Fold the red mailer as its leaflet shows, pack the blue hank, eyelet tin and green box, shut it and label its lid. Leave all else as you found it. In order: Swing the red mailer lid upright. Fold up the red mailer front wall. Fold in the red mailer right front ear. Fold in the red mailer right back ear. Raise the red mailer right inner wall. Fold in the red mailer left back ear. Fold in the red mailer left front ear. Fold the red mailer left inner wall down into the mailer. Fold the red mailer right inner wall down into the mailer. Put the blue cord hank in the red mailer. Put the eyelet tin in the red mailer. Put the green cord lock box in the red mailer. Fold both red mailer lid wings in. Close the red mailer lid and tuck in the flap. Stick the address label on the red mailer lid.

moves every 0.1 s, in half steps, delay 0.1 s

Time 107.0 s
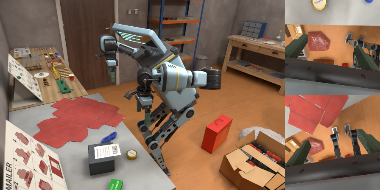C528 R456630543500600500468500595110e441591618 L508643450500600500468500595110e584590458

hold
R500496500 L500496500
R500484500e497502497 L500484500e501494498
R500470500e496496493 L500470500e503484495
R502458499e500484494 L500458500e502474493
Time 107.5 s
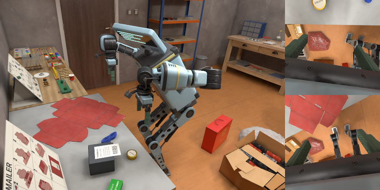C528 R456627543500600500468500595110e441591617 L508640450500600500468500595110e585589458

R500448500501500502500e505472495 L500450500500500500500e501468496
R500448500e505470495 L500448500e501468498
R500454500e505470496 L502456499e501470498
R500462500500500500500e504470499 L500462500501500502500e503472495
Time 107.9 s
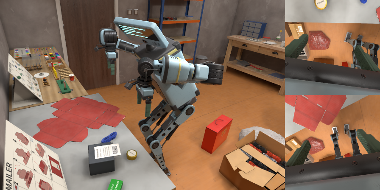C528 R456616543499600500468500595110e442586616 L508629450500600500468500595110e585583457

R500458500e504464501 L500458500e501468496
R502458499e506462500 L500456500e501464496
R500456500e506462500 L500456500e499464496
R500460500e506464500 L500460500e499466496
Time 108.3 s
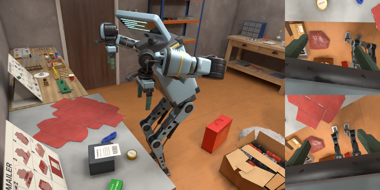C528 R456607543499600500468500595110e443579616 L508620450499600500468499595110e585576456

R500460500e507464502 L500460500e499466496
R500462500e509464502 L500460500e499466496
R500462500e509466502 L500462500e498468494
R498472501e509468502 L500472500499500498500e498468492
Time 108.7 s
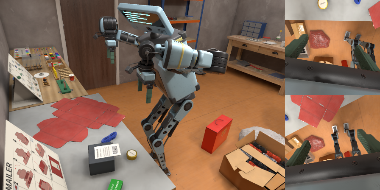C528 R456599543499600500468500595110e445571616 L508611450499600500468499595110e585569456

R498484499e507478502 L498484501e496474493
R498500499499500498500 L498498501e497488497
R498506501 Le498502499
L499500498500500500500
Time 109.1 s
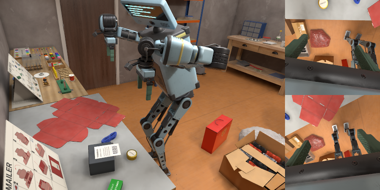C528 R456596543500600500468500595110e446566616 L508609450500600500468500595110e584563454

hold
hold
B500500501
B501497506
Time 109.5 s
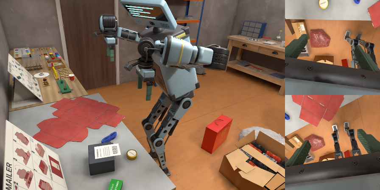C528 R456596543500600500468500595110e446567616 L508609450500600500468500595110e584564454

B504493515
B507489526
B509485537
B511481546
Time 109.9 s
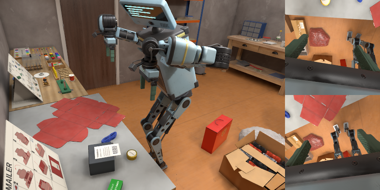C528 R456596540500600500463500593110e443567614 L513609450500600500463500593110e588564458

B514478554
B516475562
B518472569
B519470574
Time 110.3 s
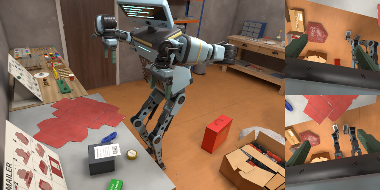C528 R457596532500600500448500585110e432567603 L528609453500600500447500585110e600564472

B520468577
B521468579
B522467581
B522468581
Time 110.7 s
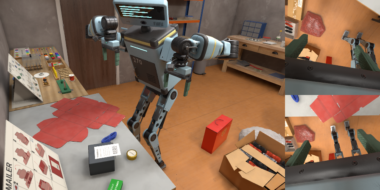C528 R461596522500600500429500571110e421567585 L548609461500600500429500571110e614564495

B521468579
B520470575
B518471571
B517473566
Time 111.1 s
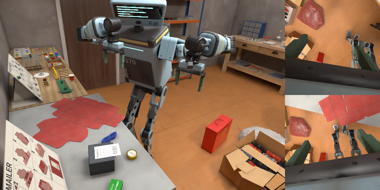C528 R467596512500600500415500553110e413567564 L565609473500600500415500552110e622564522

B515476558
B513480550
B510484541
B507487532
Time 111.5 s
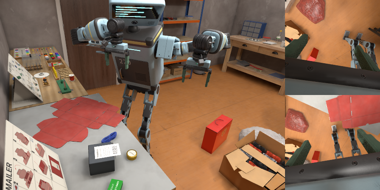C528 R472596506500600500407500538110e410567548 L576609484500600500407500537110e623564543

L502500501 B505491522
B503495511
hold
hold
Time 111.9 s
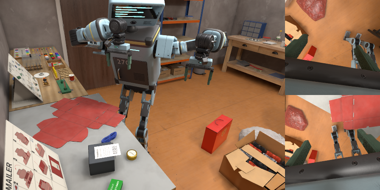C528 R474596504500600500405500532110e410567541 L579609489500600500405500532110e623564552

hold
hold
hold
hold
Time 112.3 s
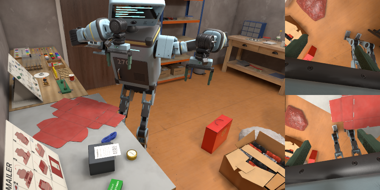C528 R474596504500600499405500532110e410567541 L579609489500600500405500532110e623564552

hold
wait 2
R502500501501500498500
R507502502503500495500
R511504503502502491500e494498502
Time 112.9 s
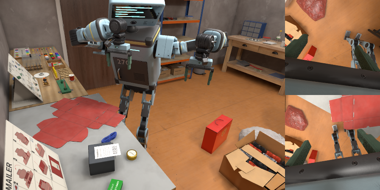C528 R475596504501600500405501532110e410567541 L579609489500600500405500532110e623564552

R514504507503502489500e492498502
R519502507506502484500e488502503
R523502510507502479500e486500504
R526502512508504477500e483502505
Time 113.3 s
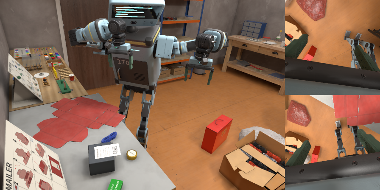C528 R478597506511599503406509534110e408567541 L579609489500600500405500532110e623564552

R530498512512506474500e483504505
R535496513512508470500e482508503
R537492515514510467500e482506503
R540486516517512464500e479504506
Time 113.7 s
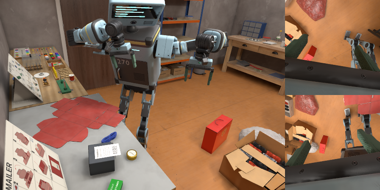C528 R484596508528595509411523539110e405568542 L579609489500600500405500532110e623564552

R541478514519514462500e479504506
R541472512520518459500e473508507
R540466510524520458500e472506510
R536456505527524455500e472506510
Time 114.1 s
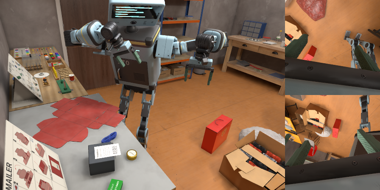C528 R494591511558579517427541555110e399569544 L579609489500600500405500532110e623564552

R534450497529528455500e472508510
R528442488531530452500e468506513
R519438478534534451500e466510513
R510434468539536452500e465512516
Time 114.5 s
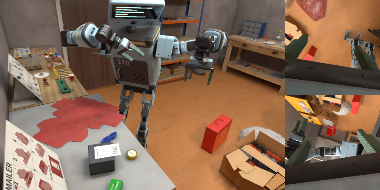C528 R500582510582555518452547574110e394570546 L579609489500600500405500532110e623564552

R500434454541540454500e467514515
R486434442543544453500e465510518
R473442431547546452500e465512518
R457452418550550453500e464512520
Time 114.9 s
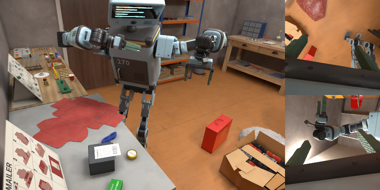C528 R500567501598520502492531595110e387572549 L579609489500600500405500532110e623564552

R442464410552552457500e466512520
R428480403555554458500e466510522
R413500401557554460500e468512521
R399520403560556461500e467512523
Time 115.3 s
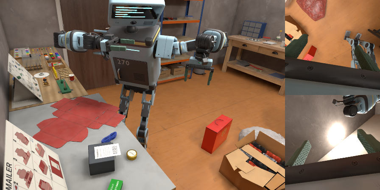C528 R488560482594494466533489594110e380574553 L579609489500600500405500532110e623564552

R388544408561558465500
R380566419564558468500
R376580434564558470500e470510527
R371598452565558472500e470514527
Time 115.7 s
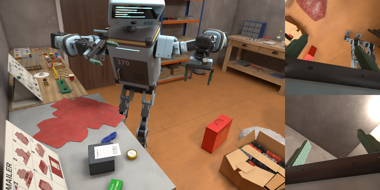C528 R461570460565499424558436550110e371577560 L579609489500600500405500532110e623564552

R367608470565558474500e471510529
R364612487564558476500e472508528
R361602507562558477500e472504533
R359596524560558475500e470506535
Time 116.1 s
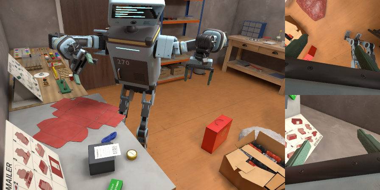C528 R436590455535526410553415497110e367579564 L579609489500600500405500532110e623564552

R359582538555560475500
R363572552553560475500
R370556562549558476500
R381548572547556475500
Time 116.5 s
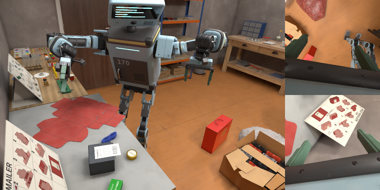C528 R406609463505559419523421444110e360580572 L579609489500600500405500532110e623564552

R395542580543554476500
R410536587542550478500
R423530589540546481500
R435522588536542482500
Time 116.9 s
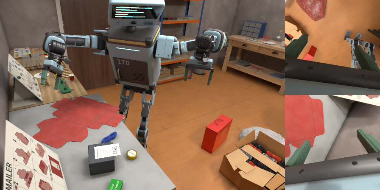C528 R383618480491582444483443419110e355580581 L579609489500600500405500532110e623564552

R446518585535538482500
R458514582533534483500
R467508577529530486500
R472504572528526488500
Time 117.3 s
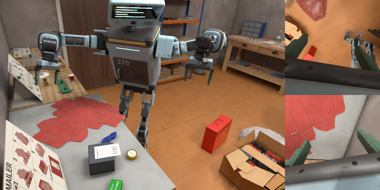C528 R372623499491595470453470417110e352580588 L579609489500600500405500532110e623564552

R478502564524522489500
R482500557522518490500
R486500547518514491500
R490498540515512494500
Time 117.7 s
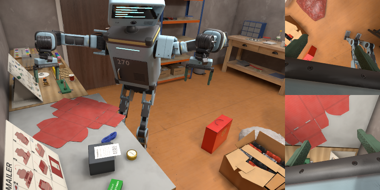C528 R366623514496600491436491423110e349580595 L579609489500600500405500532110e623564552

R494498531513510494500
R496498522509506495500
R497500513506504498500
R498500507
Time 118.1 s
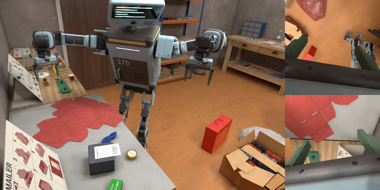C528 R365623520500600499432499427110e349581596 L579609489500600500405500532110e623564552

hold
hold
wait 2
L500504500
L499510498501498502500
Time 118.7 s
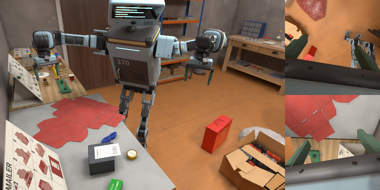C528 R365623521500600500431500427110e349581596 L579609489500600500405500532110e623564552

L499518498501494504500
L499526496502492506500e507528494
L496532495502492506500e508538490
L494538493502492506500e507544488
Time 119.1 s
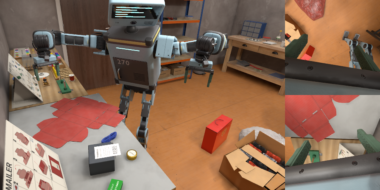C528 R365623521500600500431500427110e349581596 L579612488498600501404497529110e624567551

L490546494504490507500e504546484
L484552494505490509500e504554484
L479556491505490509500e501562479
L468560490505490509500e498566476
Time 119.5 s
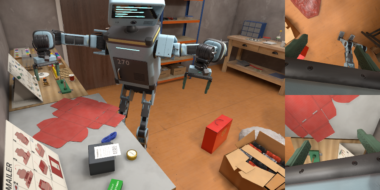C528 R365623521500600500431500427110e349580596 L577622487492600503403492522110e625578548

L458566491506490509500
L448568491506490509500e488570470
L438568492506492509500e480570466
L423564492505494509500e470568456
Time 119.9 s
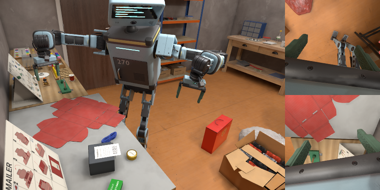C528 R365623521500600500431500427110e349580596 L568636485485599506402484514110e623593542

L411564493504496507500e463570454
R500500500 L399558496504498507500e453568450
L388554501504500505500e444564445
L379548506501504504500e437558443
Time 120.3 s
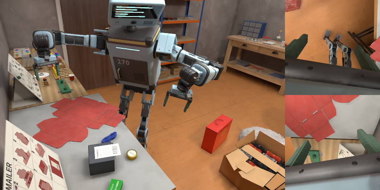C528 R365623521499600500431499427110e349580596 L550649484479597509403478510110e615608532

L372540510499506504500e428552443
L365530514497506503500e418544442
L361522521494508502500e410534442
L360514528492510500500e406526443
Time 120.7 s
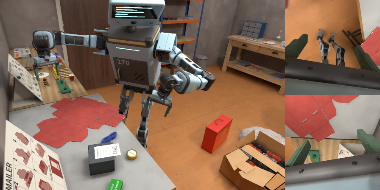C528 R365623521499600500431499427110e349580596 L522658486477597510404476514110e600619519

L362508533490512501500e400516446
L366502541488512501500e398506451
L371496545485514500500e397496456
L379494551483514498500e394490460
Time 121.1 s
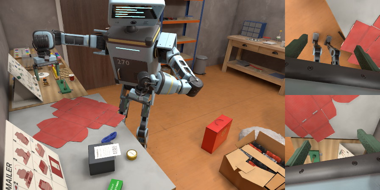C528 R365623521499600500431500427110e349580596 L493660493478597505406477524110e578623508

L386490554479514499500e396484468
L395488556478514502500e398476476
L406488559478514502500e402470481
L416490558478514502500e405468486
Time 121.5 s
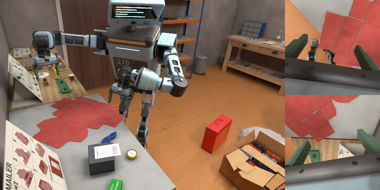C528 R365623521500600500431500427110e349580596 L465658506478597491409483538110e550618499

L425490558478514502500e409466494
L432490556478512502500e415464498
L441492551478512504500e420462503
L451496549478512504500e429466507
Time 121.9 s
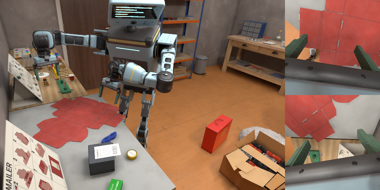C528 R365623521500600500431500427110e349580596 L451656517476595479413489548110e535612498

L458496545480512503500e437466511
L463496539482512503500e443468511
L470498533484510502500e449472512
L477500529486508502500e458478512
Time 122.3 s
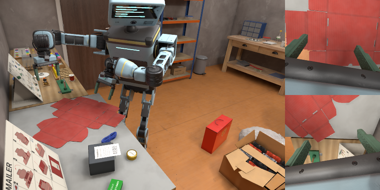C528 R365623521500600500431500427110e349580596 L442655526472590467418495557110e521604500

L482498526486508504500e466478511
L487502520490506503500e474482509
L490502515492504502500e479488508
L492500508494504502500e487492506
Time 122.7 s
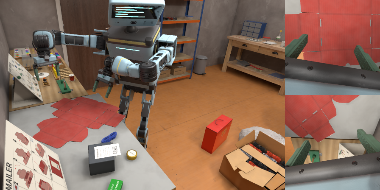C528 R365623521500600500431500427110e349580596 L438655532468586460421499561110e513600503

L495498505e493498504
L499500502e498498501
hold
hold
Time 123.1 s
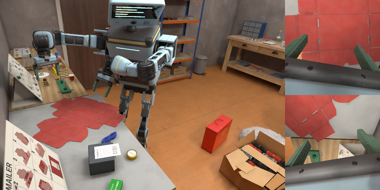C528 R365623521500600500431500427110e349580596 L437655533467585459422500563110e511599504

R502534470501500498500 L477530508493500506480
R504568439 L455560516487500512500
R502588425504500499500 L444576522485500512500
R502584425504500499500 L444572522483502513500e448544545
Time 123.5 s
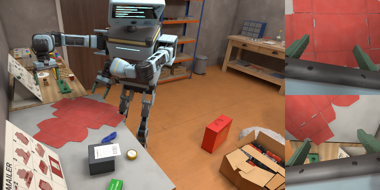C528 R365630515501600501431501427110e351583591 L432661535463581455422500563096e507603507

R505584428 L450570522485502512500e454542546
R505582428502502499500 L459568517487502512500e470556541
R503584427 L474558511492500508500e492562531
R503586427502500499500 L489546505e503550520
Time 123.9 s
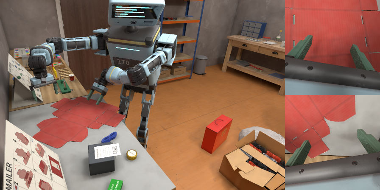C528 R366648499502600504431504428110e358590575 L421676539456572447423500564090e497614516

R504590437 L498540501e510542514
R504600453502500499500 L502540499e515544510
R501600473 L502524499e512530507
R499600488 L502524499
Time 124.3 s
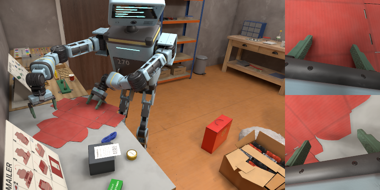C528 R367667486502600505431506428110e371600560 L420684540454570445423499563090e499623519

R497582497
R498556499
R498526499
hold
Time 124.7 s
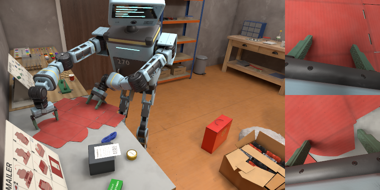C528 R367683485502600505430505428108e378609556 L419684540454569444423499564090e499624520

R498512499
hold
hold
R505506503
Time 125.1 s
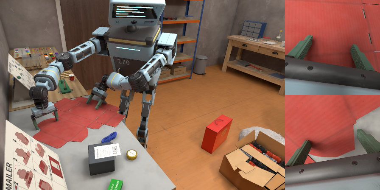C528 R367684485501600504430503428108e377609556 L419684541454569444423499564090e499624520

R512500505503500497500 L503526495
R517498510 L503526495
R518498514
R511496511
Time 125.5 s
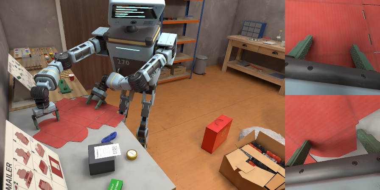C528 R369684486501600504430504429110e375609558 L419684540453569444423499564090e499624520

R510490508
R508474506
R508458508
R511438516
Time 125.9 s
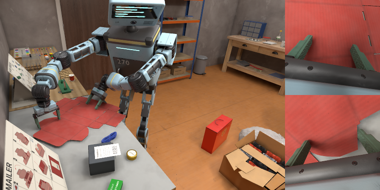C528 R369681487501600504430504428110e373607560 L419684540453569444423499564090e499624520

R515422523503496497500e466456526
R517414531503494495500e461450533
R519414538503492495500
R523420546503490497500
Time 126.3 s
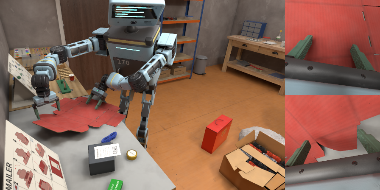C528 R371666490501600504431504427110e366599565 L419684540453569444423499564090e499624520

R524424551501488498500
R523430556501488498500
R515438554501488498500
R509464535
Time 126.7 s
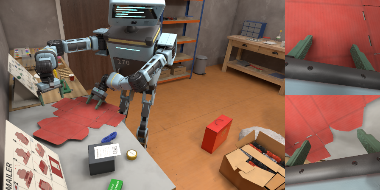C528 R375650501502600504437504423110e358591575 L419684540453569444423499564090e499625520

R503486512
hold
hold
hold
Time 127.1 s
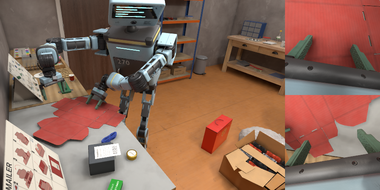C528 R377645505502600505440505420110e356590578 L419684540453569444423499564090e499625520

hold
R498502499
R495502497
hold
hold
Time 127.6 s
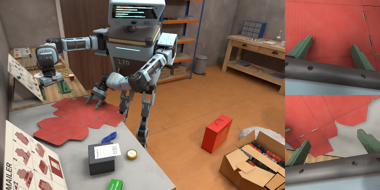C528 R376645505503600505440505420110e356590578 L419684540453569444423499564090e499624520

hold
R481522460500506500500e518502468
R464544423500512500500e540512435
R459558412501514502500
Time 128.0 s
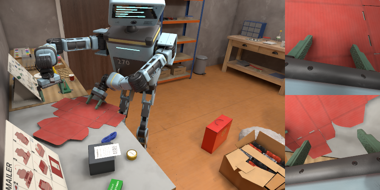C528 R373649498503600505436506423110e360591572 L419684540453569444423499564090e499625520

R464564421501514502500
R472580441500510500500
R481596460500506500500
R488606478
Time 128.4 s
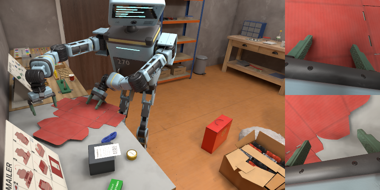C528 R368662486503600505431506428110e369597561 L419684540453569444423499564090e499624520

R495606491499502502500
R498588499
R498562501
R498534499
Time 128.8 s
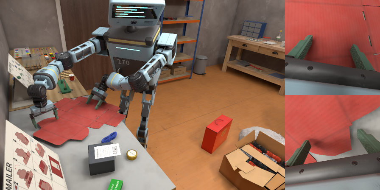C528 R367683484502600505430505429110e379609555 L419684540453569444423499564090e499624520

hold
R499508498
hold
hold
R506506507501502498500e486492508
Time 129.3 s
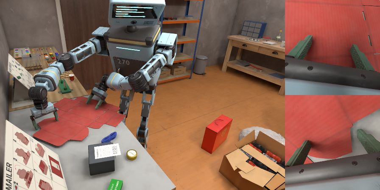C528 R367684484502600504430504429109e379610555 L419684540453569444423499564090e499624520

R517502516e468488521
R523500523501502498500e466492528
R521500523
R512498515
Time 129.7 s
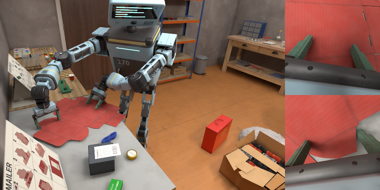C528 R370683487502600503429503430110e372608560 L419683540453569444423499564090e499624520

R513496511
R510480508
R510464508
R511446511503498497500
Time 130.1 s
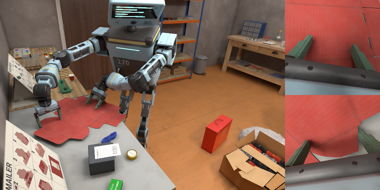C528 R370681488501600503429503430110e371607562 L419684540453569444423499564090e499624520

R513428519503496497500
R518416526503494497500
R520414534503492497500e466452534
R522420542501490498500e465454539
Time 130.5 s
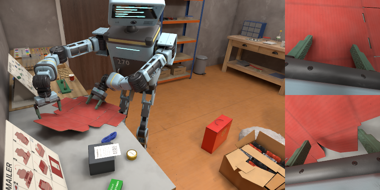C528 R372667492501600504430504429110e365600566 L419684540453569444423499564090e499624520

R523426546501490498500e468462542
R524430551501488498500e470468543
R523436554501488498500e471472547
R515458539501490498500
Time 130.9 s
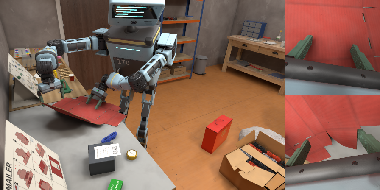C528 R376651501502600504435504424110e358591575 L419684540453569444423499564090e499624520

R506482515
hold
hold
hold
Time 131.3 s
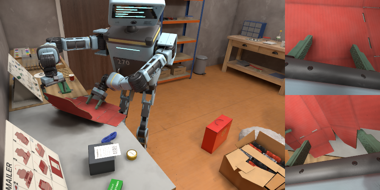C528 R378645507502600505438505421110e356589579 L419684540453569444423499564090e499624520

R485528469500506500500
R473558439500512500500
R471582431502514499500
R474590441502512499500
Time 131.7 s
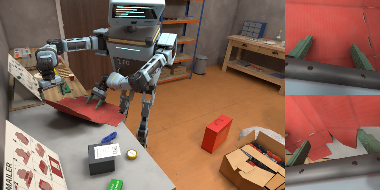C528 R376651500502600504435505424110e359592574 L419684540453569444423499564090e499625520

R478596456502510499500
R481598468504508499500e544544455
R486596479510506497500e553544452
R491586490512504497500
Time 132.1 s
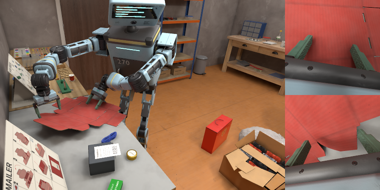C528 R371672489504600506430507429110e371603560 L419684540453569444423499564090e499625520

R501554502508502498500
R506516509
R505478509
R503452510499498498500
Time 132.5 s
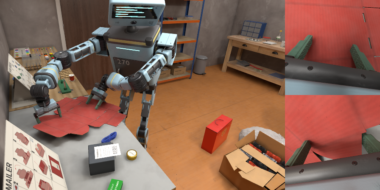C528 R371680490505599511429512431110e374607559 L419684540453569444423499564090e499625520

R507428517498498492500
R511410524494496487500e450456547
R514404536492496477500e445456558
R518408543490494470500
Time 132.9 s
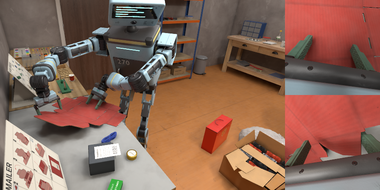C528 R373666493510599509431513429110e366600565 L419684540453569444423499564090e499624520

R518418551491492467500
R519426555489490468500
R518444557488482472500
R518458559489478476500
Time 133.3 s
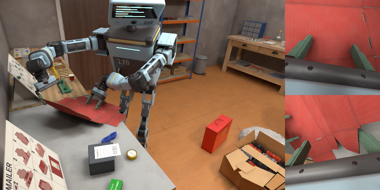C528 R377648504531595502439522424110e355595580 L419684540453569444423499564090e499624520

R522466565491478474500
R528468571492484471500e474498573
R540476580496494470500e476498581
R550484586502502470500
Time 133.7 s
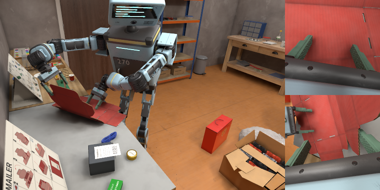C528 R382639518549587500456525414110e349595596 L419684540453569444423499564090e499624520

R553500589504504476500
R553518587504504482500
R552536583503502489500
R548548578502500493500
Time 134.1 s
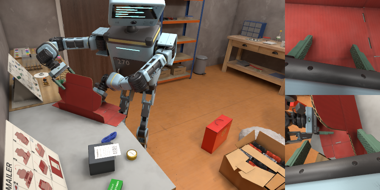C528 R393639537563578499459533415110e346596614 L419684540453569444423499564090e499625520

R542560571
R535564561
R522544535
R507518511
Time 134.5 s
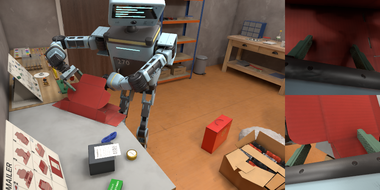C528 R402650553565576500459534415110e346596627 L419684540453569444423499564090e499625520

hold
hold
R485482477
R473458455
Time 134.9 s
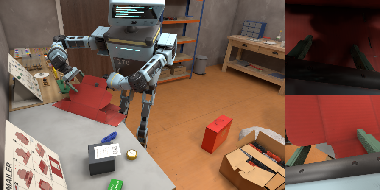C528 R403652554565576499459534415110e346596628 L419684540453569444423499564090e499625520

R464448443e497494457
R463454442
R460462438501500504500
R459468434500500506500
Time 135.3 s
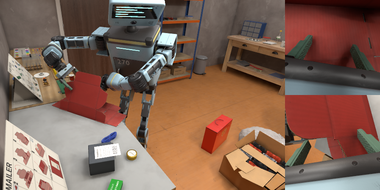C528 R397642544565576500460535415110e345595620 L419684540453569444423499564090e499625520

R456478431498498509500
R456490429499496513500
R455502427498496517500e510494431
R455512427497496519500
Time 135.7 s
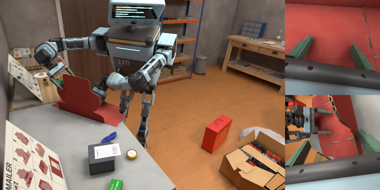C528 R388637530560580501459532414110e346596607 L419684540453569444423499564090e499625520

R456522429498496521500
R456528437499496519500 L505522496507500494495
R437504474499498513500 L507504488512496491500
R420480520498498509460 L508488477519492487500
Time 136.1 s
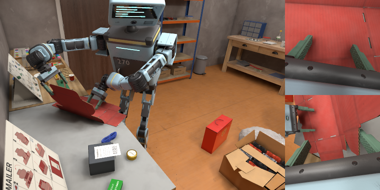C528 R380640516548588501458525413110e350596593 L419684540454569445423500564088e499624520

R440482562496500509460 L509484466526490482500
R478506587497498513460e479486589 L511490466530490479500
R510526597498498517460 L513498463530488479500
R528534596497498519460 L511500464530488481500e511488487
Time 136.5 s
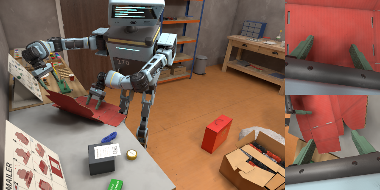C528 R368638526541591500457520412078e347593604 L421682534466583455419499558085e503622516

R534538596497496519460 L511500464530488481500e507488488
R535536590498496517460 L511500466530488479500
R523524556499498511466 L512500468530488479500
R507508519 L511498466530488481500
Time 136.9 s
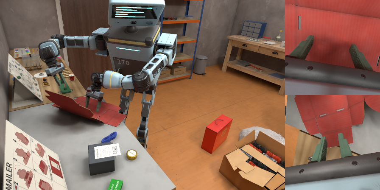C528 R374646546528596499457512411020e345592624 L424681526483594472414499550085e505620513

R500502500 L511504464528488482500
R499502498 L510512468526488482500
L506524484516492489500
L502534493507498496500
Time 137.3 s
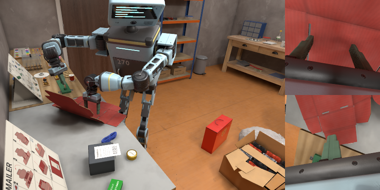C528 R375647548526596498457510410000e346592626 L426682519498600491409502542085e504619514

L497526488
L494512477
L494512469
L492512465
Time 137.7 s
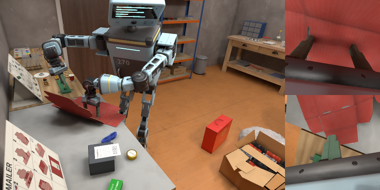C528 R375647549526596498457510410000e346592626 L426685517499600496409501542085e503621515

L492512465
L492512465
L494512464
L494512464
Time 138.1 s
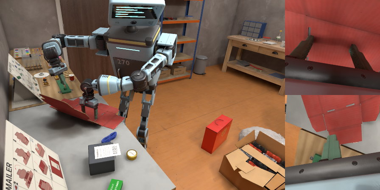C528 R375647549526596499457510410000e346592626 L423685511498600497410500543085e501620516

L499512473
Le490492503
hold
hold
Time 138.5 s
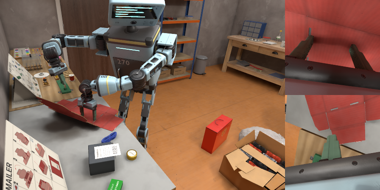C528 R375647549526596499457510410000e346592626 L422685507499600497410500543085e499619517

R534522501502500506500 L502518493
R568542504503500512500 L502526493
R583550507504500514500
R581550507504502514500
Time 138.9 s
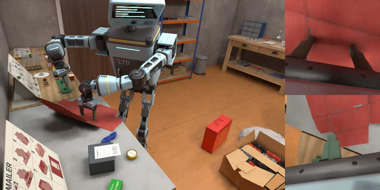C528 R382651549522598500456509411000e346593623 L422685507498600496410500543085e499618517

R580550505501502512500
R580550505501500512500e505520434
R580548505504500514500e510524421
R578548506504500514500
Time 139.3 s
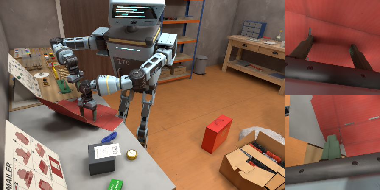C528 R402663552510599501455506411000e347599607 L422685507499600496410500543085e499618517

R573552515503502510500
R564556528502502508500
R548560539
R532560543
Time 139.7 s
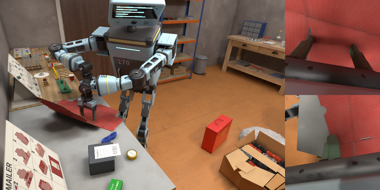C528 R416673555503600503454504412000e350606596 L422685507499600496410500543085e499618517

R516554529
R505542509
R498524499
hold
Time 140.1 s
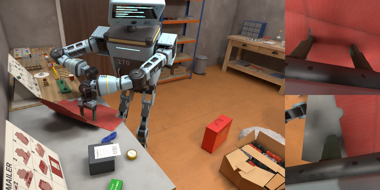C528 R421684562502600503454504411000e352614596 L422685507499600496410500543085e499618517

hold
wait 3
R499502496
hold
R499500496
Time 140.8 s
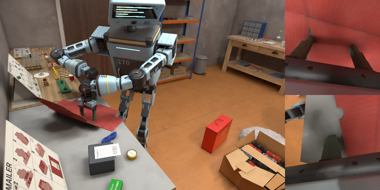C528 R421685562502600503454504411000e352614596 L422685507499600496410500543085e499618517

R497500497
hold
R497502497 L502528493
R491502490500498500500 L502530493
R485502481 L502532493
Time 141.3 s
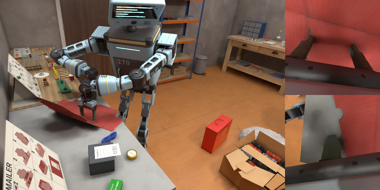C528 R420685561502600503454504411000e352614596 L422685507499600496410500543085e499618517

R484502478
R485502477
R489500482
R491498484
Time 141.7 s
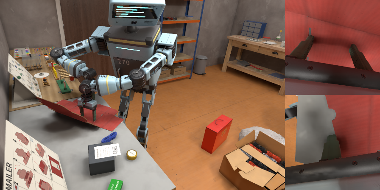C528 R418685559502600504455505411000e352613596 L422685507499600496409500542084e499618517

R494494485 L505532495
R494488485
R493478483
R493472481e496480495
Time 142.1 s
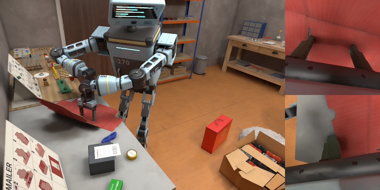C528 R418684558502600505455505411000e352612596 L422685507498600496409500542084e499618517

R490466478496500501500
R489462474
R487462468
R484468465
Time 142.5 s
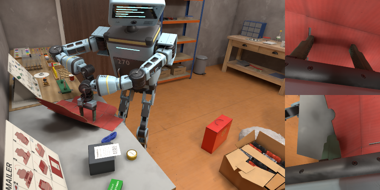C528 R416676556502600505455505411000e351608595 L422685507498600495409500541084e499618517

R488480472
hold
hold
hold
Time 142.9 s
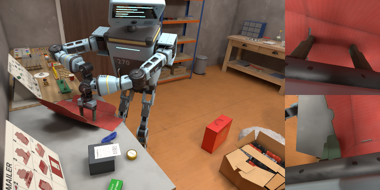C528 R415672553502600505455505411000e351606594 L422685507498600495409500541084e499618517

R506520507
R513538524
R509548533
R497546536
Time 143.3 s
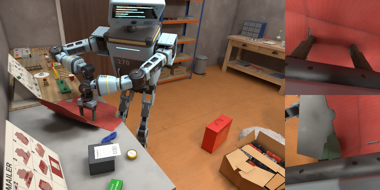C528 R417677557502600503455504411000e351608595 L422685507498600496409500541084e499618517

R483536529
R474526518
R477514498
R483504484
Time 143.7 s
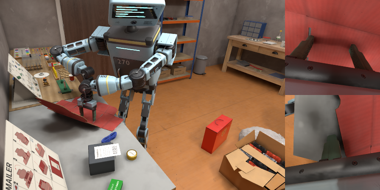C528 R413684562502600503455504411000e350611602 L422685507498600496409500541084e499618517

R488486480 L505532496
R491470482
R491462482
R488464478e496476493
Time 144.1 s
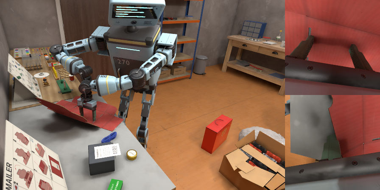C528 R411680559502600503455504411000e349609602 L422685507498600496409500541084e499618517

R484468471
R480472464
R476478459
R476484457
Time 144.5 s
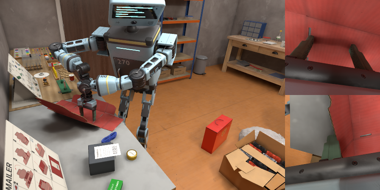C528 R409673554503600503455504411000e349604601 L422685507498600496409500541084e499618517

R473490453
R473498453
R473510453501500502500
R473516455
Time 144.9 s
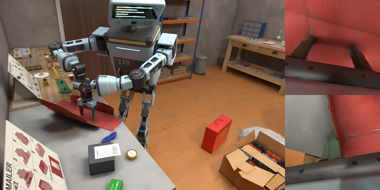C528 R405670545503600503455504411000e349603598 L422685507498600496409500541084e499618517

R476524459
R478528465
R485522477
R491514490
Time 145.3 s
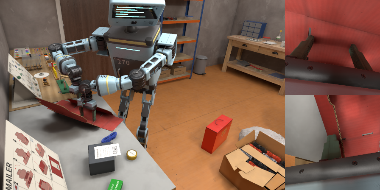C528 R401674537502600503455504411000e350604595 L422685507498600496409500541084e499618517

hold
hold
R498496507502514493500
R500486515507528486500
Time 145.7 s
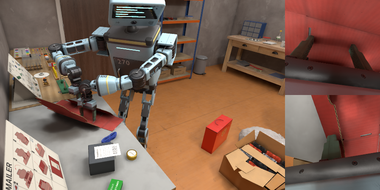C528 R401674537503600503454504411000e350605594 L422685507498600496409500541084e499618517

R503484518506534484500
R505488519506534484500
R506492521506534484500e491490534
R506494521507532481500e491490536
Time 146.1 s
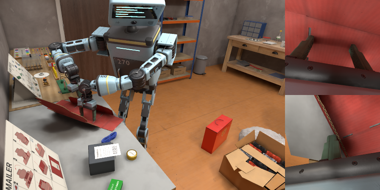C528 R402671542516599505436514425000e349604600 L422685507498600496409500541084e499618517

R504498524507532481500e493494541
R503500528507534481500e494496545
R505504532506534484500
R503508534506534484500
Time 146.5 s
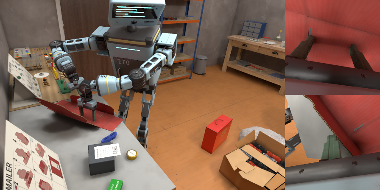C528 R404670548530595504422527443000e347602609 L422685507498600496409500541084e499618517

R504510536505532482500
R502514537507532481500
R498518538507532481500
R493520535505532482500
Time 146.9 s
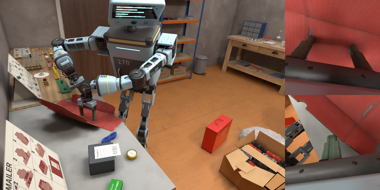C528 R405672557544590499415541467000e346600624 L422685507498600496409500541084e499618517

R486520533505532482500
R481518528506532484500
R475516523506534484500
R472514518504534484500
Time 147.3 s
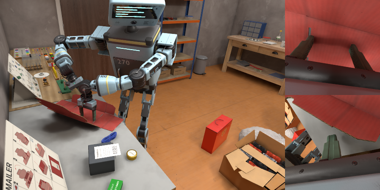C528 R402676563552585491415551487000e347598632 L422685507498600496409500541084e499618517

R464510512502534485500
R460506505502534485500
R457506503503534487500
R461508500503532487500
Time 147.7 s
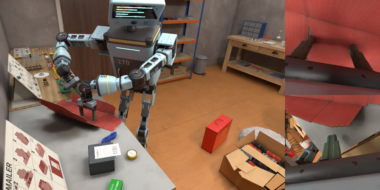C528 R393677566558578477422561512000e349593643 L422685507498600496409500541084e499618517

R471514485505530482500
R482518465508526477500
R480514449507518481500
R474504443506510490500
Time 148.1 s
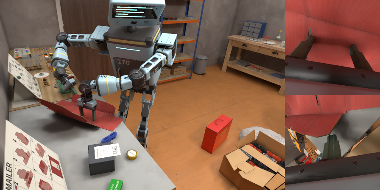C528 R388680560563571469435570529000e348595640 L422685507498600496409500541084e499618517

R477490440503504495500
R487480437
R506474438
R522474444
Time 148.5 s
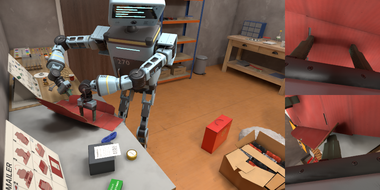C528 R386677549564570469437571531000e347598634 L422685507498600496409500541084e499618517

R538478450
R551486457e497506466
R558498470e497506468
R559506482
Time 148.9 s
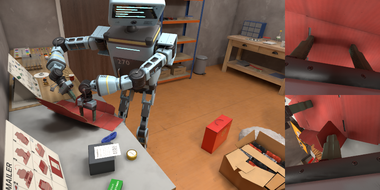C528 R395673540564571469437571531000e346600627 L422685507498600496409500541084e499618517

R539510491
hold
hold
hold
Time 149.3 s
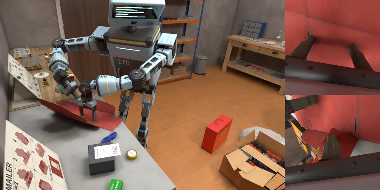C528 R402674538564571469437571531000e346602623 L422685507498600496409500541084e499618517

hold
hold
R498506499
hold
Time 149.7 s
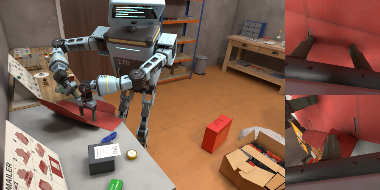C528 R402674538564570469437571531000e346602623 L422685507498600496409500541084e499618517

R498504499
hold
R498502499
R494502500
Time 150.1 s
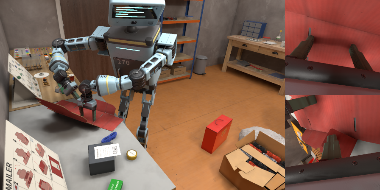C528 R402674538564570469437571531000e346602623 L422685507498600496409500541084e499618517

R471498502
R447496504
R438502517
R438510525501500502500
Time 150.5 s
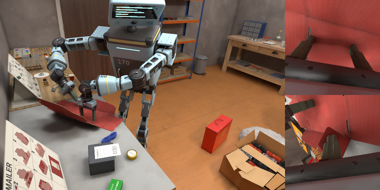C528 R394673540564570469437571531000e346601625 L422685507498600496409500541084e499618517

R433514514505500509500
R424512494509500516500
R416510467512500522500
R413510447513500524500
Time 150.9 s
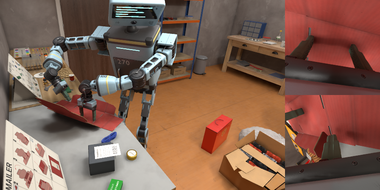C528 R377675540556578472430563534000e346600626 L422685507498600496409500541084e499618517

R415512432509500518500e500510430
R419514425505500509500
R426514417
R438516415
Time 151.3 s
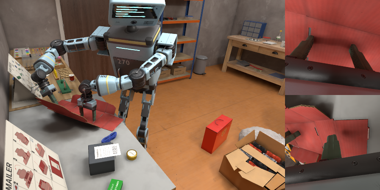C528 R362677527550583476425555536000e346602614 L422685507498600496409500541084e499618517

R466518414498500492500
R499518421494500485500
R531518448487500476500
R549514481487502475500
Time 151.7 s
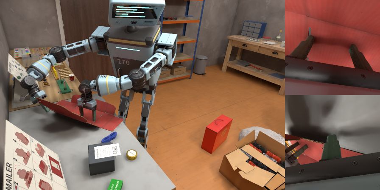C528 R358679510556579474429562534000e351610595 L422685507498600496409500541084e499618517

R545506519491502482500e490504538
R534494542494500493500
R543490551494498502500
R550486540489498507500
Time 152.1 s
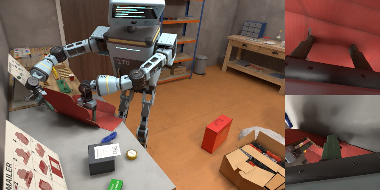C528 R366678515563570468436571530000e350611600 L422685507498600496409500541084e499618517

R559478517482500509500
R566474501479498508500
R565482487479498508500
R558490478484500509500
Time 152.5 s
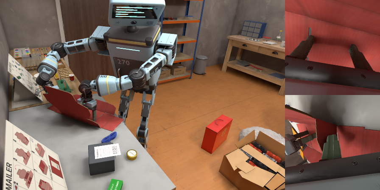C528 R378673519559570459432570520000e347607613 L422685507498600496409500541084e499618517

R553502467489500505500
R547510460e505510465
R528512472e505506472
R509506487500500500500
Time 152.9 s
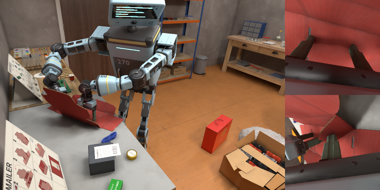C528 R389674512557568454429569516000e348608610 L422685507498600496409500541084e499618517

hold
hold
R479496516
R459490532504500499500
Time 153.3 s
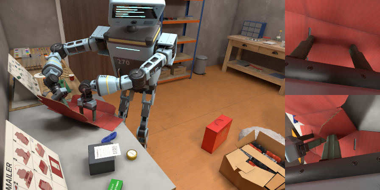C528 R389674512556568454429569515000e348608609 L422685507498600496409500541084e499618517

R443496534509500495500
R441508526513500494500
R442516530520500497500
R446514537525500501500
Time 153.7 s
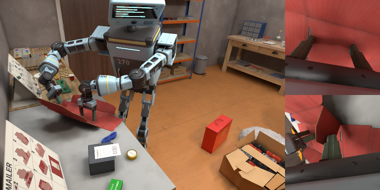C528 R378673520558570458431569521000e347606614 L422685507498600496409500541084e499618517

R452510550526502512500
R461506562527502522500
R467504561526502526500
R465506553524502529500
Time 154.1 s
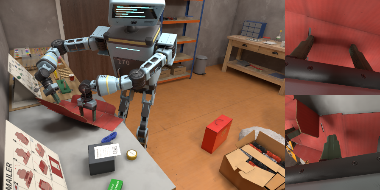C528 R369675532549582472425556534000e346603618 L422685507498600496409500541084e499618517

R462510542521502530500
R461512533519500530500
R460514528519500532500e498490494
R458514522519500532500e498488492
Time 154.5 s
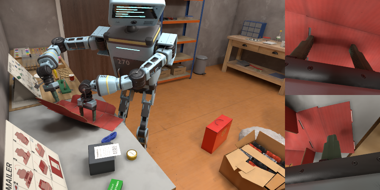C528 R361676541529594485415533541000e346599622 L422685507498600496409500541084e499618517

R457514518517500533500
R459514517517500531500
R464522514514500527500
R470530510511500524500
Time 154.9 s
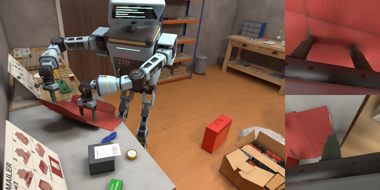C528 R351679546504600498410504544000e346598620 L422685507498600496409500541084e499618517

R481540505508500514500
R492542502
R498528499
hold
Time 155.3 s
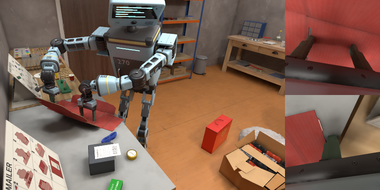C528 R349685547497600501410497544000e346600617 L422685507498600496409500541084e499618517

R499514498
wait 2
R500508494500498500500
R503504487500496500500
R510504483
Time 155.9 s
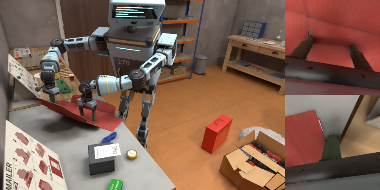C528 R349685547497600502410496543000e346600617 L422685507498600496409500541084e499618517

R516504483
R513500488
R508494492
R510482491
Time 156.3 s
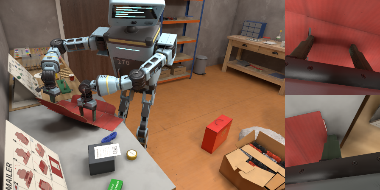C528 R351685545496600502410495543000e346601616 L422685507498600496409500541084e499618517

R512472491
R517466487
R525462485
R532464481
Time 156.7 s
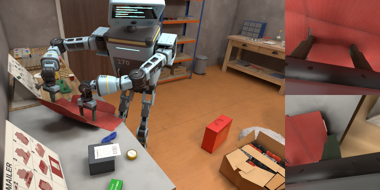C528 R352679544495600502410495543000e346599616 L422685507498600496409500541084e499618517

R538468479
R543474476
R543482476
R530496481
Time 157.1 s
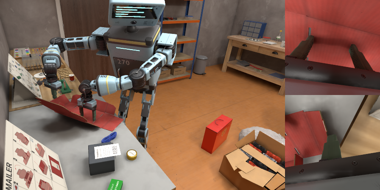C528 R358670542495600502410495543000e346598615 L422685507498600496409500541084e499618517

hold
hold
hold
R477516508
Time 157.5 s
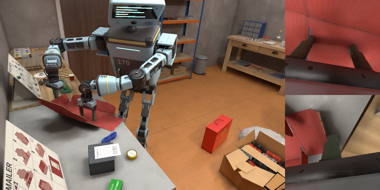C528 R361670540497600501409496542000e346598613 L422685507498600496409500541084e499618517

R455532518
R444546523
R450552522e500500515
R468548513
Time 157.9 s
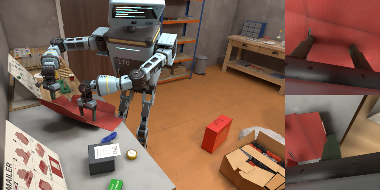C528 R352677544497600501409497542000e346599617 L422685507498600496409500541084e499618517

R488538501
R509524494
R520506488
R532480487
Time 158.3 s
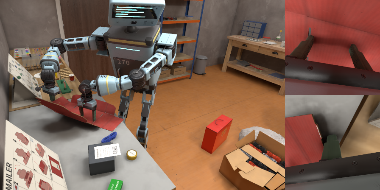C528 R351684545497600501409497542000e346600616 L422685507498600496409500541084e499618517

R541460489
R546452487
R548452485
R546452479
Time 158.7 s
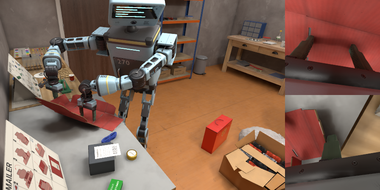C528 R359675542497600501410497542000e346598615 L422685507498600496409500542084e499618517

R548456477
R550460472
R552466471
R556472468e505492457
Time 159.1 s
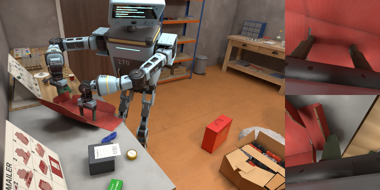C528 R370665538497600501409496542000e346597611 L422685507498600496409500542084e499618517

R558476468
R559484467
R561494467499500498500
R561504467
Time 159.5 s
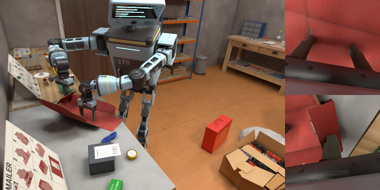C528 R383660532496600501409496542000e348596601 L422685507498600496409500542084e499618517

R556512468
R534514480
R510510491
hold
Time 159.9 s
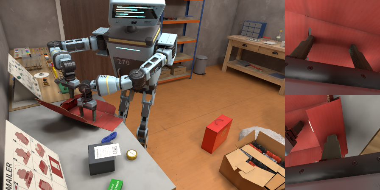C528 R393661527497600501409497542000e351598591 L422685507498600496409500542084e499618517

hold
R462498512
R427494528e479484562
R409500537e479484574
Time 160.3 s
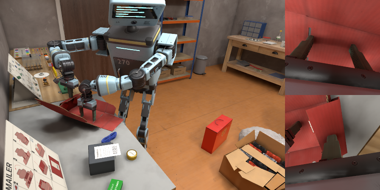C528 R389660529497600501409497542000e350598593 L422685507498600496409500542084e498618517

R411510537e484490571
R412514536
R414514536
R416506535
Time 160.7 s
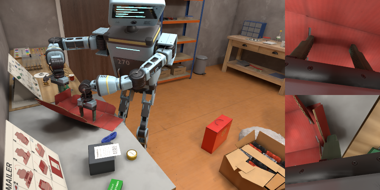C528 R370661538498600501409497542000e346595608 L422685507498600496409500542084e499618517

R422490532501500502500
R453460519
R490434501 L505526496497500497460
R530436481 L509496495501500502460
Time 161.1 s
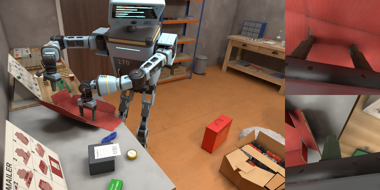C528 R358655543497600501409497542000e345594619 L422685507498600496409500542084e499618517

R561454467502500499540 L519468493504502507460
R582478453500500500540e504492432 L538458481510502520460
R591498444500500500540e509496419 L562474471516502529460
R590514436499500498540e517504404 L577490463521502532465
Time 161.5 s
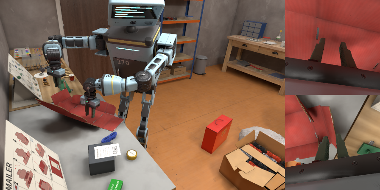C528 R371647536497600501409497542024e346592611 L428680504488599501410489542027e508618510

R587520431499500498540 L574492459522502534500
R580532435499500498534 L568498446519502532500
R575546440 L562500429517500531500
R558572455 L551504414516500529500e564512499
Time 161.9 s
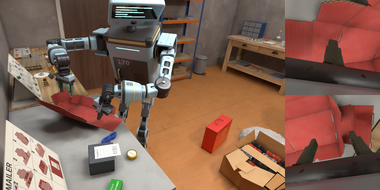C528 R389652522498600501409497542080e350594591 L443678494465592516417462540000e535624503

R544590471 L536508405513500525500e529504500
R529594484 L504508410509500516500
R522592490 L478510419504500507500
R515582494 L470506442501500504500
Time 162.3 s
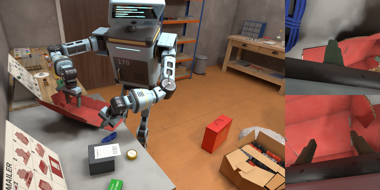C528 R398670516497600501409497542080e356602580 L448679474451584523424446535000e542626503

R510568497e511526489 L484504473
R506556498 L484506502502500508500
R502550499 L468510521509500518500
R500540500 L462512535513500525500
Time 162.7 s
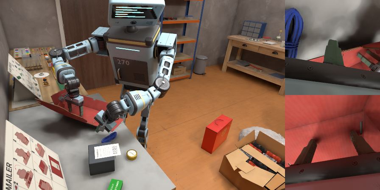C528 R401684515498600500409498542079e359609577 L443680470445580526428439534000e532626505

R497530503 L473510545511500524500
L496506547506500515500
L512496551502500508500
L511490555497502503500e561516502
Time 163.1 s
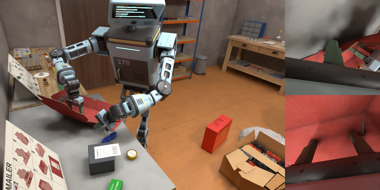C528 R401684515499600499409499542079e359609577 L441680480435570529436429530000e539633507

L499484556488502503500e552508500
L481478551483500507500e534504501
L463474547480502510500
L454478537480500510500
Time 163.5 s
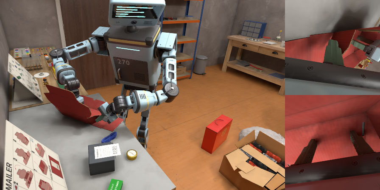C528 R401684515499600499409499542079e359609577 L439676490433570523439430537000e547634507

R497528503 L448486531484500509500
L442498522489500505500
L439510512492500502500
L452512507
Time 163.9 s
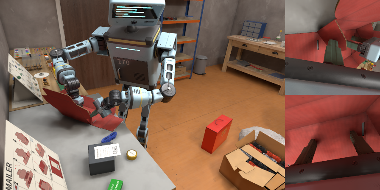C528 R401684515499600499409499542079e359609577 L427674497429569515443431545000e540636509

L475508501
hold
hold
hold
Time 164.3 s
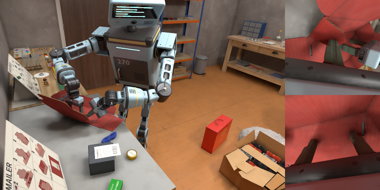C528 R401684515499600499409499542079e359609577 L424675497429569514443432545000e537636509

hold
hold
L498504494
hold
L496504495
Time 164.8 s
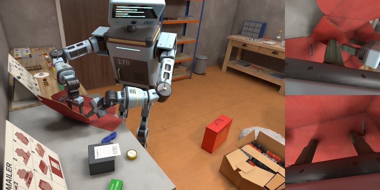C528 R401684515499600499409499542079e359609577 L424675497429569514443432545000e537636509

hold
hold
L526496495502502499500
L552490492504502499500
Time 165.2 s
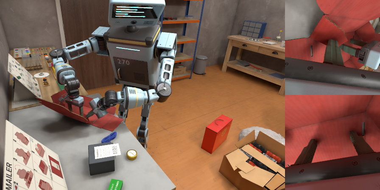C528 R401684515499600499409499542079e359609577 L424675497429569514443432545000e537636509

L563496481507500496500e553492490
L557506474512500492500e541490489
L558512476517500487500e533488491
L564518491517500479500
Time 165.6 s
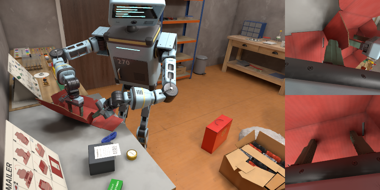C528 R401684515499600499409499542079e359610577 L436674494431570518441431542000e547635508

L571512518511498472500
L579512545504498468500
L580510559501498473500
L578512566500500484500
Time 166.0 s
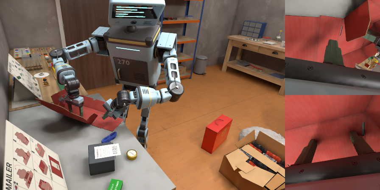C528 R401684515499600499409499542079e359610577 L451677497444580523429440536000e556632506

L576516573500500492500
L567516577501500498500e575504523
L543516582503500503500e556510524
L514516581507502511500e536520527
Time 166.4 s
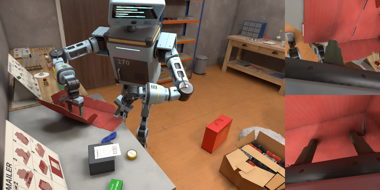C528 R401684515499600499409499542079e359610577 L468679513450584523424445536000e571632510

L478516562512502520500
L452512530514500527500
L451506488512500522500
L462498459507500511500
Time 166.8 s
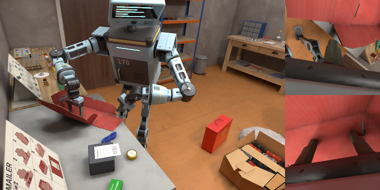C528 R401684515499600499409499542079e359609577 L465682527440575528432433532000e575638515

L459486449
L455478456501500502500
L447474471
L440472485
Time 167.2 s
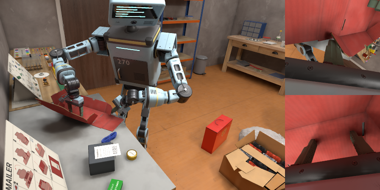C528 R401684515499600499409499542079e359609577 L457679518436571531436429530000e568638513

L438478502
L438488515e443496489
L441500526
L449506533
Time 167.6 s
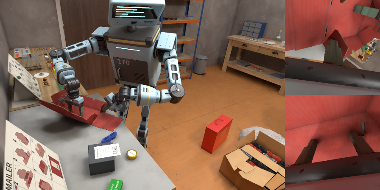C528 R401684515499600499409499542079e359609577 L444675518436571531436429530000e556637510

L471508522
L489506507
hold
hold
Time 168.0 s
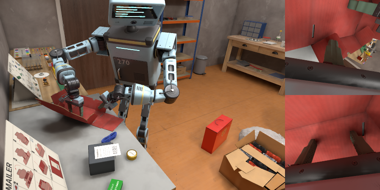C528 R401684515499600499409499542079e359609577 L437675523436571530436429530000e550639510

L518498481
L538494465
L552498463
L556506468499500498500
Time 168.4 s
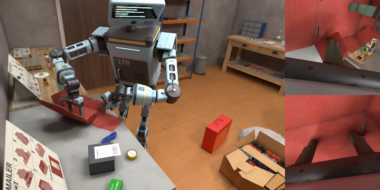C528 R401684515499600499409499542079e359609577 L441674520436571530436429530000e553638510

L555512464498500492500
L549512451494500485500
L540506435490500478500
L533502425488500470500
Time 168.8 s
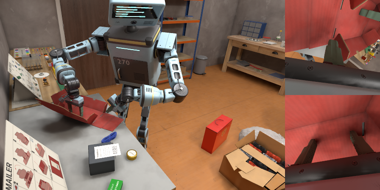C528 R401684515499600499409499542079e359609577 L454676511441576528431435532000e562633508

L528502428485500469500
L529504440485500467500e476456473
L532508452485500467500
L535510461485500467500
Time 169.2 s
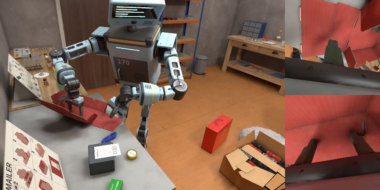C528 R401684515499600499409499542079e359609577 L460676498458589520420454538000e559627504

L537514469485500467500
L536512474485500467500
L537512477485500467500
L536514480485500469500
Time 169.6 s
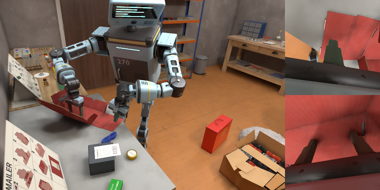C528 R401684515499600499409499542079e359609577 L469678491481598509412479542000e555621501

L532522481488500472500
L527530484489500476500
L514538490
L503540495499500496500
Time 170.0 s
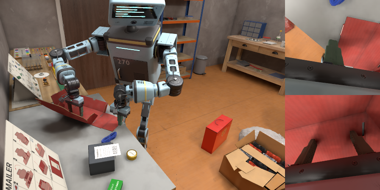C528 R401684515499600499409499542079e359609577 L476683488501600499410501543000e551619500

L499528496
hold
hold
L489508499
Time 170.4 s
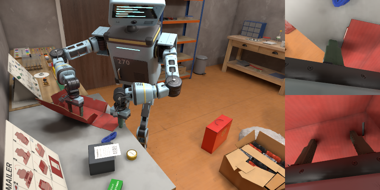C528 R401684515499600499409499542079e359609577 L476686487503600499410503543000e550621501

L480504501499502498500e481494497
L472504503
L472502505
L481498505
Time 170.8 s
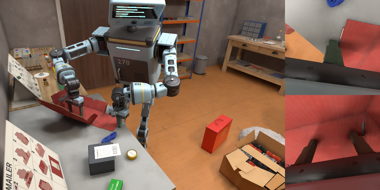C528 R401684515499600499409499542079e359609577 L474686488504600498410505543000e547620500

L486494504
L486482504
L483470505
L477464508
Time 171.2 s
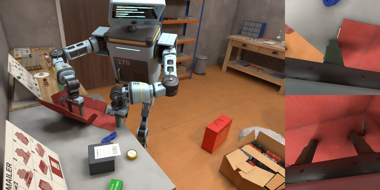C528 R401684515499600499409499542079e359609577 L473684488505600498410506543000e546618500

L472462512
L465462516
L459466517
L454474521
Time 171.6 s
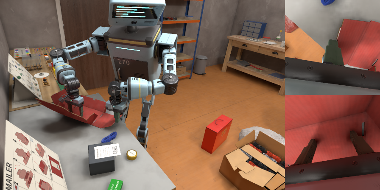C528 R401684515499600499409499542079e359609577 L470676489506600497410506543000e544616499

L454484521
L467496515
hold
L493512504503502503500
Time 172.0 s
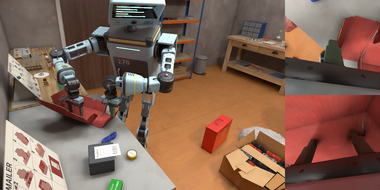C528 R401684515499600499409499542079e359609577 L464670492505600498410505543000e538614499

hold
L496514501
L516526491
L538540479e541510499
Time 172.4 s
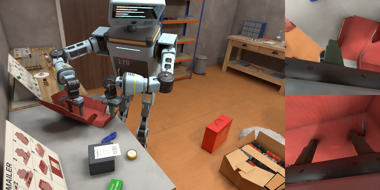C528 R401684515499600499409499542079e359609577 L464670492504600498410504543000e540614499

L549556474
L544560478
L525552485
L507540494
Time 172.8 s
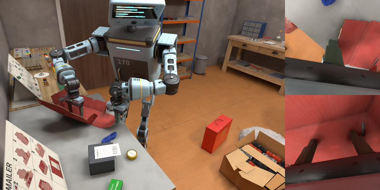C528 R401684515499600499409499542079e359610577 L473680488503600499410504544000e547617499

L490522501
L479504508500500500512
L474480518501500504500
L469462525504500505525
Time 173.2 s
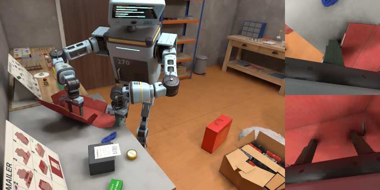C528 R401684515499600499409499542079e359609577 L472684489503600498410504544005e546620500

L465454530505502505500
L461456531503502503519
L464452520e471474493
L463450516500502500517
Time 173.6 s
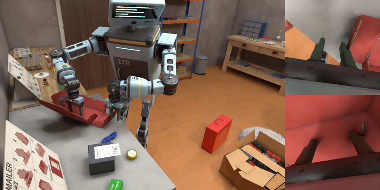C528 R401684515499600499409499542079e359609577 L466675493500600500410500543041e543617499

L461456517
L456462520502500499515
L451468524
L445476525
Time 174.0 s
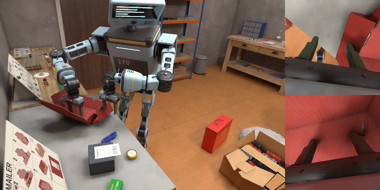C528 R401684515499600499409499542079e359609577 L458664497500600500410500543070e536612498

L445488525500502500500
L446498523498500501500
L449504520496500501500
L453506517495502504500
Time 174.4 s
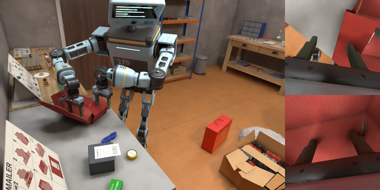C528 R401684515499600499409499542079e359609577 L447661503500600499410500543070e524610501

L454508515489502507500
L459510509486500508500e474496509
L472510503489500505500
hold
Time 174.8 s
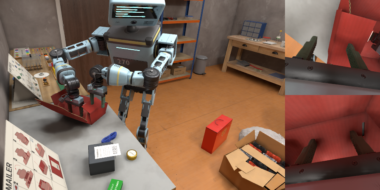C528 R401684515499600499409499542079e359609577 L438662507495600491410500544070e517610503

L497504497
hold
R497524503502498501471
R497498503502486501500
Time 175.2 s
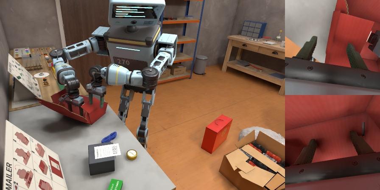C528 R401684515499600499409499542079e359609577 L437662507495599489410500544070e516610503

R497468505502470501500
R495446505501462502500
R496442509500460500500
R497448511502460499500
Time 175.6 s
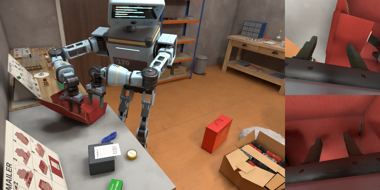C528 R400678515499600500403499525050e358606578 L436662506494599490410500544070e516610503

R496450509502462499500
R496452509500462500500e490470509
R497452511499462498500e489470511
R495456512502462499500
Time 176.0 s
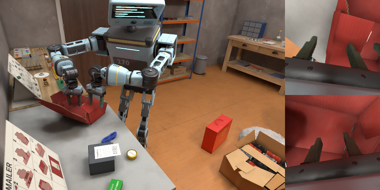C528 R399667517499600500400499497050e356600580 L436662506494599490410500544070e516610503

R492462510502464499540
R488470509499464498540
R482476511499462498540
R478484512502462499539
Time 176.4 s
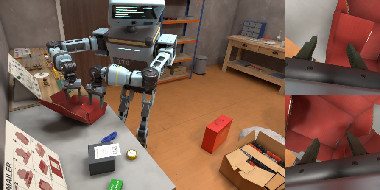C528 R398658520500600500405500469071e353596584 L436662506494599490410499544070e516610503

R476490513502462499500
R474496511502462499500
R472498512500462500500
R470500512500464500500
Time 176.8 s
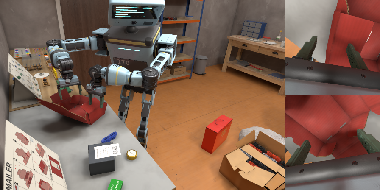C528 R393656522500600501418501443110e351595588 L436662506494599490410499544070e516610503

R470502512499464498500e492492523
R470504510501462498500
R468506513502462499500
R469516515500462500500
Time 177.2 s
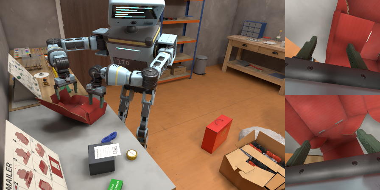C528 R386656525501600501436502423110e350594593 L436662506494599490410499544070e516610503

R469524515500464500500
R480518510500478500500
hold
hold
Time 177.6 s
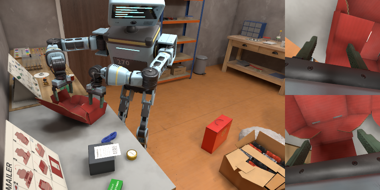C528 R380659528501600502456502410110e348595597 L436662506494599490410499544070e516610503

hold
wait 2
R502500499
R502498501
hold
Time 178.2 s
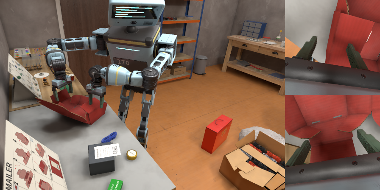C528 R381659528501600502456502410110e348595597 L436662506494599490410499544070e516610503

R500500500
hold
R500502500
R501510504505502496500
R500520506509504495500
R500526508511504495500
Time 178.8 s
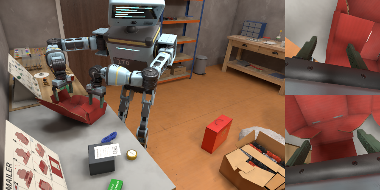C528 R381660528502600504455505411110e349596597 L436662506494599490410499544070e516610503

R503526510509506495500
R506524515498504501500
R510524520487500506485
R509524518489498505500
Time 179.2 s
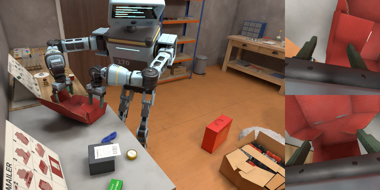C528 R381664530504600506453507412110e348597597 L436662506494599490410499544070e516610503

R508518508498498501475
R511516503502498499500
R514514498500496500478
R514516496
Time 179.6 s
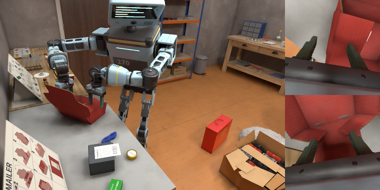C528 R383666532501600501453501412074e348598600 L436662507494599490410499544070e516610503

R512516497502496499481
R512518497
R510516497500496500484
R508518498
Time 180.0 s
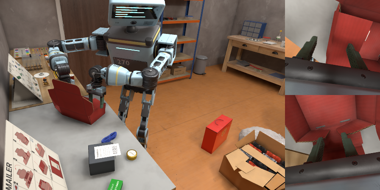C528 R385667531501600502456502410041e348598598 L437662506495599490410500544070e516610503

R504516499500498500486
R502520499498500501500
R499516498e501498498
R500516500
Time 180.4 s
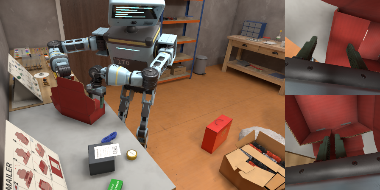C528 R386669530501600501457501410012e349599597 L437662507495599490410500544070e516610503

hold
hold
hold
L497510497506500513503
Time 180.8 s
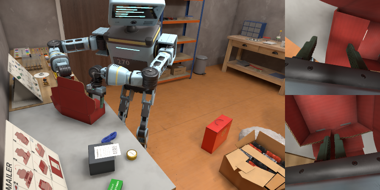C528 R386670530501600500457500410011e349599597 L437662507495599490410500544070e516610503

L493518496511502526500
L492522494515504531500
L488522495515504531485
L482524501514502529500
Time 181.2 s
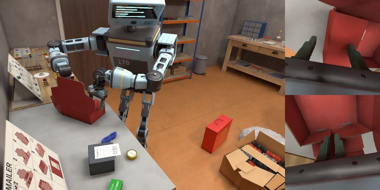C528 R386670530501600500457500410011e349599597 L435665506476597498413480545072e526617502

L477526506511502526492
L480522503499500511500
L487514499486498493500
L491508498479496485500
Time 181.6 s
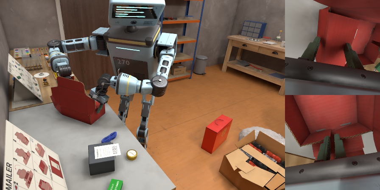C528 R386670530501600500457500410011e349599597 L432669507463593504417465544057e529622504

L495508497479496483500e463476502
L496510495476494482500
L496508495474492482500
L495508497472492483500
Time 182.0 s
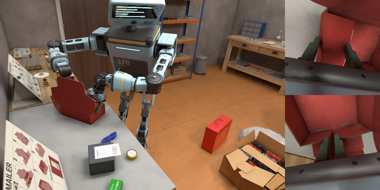C528 R386670530501600500457500410011e349599597 L431671507474596487413483546057e522618504

L496506495471492485494
L497510490470494496500
L500516485471498508483
L501520487473500514500
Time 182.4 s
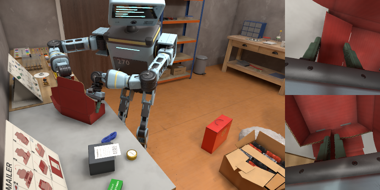C528 R386670530501600500457500410011e349599597 L431672506484593466410500543052e514616506

L501522489476500513488
L508518490485500506500
L507518494495502504490
L509518494e509502495
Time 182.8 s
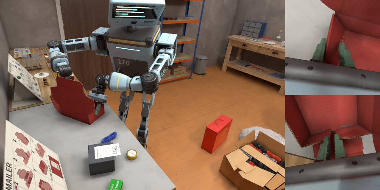C528 R386670530501600500457500410011e349599597 L432675504477584451410500543027e518619506

L509520494
L507516494
L507512494
hold
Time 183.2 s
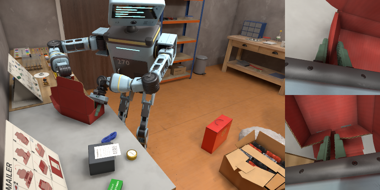C528 R386670530501600500457500410011e349599597 L432677503475583451410499544022e519619505

hold
L507516494501498498493
L509524494
L509522494501500496493
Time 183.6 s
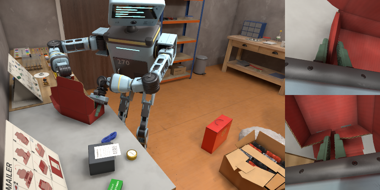C528 R386670530501600500457500410011e349599597 L433678503475583451410499543019e519619505

hold
L505512496501500498495
hold
L503508497499498498496
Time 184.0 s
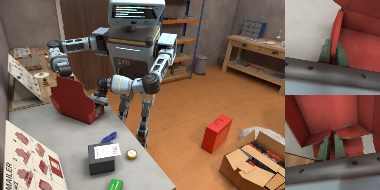C528 R386670530501600500457500410011e349599597 L434679503476584451410499544012e519620506

hold
L503508497501500498497
L501508498501500498497
L501508498501498498497
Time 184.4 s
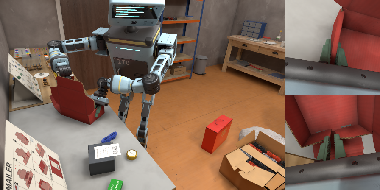C528 R386670530501600500457500410011e349599597 L434679503476583451410499544009e519620506

L501508498501498498497
hold
hold
L501514498
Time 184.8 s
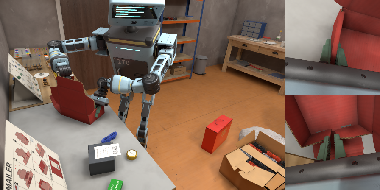C528 R386670530501600500457500410011e349599597 L434680503476584451410500543009e519620506

L501522498
L501530498
L501536498
L501536498502498499506
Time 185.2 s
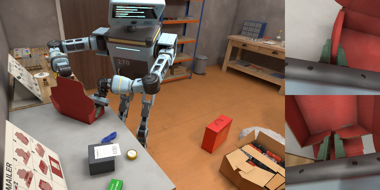C528 R386670530501600500457500410011e349599597 L434680502476583450410500544009e519621506

L501534498504498499500
L501534498
L501536498
L501538496
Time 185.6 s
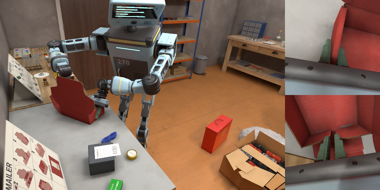C528 R386670530501600500457500410011e349599597 L434682503476584451410500543010e519622506

L501540496498500501506
hold
L500536494496500501500
hold
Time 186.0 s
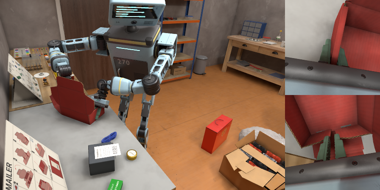C528 R386670530501600500457500410011e349599597 L434683503477585453410499543010e519622507

hold
hold
hold
R482494511502500499529 L500522494494500502490
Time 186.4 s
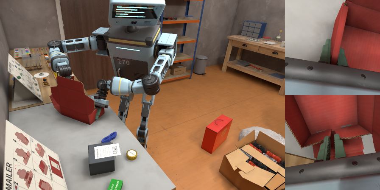C528 R386670530501600500457500410011e349599597 L434683503477585453410500543010e519622507

R468480519 L500514494e500500500
R459490524 L500510494
R462508519501500502511
R482530509
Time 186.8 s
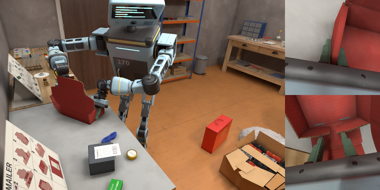C528 R380668534501600500457501410044e347598603 L434683503477585453410500544009e519621506

R507538494500500500500
R529530484
R540518479500500500521
R544508478
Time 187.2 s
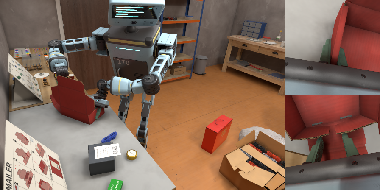C528 R381674533500600500456501410044e348600601 L434683503477585453410500544009e519621506

R542504478500500500531
R535502482
R525502487499500498518e506498478
R518502491
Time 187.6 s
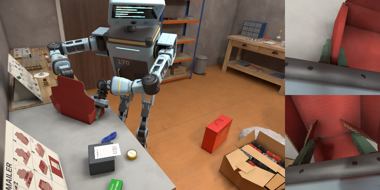C528 R390674529500600500457500410088e350602594 L434683503478585453410500543009e519621506

R513502494
hold
hold
hold
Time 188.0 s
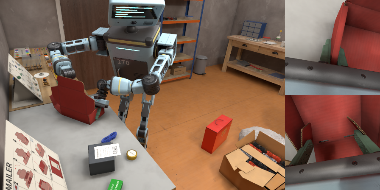C528 R392674528500600500456500410096e351601591 L434683503478585453410500543009e519622506

R481488507500500500490
R461472517500506500490
R452450521500518500490
R458436520502530499460
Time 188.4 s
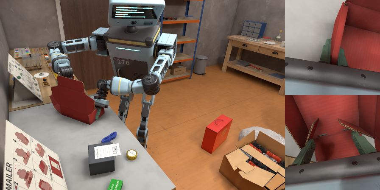C528 R387670530500600500453500412086e349600595 L434683503477585453410500543009e519622506

R467434515502536499460
R474444511500536500460
R475452509500536500460
R475458509502538499462
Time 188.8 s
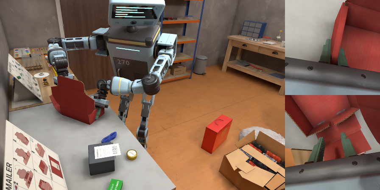C528 R381657533501600499433500426030e347595603 L434683503477585453410500543009e519622506

R470466512501538498500
R465474516501536496500e495484535
R458484520498536494500
R452492521498536492500
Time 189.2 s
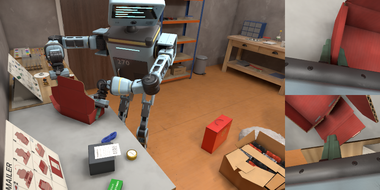C528 R374649537503600499415502447000e346592609 L434683503477585453410500543009e519621506

R449498524499538490500
R448498522499536490500
R450500522500536492500
R454504521499536490500
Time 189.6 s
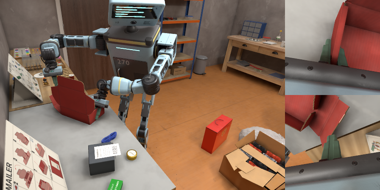C528 R363648542509600497404508472000e345591619 L434683503477585453410500543009e519621506

R460514519499536488500
R467524515498534486500
R476534511500532484500
R483544507499532482500
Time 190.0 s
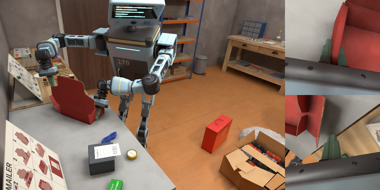C528 R355652545517598492402517498000e346592627 L434683503477585453410500543009e519621506

R489550505499532482500
R492552502499530480500
R501556498500530477500
R509562494500530477500
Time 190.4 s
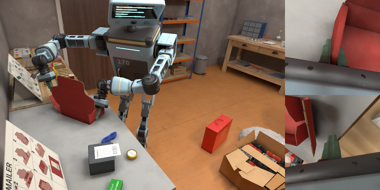C528 R353662546529595486407532520000e346593629 L434683503477585453410500543009e519621506

R518568491499528475500
R524566487499524475500
R516544491500516485500
hold
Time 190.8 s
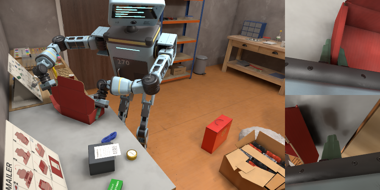C528 R357676544542588480420547537000e346597627 L434683503477585453410500543009e519621506

hold
hold
hold
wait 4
R519504487499498498500
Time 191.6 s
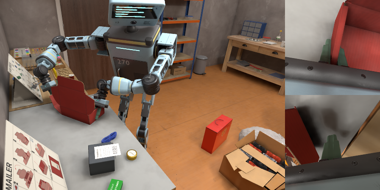C528 R358677544542588479420547538000e346598627 L434683503477585453410500543009e519621506

R537502477499498498540
R539490477e498494486
R532474481500500500540
R531464483500500500540
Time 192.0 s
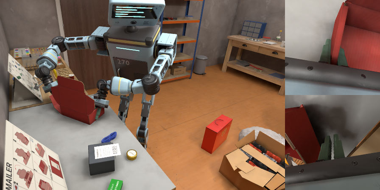C528 R363676541543588480420548537014e346598624 L434683503477586453410500543009e519621506

R533464485
R538470479
R544480478
R548490477
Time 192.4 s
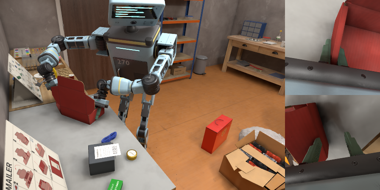C528 R371669538543588480420547538054e346596623 L434683503477585453410500543009e519621506

R549496476
R549498474
R549500474
R550504472495500504500
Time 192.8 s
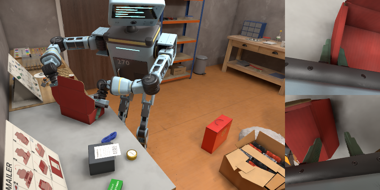C528 R381667533542588480420547538053e346597618 L434683503477585453410500543009e519621506

R547510473492500508503
R530512481494500516500
R511510489496502524500e500492484
R500506494497502526500
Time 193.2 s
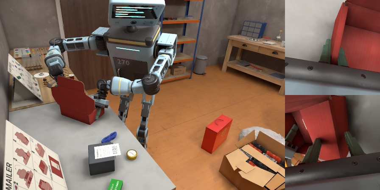C528 R390668528534591476416541536056e346598612 L434683503478586453410500543009e519621506

R500506494497502526500
R500508494497504528500
R498506492497504528500
R498506492498506530500
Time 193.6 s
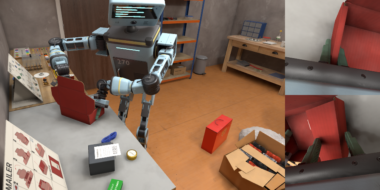C528 R390669527515595473411525537057e346597608 L434683503478586453410500543009e519621506

R498508494496506532500
R498508494494508533500
R496508495494508531494
R494512493484506525500
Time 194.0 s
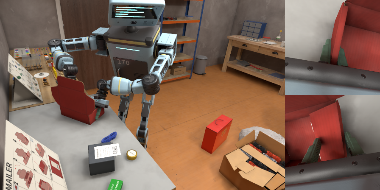C528 R390670526494595470409507541057e347598603 L434683503478586453410500543009e519621506

R490516494476502517483e500510506
R486518495473500514500
R490518494475498509488
R487520499485500506500
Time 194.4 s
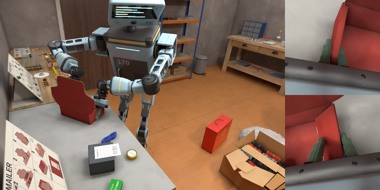C528 R388672525479587456410500543040e348601602 L434683503478586453410500543009e519622506

R492520502494498502490
R490518503
R492518502
R492516502
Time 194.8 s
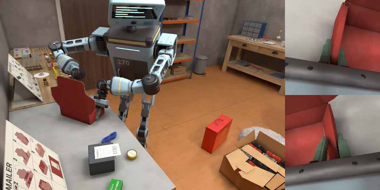C528 R385675525476583449409500542023e347603605 L434683503478586453409500542009e519621506

hold
hold
hold
R491520505504502499493
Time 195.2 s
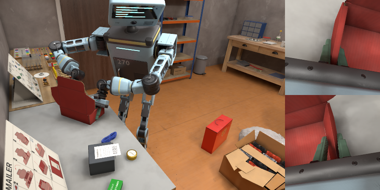C528 R385676525477583449409501542022e347603606 L434683503478586453409500542009e519622506

R489526505
R491524505504500499493
hold
R496514501502500499494
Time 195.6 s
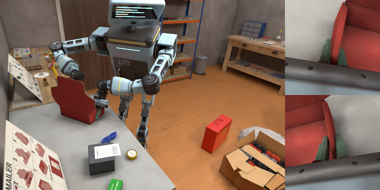C528 R384677525477583449409501542015e347603606 L434683503478586453410500543009e519622506

hold
R496512501
R496512501504500499495
hold
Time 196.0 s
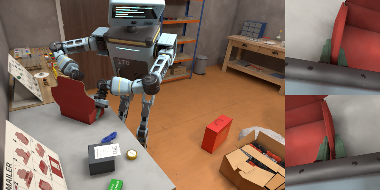C528 R384678525477583449409501542012e347604606 L434683503478586453410500543009e519622506

R498510501
R498510501502500499500
R498510501502500499496
R498510501502500499504
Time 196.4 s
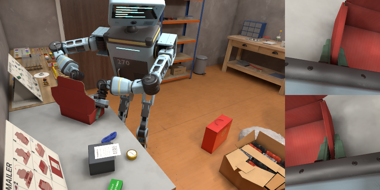C528 R384678526477583450409500542010e347604606 L434683503478586453410500543009e519622506

R500510500502500499506
R500516500
R500524500
R500530500
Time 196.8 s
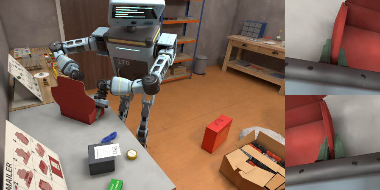C528 R384678526476583449409500542010e347604606 L434683503478586453410500543009e519621506

R500532500503500497506
R500530500
R500528500
R500530500
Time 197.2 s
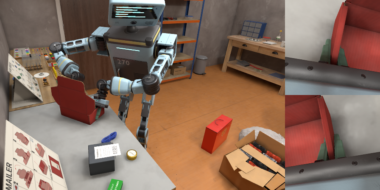C528 R384681526476583450410500543010e348605606 L434683503478586453410500543009e519621506

R500532500
R502534499
R499534498
R499534498
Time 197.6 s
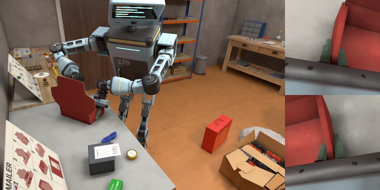C528 R384682526476584452410499543010e348606605 L434683503478586453410500543009e519621506

hold
hold
hold
R499532498496498499524 L497510497493500504525
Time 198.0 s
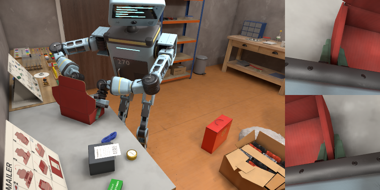C528 R384682526477585452410500543010e348606605 L434683503478586453410500543009e519622506

hold
hold
R497530497
hold
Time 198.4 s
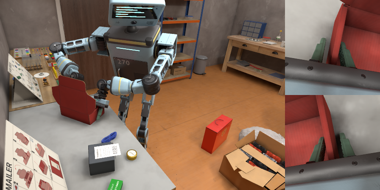C528 R384683526479585452409501542034e348605605 L434683503477585452409499543034e519622506

hold
R495516497 L499508498
R495492497e501496502 L499494498
R495482497e499490502 L499488498
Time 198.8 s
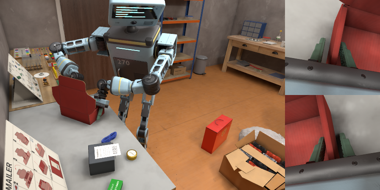C528 R385682526479586453409501542034e348605605 L434683502477585452410499543034e519622506

R497484497
hold
hold
hold
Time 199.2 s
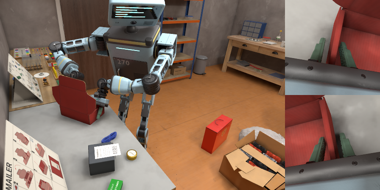C528 R384680526478584451409501542034e348604606 L434681502476584451410500543034e519621506

L500502500
hold
L503500503
hold
L501502502
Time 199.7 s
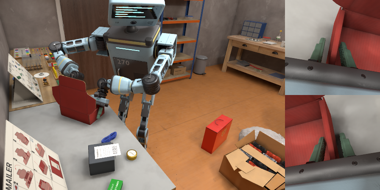C528 R384680526477584450409501542034e348604606 L434681503476584451410500543034e519621506

hold
hold
R503464510513500494500 L500502500502500499496
R507426517528500488500
R508410521532494487500 L500500500500500500496
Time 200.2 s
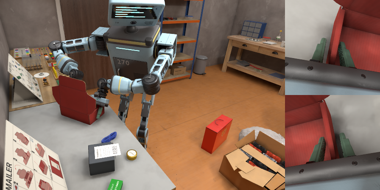C528 R384675527480587456410500543034e347602606 L434681503477584451410500543030e519621506

R509420525530486490516
R507438525524476496500 L501502502500500500496
R505454526518468499500
R502466524513466503500 L500502500500500500496
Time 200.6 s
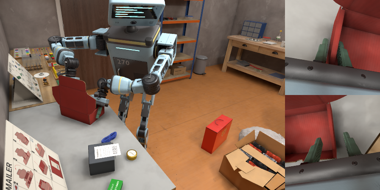C528 R386659532489595472405498530050e346594609 L434681503477584451410500543022e519621506

R500472523509468504500
R499486513507480502500 L500502500500500500496
R499496504502492501500
L500502500500500500496
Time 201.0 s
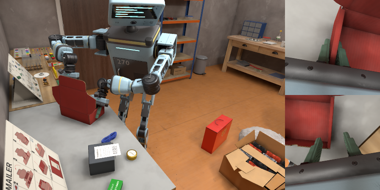C528 R386654536492597476401495512050e346591612 L434681503477584451410500543014e519621506

L500500500
L500500500500500500497
hold
R501496504502494499500
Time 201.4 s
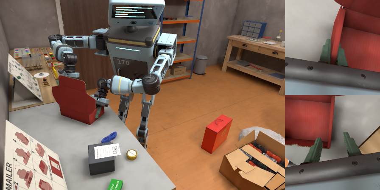C528 R386654536492597476401495512050e346591612 L434681503476584451410500543010e519621506

R501486512505480503500 L501496498500502500500
R499478519507468504500e500486515 L501494498
R500476523509464504500e498484517 L501492498500502500500
R500476523509464504500 L502492493500506500500
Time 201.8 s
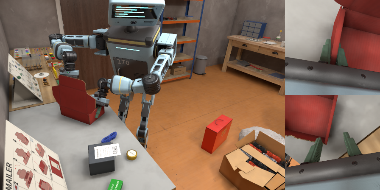C528 R386651538494597478400493495050e345590614 L434680502476584451410500544010e520620506

R501478525509466504500 L505496482500512500500
R499474521509466504500 L506492469500520500500
R500478523509464504500 L508496467500524500500
R500476523509464504500 L507498465501524502500
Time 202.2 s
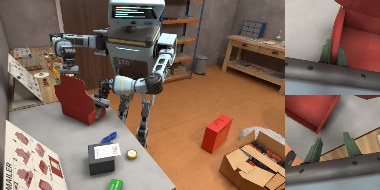C528 R386646543497599484405492469050e345588617 L435679498471584454415500553010e524618503

R500476523509464504500 L505498465501524502500e533480485
R498476523509466504500 L505500465500526500500
R498476523509466504500 L505500465500526500500
R499480519507472504500 L507502465502526501500
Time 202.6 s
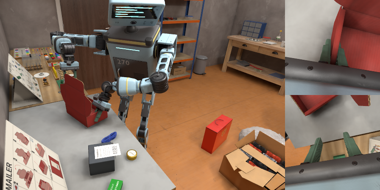C528 R386640548498599490417492444050e345587620 L437679490463584460427500568010e531615500

R500490508502484501500 L507500465501526502500
L505500465500524500500
R500502500 L504500470500524500500
L505502472501522502500
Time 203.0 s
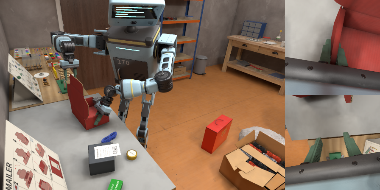C528 R386638550498600491424493436050e345586621 L438679483456584468441500581010e536612498

L504506478501518502500
L503508487502512499500e501490498
L500508494
L499508498500500500521
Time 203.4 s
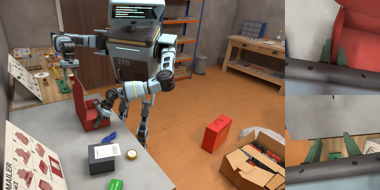C528 R386638550498600491423493436050e345586621 L439680479453584474451500587010e539610498

L501506502500500500500
hold
L500500500
hold
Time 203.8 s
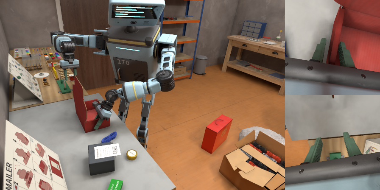C528 R386638550498600491423493436050e345586621 L439681479452584474451500587031e538610498

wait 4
R500498500
hold
hold
hold
L508460506505500488504
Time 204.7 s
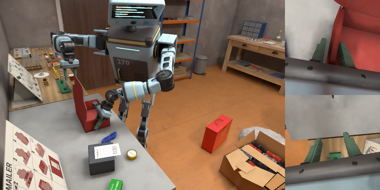C528 R386638550498600491423493436050e345586621 L439681479452584474451500587031e538611498

L517420510513500478530
L525404510516494475500
R500500500 L538422508517488477500e498436492
L544444502514478484500
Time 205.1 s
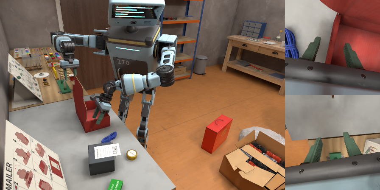C528 R386638550498600491423493436050e345586621 L442668480464591479449500586061e537601496

L551468498509470489500
L555486497507466494500
L554488494505466496500
L552490494505466496500
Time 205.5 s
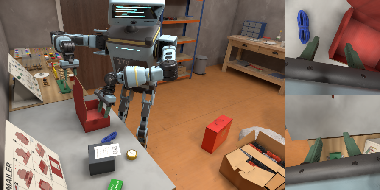C528 R386638550498600491423493436050e345586621 L454660480476595480431498572061e544594495

L552492494505466496500
L552492494505466496500e531488498
L552492494505464496500e531486500
L553492496505464496500e534490501
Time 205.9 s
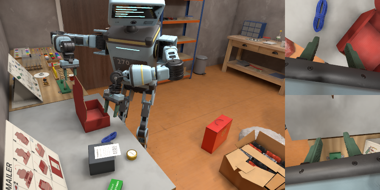C528 R386638550498600491423493436050e345586621 L464658479483596479417498555061e549592495

L553490496505466496500e532492502
L553494496505466496500e532494502
L552492494505466496500e532494504
L551492497505466496500e532494504
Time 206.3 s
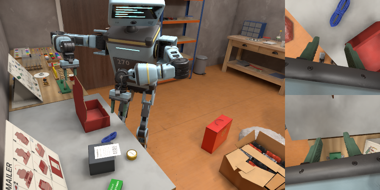C528 R386638550498600491423493436050e345586621 L475656478491597479405498531061e556590495

L551492498506466498500e530494504
L553494498505466496500
L548490495505468496500
L531496498504480499500
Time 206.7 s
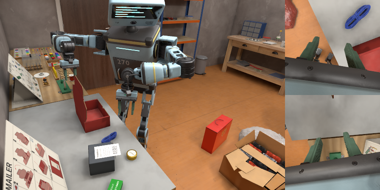C528 R386638550498600491423493436050e345586621 L486654477498598481400499506061e564589496

hold
hold
hold
hold
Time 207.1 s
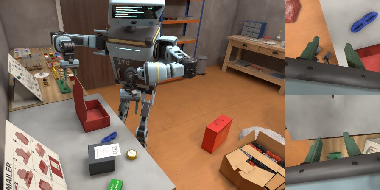C528 R386638550498600491423493436050e345586621 L490654477500598483400499497061e566589496

hold
B500502497
B500506493
B500510488
B499514482
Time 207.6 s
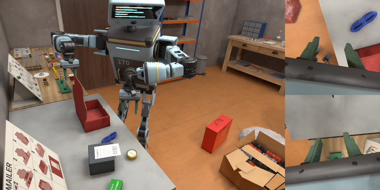C528 R386638551498600491423493437050e346586622 L490654476500598483400500498061e566589495

B499518477
B499521473
B500524469
B500528465
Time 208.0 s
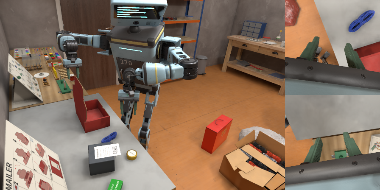C528 R389638556497600491419493442050e354586629 L488654475499598483400500504061e565589489

B500531461
B500533458
B500535455
B500536453
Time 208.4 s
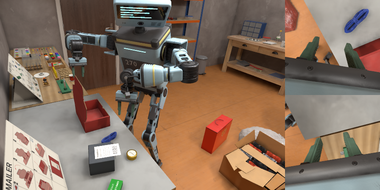C528 R396638563496600492413493451050e369586640 L485654472497598483401500516061e563589477

B500538452
B500538451
B500539450
B500539450
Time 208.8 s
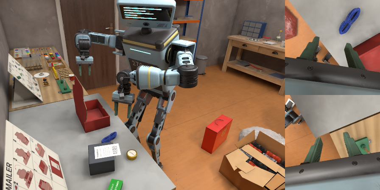C528 R405638572495600492407493464050e390586652 L480654469494598484405500530061e558589462

R500500500502500499500 B499538451
B499537453
B500536455
B500534456
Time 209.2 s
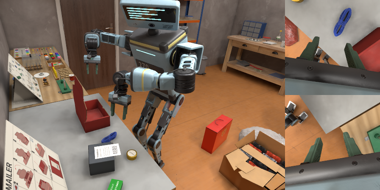C528 R416638580494600494403493478050e413586661 L475654466492598485410500543061e551589449

R498502499 B500532459
B500529463
B500526466
B499523470
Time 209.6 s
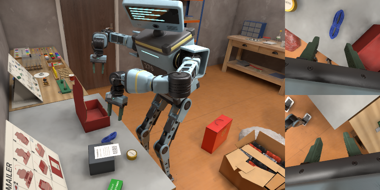C528 R426638584494600495401493491050e432586665 L470654465490598486416500554061e544589438

B499520474
B500517479
B500513484
B500508490
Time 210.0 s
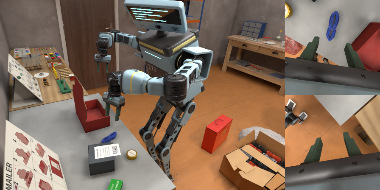C528 R433638587493600495400493499050e445586667 L467654464489598486421500561061e539589432

B500504495
hold
hold
hold
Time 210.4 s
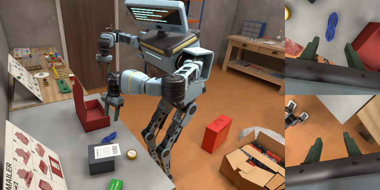C528 R434638587493600495400493501050e449586667 L466654464489598487422500562061e537589430

L499504498500500500497
L496528495
L495556489
L492570486
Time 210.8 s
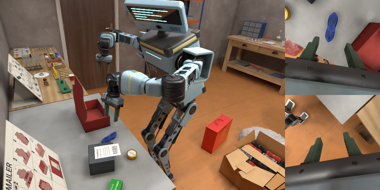C528 R434638587493600495400493501050e449586667 L466658463489598487422500562061e537592430

L491570484500498500500
L492570486e491530506
L492564488
L495540491498500501500
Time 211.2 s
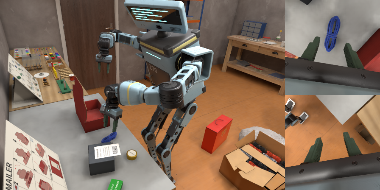C528 R434638587493600495400493500050e448586667 L464671460489599487421500562058e536598431

hold
hold
hold
hold
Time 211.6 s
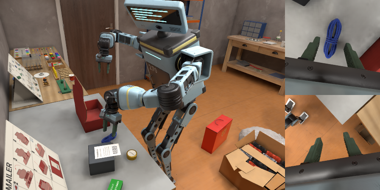C528 R434638587493600495400493501050e449586667 L464676459489598486421500562058e535600432

hold
hold
L500498500
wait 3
L496514495
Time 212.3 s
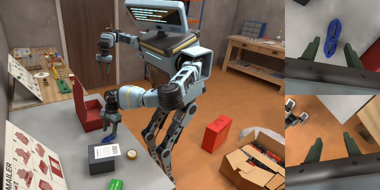C528 R434638587493600495400493501050e449586667 L464676459489598486421500562058e535600432

L493528489
L494538491
L496536495500500500496
L499526498
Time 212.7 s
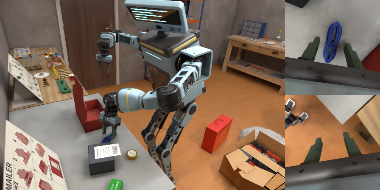C528 R434638587493600495400493501050e448586667 L463681458489598486421500562058e535603432

L500514500500500500496
hold
L499502498500500500496
hold
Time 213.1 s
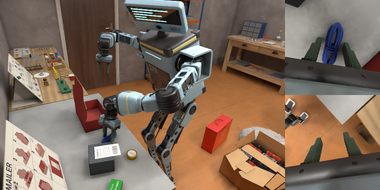C528 R434638587493600495400493501050e448586667 L463685458489598486421500562049e534605433

L500500500500500500496
hold
L500500500500500500496
hold
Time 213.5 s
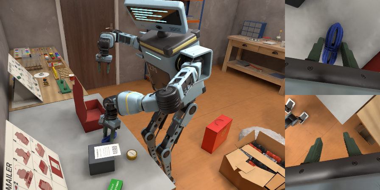C528 R434638587493600495400493501050e448586667 L463685458489598486421500562041e534605433

L500500500500500500496
hold
L500500500500500500496
hold
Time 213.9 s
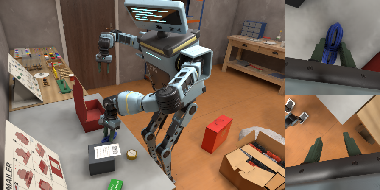C528 R434638587493600495400493501050e448586667 L463685458489598486421500562033e534605433

L500500500500500500496
hold
L500500500500500500496
hold
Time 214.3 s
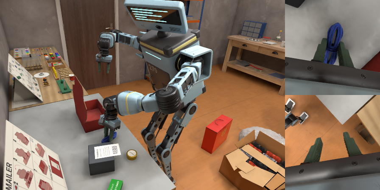C528 R434638587493600495400493501050e448586667 L463685458489598486421500562027e534605433

L500500500500500500496
hold
L500500500500500500496
hold
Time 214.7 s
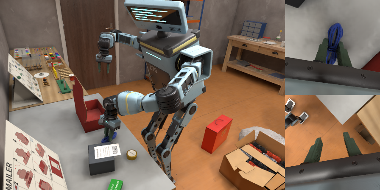C528 R434638587493600495400493501050e448586667 L463685458489598486421500562022e534605433

L500500500500500500496
hold
L500500500500500500496
hold
L500500500500500500496
hold
L500500500500500500496
hold
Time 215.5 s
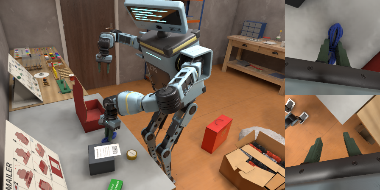C528 R434638587493600495400493501050e448586667 L463685458489598486421500562016e534605433

L500500500500500500505
hold
L500500500500500500505
L500480500
L500438500500502500500e508462490
L500402500500504500505e509444487
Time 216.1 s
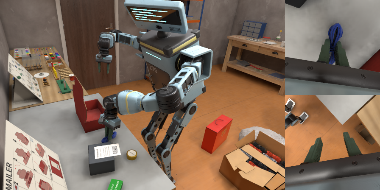C528 R434638587493600495400493501050e448586667 L463682458489598486421500562013e534604433

L501392502500506500500e509444489
L495406514502510499500e503454495
L484430533500522500500
L472458555499530498500
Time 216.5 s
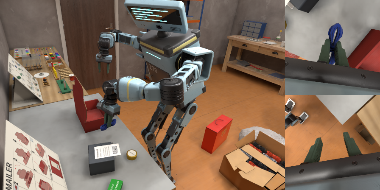C528 R434638587493600495400493501050e449586667 L462661459488598487426500567013e536593431

L462484573499534498500
L453500579500530500500
L451506580501520502500e440504545
L450504576501512502500e438500552
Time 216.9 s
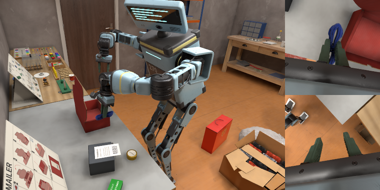C528 R434638587493600496400493501050e449586667 L453658474486599490443500582013e526591437

L450504574500508500500
L450506574
L450506574500504500500
L449506572
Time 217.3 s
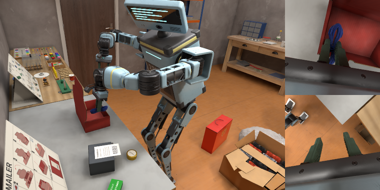C528 R434638587493600496400493501050e449586667 L442659490486599490447501585013e513592449

L449506572501504502500e451504571
L449506572e454504575
L447504572500504500500e459506579
L450508574e462510587
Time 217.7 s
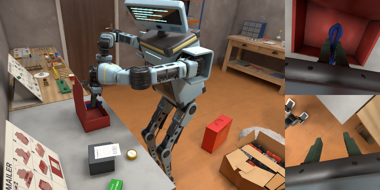C528 R434638587493600496400493501050e449586667 L431660506485599491449500586013e503594464

L450504574501504502500
L460504559
L479502531
L493500506
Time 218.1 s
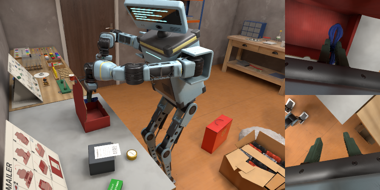C528 R434638588493600495400493501050e449586667 L422661520485599491451500587013e495596482

hold
hold
hold
L498526499
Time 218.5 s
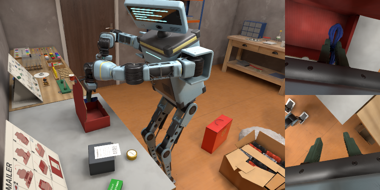C528 R434638587493600495400493500050e449586667 L422661520485598491451500587013e495596484

L495554495
L495568495
L496566499500500500500
L500560500
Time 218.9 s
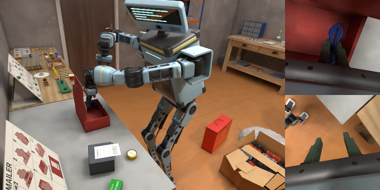C528 R434638587493600495400493501050e449586667 L421672519485598492451500587013e495602486

L500554500
L499544498e502518514
L500536500500500500525
L500518500
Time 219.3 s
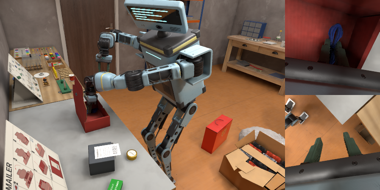C528 R434638587493600495400493501050e449586667 L421683519485598491451500587013e496608490

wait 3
L500500500
hold
hold
L500454500
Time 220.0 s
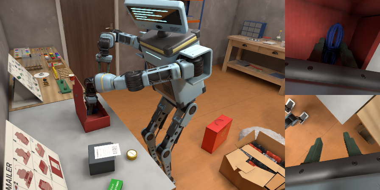C528 R434638587493600495400493501050e449586667 L421684519485598491451500587038e496609490

L500408500
L499384498
L507396496500500500538e498438469
L525434464e512454437
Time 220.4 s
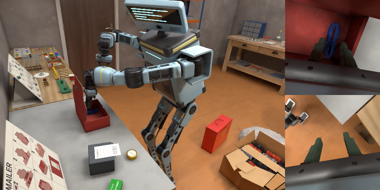C528 R434638587493600495400493500050e449586667 L421669519485598491451500587038e495601486

L550476431e530478403
L562498408e544492388
L562498408e550490395
L563500410e555492404
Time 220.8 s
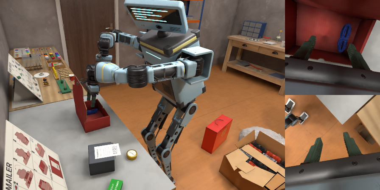C528 R434638587493600495400493501050e449586667 L429660507484598491451500587076e501594468

L563500412e561494411
L563496410e565492418
L565498410e569494425
L565498412e574494430
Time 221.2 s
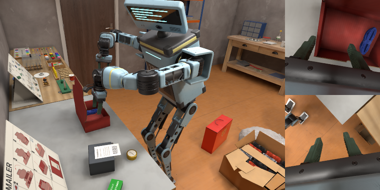C528 R434638587493600495400493501050e449586667 L443659488484598491451500587076e514593448

L566498416e576494436
L569500419e581494441
L574498422e585494446
L577496423e590494451
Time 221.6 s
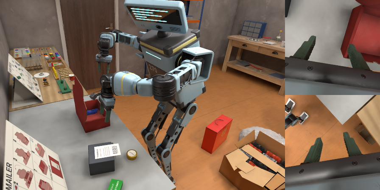C528 R434638587493600495400493501050e449586667 L458659469485598492451500587076e531592434

L579500425e596496455
L580496427e596496464
L580498428e596496472
L580498427
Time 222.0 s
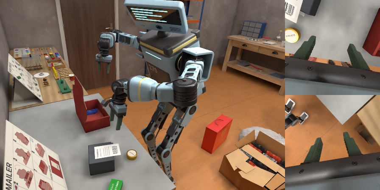C528 R434638587493600495400493501050e449586667 L474658453485598492451500587076e551590424

L580498427
L582500428
L577502431
L552526448
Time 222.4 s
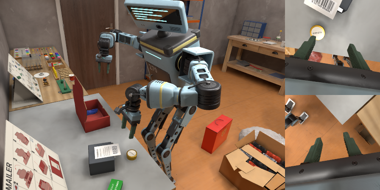C528 R434638587493600495400493501050e449586667 L492658438485598492451500587076e573590420

L526550466
L508540483
hold
L500500500498500501500
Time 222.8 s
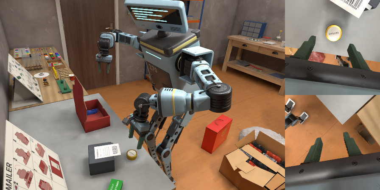C528 R434638587493600495400493501050e449586667 L499665430485599492451500587076e582593421

hold
hold
L496524501e489500499
L492546500
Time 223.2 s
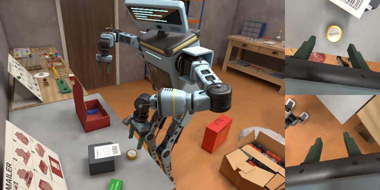C528 R434638587493600495400493501050e449586667 L499665429485598491451500587076e582593421

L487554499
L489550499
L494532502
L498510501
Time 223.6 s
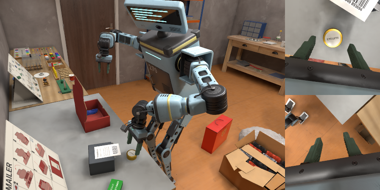C528 R434638587493600495400493501050e449586667 L497675430485598491451500587076e577596421

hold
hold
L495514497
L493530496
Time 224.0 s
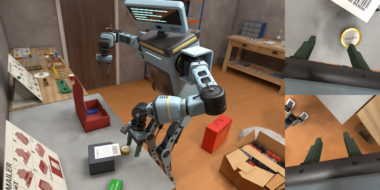C528 R434638587493600495400493501050e449586667 L497677430485598491451500587076e576597421

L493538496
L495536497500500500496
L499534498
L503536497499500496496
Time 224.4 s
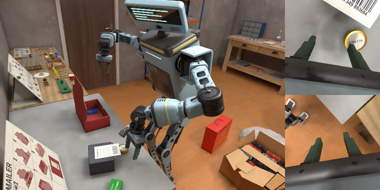C528 R434638588493600495400493501050e449586667 L495681429483598493451498587072e575598421

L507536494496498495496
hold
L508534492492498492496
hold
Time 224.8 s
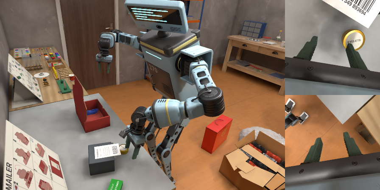C528 R434638588493600495400493501050e448586667 L495681430481598495451495587068e576599421

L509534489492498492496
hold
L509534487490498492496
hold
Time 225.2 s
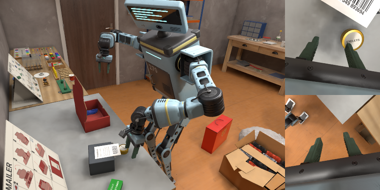C528 R434638588493600495400493501050e448586667 L494681431481598496452494587062e575599421

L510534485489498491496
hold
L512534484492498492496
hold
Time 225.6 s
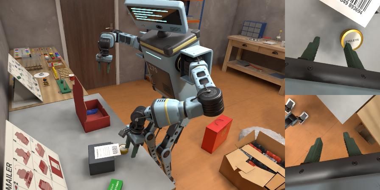C528 R434638588493600495400493501050e449586667 L494681431481598495452495587058e575599421

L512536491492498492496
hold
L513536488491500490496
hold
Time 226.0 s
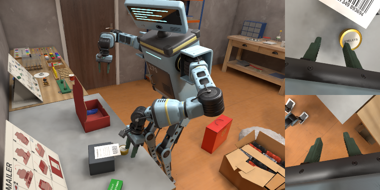C528 R434638588493600495400493501050e449586667 L494681430481598495451495587052e575599421

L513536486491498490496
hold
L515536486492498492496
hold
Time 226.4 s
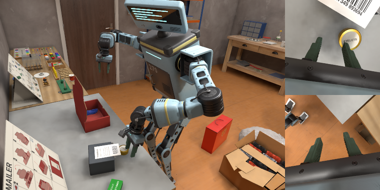C528 R434638588493600495400493501050e449586667 L494681431481598495451495587048e575599421

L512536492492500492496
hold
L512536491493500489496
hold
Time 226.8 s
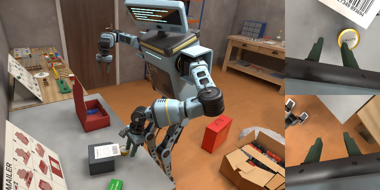C528 R434638588493600495400493501050e449586667 L494681430481598494451496587042e575599421

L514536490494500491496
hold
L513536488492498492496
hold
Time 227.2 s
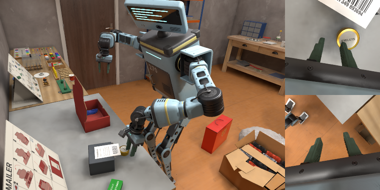C528 R434638588493600495400493501050e448586667 L494681430481598495451495587037e575599421

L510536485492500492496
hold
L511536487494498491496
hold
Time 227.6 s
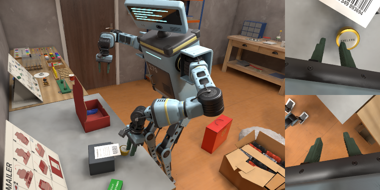C528 R434638588493600495400493501050e449586667 L494681430482598495452496587033e575599421

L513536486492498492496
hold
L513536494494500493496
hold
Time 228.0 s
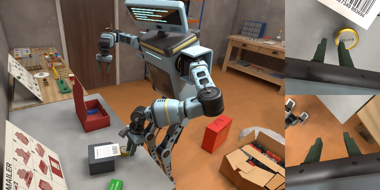C528 R434638588493600495400493501050e448586667 L494681429482598493451497587028e575599421

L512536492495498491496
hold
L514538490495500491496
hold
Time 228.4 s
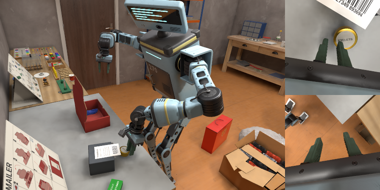C528 R434638588493600495400493501050e449586667 L494681430482598493451497587022e575599421

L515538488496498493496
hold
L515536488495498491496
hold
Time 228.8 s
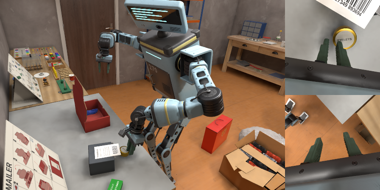C528 R434638588493600495400493501050e449586667 L494681430481598494451496587018e575599421

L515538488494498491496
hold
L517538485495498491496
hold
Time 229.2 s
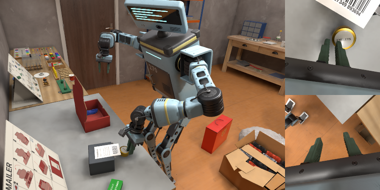C528 R434638588493600495400493501050e449586667 L493681431480598494451496587013e575599421

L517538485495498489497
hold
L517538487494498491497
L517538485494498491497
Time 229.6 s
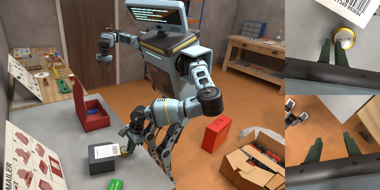C528 R434638588493600495400493501050e449586667 L493681431481598494451496587012e575599421

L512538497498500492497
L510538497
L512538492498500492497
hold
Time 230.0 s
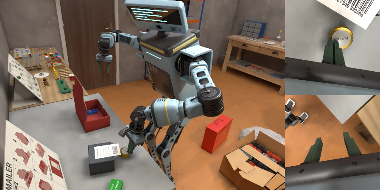C528 R434638588493600495400493501050e449586667 L494681430482598493451497587002e575599421

L514534490496498493540e490502501
L510508491496498493540e492492500
L503478495498500492540
L474470509499500496540
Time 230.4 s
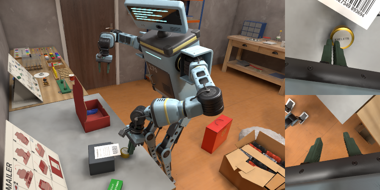C528 R434638587493600495400493500050e448586667 L495680429484598492450499587020e574597421

L453478519498500499540
L465496516498500499534
L485502504
hold
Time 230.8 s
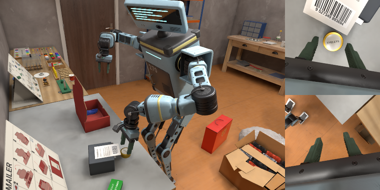C528 R434638588493600495400493501050e449586667 L488676432485598491451500587071e568597421

L502502499
hold
hold
hold
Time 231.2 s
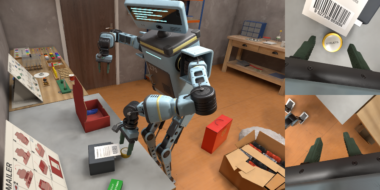C528 R434638587493600495400493501050e449586667 L488676432485598491451500587076e568597421

L502504499
hold
hold
hold
L503516503
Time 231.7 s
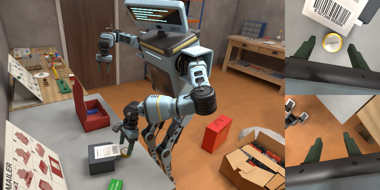C528 R434638587493600495400493501050e449586667 L488677432485598491451500587076e568597421

L503532503
L503540503
L498536501500500500496
L498526499
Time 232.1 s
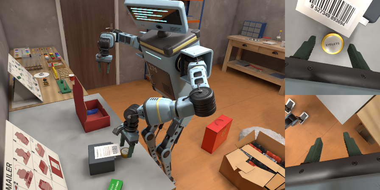C528 R434638587493600495400493501050e449586667 L488682432485598491451500587076e567599421

L500514500500500500496
L502506499500500500496
hold
L500502500500500500496
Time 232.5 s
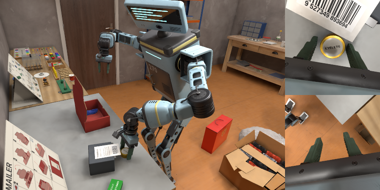C528 R434638587493600495400493501050e449586667 L488685432485598491451500587068e566601422

L500502500
L500502500500500500496
hold
L500500500500500500496
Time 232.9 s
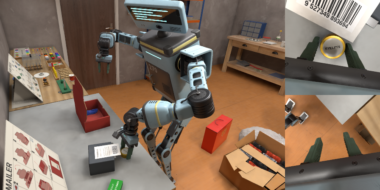C528 R434638587493600495400493501050e449586667 L488686432485598491451500587060e566601422

hold
L500500500500500500496
hold
L500500500500500500496
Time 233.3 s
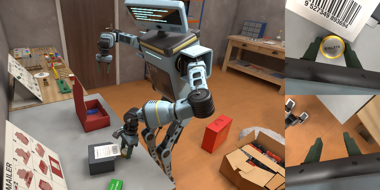C528 R434638587493600495400493501050e449586667 L488686432485598491451500587053e566601422

hold
L500500500500500500496
L500500500500500500505
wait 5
L500498500
hold
hold
hold
L502456499e507476496
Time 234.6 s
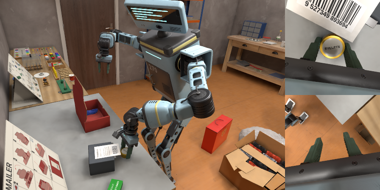C528 R434638587493600495400493501050e449586667 L488685432485598491451500587053e566601422

L502410499e517458493
L501388502e519454495
L496396507
L475418530
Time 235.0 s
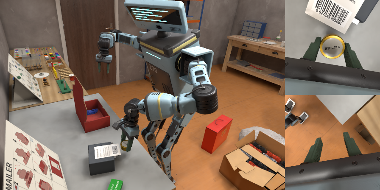C528 R434638587493600495400493501050e449586667 L488670432485598491451500587053e569594421

L455448554
L437474573
L430492579e412494518
L429500583e407496525
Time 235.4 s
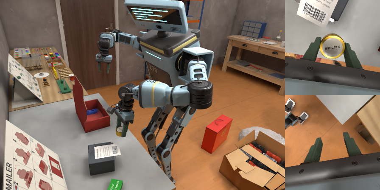C528 R434638587493600496400493501050e449586667 L480658442485598491451501587053e560590422

L431500583e409500531
L431500583e411502537
L433502582e412504543
L435500582e418504547
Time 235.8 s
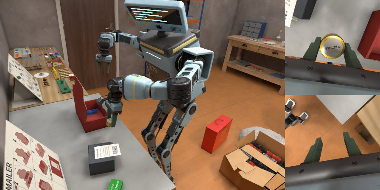C528 R434638587493600496400493501050e448586667 L465658459485598491451501587053e540590428

L442504582e424506550
L447506581e433506549
L453506577e438506552
L455506577502500499500e440508556
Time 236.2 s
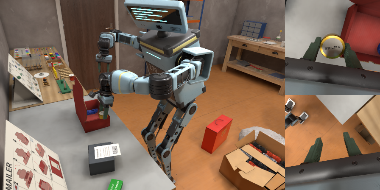C528 R434638587493600496400493501050e448586667 L452659477485598491451501587053e523591439

L455506577e445508556
L456510576e446510560
L457508578e449508566
L457506578
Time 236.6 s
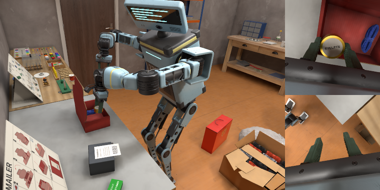C528 R434638587493600496400493501050e449586667 L441661495486599491450500587053e508594455

L460506573
L475506544
L490502515
hold
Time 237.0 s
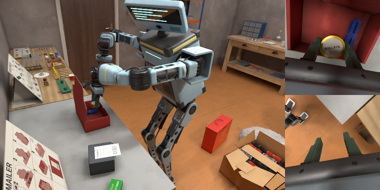C528 R434638588493600495400493501050e449586667 L434662508485599491451500587053e502595465

hold
L502526499
L501552502
L501566502
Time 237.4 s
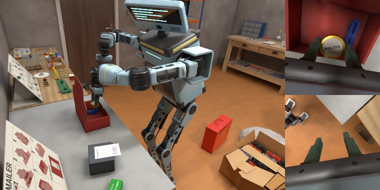C528 R434638587493600495400493501050e449586667 L434664508485599492451500587053e502596465

L500562500e498528509
L502558499
L500550500
L498542501
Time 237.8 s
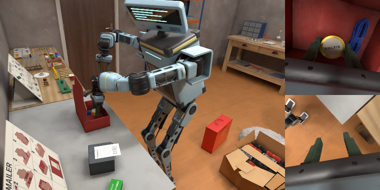C528 R434638587493600496400493501050e448586667 L434677508485599491451500587053e502603467

L500536500500500500514
L500520500
hold
hold
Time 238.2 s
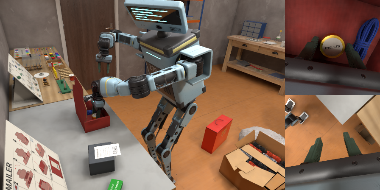C528 R434638587493600495400493501050e449586667 L434685508485599492451500587067e502608469

hold
hold
L500452500
L500406500e499444482
L500384500e499430482
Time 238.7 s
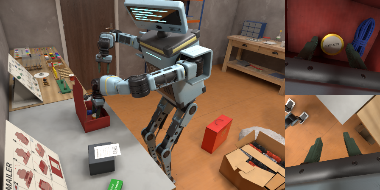C528 R434638587493600495400493501050e449586667 L434678508485598492451500587067e502606468

L507398494500500500506
L522434461500492500500
L541474422500484500500
L552496403500480500500e555490419
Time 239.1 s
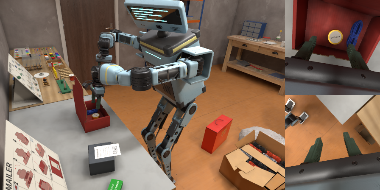C528 R434638588493600495400493501050e449586667 L437660502485598491447500585073e504594461

L554498402500480500500e558488424
L555496404499480498500e562490429
L553496405499480498500e567492434
L550498401500480500500e569494440
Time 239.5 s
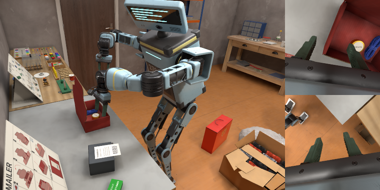C528 R434638588493600495400493501050e449586667 L451660479487598488434500575073e520592441

L545496399500480500500e567494449
L541500398499478498500e563498456
L537498399499478498500e562498460
L534500397500478500500e557498466
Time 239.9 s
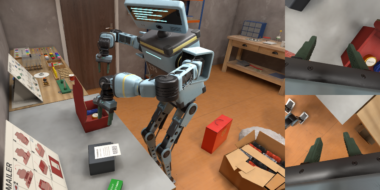C528 R434638587493600495400493501050e449586667 L459659460489598487424500565073e531591434

L532496396500478500500e555496473
L532498396500478500500e552498478
L531498394500478500500e549498481
L534502395500478500500e543500482
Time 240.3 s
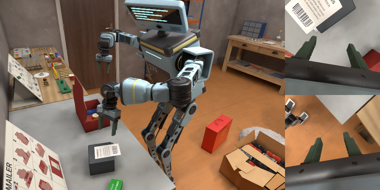C528 R434638587493600495400493501050e449586667 L466658438491598485415500552073e543591427

L532498396500478500500
L532496396500478500500
L532496396500478500500
L532498396500478500500
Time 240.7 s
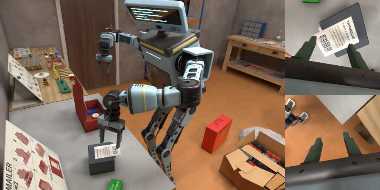C528 R434638587493600495400493501050e449586667 L473658412494599484406500535073e553591424

L532498396500478500500e514496496
L532498396498478501500
L529504401498480501500
L521530424500484500500
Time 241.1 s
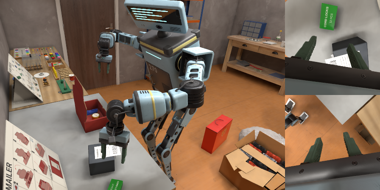C528 R434638587493600495400493501050e449586667 L479658393496598483402500522073e555591423

L510550452500490500500
L502538479
L501514496
hold
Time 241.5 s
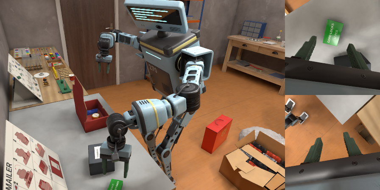C528 R434638587493600496400493501050e449586667 L481665383497599483401500516073e552596424

hold
L499522496500502500500
L498546492500504500500
L498558492500504500500
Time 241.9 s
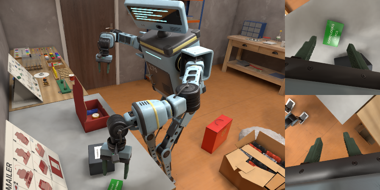C528 R434638587493600495400493501050e449586667 L482668383497599483401500517073e552596424

L496550493498504501500
L499530496
hold
L500500500
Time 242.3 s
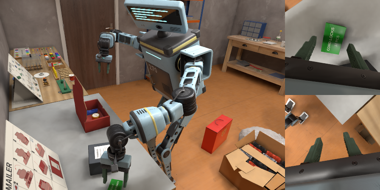C528 R434638587493600495400493501050e449586667 L481677382496598483402500519073e550602426

hold
L500504500
L498514494
L497528490
L498536492
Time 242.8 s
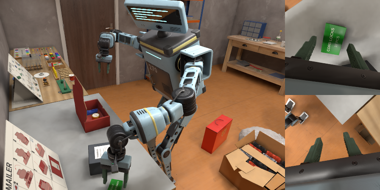C528 R434638587493600495400493501050e449586667 L481678381496598483402500519073e549602426

L498534494500500500496
L499526496e483508507
L499514498500498500496
L500504500500500500496
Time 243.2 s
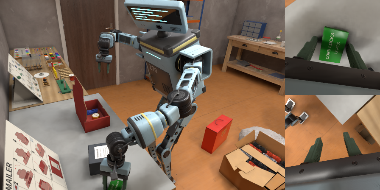C528 R434638587493600495400493501050e449586667 L481685380497598483402500519068e545606428

hold
L500500500500500500496
hold
L500500500500500500496
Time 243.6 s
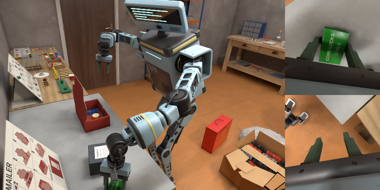C528 R434638587493600495400493501050e449586667 L481686380497598483402500519061e545606428

hold
L500500500500500500496
hold
L500500500500500500496
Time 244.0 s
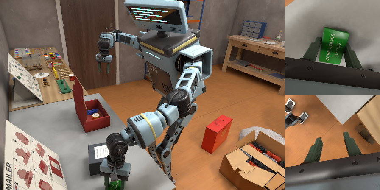C528 R434638587493600495400493501050e449586667 L481686380497598483402500519053e545606428

hold
L500500500500500500496
hold
L500500500500500500496
L500500500500500500505
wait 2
L500454500500504500500
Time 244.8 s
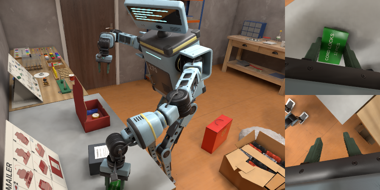C528 R434638587493600495400493501050e449586667 L481686380497598483402500519049e545606428

L500408500500508500500
L501384502500510500500
L499394511500512500500
L488420541500516500500e522456488
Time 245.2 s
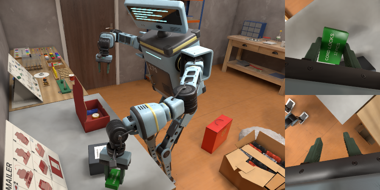C528 R434638587493600495400493501050e449586667 L481667380496598483403500524049e550598425

L478450572501518498500
L474478594501520498500
L470494603500520500500
L469500608500520500500
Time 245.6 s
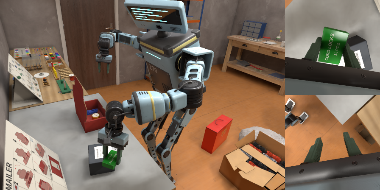C528 R434638587493600495400493501050e449586667 L476658396494598484407500538049e554592423

L469500608500520500500e486492504
L469500606500522500500e479490506
L469500606502522499500e475496509
L471502607502520499500e468500511
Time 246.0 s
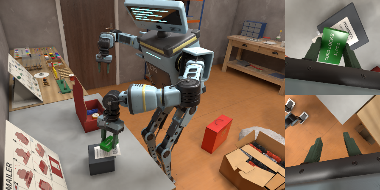C528 R434638587493600495400493501050e449586667 L470658419491598484414501551049e552591424

L469500608500520500500e462498514
L471502607500522500500e457500516
L469498606500522500500e452500521
L471502605502520499500e449502524
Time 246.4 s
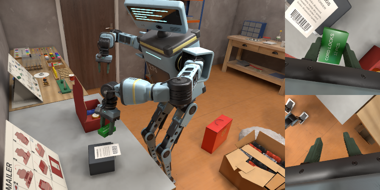C528 R434638587493600496400493501050e449586667 L463658443489598486423500564049e544590427

L467498606501520502500e444500530
L464506603500520500500e437504536
L454502599500520500500e433504543
L447506587502520499500e433506549
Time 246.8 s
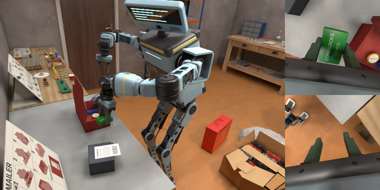C528 R434638587493600496400493501050e448586667 L454658468487598488435500576049e528591436

L440508576500518500500
L435510565500516500500
L431510560500514500500
L429510559501514502500
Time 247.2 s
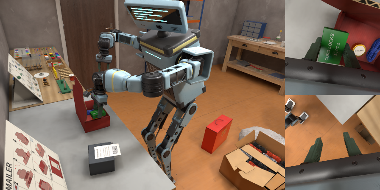C528 R434638587493600496400493501050e449586667 L443660481486599490444501583049e517593445

L434510555501514502500
L459506534501510502500
hold
L499500498
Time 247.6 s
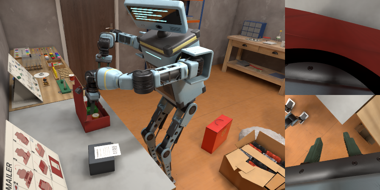C528 R434638588493600495400493501050e449586667 L431662490485598491451500587049e507596457

hold
L499504498
L497526497e497506505
L496550495e496520507
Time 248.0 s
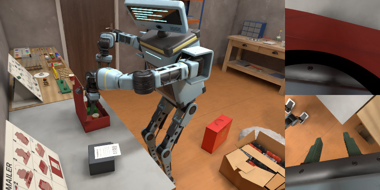C528 R434638587493600495400493501050e449586667 L431663490484598492451500587049e507596457

L499562496e496530509
L501564498
L500556500
L500552500
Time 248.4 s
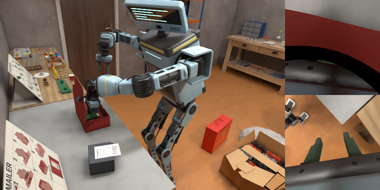C528 R434638587493600495400493501050e449586667 L431676489485598492451500587049e506601459

L498542501
L500534500500500500510
L500520500
hold
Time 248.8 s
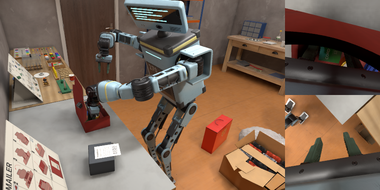C528 R434638587493600495400493501050e449586667 L431684489485598492451500587059e506608461

hold
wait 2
R479490460496490499500 L505460503
R458482420491478498500 L510420506e502450477
R449478402489472499500 L509402504
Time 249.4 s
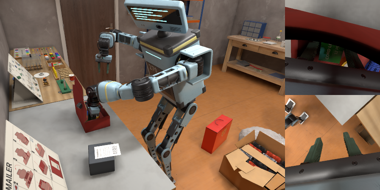C528 R431637582494600493400494496050e444585661 L432679490484598492451500587059e507603459

R449478404489472499500 L511412503499504498491
R448476406487474499500 L513430494498516501500
R448476406487474499500e465488425 L515452486499530502500
R450478406489474499500e468488422 L517464479499538502500
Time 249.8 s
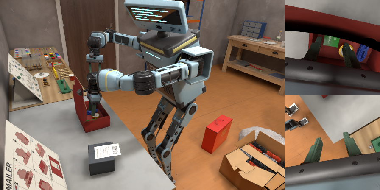C528 R422632564497599485403494478050e436584649 L434663490484598492456500590050e508595455

R447478405489474499500e472494419 L517464477499540502500
R440488410489476499500e476502418 L517466479499538502500
R432496417489480499500e481502416 L515464479499538502500
R426506425492484500500 L515464479499538502500
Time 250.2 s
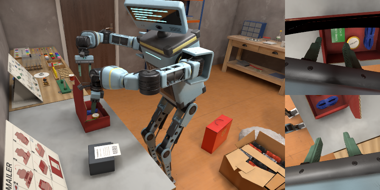C528 R410628544503597477408493460050e430582631 L438655485480598496482501598050e514591447

R424512436494486502500 L515464479499538502500
R450514462496492501500 L517468479499538502500
R482506488498498501500 L517462479499538502500
R499500502 L518460481499538502500e529480476
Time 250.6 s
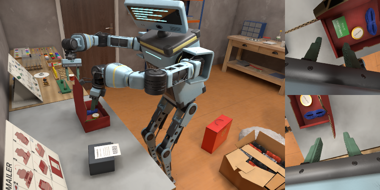C528 R397630530506596474413492451050e428584614 L441648480477597501511502599050e520588442

L518464483499538502500e527482478
L517466479499538502500e526486481
L517464479499540502500
L517466479499540502500
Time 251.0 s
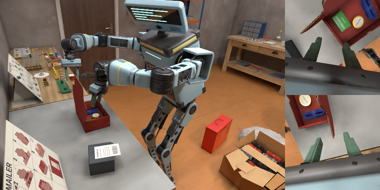C528 R396630530506596473413492452050e428585615 L445640476476597506538503592050e526585437

L515466479499538502500
L509468479499538502500
L500472477499538502500
L485480475499538502500
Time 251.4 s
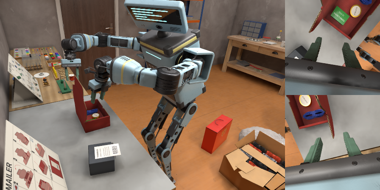C528 R396630530505596473413492452050e428585615 L448632472477597512563505577050e531583434

L468488473497538503500
L443502472497538503500e458502530
L428510472499536502500e443504542
L449510481499524502500
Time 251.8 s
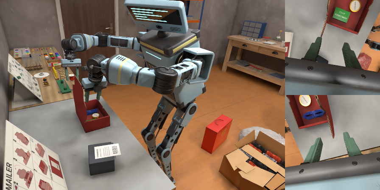C528 R397630530505596473413492452050e428585615 L441630466479596517582508557050e527583437

L481504493
hold
hold
R506522490500498500490 L498526509500498500490
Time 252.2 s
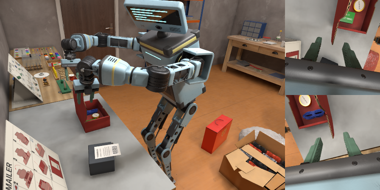C528 R396630530505596473413491452050e428585615 L434631463480596519588509547050e521584441

R509542481501498502480e499512488 L496548516500498500480
R509550479501498502500e501514489 L494556516
R505540486498498501482 L492542510501500502485
R502530493 L495530505
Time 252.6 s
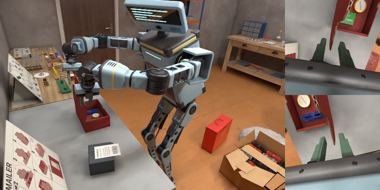C528 R398637527505596473413491451030e428587613 L434638466480596518587509548030e521587441

R501520496 L497518503
L498506501
R500502500
hold
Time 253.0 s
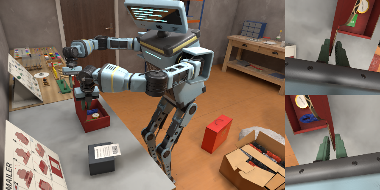C528 R398641526505596473414491450014e428589612 L433643467480596519587509548015e520590442

R500500500500500500486 L500500500500500500486
hold
hold
hold
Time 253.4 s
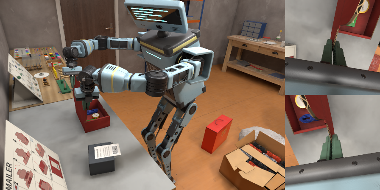C528 R398641526505596473414491450002e428589612 L433643467480596519587509548003e520590442

hold
hold
R505500503500516500500 L505500503500484500500
R509500504498532499500 L508500506502470501500
R512500505498536499500 L510500508502464501500
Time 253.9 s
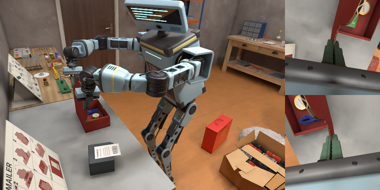C528 R399641527502596471409490461002e428589614 L434643467477596517581510557002e522590440

R512500505498536499500 L508500508502462499500
R513500503497538497500e500490516 L508502508502462499500
R513500501497538497500 L508502508502462499500
R512500499498536499500 L506502509502462501500
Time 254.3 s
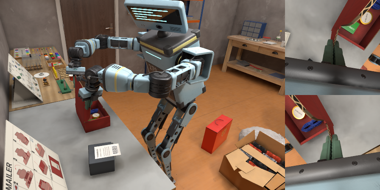C528 R401641527497595470402491484002e428588618 L435643469472595513565509575002e524590439

R512500499498536499500 L507502511502462501500e503488497
R512500499497538497500 L505502511502462499500
R512500499497538497500 L505500511502462499500
R512500497498536499500 L504502514502464501500
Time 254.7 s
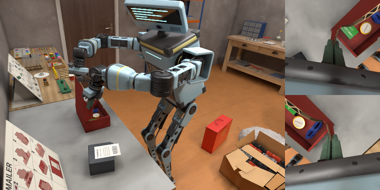C528 R404642527489595470401493515002e428587620 L437643471468595506538507592002e526588437

R514500496496536499500 L504502514502464501500
R514500496496538499500 L504502514501464504500
R515500496494536502500e500492500 L506502515502462506500
R515502496494536502500e499492498 L504504515502462506500
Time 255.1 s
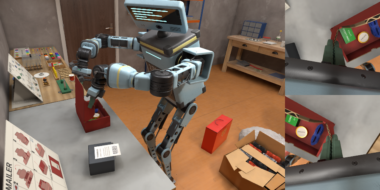C528 R406642527481594471408493538002e428587620 L438644473465594499515507599002e525587437

R515502496492536502500e499496496 L504504515502464506500e491494506
R515502496492536502500e500500494 L504504515502464508500e491494506
R515502494492536502500e500500492 L504504515500464508500
R515504494490536503500 L504506515500464508500
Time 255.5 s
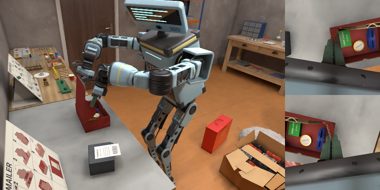C528 R409642526471592473421494561002e428586619 L439644476461592490487506599002e524587438

R515506496488534503500 L504508515501466510500
R517506495487532506500 L504508515501466512500
R517506495488532508500 L504508515500466515500
R518508497484532511500 L507512517499468519500
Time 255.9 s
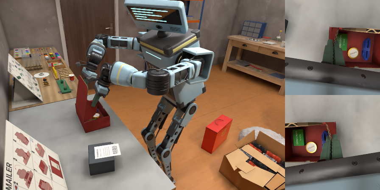C528 R412644526460588474440497580002e428588618 L440645479457588480462503592002e522588440

R520512499483528513500e498512494 L509514516496472522500
R521514501479522516500 L512518515494478524500
R522516504480518518500 L514520515491482527500e493520506
R522520506480510524500 L516524514488490530500e494522508
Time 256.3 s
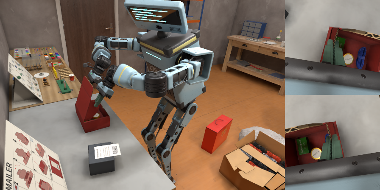C528 R416646526445579472457502590002e428591616 L442648483448579468445497583002e520591442

R521524509481502528500 L518530512484496531500e496528507
R521528509481500530500 L517532510480498532500
R519528509481500530500 L517534510479500531500
R519530507481498530500 L515536508479500531500
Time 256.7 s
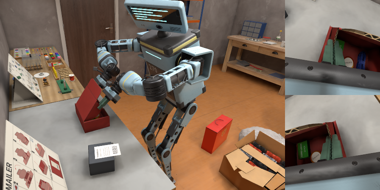C528 R420652528429560464459506591002e428598616 L446653485432561459443493582002e519597443

R517530508481498530500e507546494 L514536507479500531500
R514532507481498530500e509546487 L512538505479498531500e486546525
R512530505483498529500e511546487 L509536504481498530500e487544528
R509518502490498517500 L504524501486498518500
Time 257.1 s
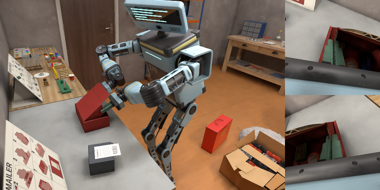C528 R423659529417536457457508590002e430609615 L449660487420537452446491583002e517606446

hold
hold
hold
R502500499500498500520
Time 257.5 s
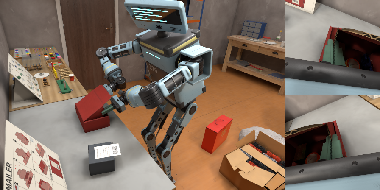C528 R424660530415530456457509590002e431613613 L449662488418531451446490584002e517610449

hold
hold
hold
R503500503
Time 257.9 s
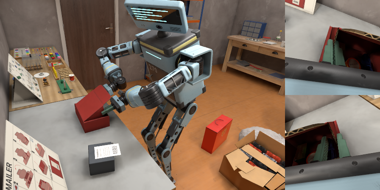C528 R424660529416530456456509589022e431613614 L449662488419531451446491584002e516610449

R526490520503498497500
R545480537507496496500e498490521
R525482545513488494500e495468549
R489490542519478493500e495444580
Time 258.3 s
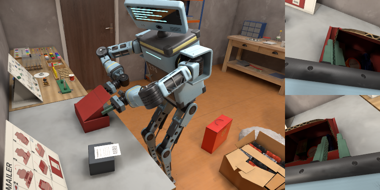C528 R430657535418534454454507588022e431612616 L449662487419531451446491584002e516610449

R468496542522472490500e503434596
R467496540522472488500e512434598
R472494535522472488500
R472490528522472490500
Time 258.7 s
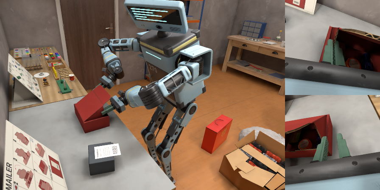C528 R424656544430548446438498578022e431600635 L449662487419531450446491584002e516610449

R475488521522472490500e526460572
R475484513522472490500e523464554
R475482509522472488500e519464538
R476480504522472488500e513462525
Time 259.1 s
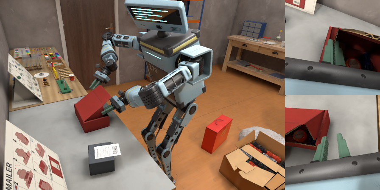C528 R419653548446562443423491563022e437590649 L449662487419531450446491584002e516610449

R478480502520472490500e509468512
R480480501522472490500e504468501
R483480498522472490500e499466490
R488482495522472490540e494468485
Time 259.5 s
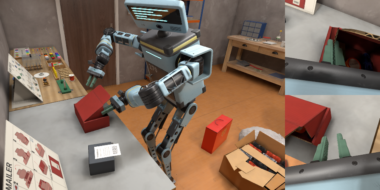C528 R414648549463574444411490544022e439583653 L449662487419531450446492584002e516610449

R495480489522472488540e490464470
R502482483524472487540e486468462
R506476469522472490540e481462447
R519488464524472489540
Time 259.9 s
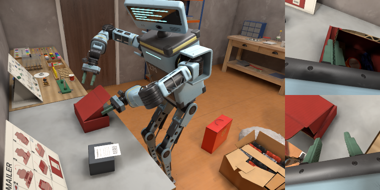C528 R413644546481585451403492524060e437575647 L449662487419531450446492584002e516610449

R526482451522472490540
R531484448522472488500
R533484445522472488500
R533484445522472488500
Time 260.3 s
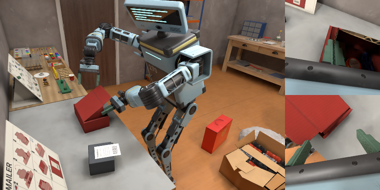C528 R419640536497593464400498502107e433570632 L449662487419531450445492583002e516610449

R532484444522474490500e493484405
R532486444522474490500e498486403
R534488443520472490500e502494402
R536496442520472490500
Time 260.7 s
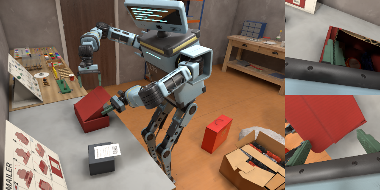C528 R426636523511597480402507482107e431567612 L449662487419532450446492584002e516610449

R537500438522474490500
R536502441520476490500
R525502462512484492500
hold
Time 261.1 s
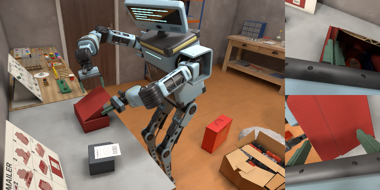C528 R434636511520598498408518466107e434569590 L449662487419531450446492584002e516610449

hold
R499500502
hold
hold
R515502473509488495500 L500500500501500502520
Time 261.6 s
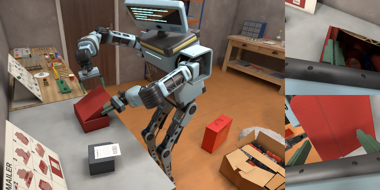C528 R435636510521598499408519465107e434570587 L449662487419531450446492584002e516610449

R530506448516478491500e534516406 L506498500501502502500
R535520445517478493500 L531490506499506498500
R525532462513484494500 L553480506498514494500
R514532482 L548480487495522489500e536456451
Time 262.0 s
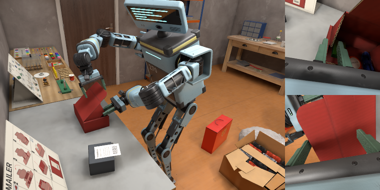C528 R439638502525596510414526457107e440573573 L452661488418532452447492584022e517610448

R505524495502498499500 L530490459493528483500e554436438
R500514500 L518496445493530481500e571436433
L514498446495530481540e588456435
L507498459493530481540e587470445
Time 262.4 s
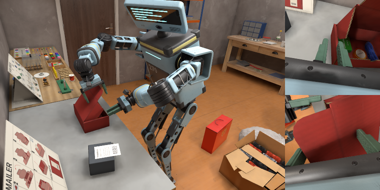C528 R441643500525596514416529454107e442577568 L459658481414539466464500593022e528599436

R501504502 L500498471493532481540e574474459
R507516504497500505500 L494500479492532479536e561474471
R517532508494500510500 L493502481492530479500e548474479
R522538511491500513500 L492498486493530481500e534464487
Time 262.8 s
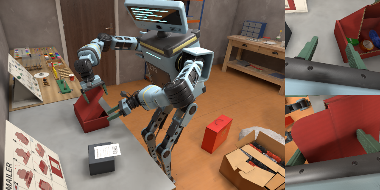C528 R442645500524596513415527454107e441577568 L460659474415550484487509599073e544593427

R522546511491500513500 L492504488495532481500e523462492
R517544510493500512500 L489500489495532481500e515462496
R515548508493500512500 L489504489494530479500e504464501
R510548506493500512500 L489502491492530479500e493456506
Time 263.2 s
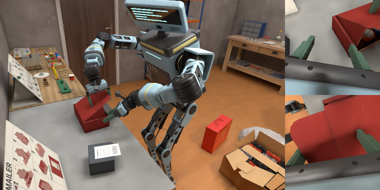C528 R446653503513599507413515453108e439576573 L459659471421561500512514598080e550585425

R507552504494500510500 L488504495492532479500e479446514
R507554504496500509500 L488504495493532481500e467434523
R505552503496500507500 L487502497495530481516e457428532
R502536501 L489502499496524485500e452434538
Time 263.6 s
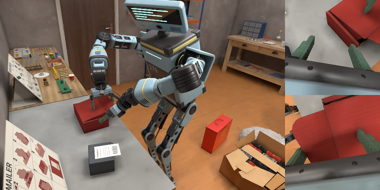C528 R448662503502600501412502452109e439576573 L457659470432572514536516592080e546574427

R501518502 L492504500497516490500
L493500498496512493500e467460532
L497504497495510491500e479478520
L496502501497512490500e487490512
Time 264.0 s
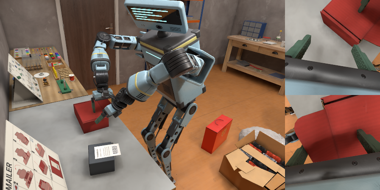C528 R448666503499600499412498452109e439577573 L455660469441578521550515586096e538563434

L494504502497512490500e488494509
L493504504498514492500e486498510
L493506506498514492500e492512500
L491502506497514490500e501528487
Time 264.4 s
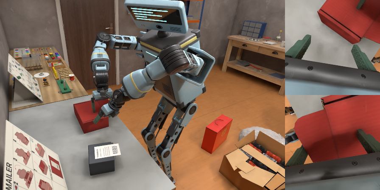C528 R448666503499600499412499452109e439577573 L453660469448582523558514581096e535562437

Re499508498 L489502507495516489500e507546479
L487508512494522485500e494558485
L480508518493528483500e479556498
L476510525495532481500e462542514
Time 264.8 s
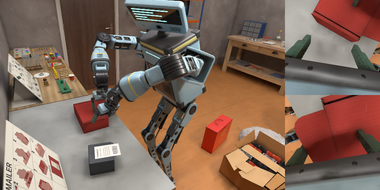C528 R448666503499600499412499452109e439577573 L451661471460588527570510570096e533573434

L474508528495532481500e453534525
L474508528493532481500e445526536
L480510524493526483500
L487504514497516490500
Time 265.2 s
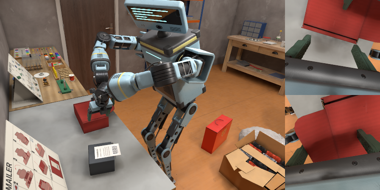C528 R448666503499600499412499452109e439577573 L446663476478593530584503554096e525579439

hold
hold
hold
L495518497498496501500
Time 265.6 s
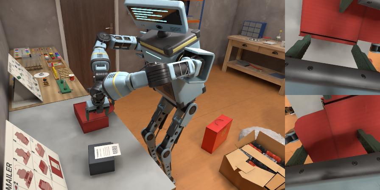C528 R448666503499600499412499452109e439577573 L445663478484594530588499547096e521580442

L490534494
L493534498500498500500
R498506501502500499500 L496524499
R491508498494498510500 L498520501
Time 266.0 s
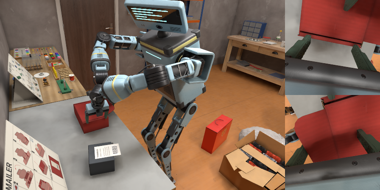C528 R448666503499600499412499452109e439577573 L443668478483594530587500549096e520583442

R484510496489496522500 L498524501
R479510493486498526500 L498526501
R479512491484500525500
R477512490485500523500e500500500
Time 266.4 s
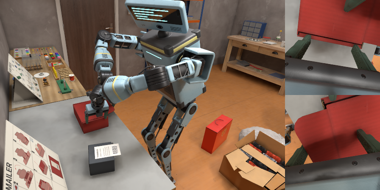C528 R447668503485599492414483451109e440574572 L443669478482594530587500550096e520585442

R475510486487500522500e499508498
R473508485491502519500
R471504483492502515500
hold
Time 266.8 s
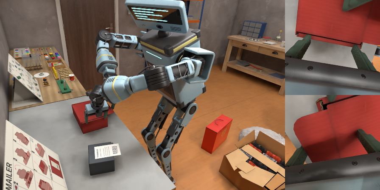C528 R444670502471594483418467453109e440574572 L442668478482594530587501550096e520585443

R481502491 L506528500
R498500499
R515498508502502499500
R532496518503502497500
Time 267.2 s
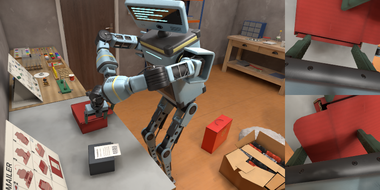C528 R444670502469593482419464454108e440574572 L442669478482593531586501550096e520585442

R541498522
R527498515
Re502492499
hold
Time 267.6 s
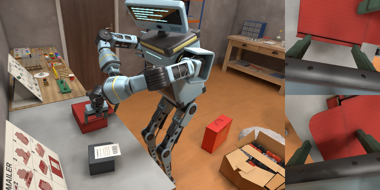C528 R451669506469594483418465454107e440572572 L442669478482593531586501550096e520585442

hold
hold
hold
R497502497
hold
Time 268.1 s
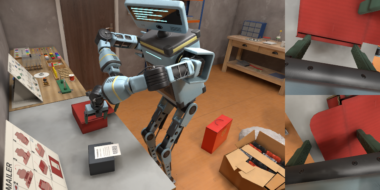C528 R451669506470594483418465454107e440572572 L442669478482593531586501550096e520585442

hold
hold
L502504499497502497489e493494506
L495486495498504494500e494490508
R498500499 L477482485502506491500e477504521
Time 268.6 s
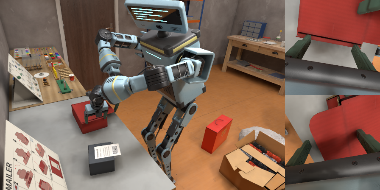C528 R451670506469594483418465454107e440572572 L442668478483594530587500550090e519584443

R498500499501500498500 L463486477505508488500
R496498499504498493500 L459498478508508485500
R495496497505496488500 L461502478508506485500
R493494496507498488500 L474510486506504490500
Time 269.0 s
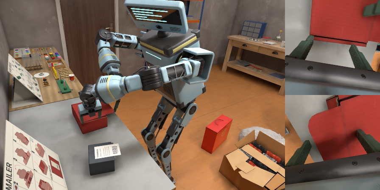C528 R450669506472595484418468453107e440572572 L436666474492594534589491546085e513589449

R493494496508498485500 L491522498
R492492494508496485500 L504524505
R492492494508496485500 L510514506
R496494495507498488500e501500498 L507512504
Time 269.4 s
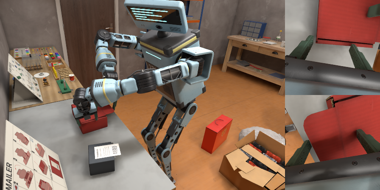C528 R449667505482598489416479450107e439574574 L433669473497593537589486543085e508595455

L503516503
L499520502
L499524502
R498502501 L499526502
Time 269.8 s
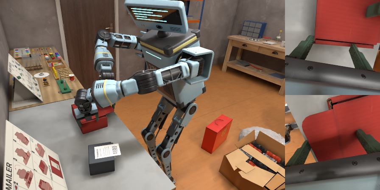C528 R448666504488599492416485448107e439574574 L433670473496593537589486544085e509595454

hold
hold
R491498496503500495500 L501526502
R485496492508500490500 L503526503
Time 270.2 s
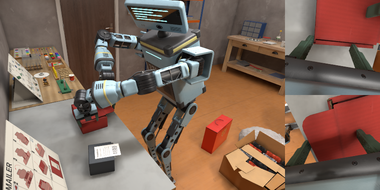C528 R448666504487599492416485448107e439574574 L433670474498592538589484543085e508596455

R483498490
R485500490
R483506490492500510500
R482514488485500521500
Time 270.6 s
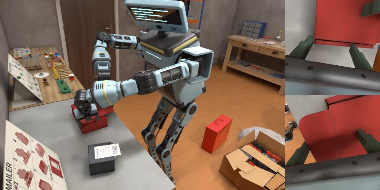C528 R446666503492600496415491448110e439576573 L433670473497592538589485544086e508596455

R482514488483500523500
R482510486485500523500
R481500484488500516500
R479490485492502510500
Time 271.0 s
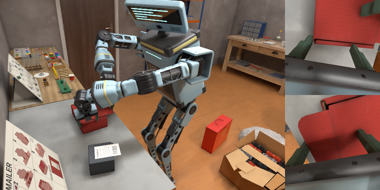C528 R445669502479597487418475449110e440574573 L433670473497592538588485545088e508596455

R477484483494502508500 L504528507496504501507
R477484483
R479488485
R482494486495502505500
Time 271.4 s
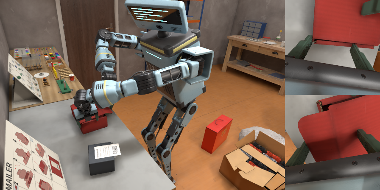C528 R444666502475596485419471449110e440572573 L433670473496593538588485545089e508596455

hold
hold
R487500489496502501500
hold
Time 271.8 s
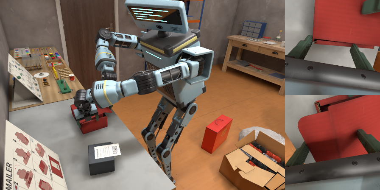C528 R443666501474595484420469449110e440572573 L433670473496593538588485545089e508596455

hold
R482494486
R474486482498502501500e502494499
R467482478499502498500e502494499
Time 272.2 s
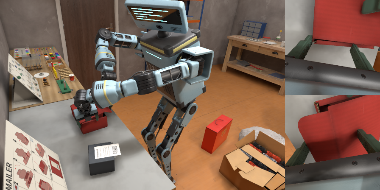C528 R442665501474595484420469449110e440572573 L433670473496593538588485545089e508596455

R467486478501502496495
R472488481504502491500
R474490482503502489490
R475496484502502493500
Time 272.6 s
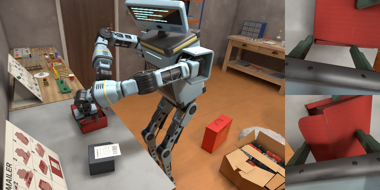C528 R438660498476596486419472449104e440571573 L433670473497593538588485545088e508596455

R480504487501502496490
R482504488498502501500
R485510490499502502490
R482512488497502503490
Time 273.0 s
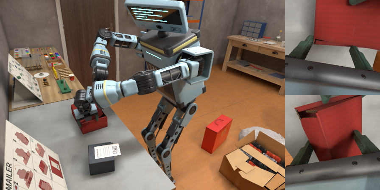C528 R434659495475595484419470449089e440572573 L433670473497592538588484544086e508596455

R483518490497500503490
R485516490497500503490
R490516494497500503500 L504526505497502503510
hold
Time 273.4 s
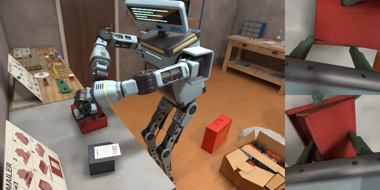C528 R431660493470594481421465450075e440573572 L433670473497592538588484544086e508596455

L504526505494502502500
hold
R498504499
L504526505497502503490
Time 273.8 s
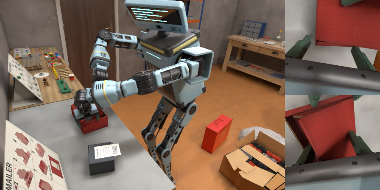C528 R430661493470593481421464450075e440573572 L433671474497592538588484544095e508596455

hold
L498526501495500504500
hold
hold
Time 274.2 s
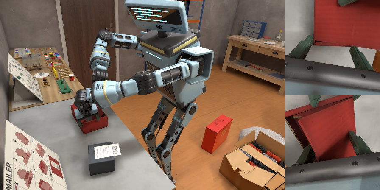C528 R430661493470593481421464450075e440573572 L434671474498592539589484543087e509596455

R505504503501498498496e502494499
R510504508505496495500
R515508508509496487500
R517512510511498480507
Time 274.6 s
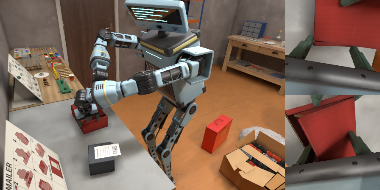C528 R431661494472594482421467448073e440572572 L434671474499592539589483543086e508596455

R517514510513500478500
R513514509515500477508
R510514508517500477500
R510514508516500475506
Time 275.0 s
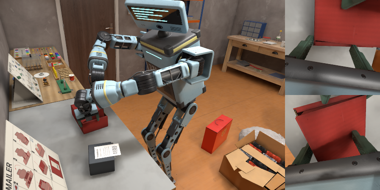C528 R434662495485598490418482446087e440576572 L434671474499592539589483543086e508597455

R510518508519500472500
R508520508521500469506
R506516507518500474500
R504514505513500480500
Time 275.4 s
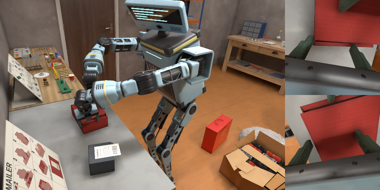C528 R437664497505600504417507445100e441585568 L434671474499592539589483543086e508597455

R505514505508500485500
R504516505506500490500
R504516505
hold
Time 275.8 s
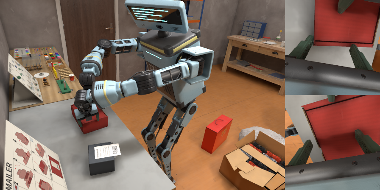C528 R437665497510599506417512445100e441587567 L434671474499592539589483543086e508597455

R504514505505500495500
hold
hold
R489482513500500494460e491484513 L498486484492500508464e515472477
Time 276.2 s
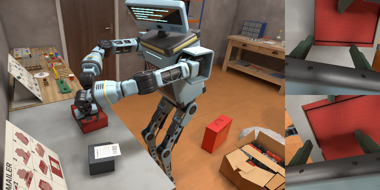C528 R437665497510599506417512445100e442587567 L434671474499592539589483543086e508597455

R471454524496500493460 L503450466491500513500e532444456
R447450535488502495460 L518432452489500522500
R439470542484502496460 L537444453489504528500
R453490532489500497460 L534472466494504522500e568476436
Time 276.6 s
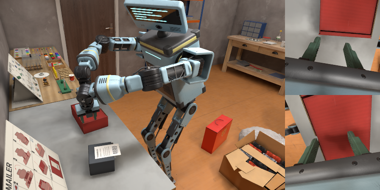C528 R429657502513599500417511445061e438582574 L437661467489594534590495543050e515588447

R476500513495500497460 L515490486e537512467
R496504501499500498460 Le515534488
Le509540494
R502502501500500500500 L502504499e509546494
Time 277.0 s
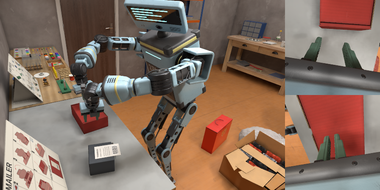C528 R424656505515599496417510445004e434583580 L440658464482593532591503541050e524587438

Le509546495
Le508544498
Le505544503
Le505548505
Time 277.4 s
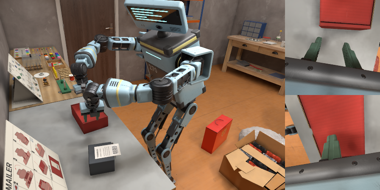C528 R424656505515599496417510445000e434582581 L440658464483593533591503541050e526596437

L500500500498500501500e504544505
R500504500 Le502546508
L500502500e501544510
Le499542513
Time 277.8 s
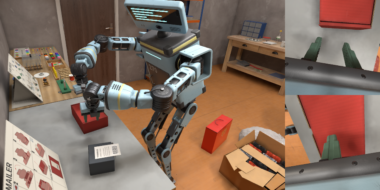C528 R424656505515599496417510445000e434583580 L440658464482593532591503541050e527606438

Le498544515
Le497544519
Le496542522
L500502500e496540524
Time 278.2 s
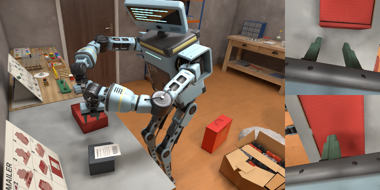C528 R424656505515599496417510445000e434583580 L440658464482593532591503541050e526617443

Le494540524
Le493538527
L502502499500500500480e491536529
R478496512494500500500 L515496486498502509500e519536507
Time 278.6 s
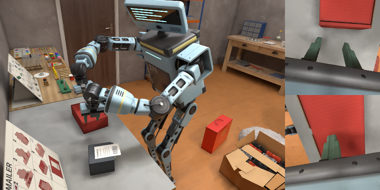C528 R424656505515599496417510445000e434583580 L440658464482593532591503541050e525624447

R445490534485500498500 L538488465494504522500e564538474
R420484549480502495500 L555484450488504532500
R415482552478502496500e482504571 L561486448489504534500
R417484552476502496500 L561492450489506534500
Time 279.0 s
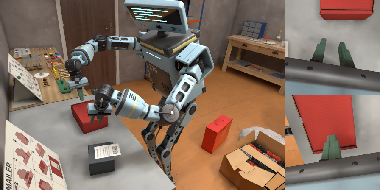C528 R412653512517597485417506444000e431583589 L449655456467590527590521539030e536631443

R416482550477502498500 L561492450489506534500
R438488540485502498500 L561492450491506536500
R472496518 L561492450491506536500
R494498502498500499500 L563490450489506534500
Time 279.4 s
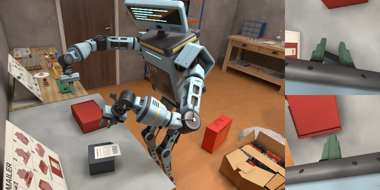C528 R397650522519594472417500445000e429586601 L462653445445581523582547532030e560637437

L563490450489506534500
L562490452491506534500
L560490455491506536500
L556494456489506536500
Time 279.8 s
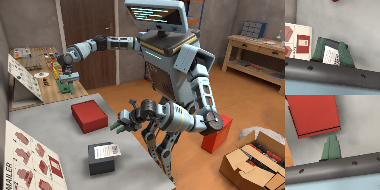C528 R397650522519594471417500445000e429587602 L475651435427566519569569524030e586636435

R502502499 L551500459489506534500
L543510468489506534500
L534522474489506536500
L526536481489506536500
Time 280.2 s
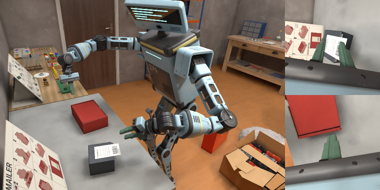C528 R397650521519594471417500445000e429587602 L486652427413546518549586515030e604636441

L519542487489506534500
L512534492492504525500
L506516498495502512500
hold
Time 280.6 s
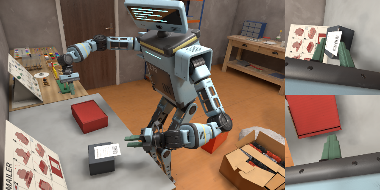C528 R397650521519594471417500445000e429587602 L490659424406528519530595509030e607648453

L500500500500500500500
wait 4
R502500501
hold
hold
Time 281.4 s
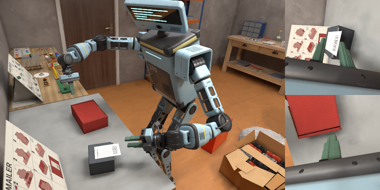C528 R397650522519594471417500445000e429587602 L490659424406528519530595508030e607649454

L498504501501500502500
L491520496498500509500
L481536493496500516494
L473534491494498516500
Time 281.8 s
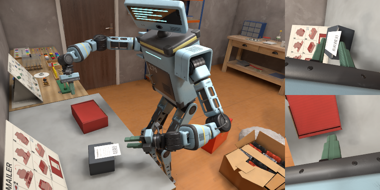C528 R397650522519594471417500445000e429586602 L489660424405526518527596508030e605651456

L468524490495498514500
L466514491498500509500
L467508492499500504500
L479502493
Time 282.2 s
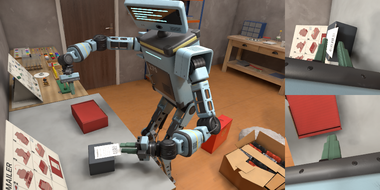C528 R397650522519594471417500445000e429587602 L483666422403517517518598505024e596658460

L493502498
L500502500500500500500
L500500500500500500476
hold
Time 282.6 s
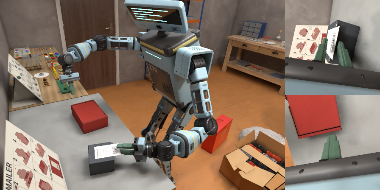C528 R397650522519594471417500445000e429587602 L480667421403516517517598504024e593658460

hold
hold
hold
hold
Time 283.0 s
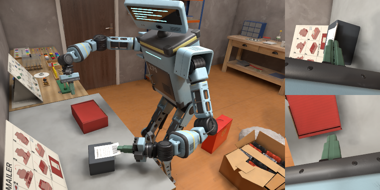C528 R397650522519594471417500445000e429587602 L480666421403516517517598505000e593658460

L498484499503500495500
L493466498503500489500
L489458497504500482500
L484460496505500480500
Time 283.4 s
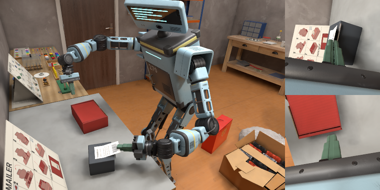C528 R398650522519594471417500445000e429587602 L479663421403519517521598506000e594656457

L484460496505500482500
L484460496505500482500
L487458497505500482500
L491452496505500480500
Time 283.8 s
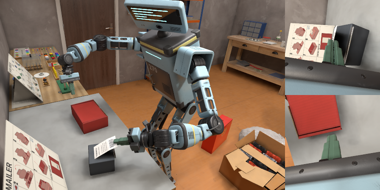C528 R397650522519594471417500445000e429587602 L476655420407532519534594510000e594647446

L496448499505500480500
L500446500504500482500
L502466499503500489500
hold
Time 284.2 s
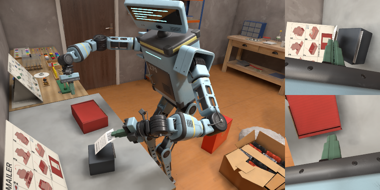C528 R397650522519594471417500445000e429587602 L474644420412544520547588513000e592638438

hold
hold
L479502539500496500500
L460504575500490500500
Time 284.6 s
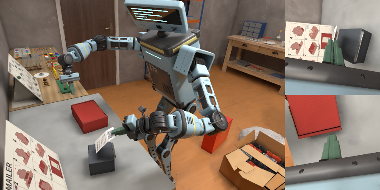C528 R397650522519594471417500445000e429587602 L474642420413545520548587514000e591637437

L452504592500488500500
L454504591500488500500
L456504591500488500500
L456504589500488500500
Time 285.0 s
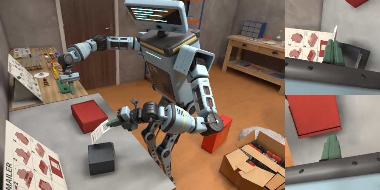C528 R397650522519594471417500445000e429587602 L464643440412545512547587517000e585643441

L454504589500490500500e437554544
L454506589500490500500e432556554
L456504589500488500500e431550558
L456504589500488500500e430544563
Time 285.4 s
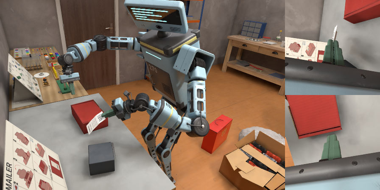C528 R397651522519594471417500445000e428587602 L455644459411545506545587521000e571654451

L456504591500488500500e430540569
L456504589500488500500e431534573
L456504589500488500500e432526577
L456506589499490498500e437520579
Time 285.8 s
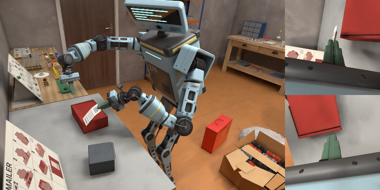C528 R397650522519594471417500445000e428587602 L446644476411545499543587525000e559660462

L455508587499492498500e442514576
L456510580500492500500
L457514572
L460514565498498501500
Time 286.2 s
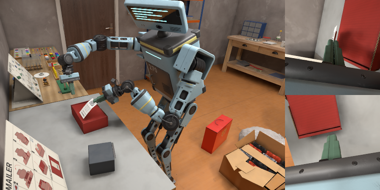C528 R397650522519594471417500445000e429587602 L437646494411546493542586528000e546664479

L462518560
L463518556
L476512535
hold
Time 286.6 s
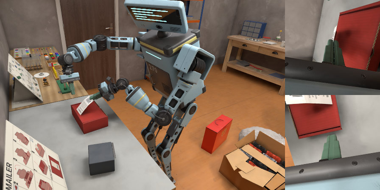C528 R397650522519594471417500445000e429587602 L427649509411545491542587527000e538663490

hold
hold
L500500500
hold
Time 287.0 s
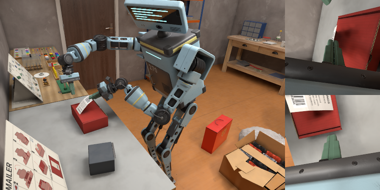C528 R398650522519594471417500445000e429587602 L427650509411545492542587527000e538663490

R506502490505500503500 L502504501
R517506472510500508500 L504512501
R526508460515500510500 L509522504
R528510457515500510500e512484445 L515528508
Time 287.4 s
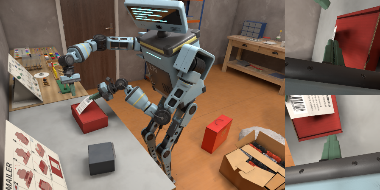C528 R401652517515596477417500445000e429585596 L428652510411545492542587527000e540664490

R528510457515500510500 L518532512
R528510459515500510500 L516534512
R528514459515500510500 L513536509
R527514462515500510500 L508534506
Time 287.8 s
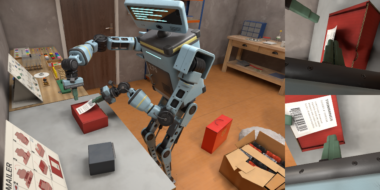C528 R406654509508599487417500445000e432584587 L431658512411545492541587527000e544666491

R528520465515498508500 L505526503
R527526468512500507500 L502512501
R522532473510500506500
R519534480507500504500e517512464
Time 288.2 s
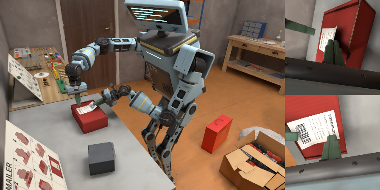C528 R412658502502600497417500445000e437585575 L432662513411545492541587527000e547667492

R513536488505500503500
R507536494 L500500500
R499526498
hold
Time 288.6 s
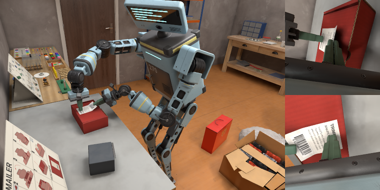C528 R414666499500600500417500445000e440589569 L432662513411545492541587527000e547667492

hold
R500506500
hold
L500500500500500500512
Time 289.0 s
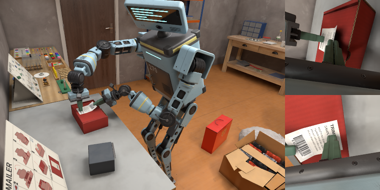C528 R414666499500600500417500445000e440590569 L432662513411545492541587527000e547667492

hold
R500506500500500500500
hold
L509494504
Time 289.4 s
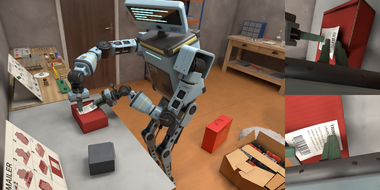C528 R414666499500600500417500445000e440590569 L432662513411545492541587527012e547667492

L526484514
L544474501503500495518
L554462463508500490500
R500496500 L556458431510500485537
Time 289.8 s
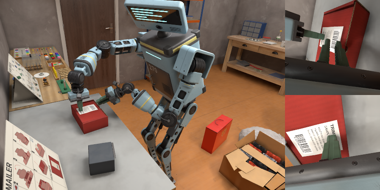C528 R414666499500600500417500445000e440590569 L439658513412547492543585529020e550668492

R500478500 L554458417510500485500
R507464504500500500540 L551460412509500487500e514488444
R521464515500500500540 L548466408507500488500
R535480524500500500540 L545470405506500490500
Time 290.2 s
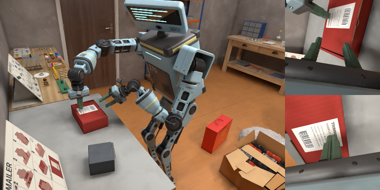C528 R415661500500600500417500445007e439587570 L451650495417556496552578535050e553667480

R540496526500500500540e487470535 L542472402506500490500
R533512522500500500540 L540472402506500490500
R517522510499500498527 L540472402506498492500
R503532503 L531480425505498495500e518482460
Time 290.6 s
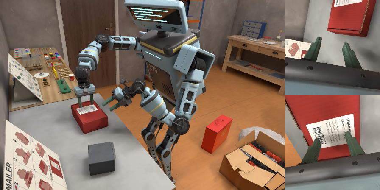C528 R422661505499600500417500445065e436581577 L460644474422562499557573538050e558662466

R500532500 L515490463503500497500e506492484
R500516500
R500486500
R500474500500500500460
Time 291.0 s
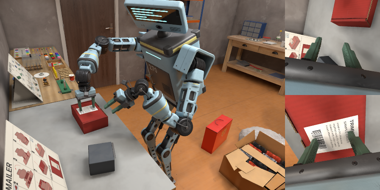C528 R422665505500600500417500445070e436584577 L463642467423564500559571539050e561660461

R500482500500500500460
R500494500500500500460
R500496500500500500460
R500502500500500500473
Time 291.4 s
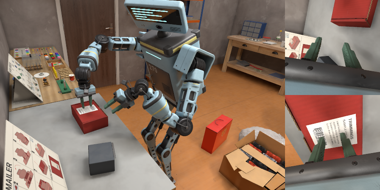C528 R422662505500600500417500445030e436582577 L463642467423564500559571540050e561660461

R500514500
R500522500
R500524500
R500520500
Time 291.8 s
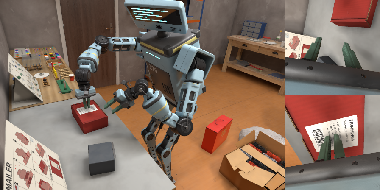C528 R422665505500600500417500445009e436584577 L463642467423564500559571540050e561660461

hold
hold
hold
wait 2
R499460502e500470506
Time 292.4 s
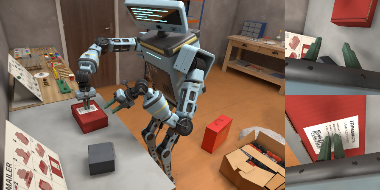C528 R422666505500600500417500445008e436585577 L463642467423564500558571540050e561660461

R496418507500500500540e498446521
R485406529496500499540e488440549
R480430557492500494538e479456576
R469448577490500492500
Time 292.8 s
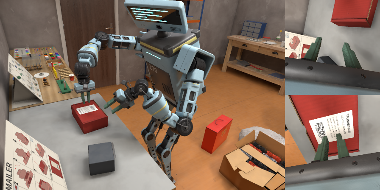C528 R420652509501600498417499445034e433574586 L463642467423564500558571540050e561660461

R464464589489500491500
R463474593487500491500
R463474593487500491500e490498608
R463472591488500493500e498498600
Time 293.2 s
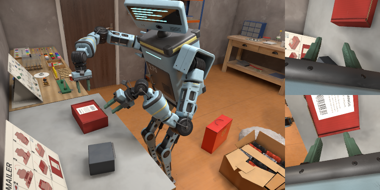C528 R414645526506599490417500445050e430573604 L463642467423564500559571540050e561660461

R463472591490500492500e506500598
R463472591490500492500e511504594
R465478586490500492500e512510582 L500502500
R479486553492500494500e509504549
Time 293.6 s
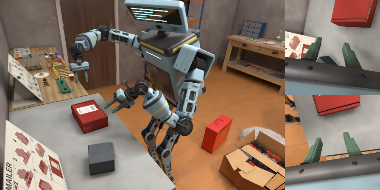C528 R406638545512598481417499445050e431573626 L463642467423564500558571540050e561660461

R493494519e505500517
Re500500500
hold
hold
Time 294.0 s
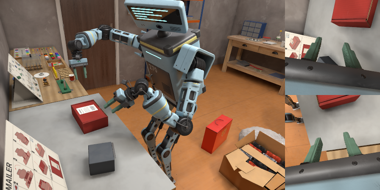C528 R403636552514596477417499445050e432573632 L463642467423564500558571540050e561659461

hold
hold
hold
hold
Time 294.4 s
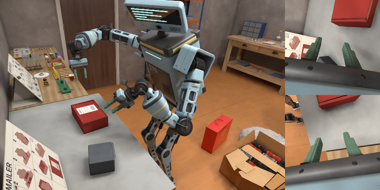C528 R403636552514596478417500445050e432574632 L463642467423564500558571540050e560660461

hold
hold
hold
hold
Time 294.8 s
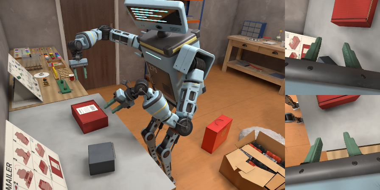C528 R403637552514596478417500445050e432574632 L463642467423564500558571540050e560660461

hold
hold
hold
hold
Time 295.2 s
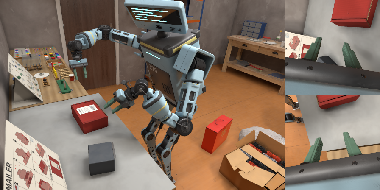C528 R403637552514596478417500445050e432574632 L463642467423564500558571540050e560660461

done
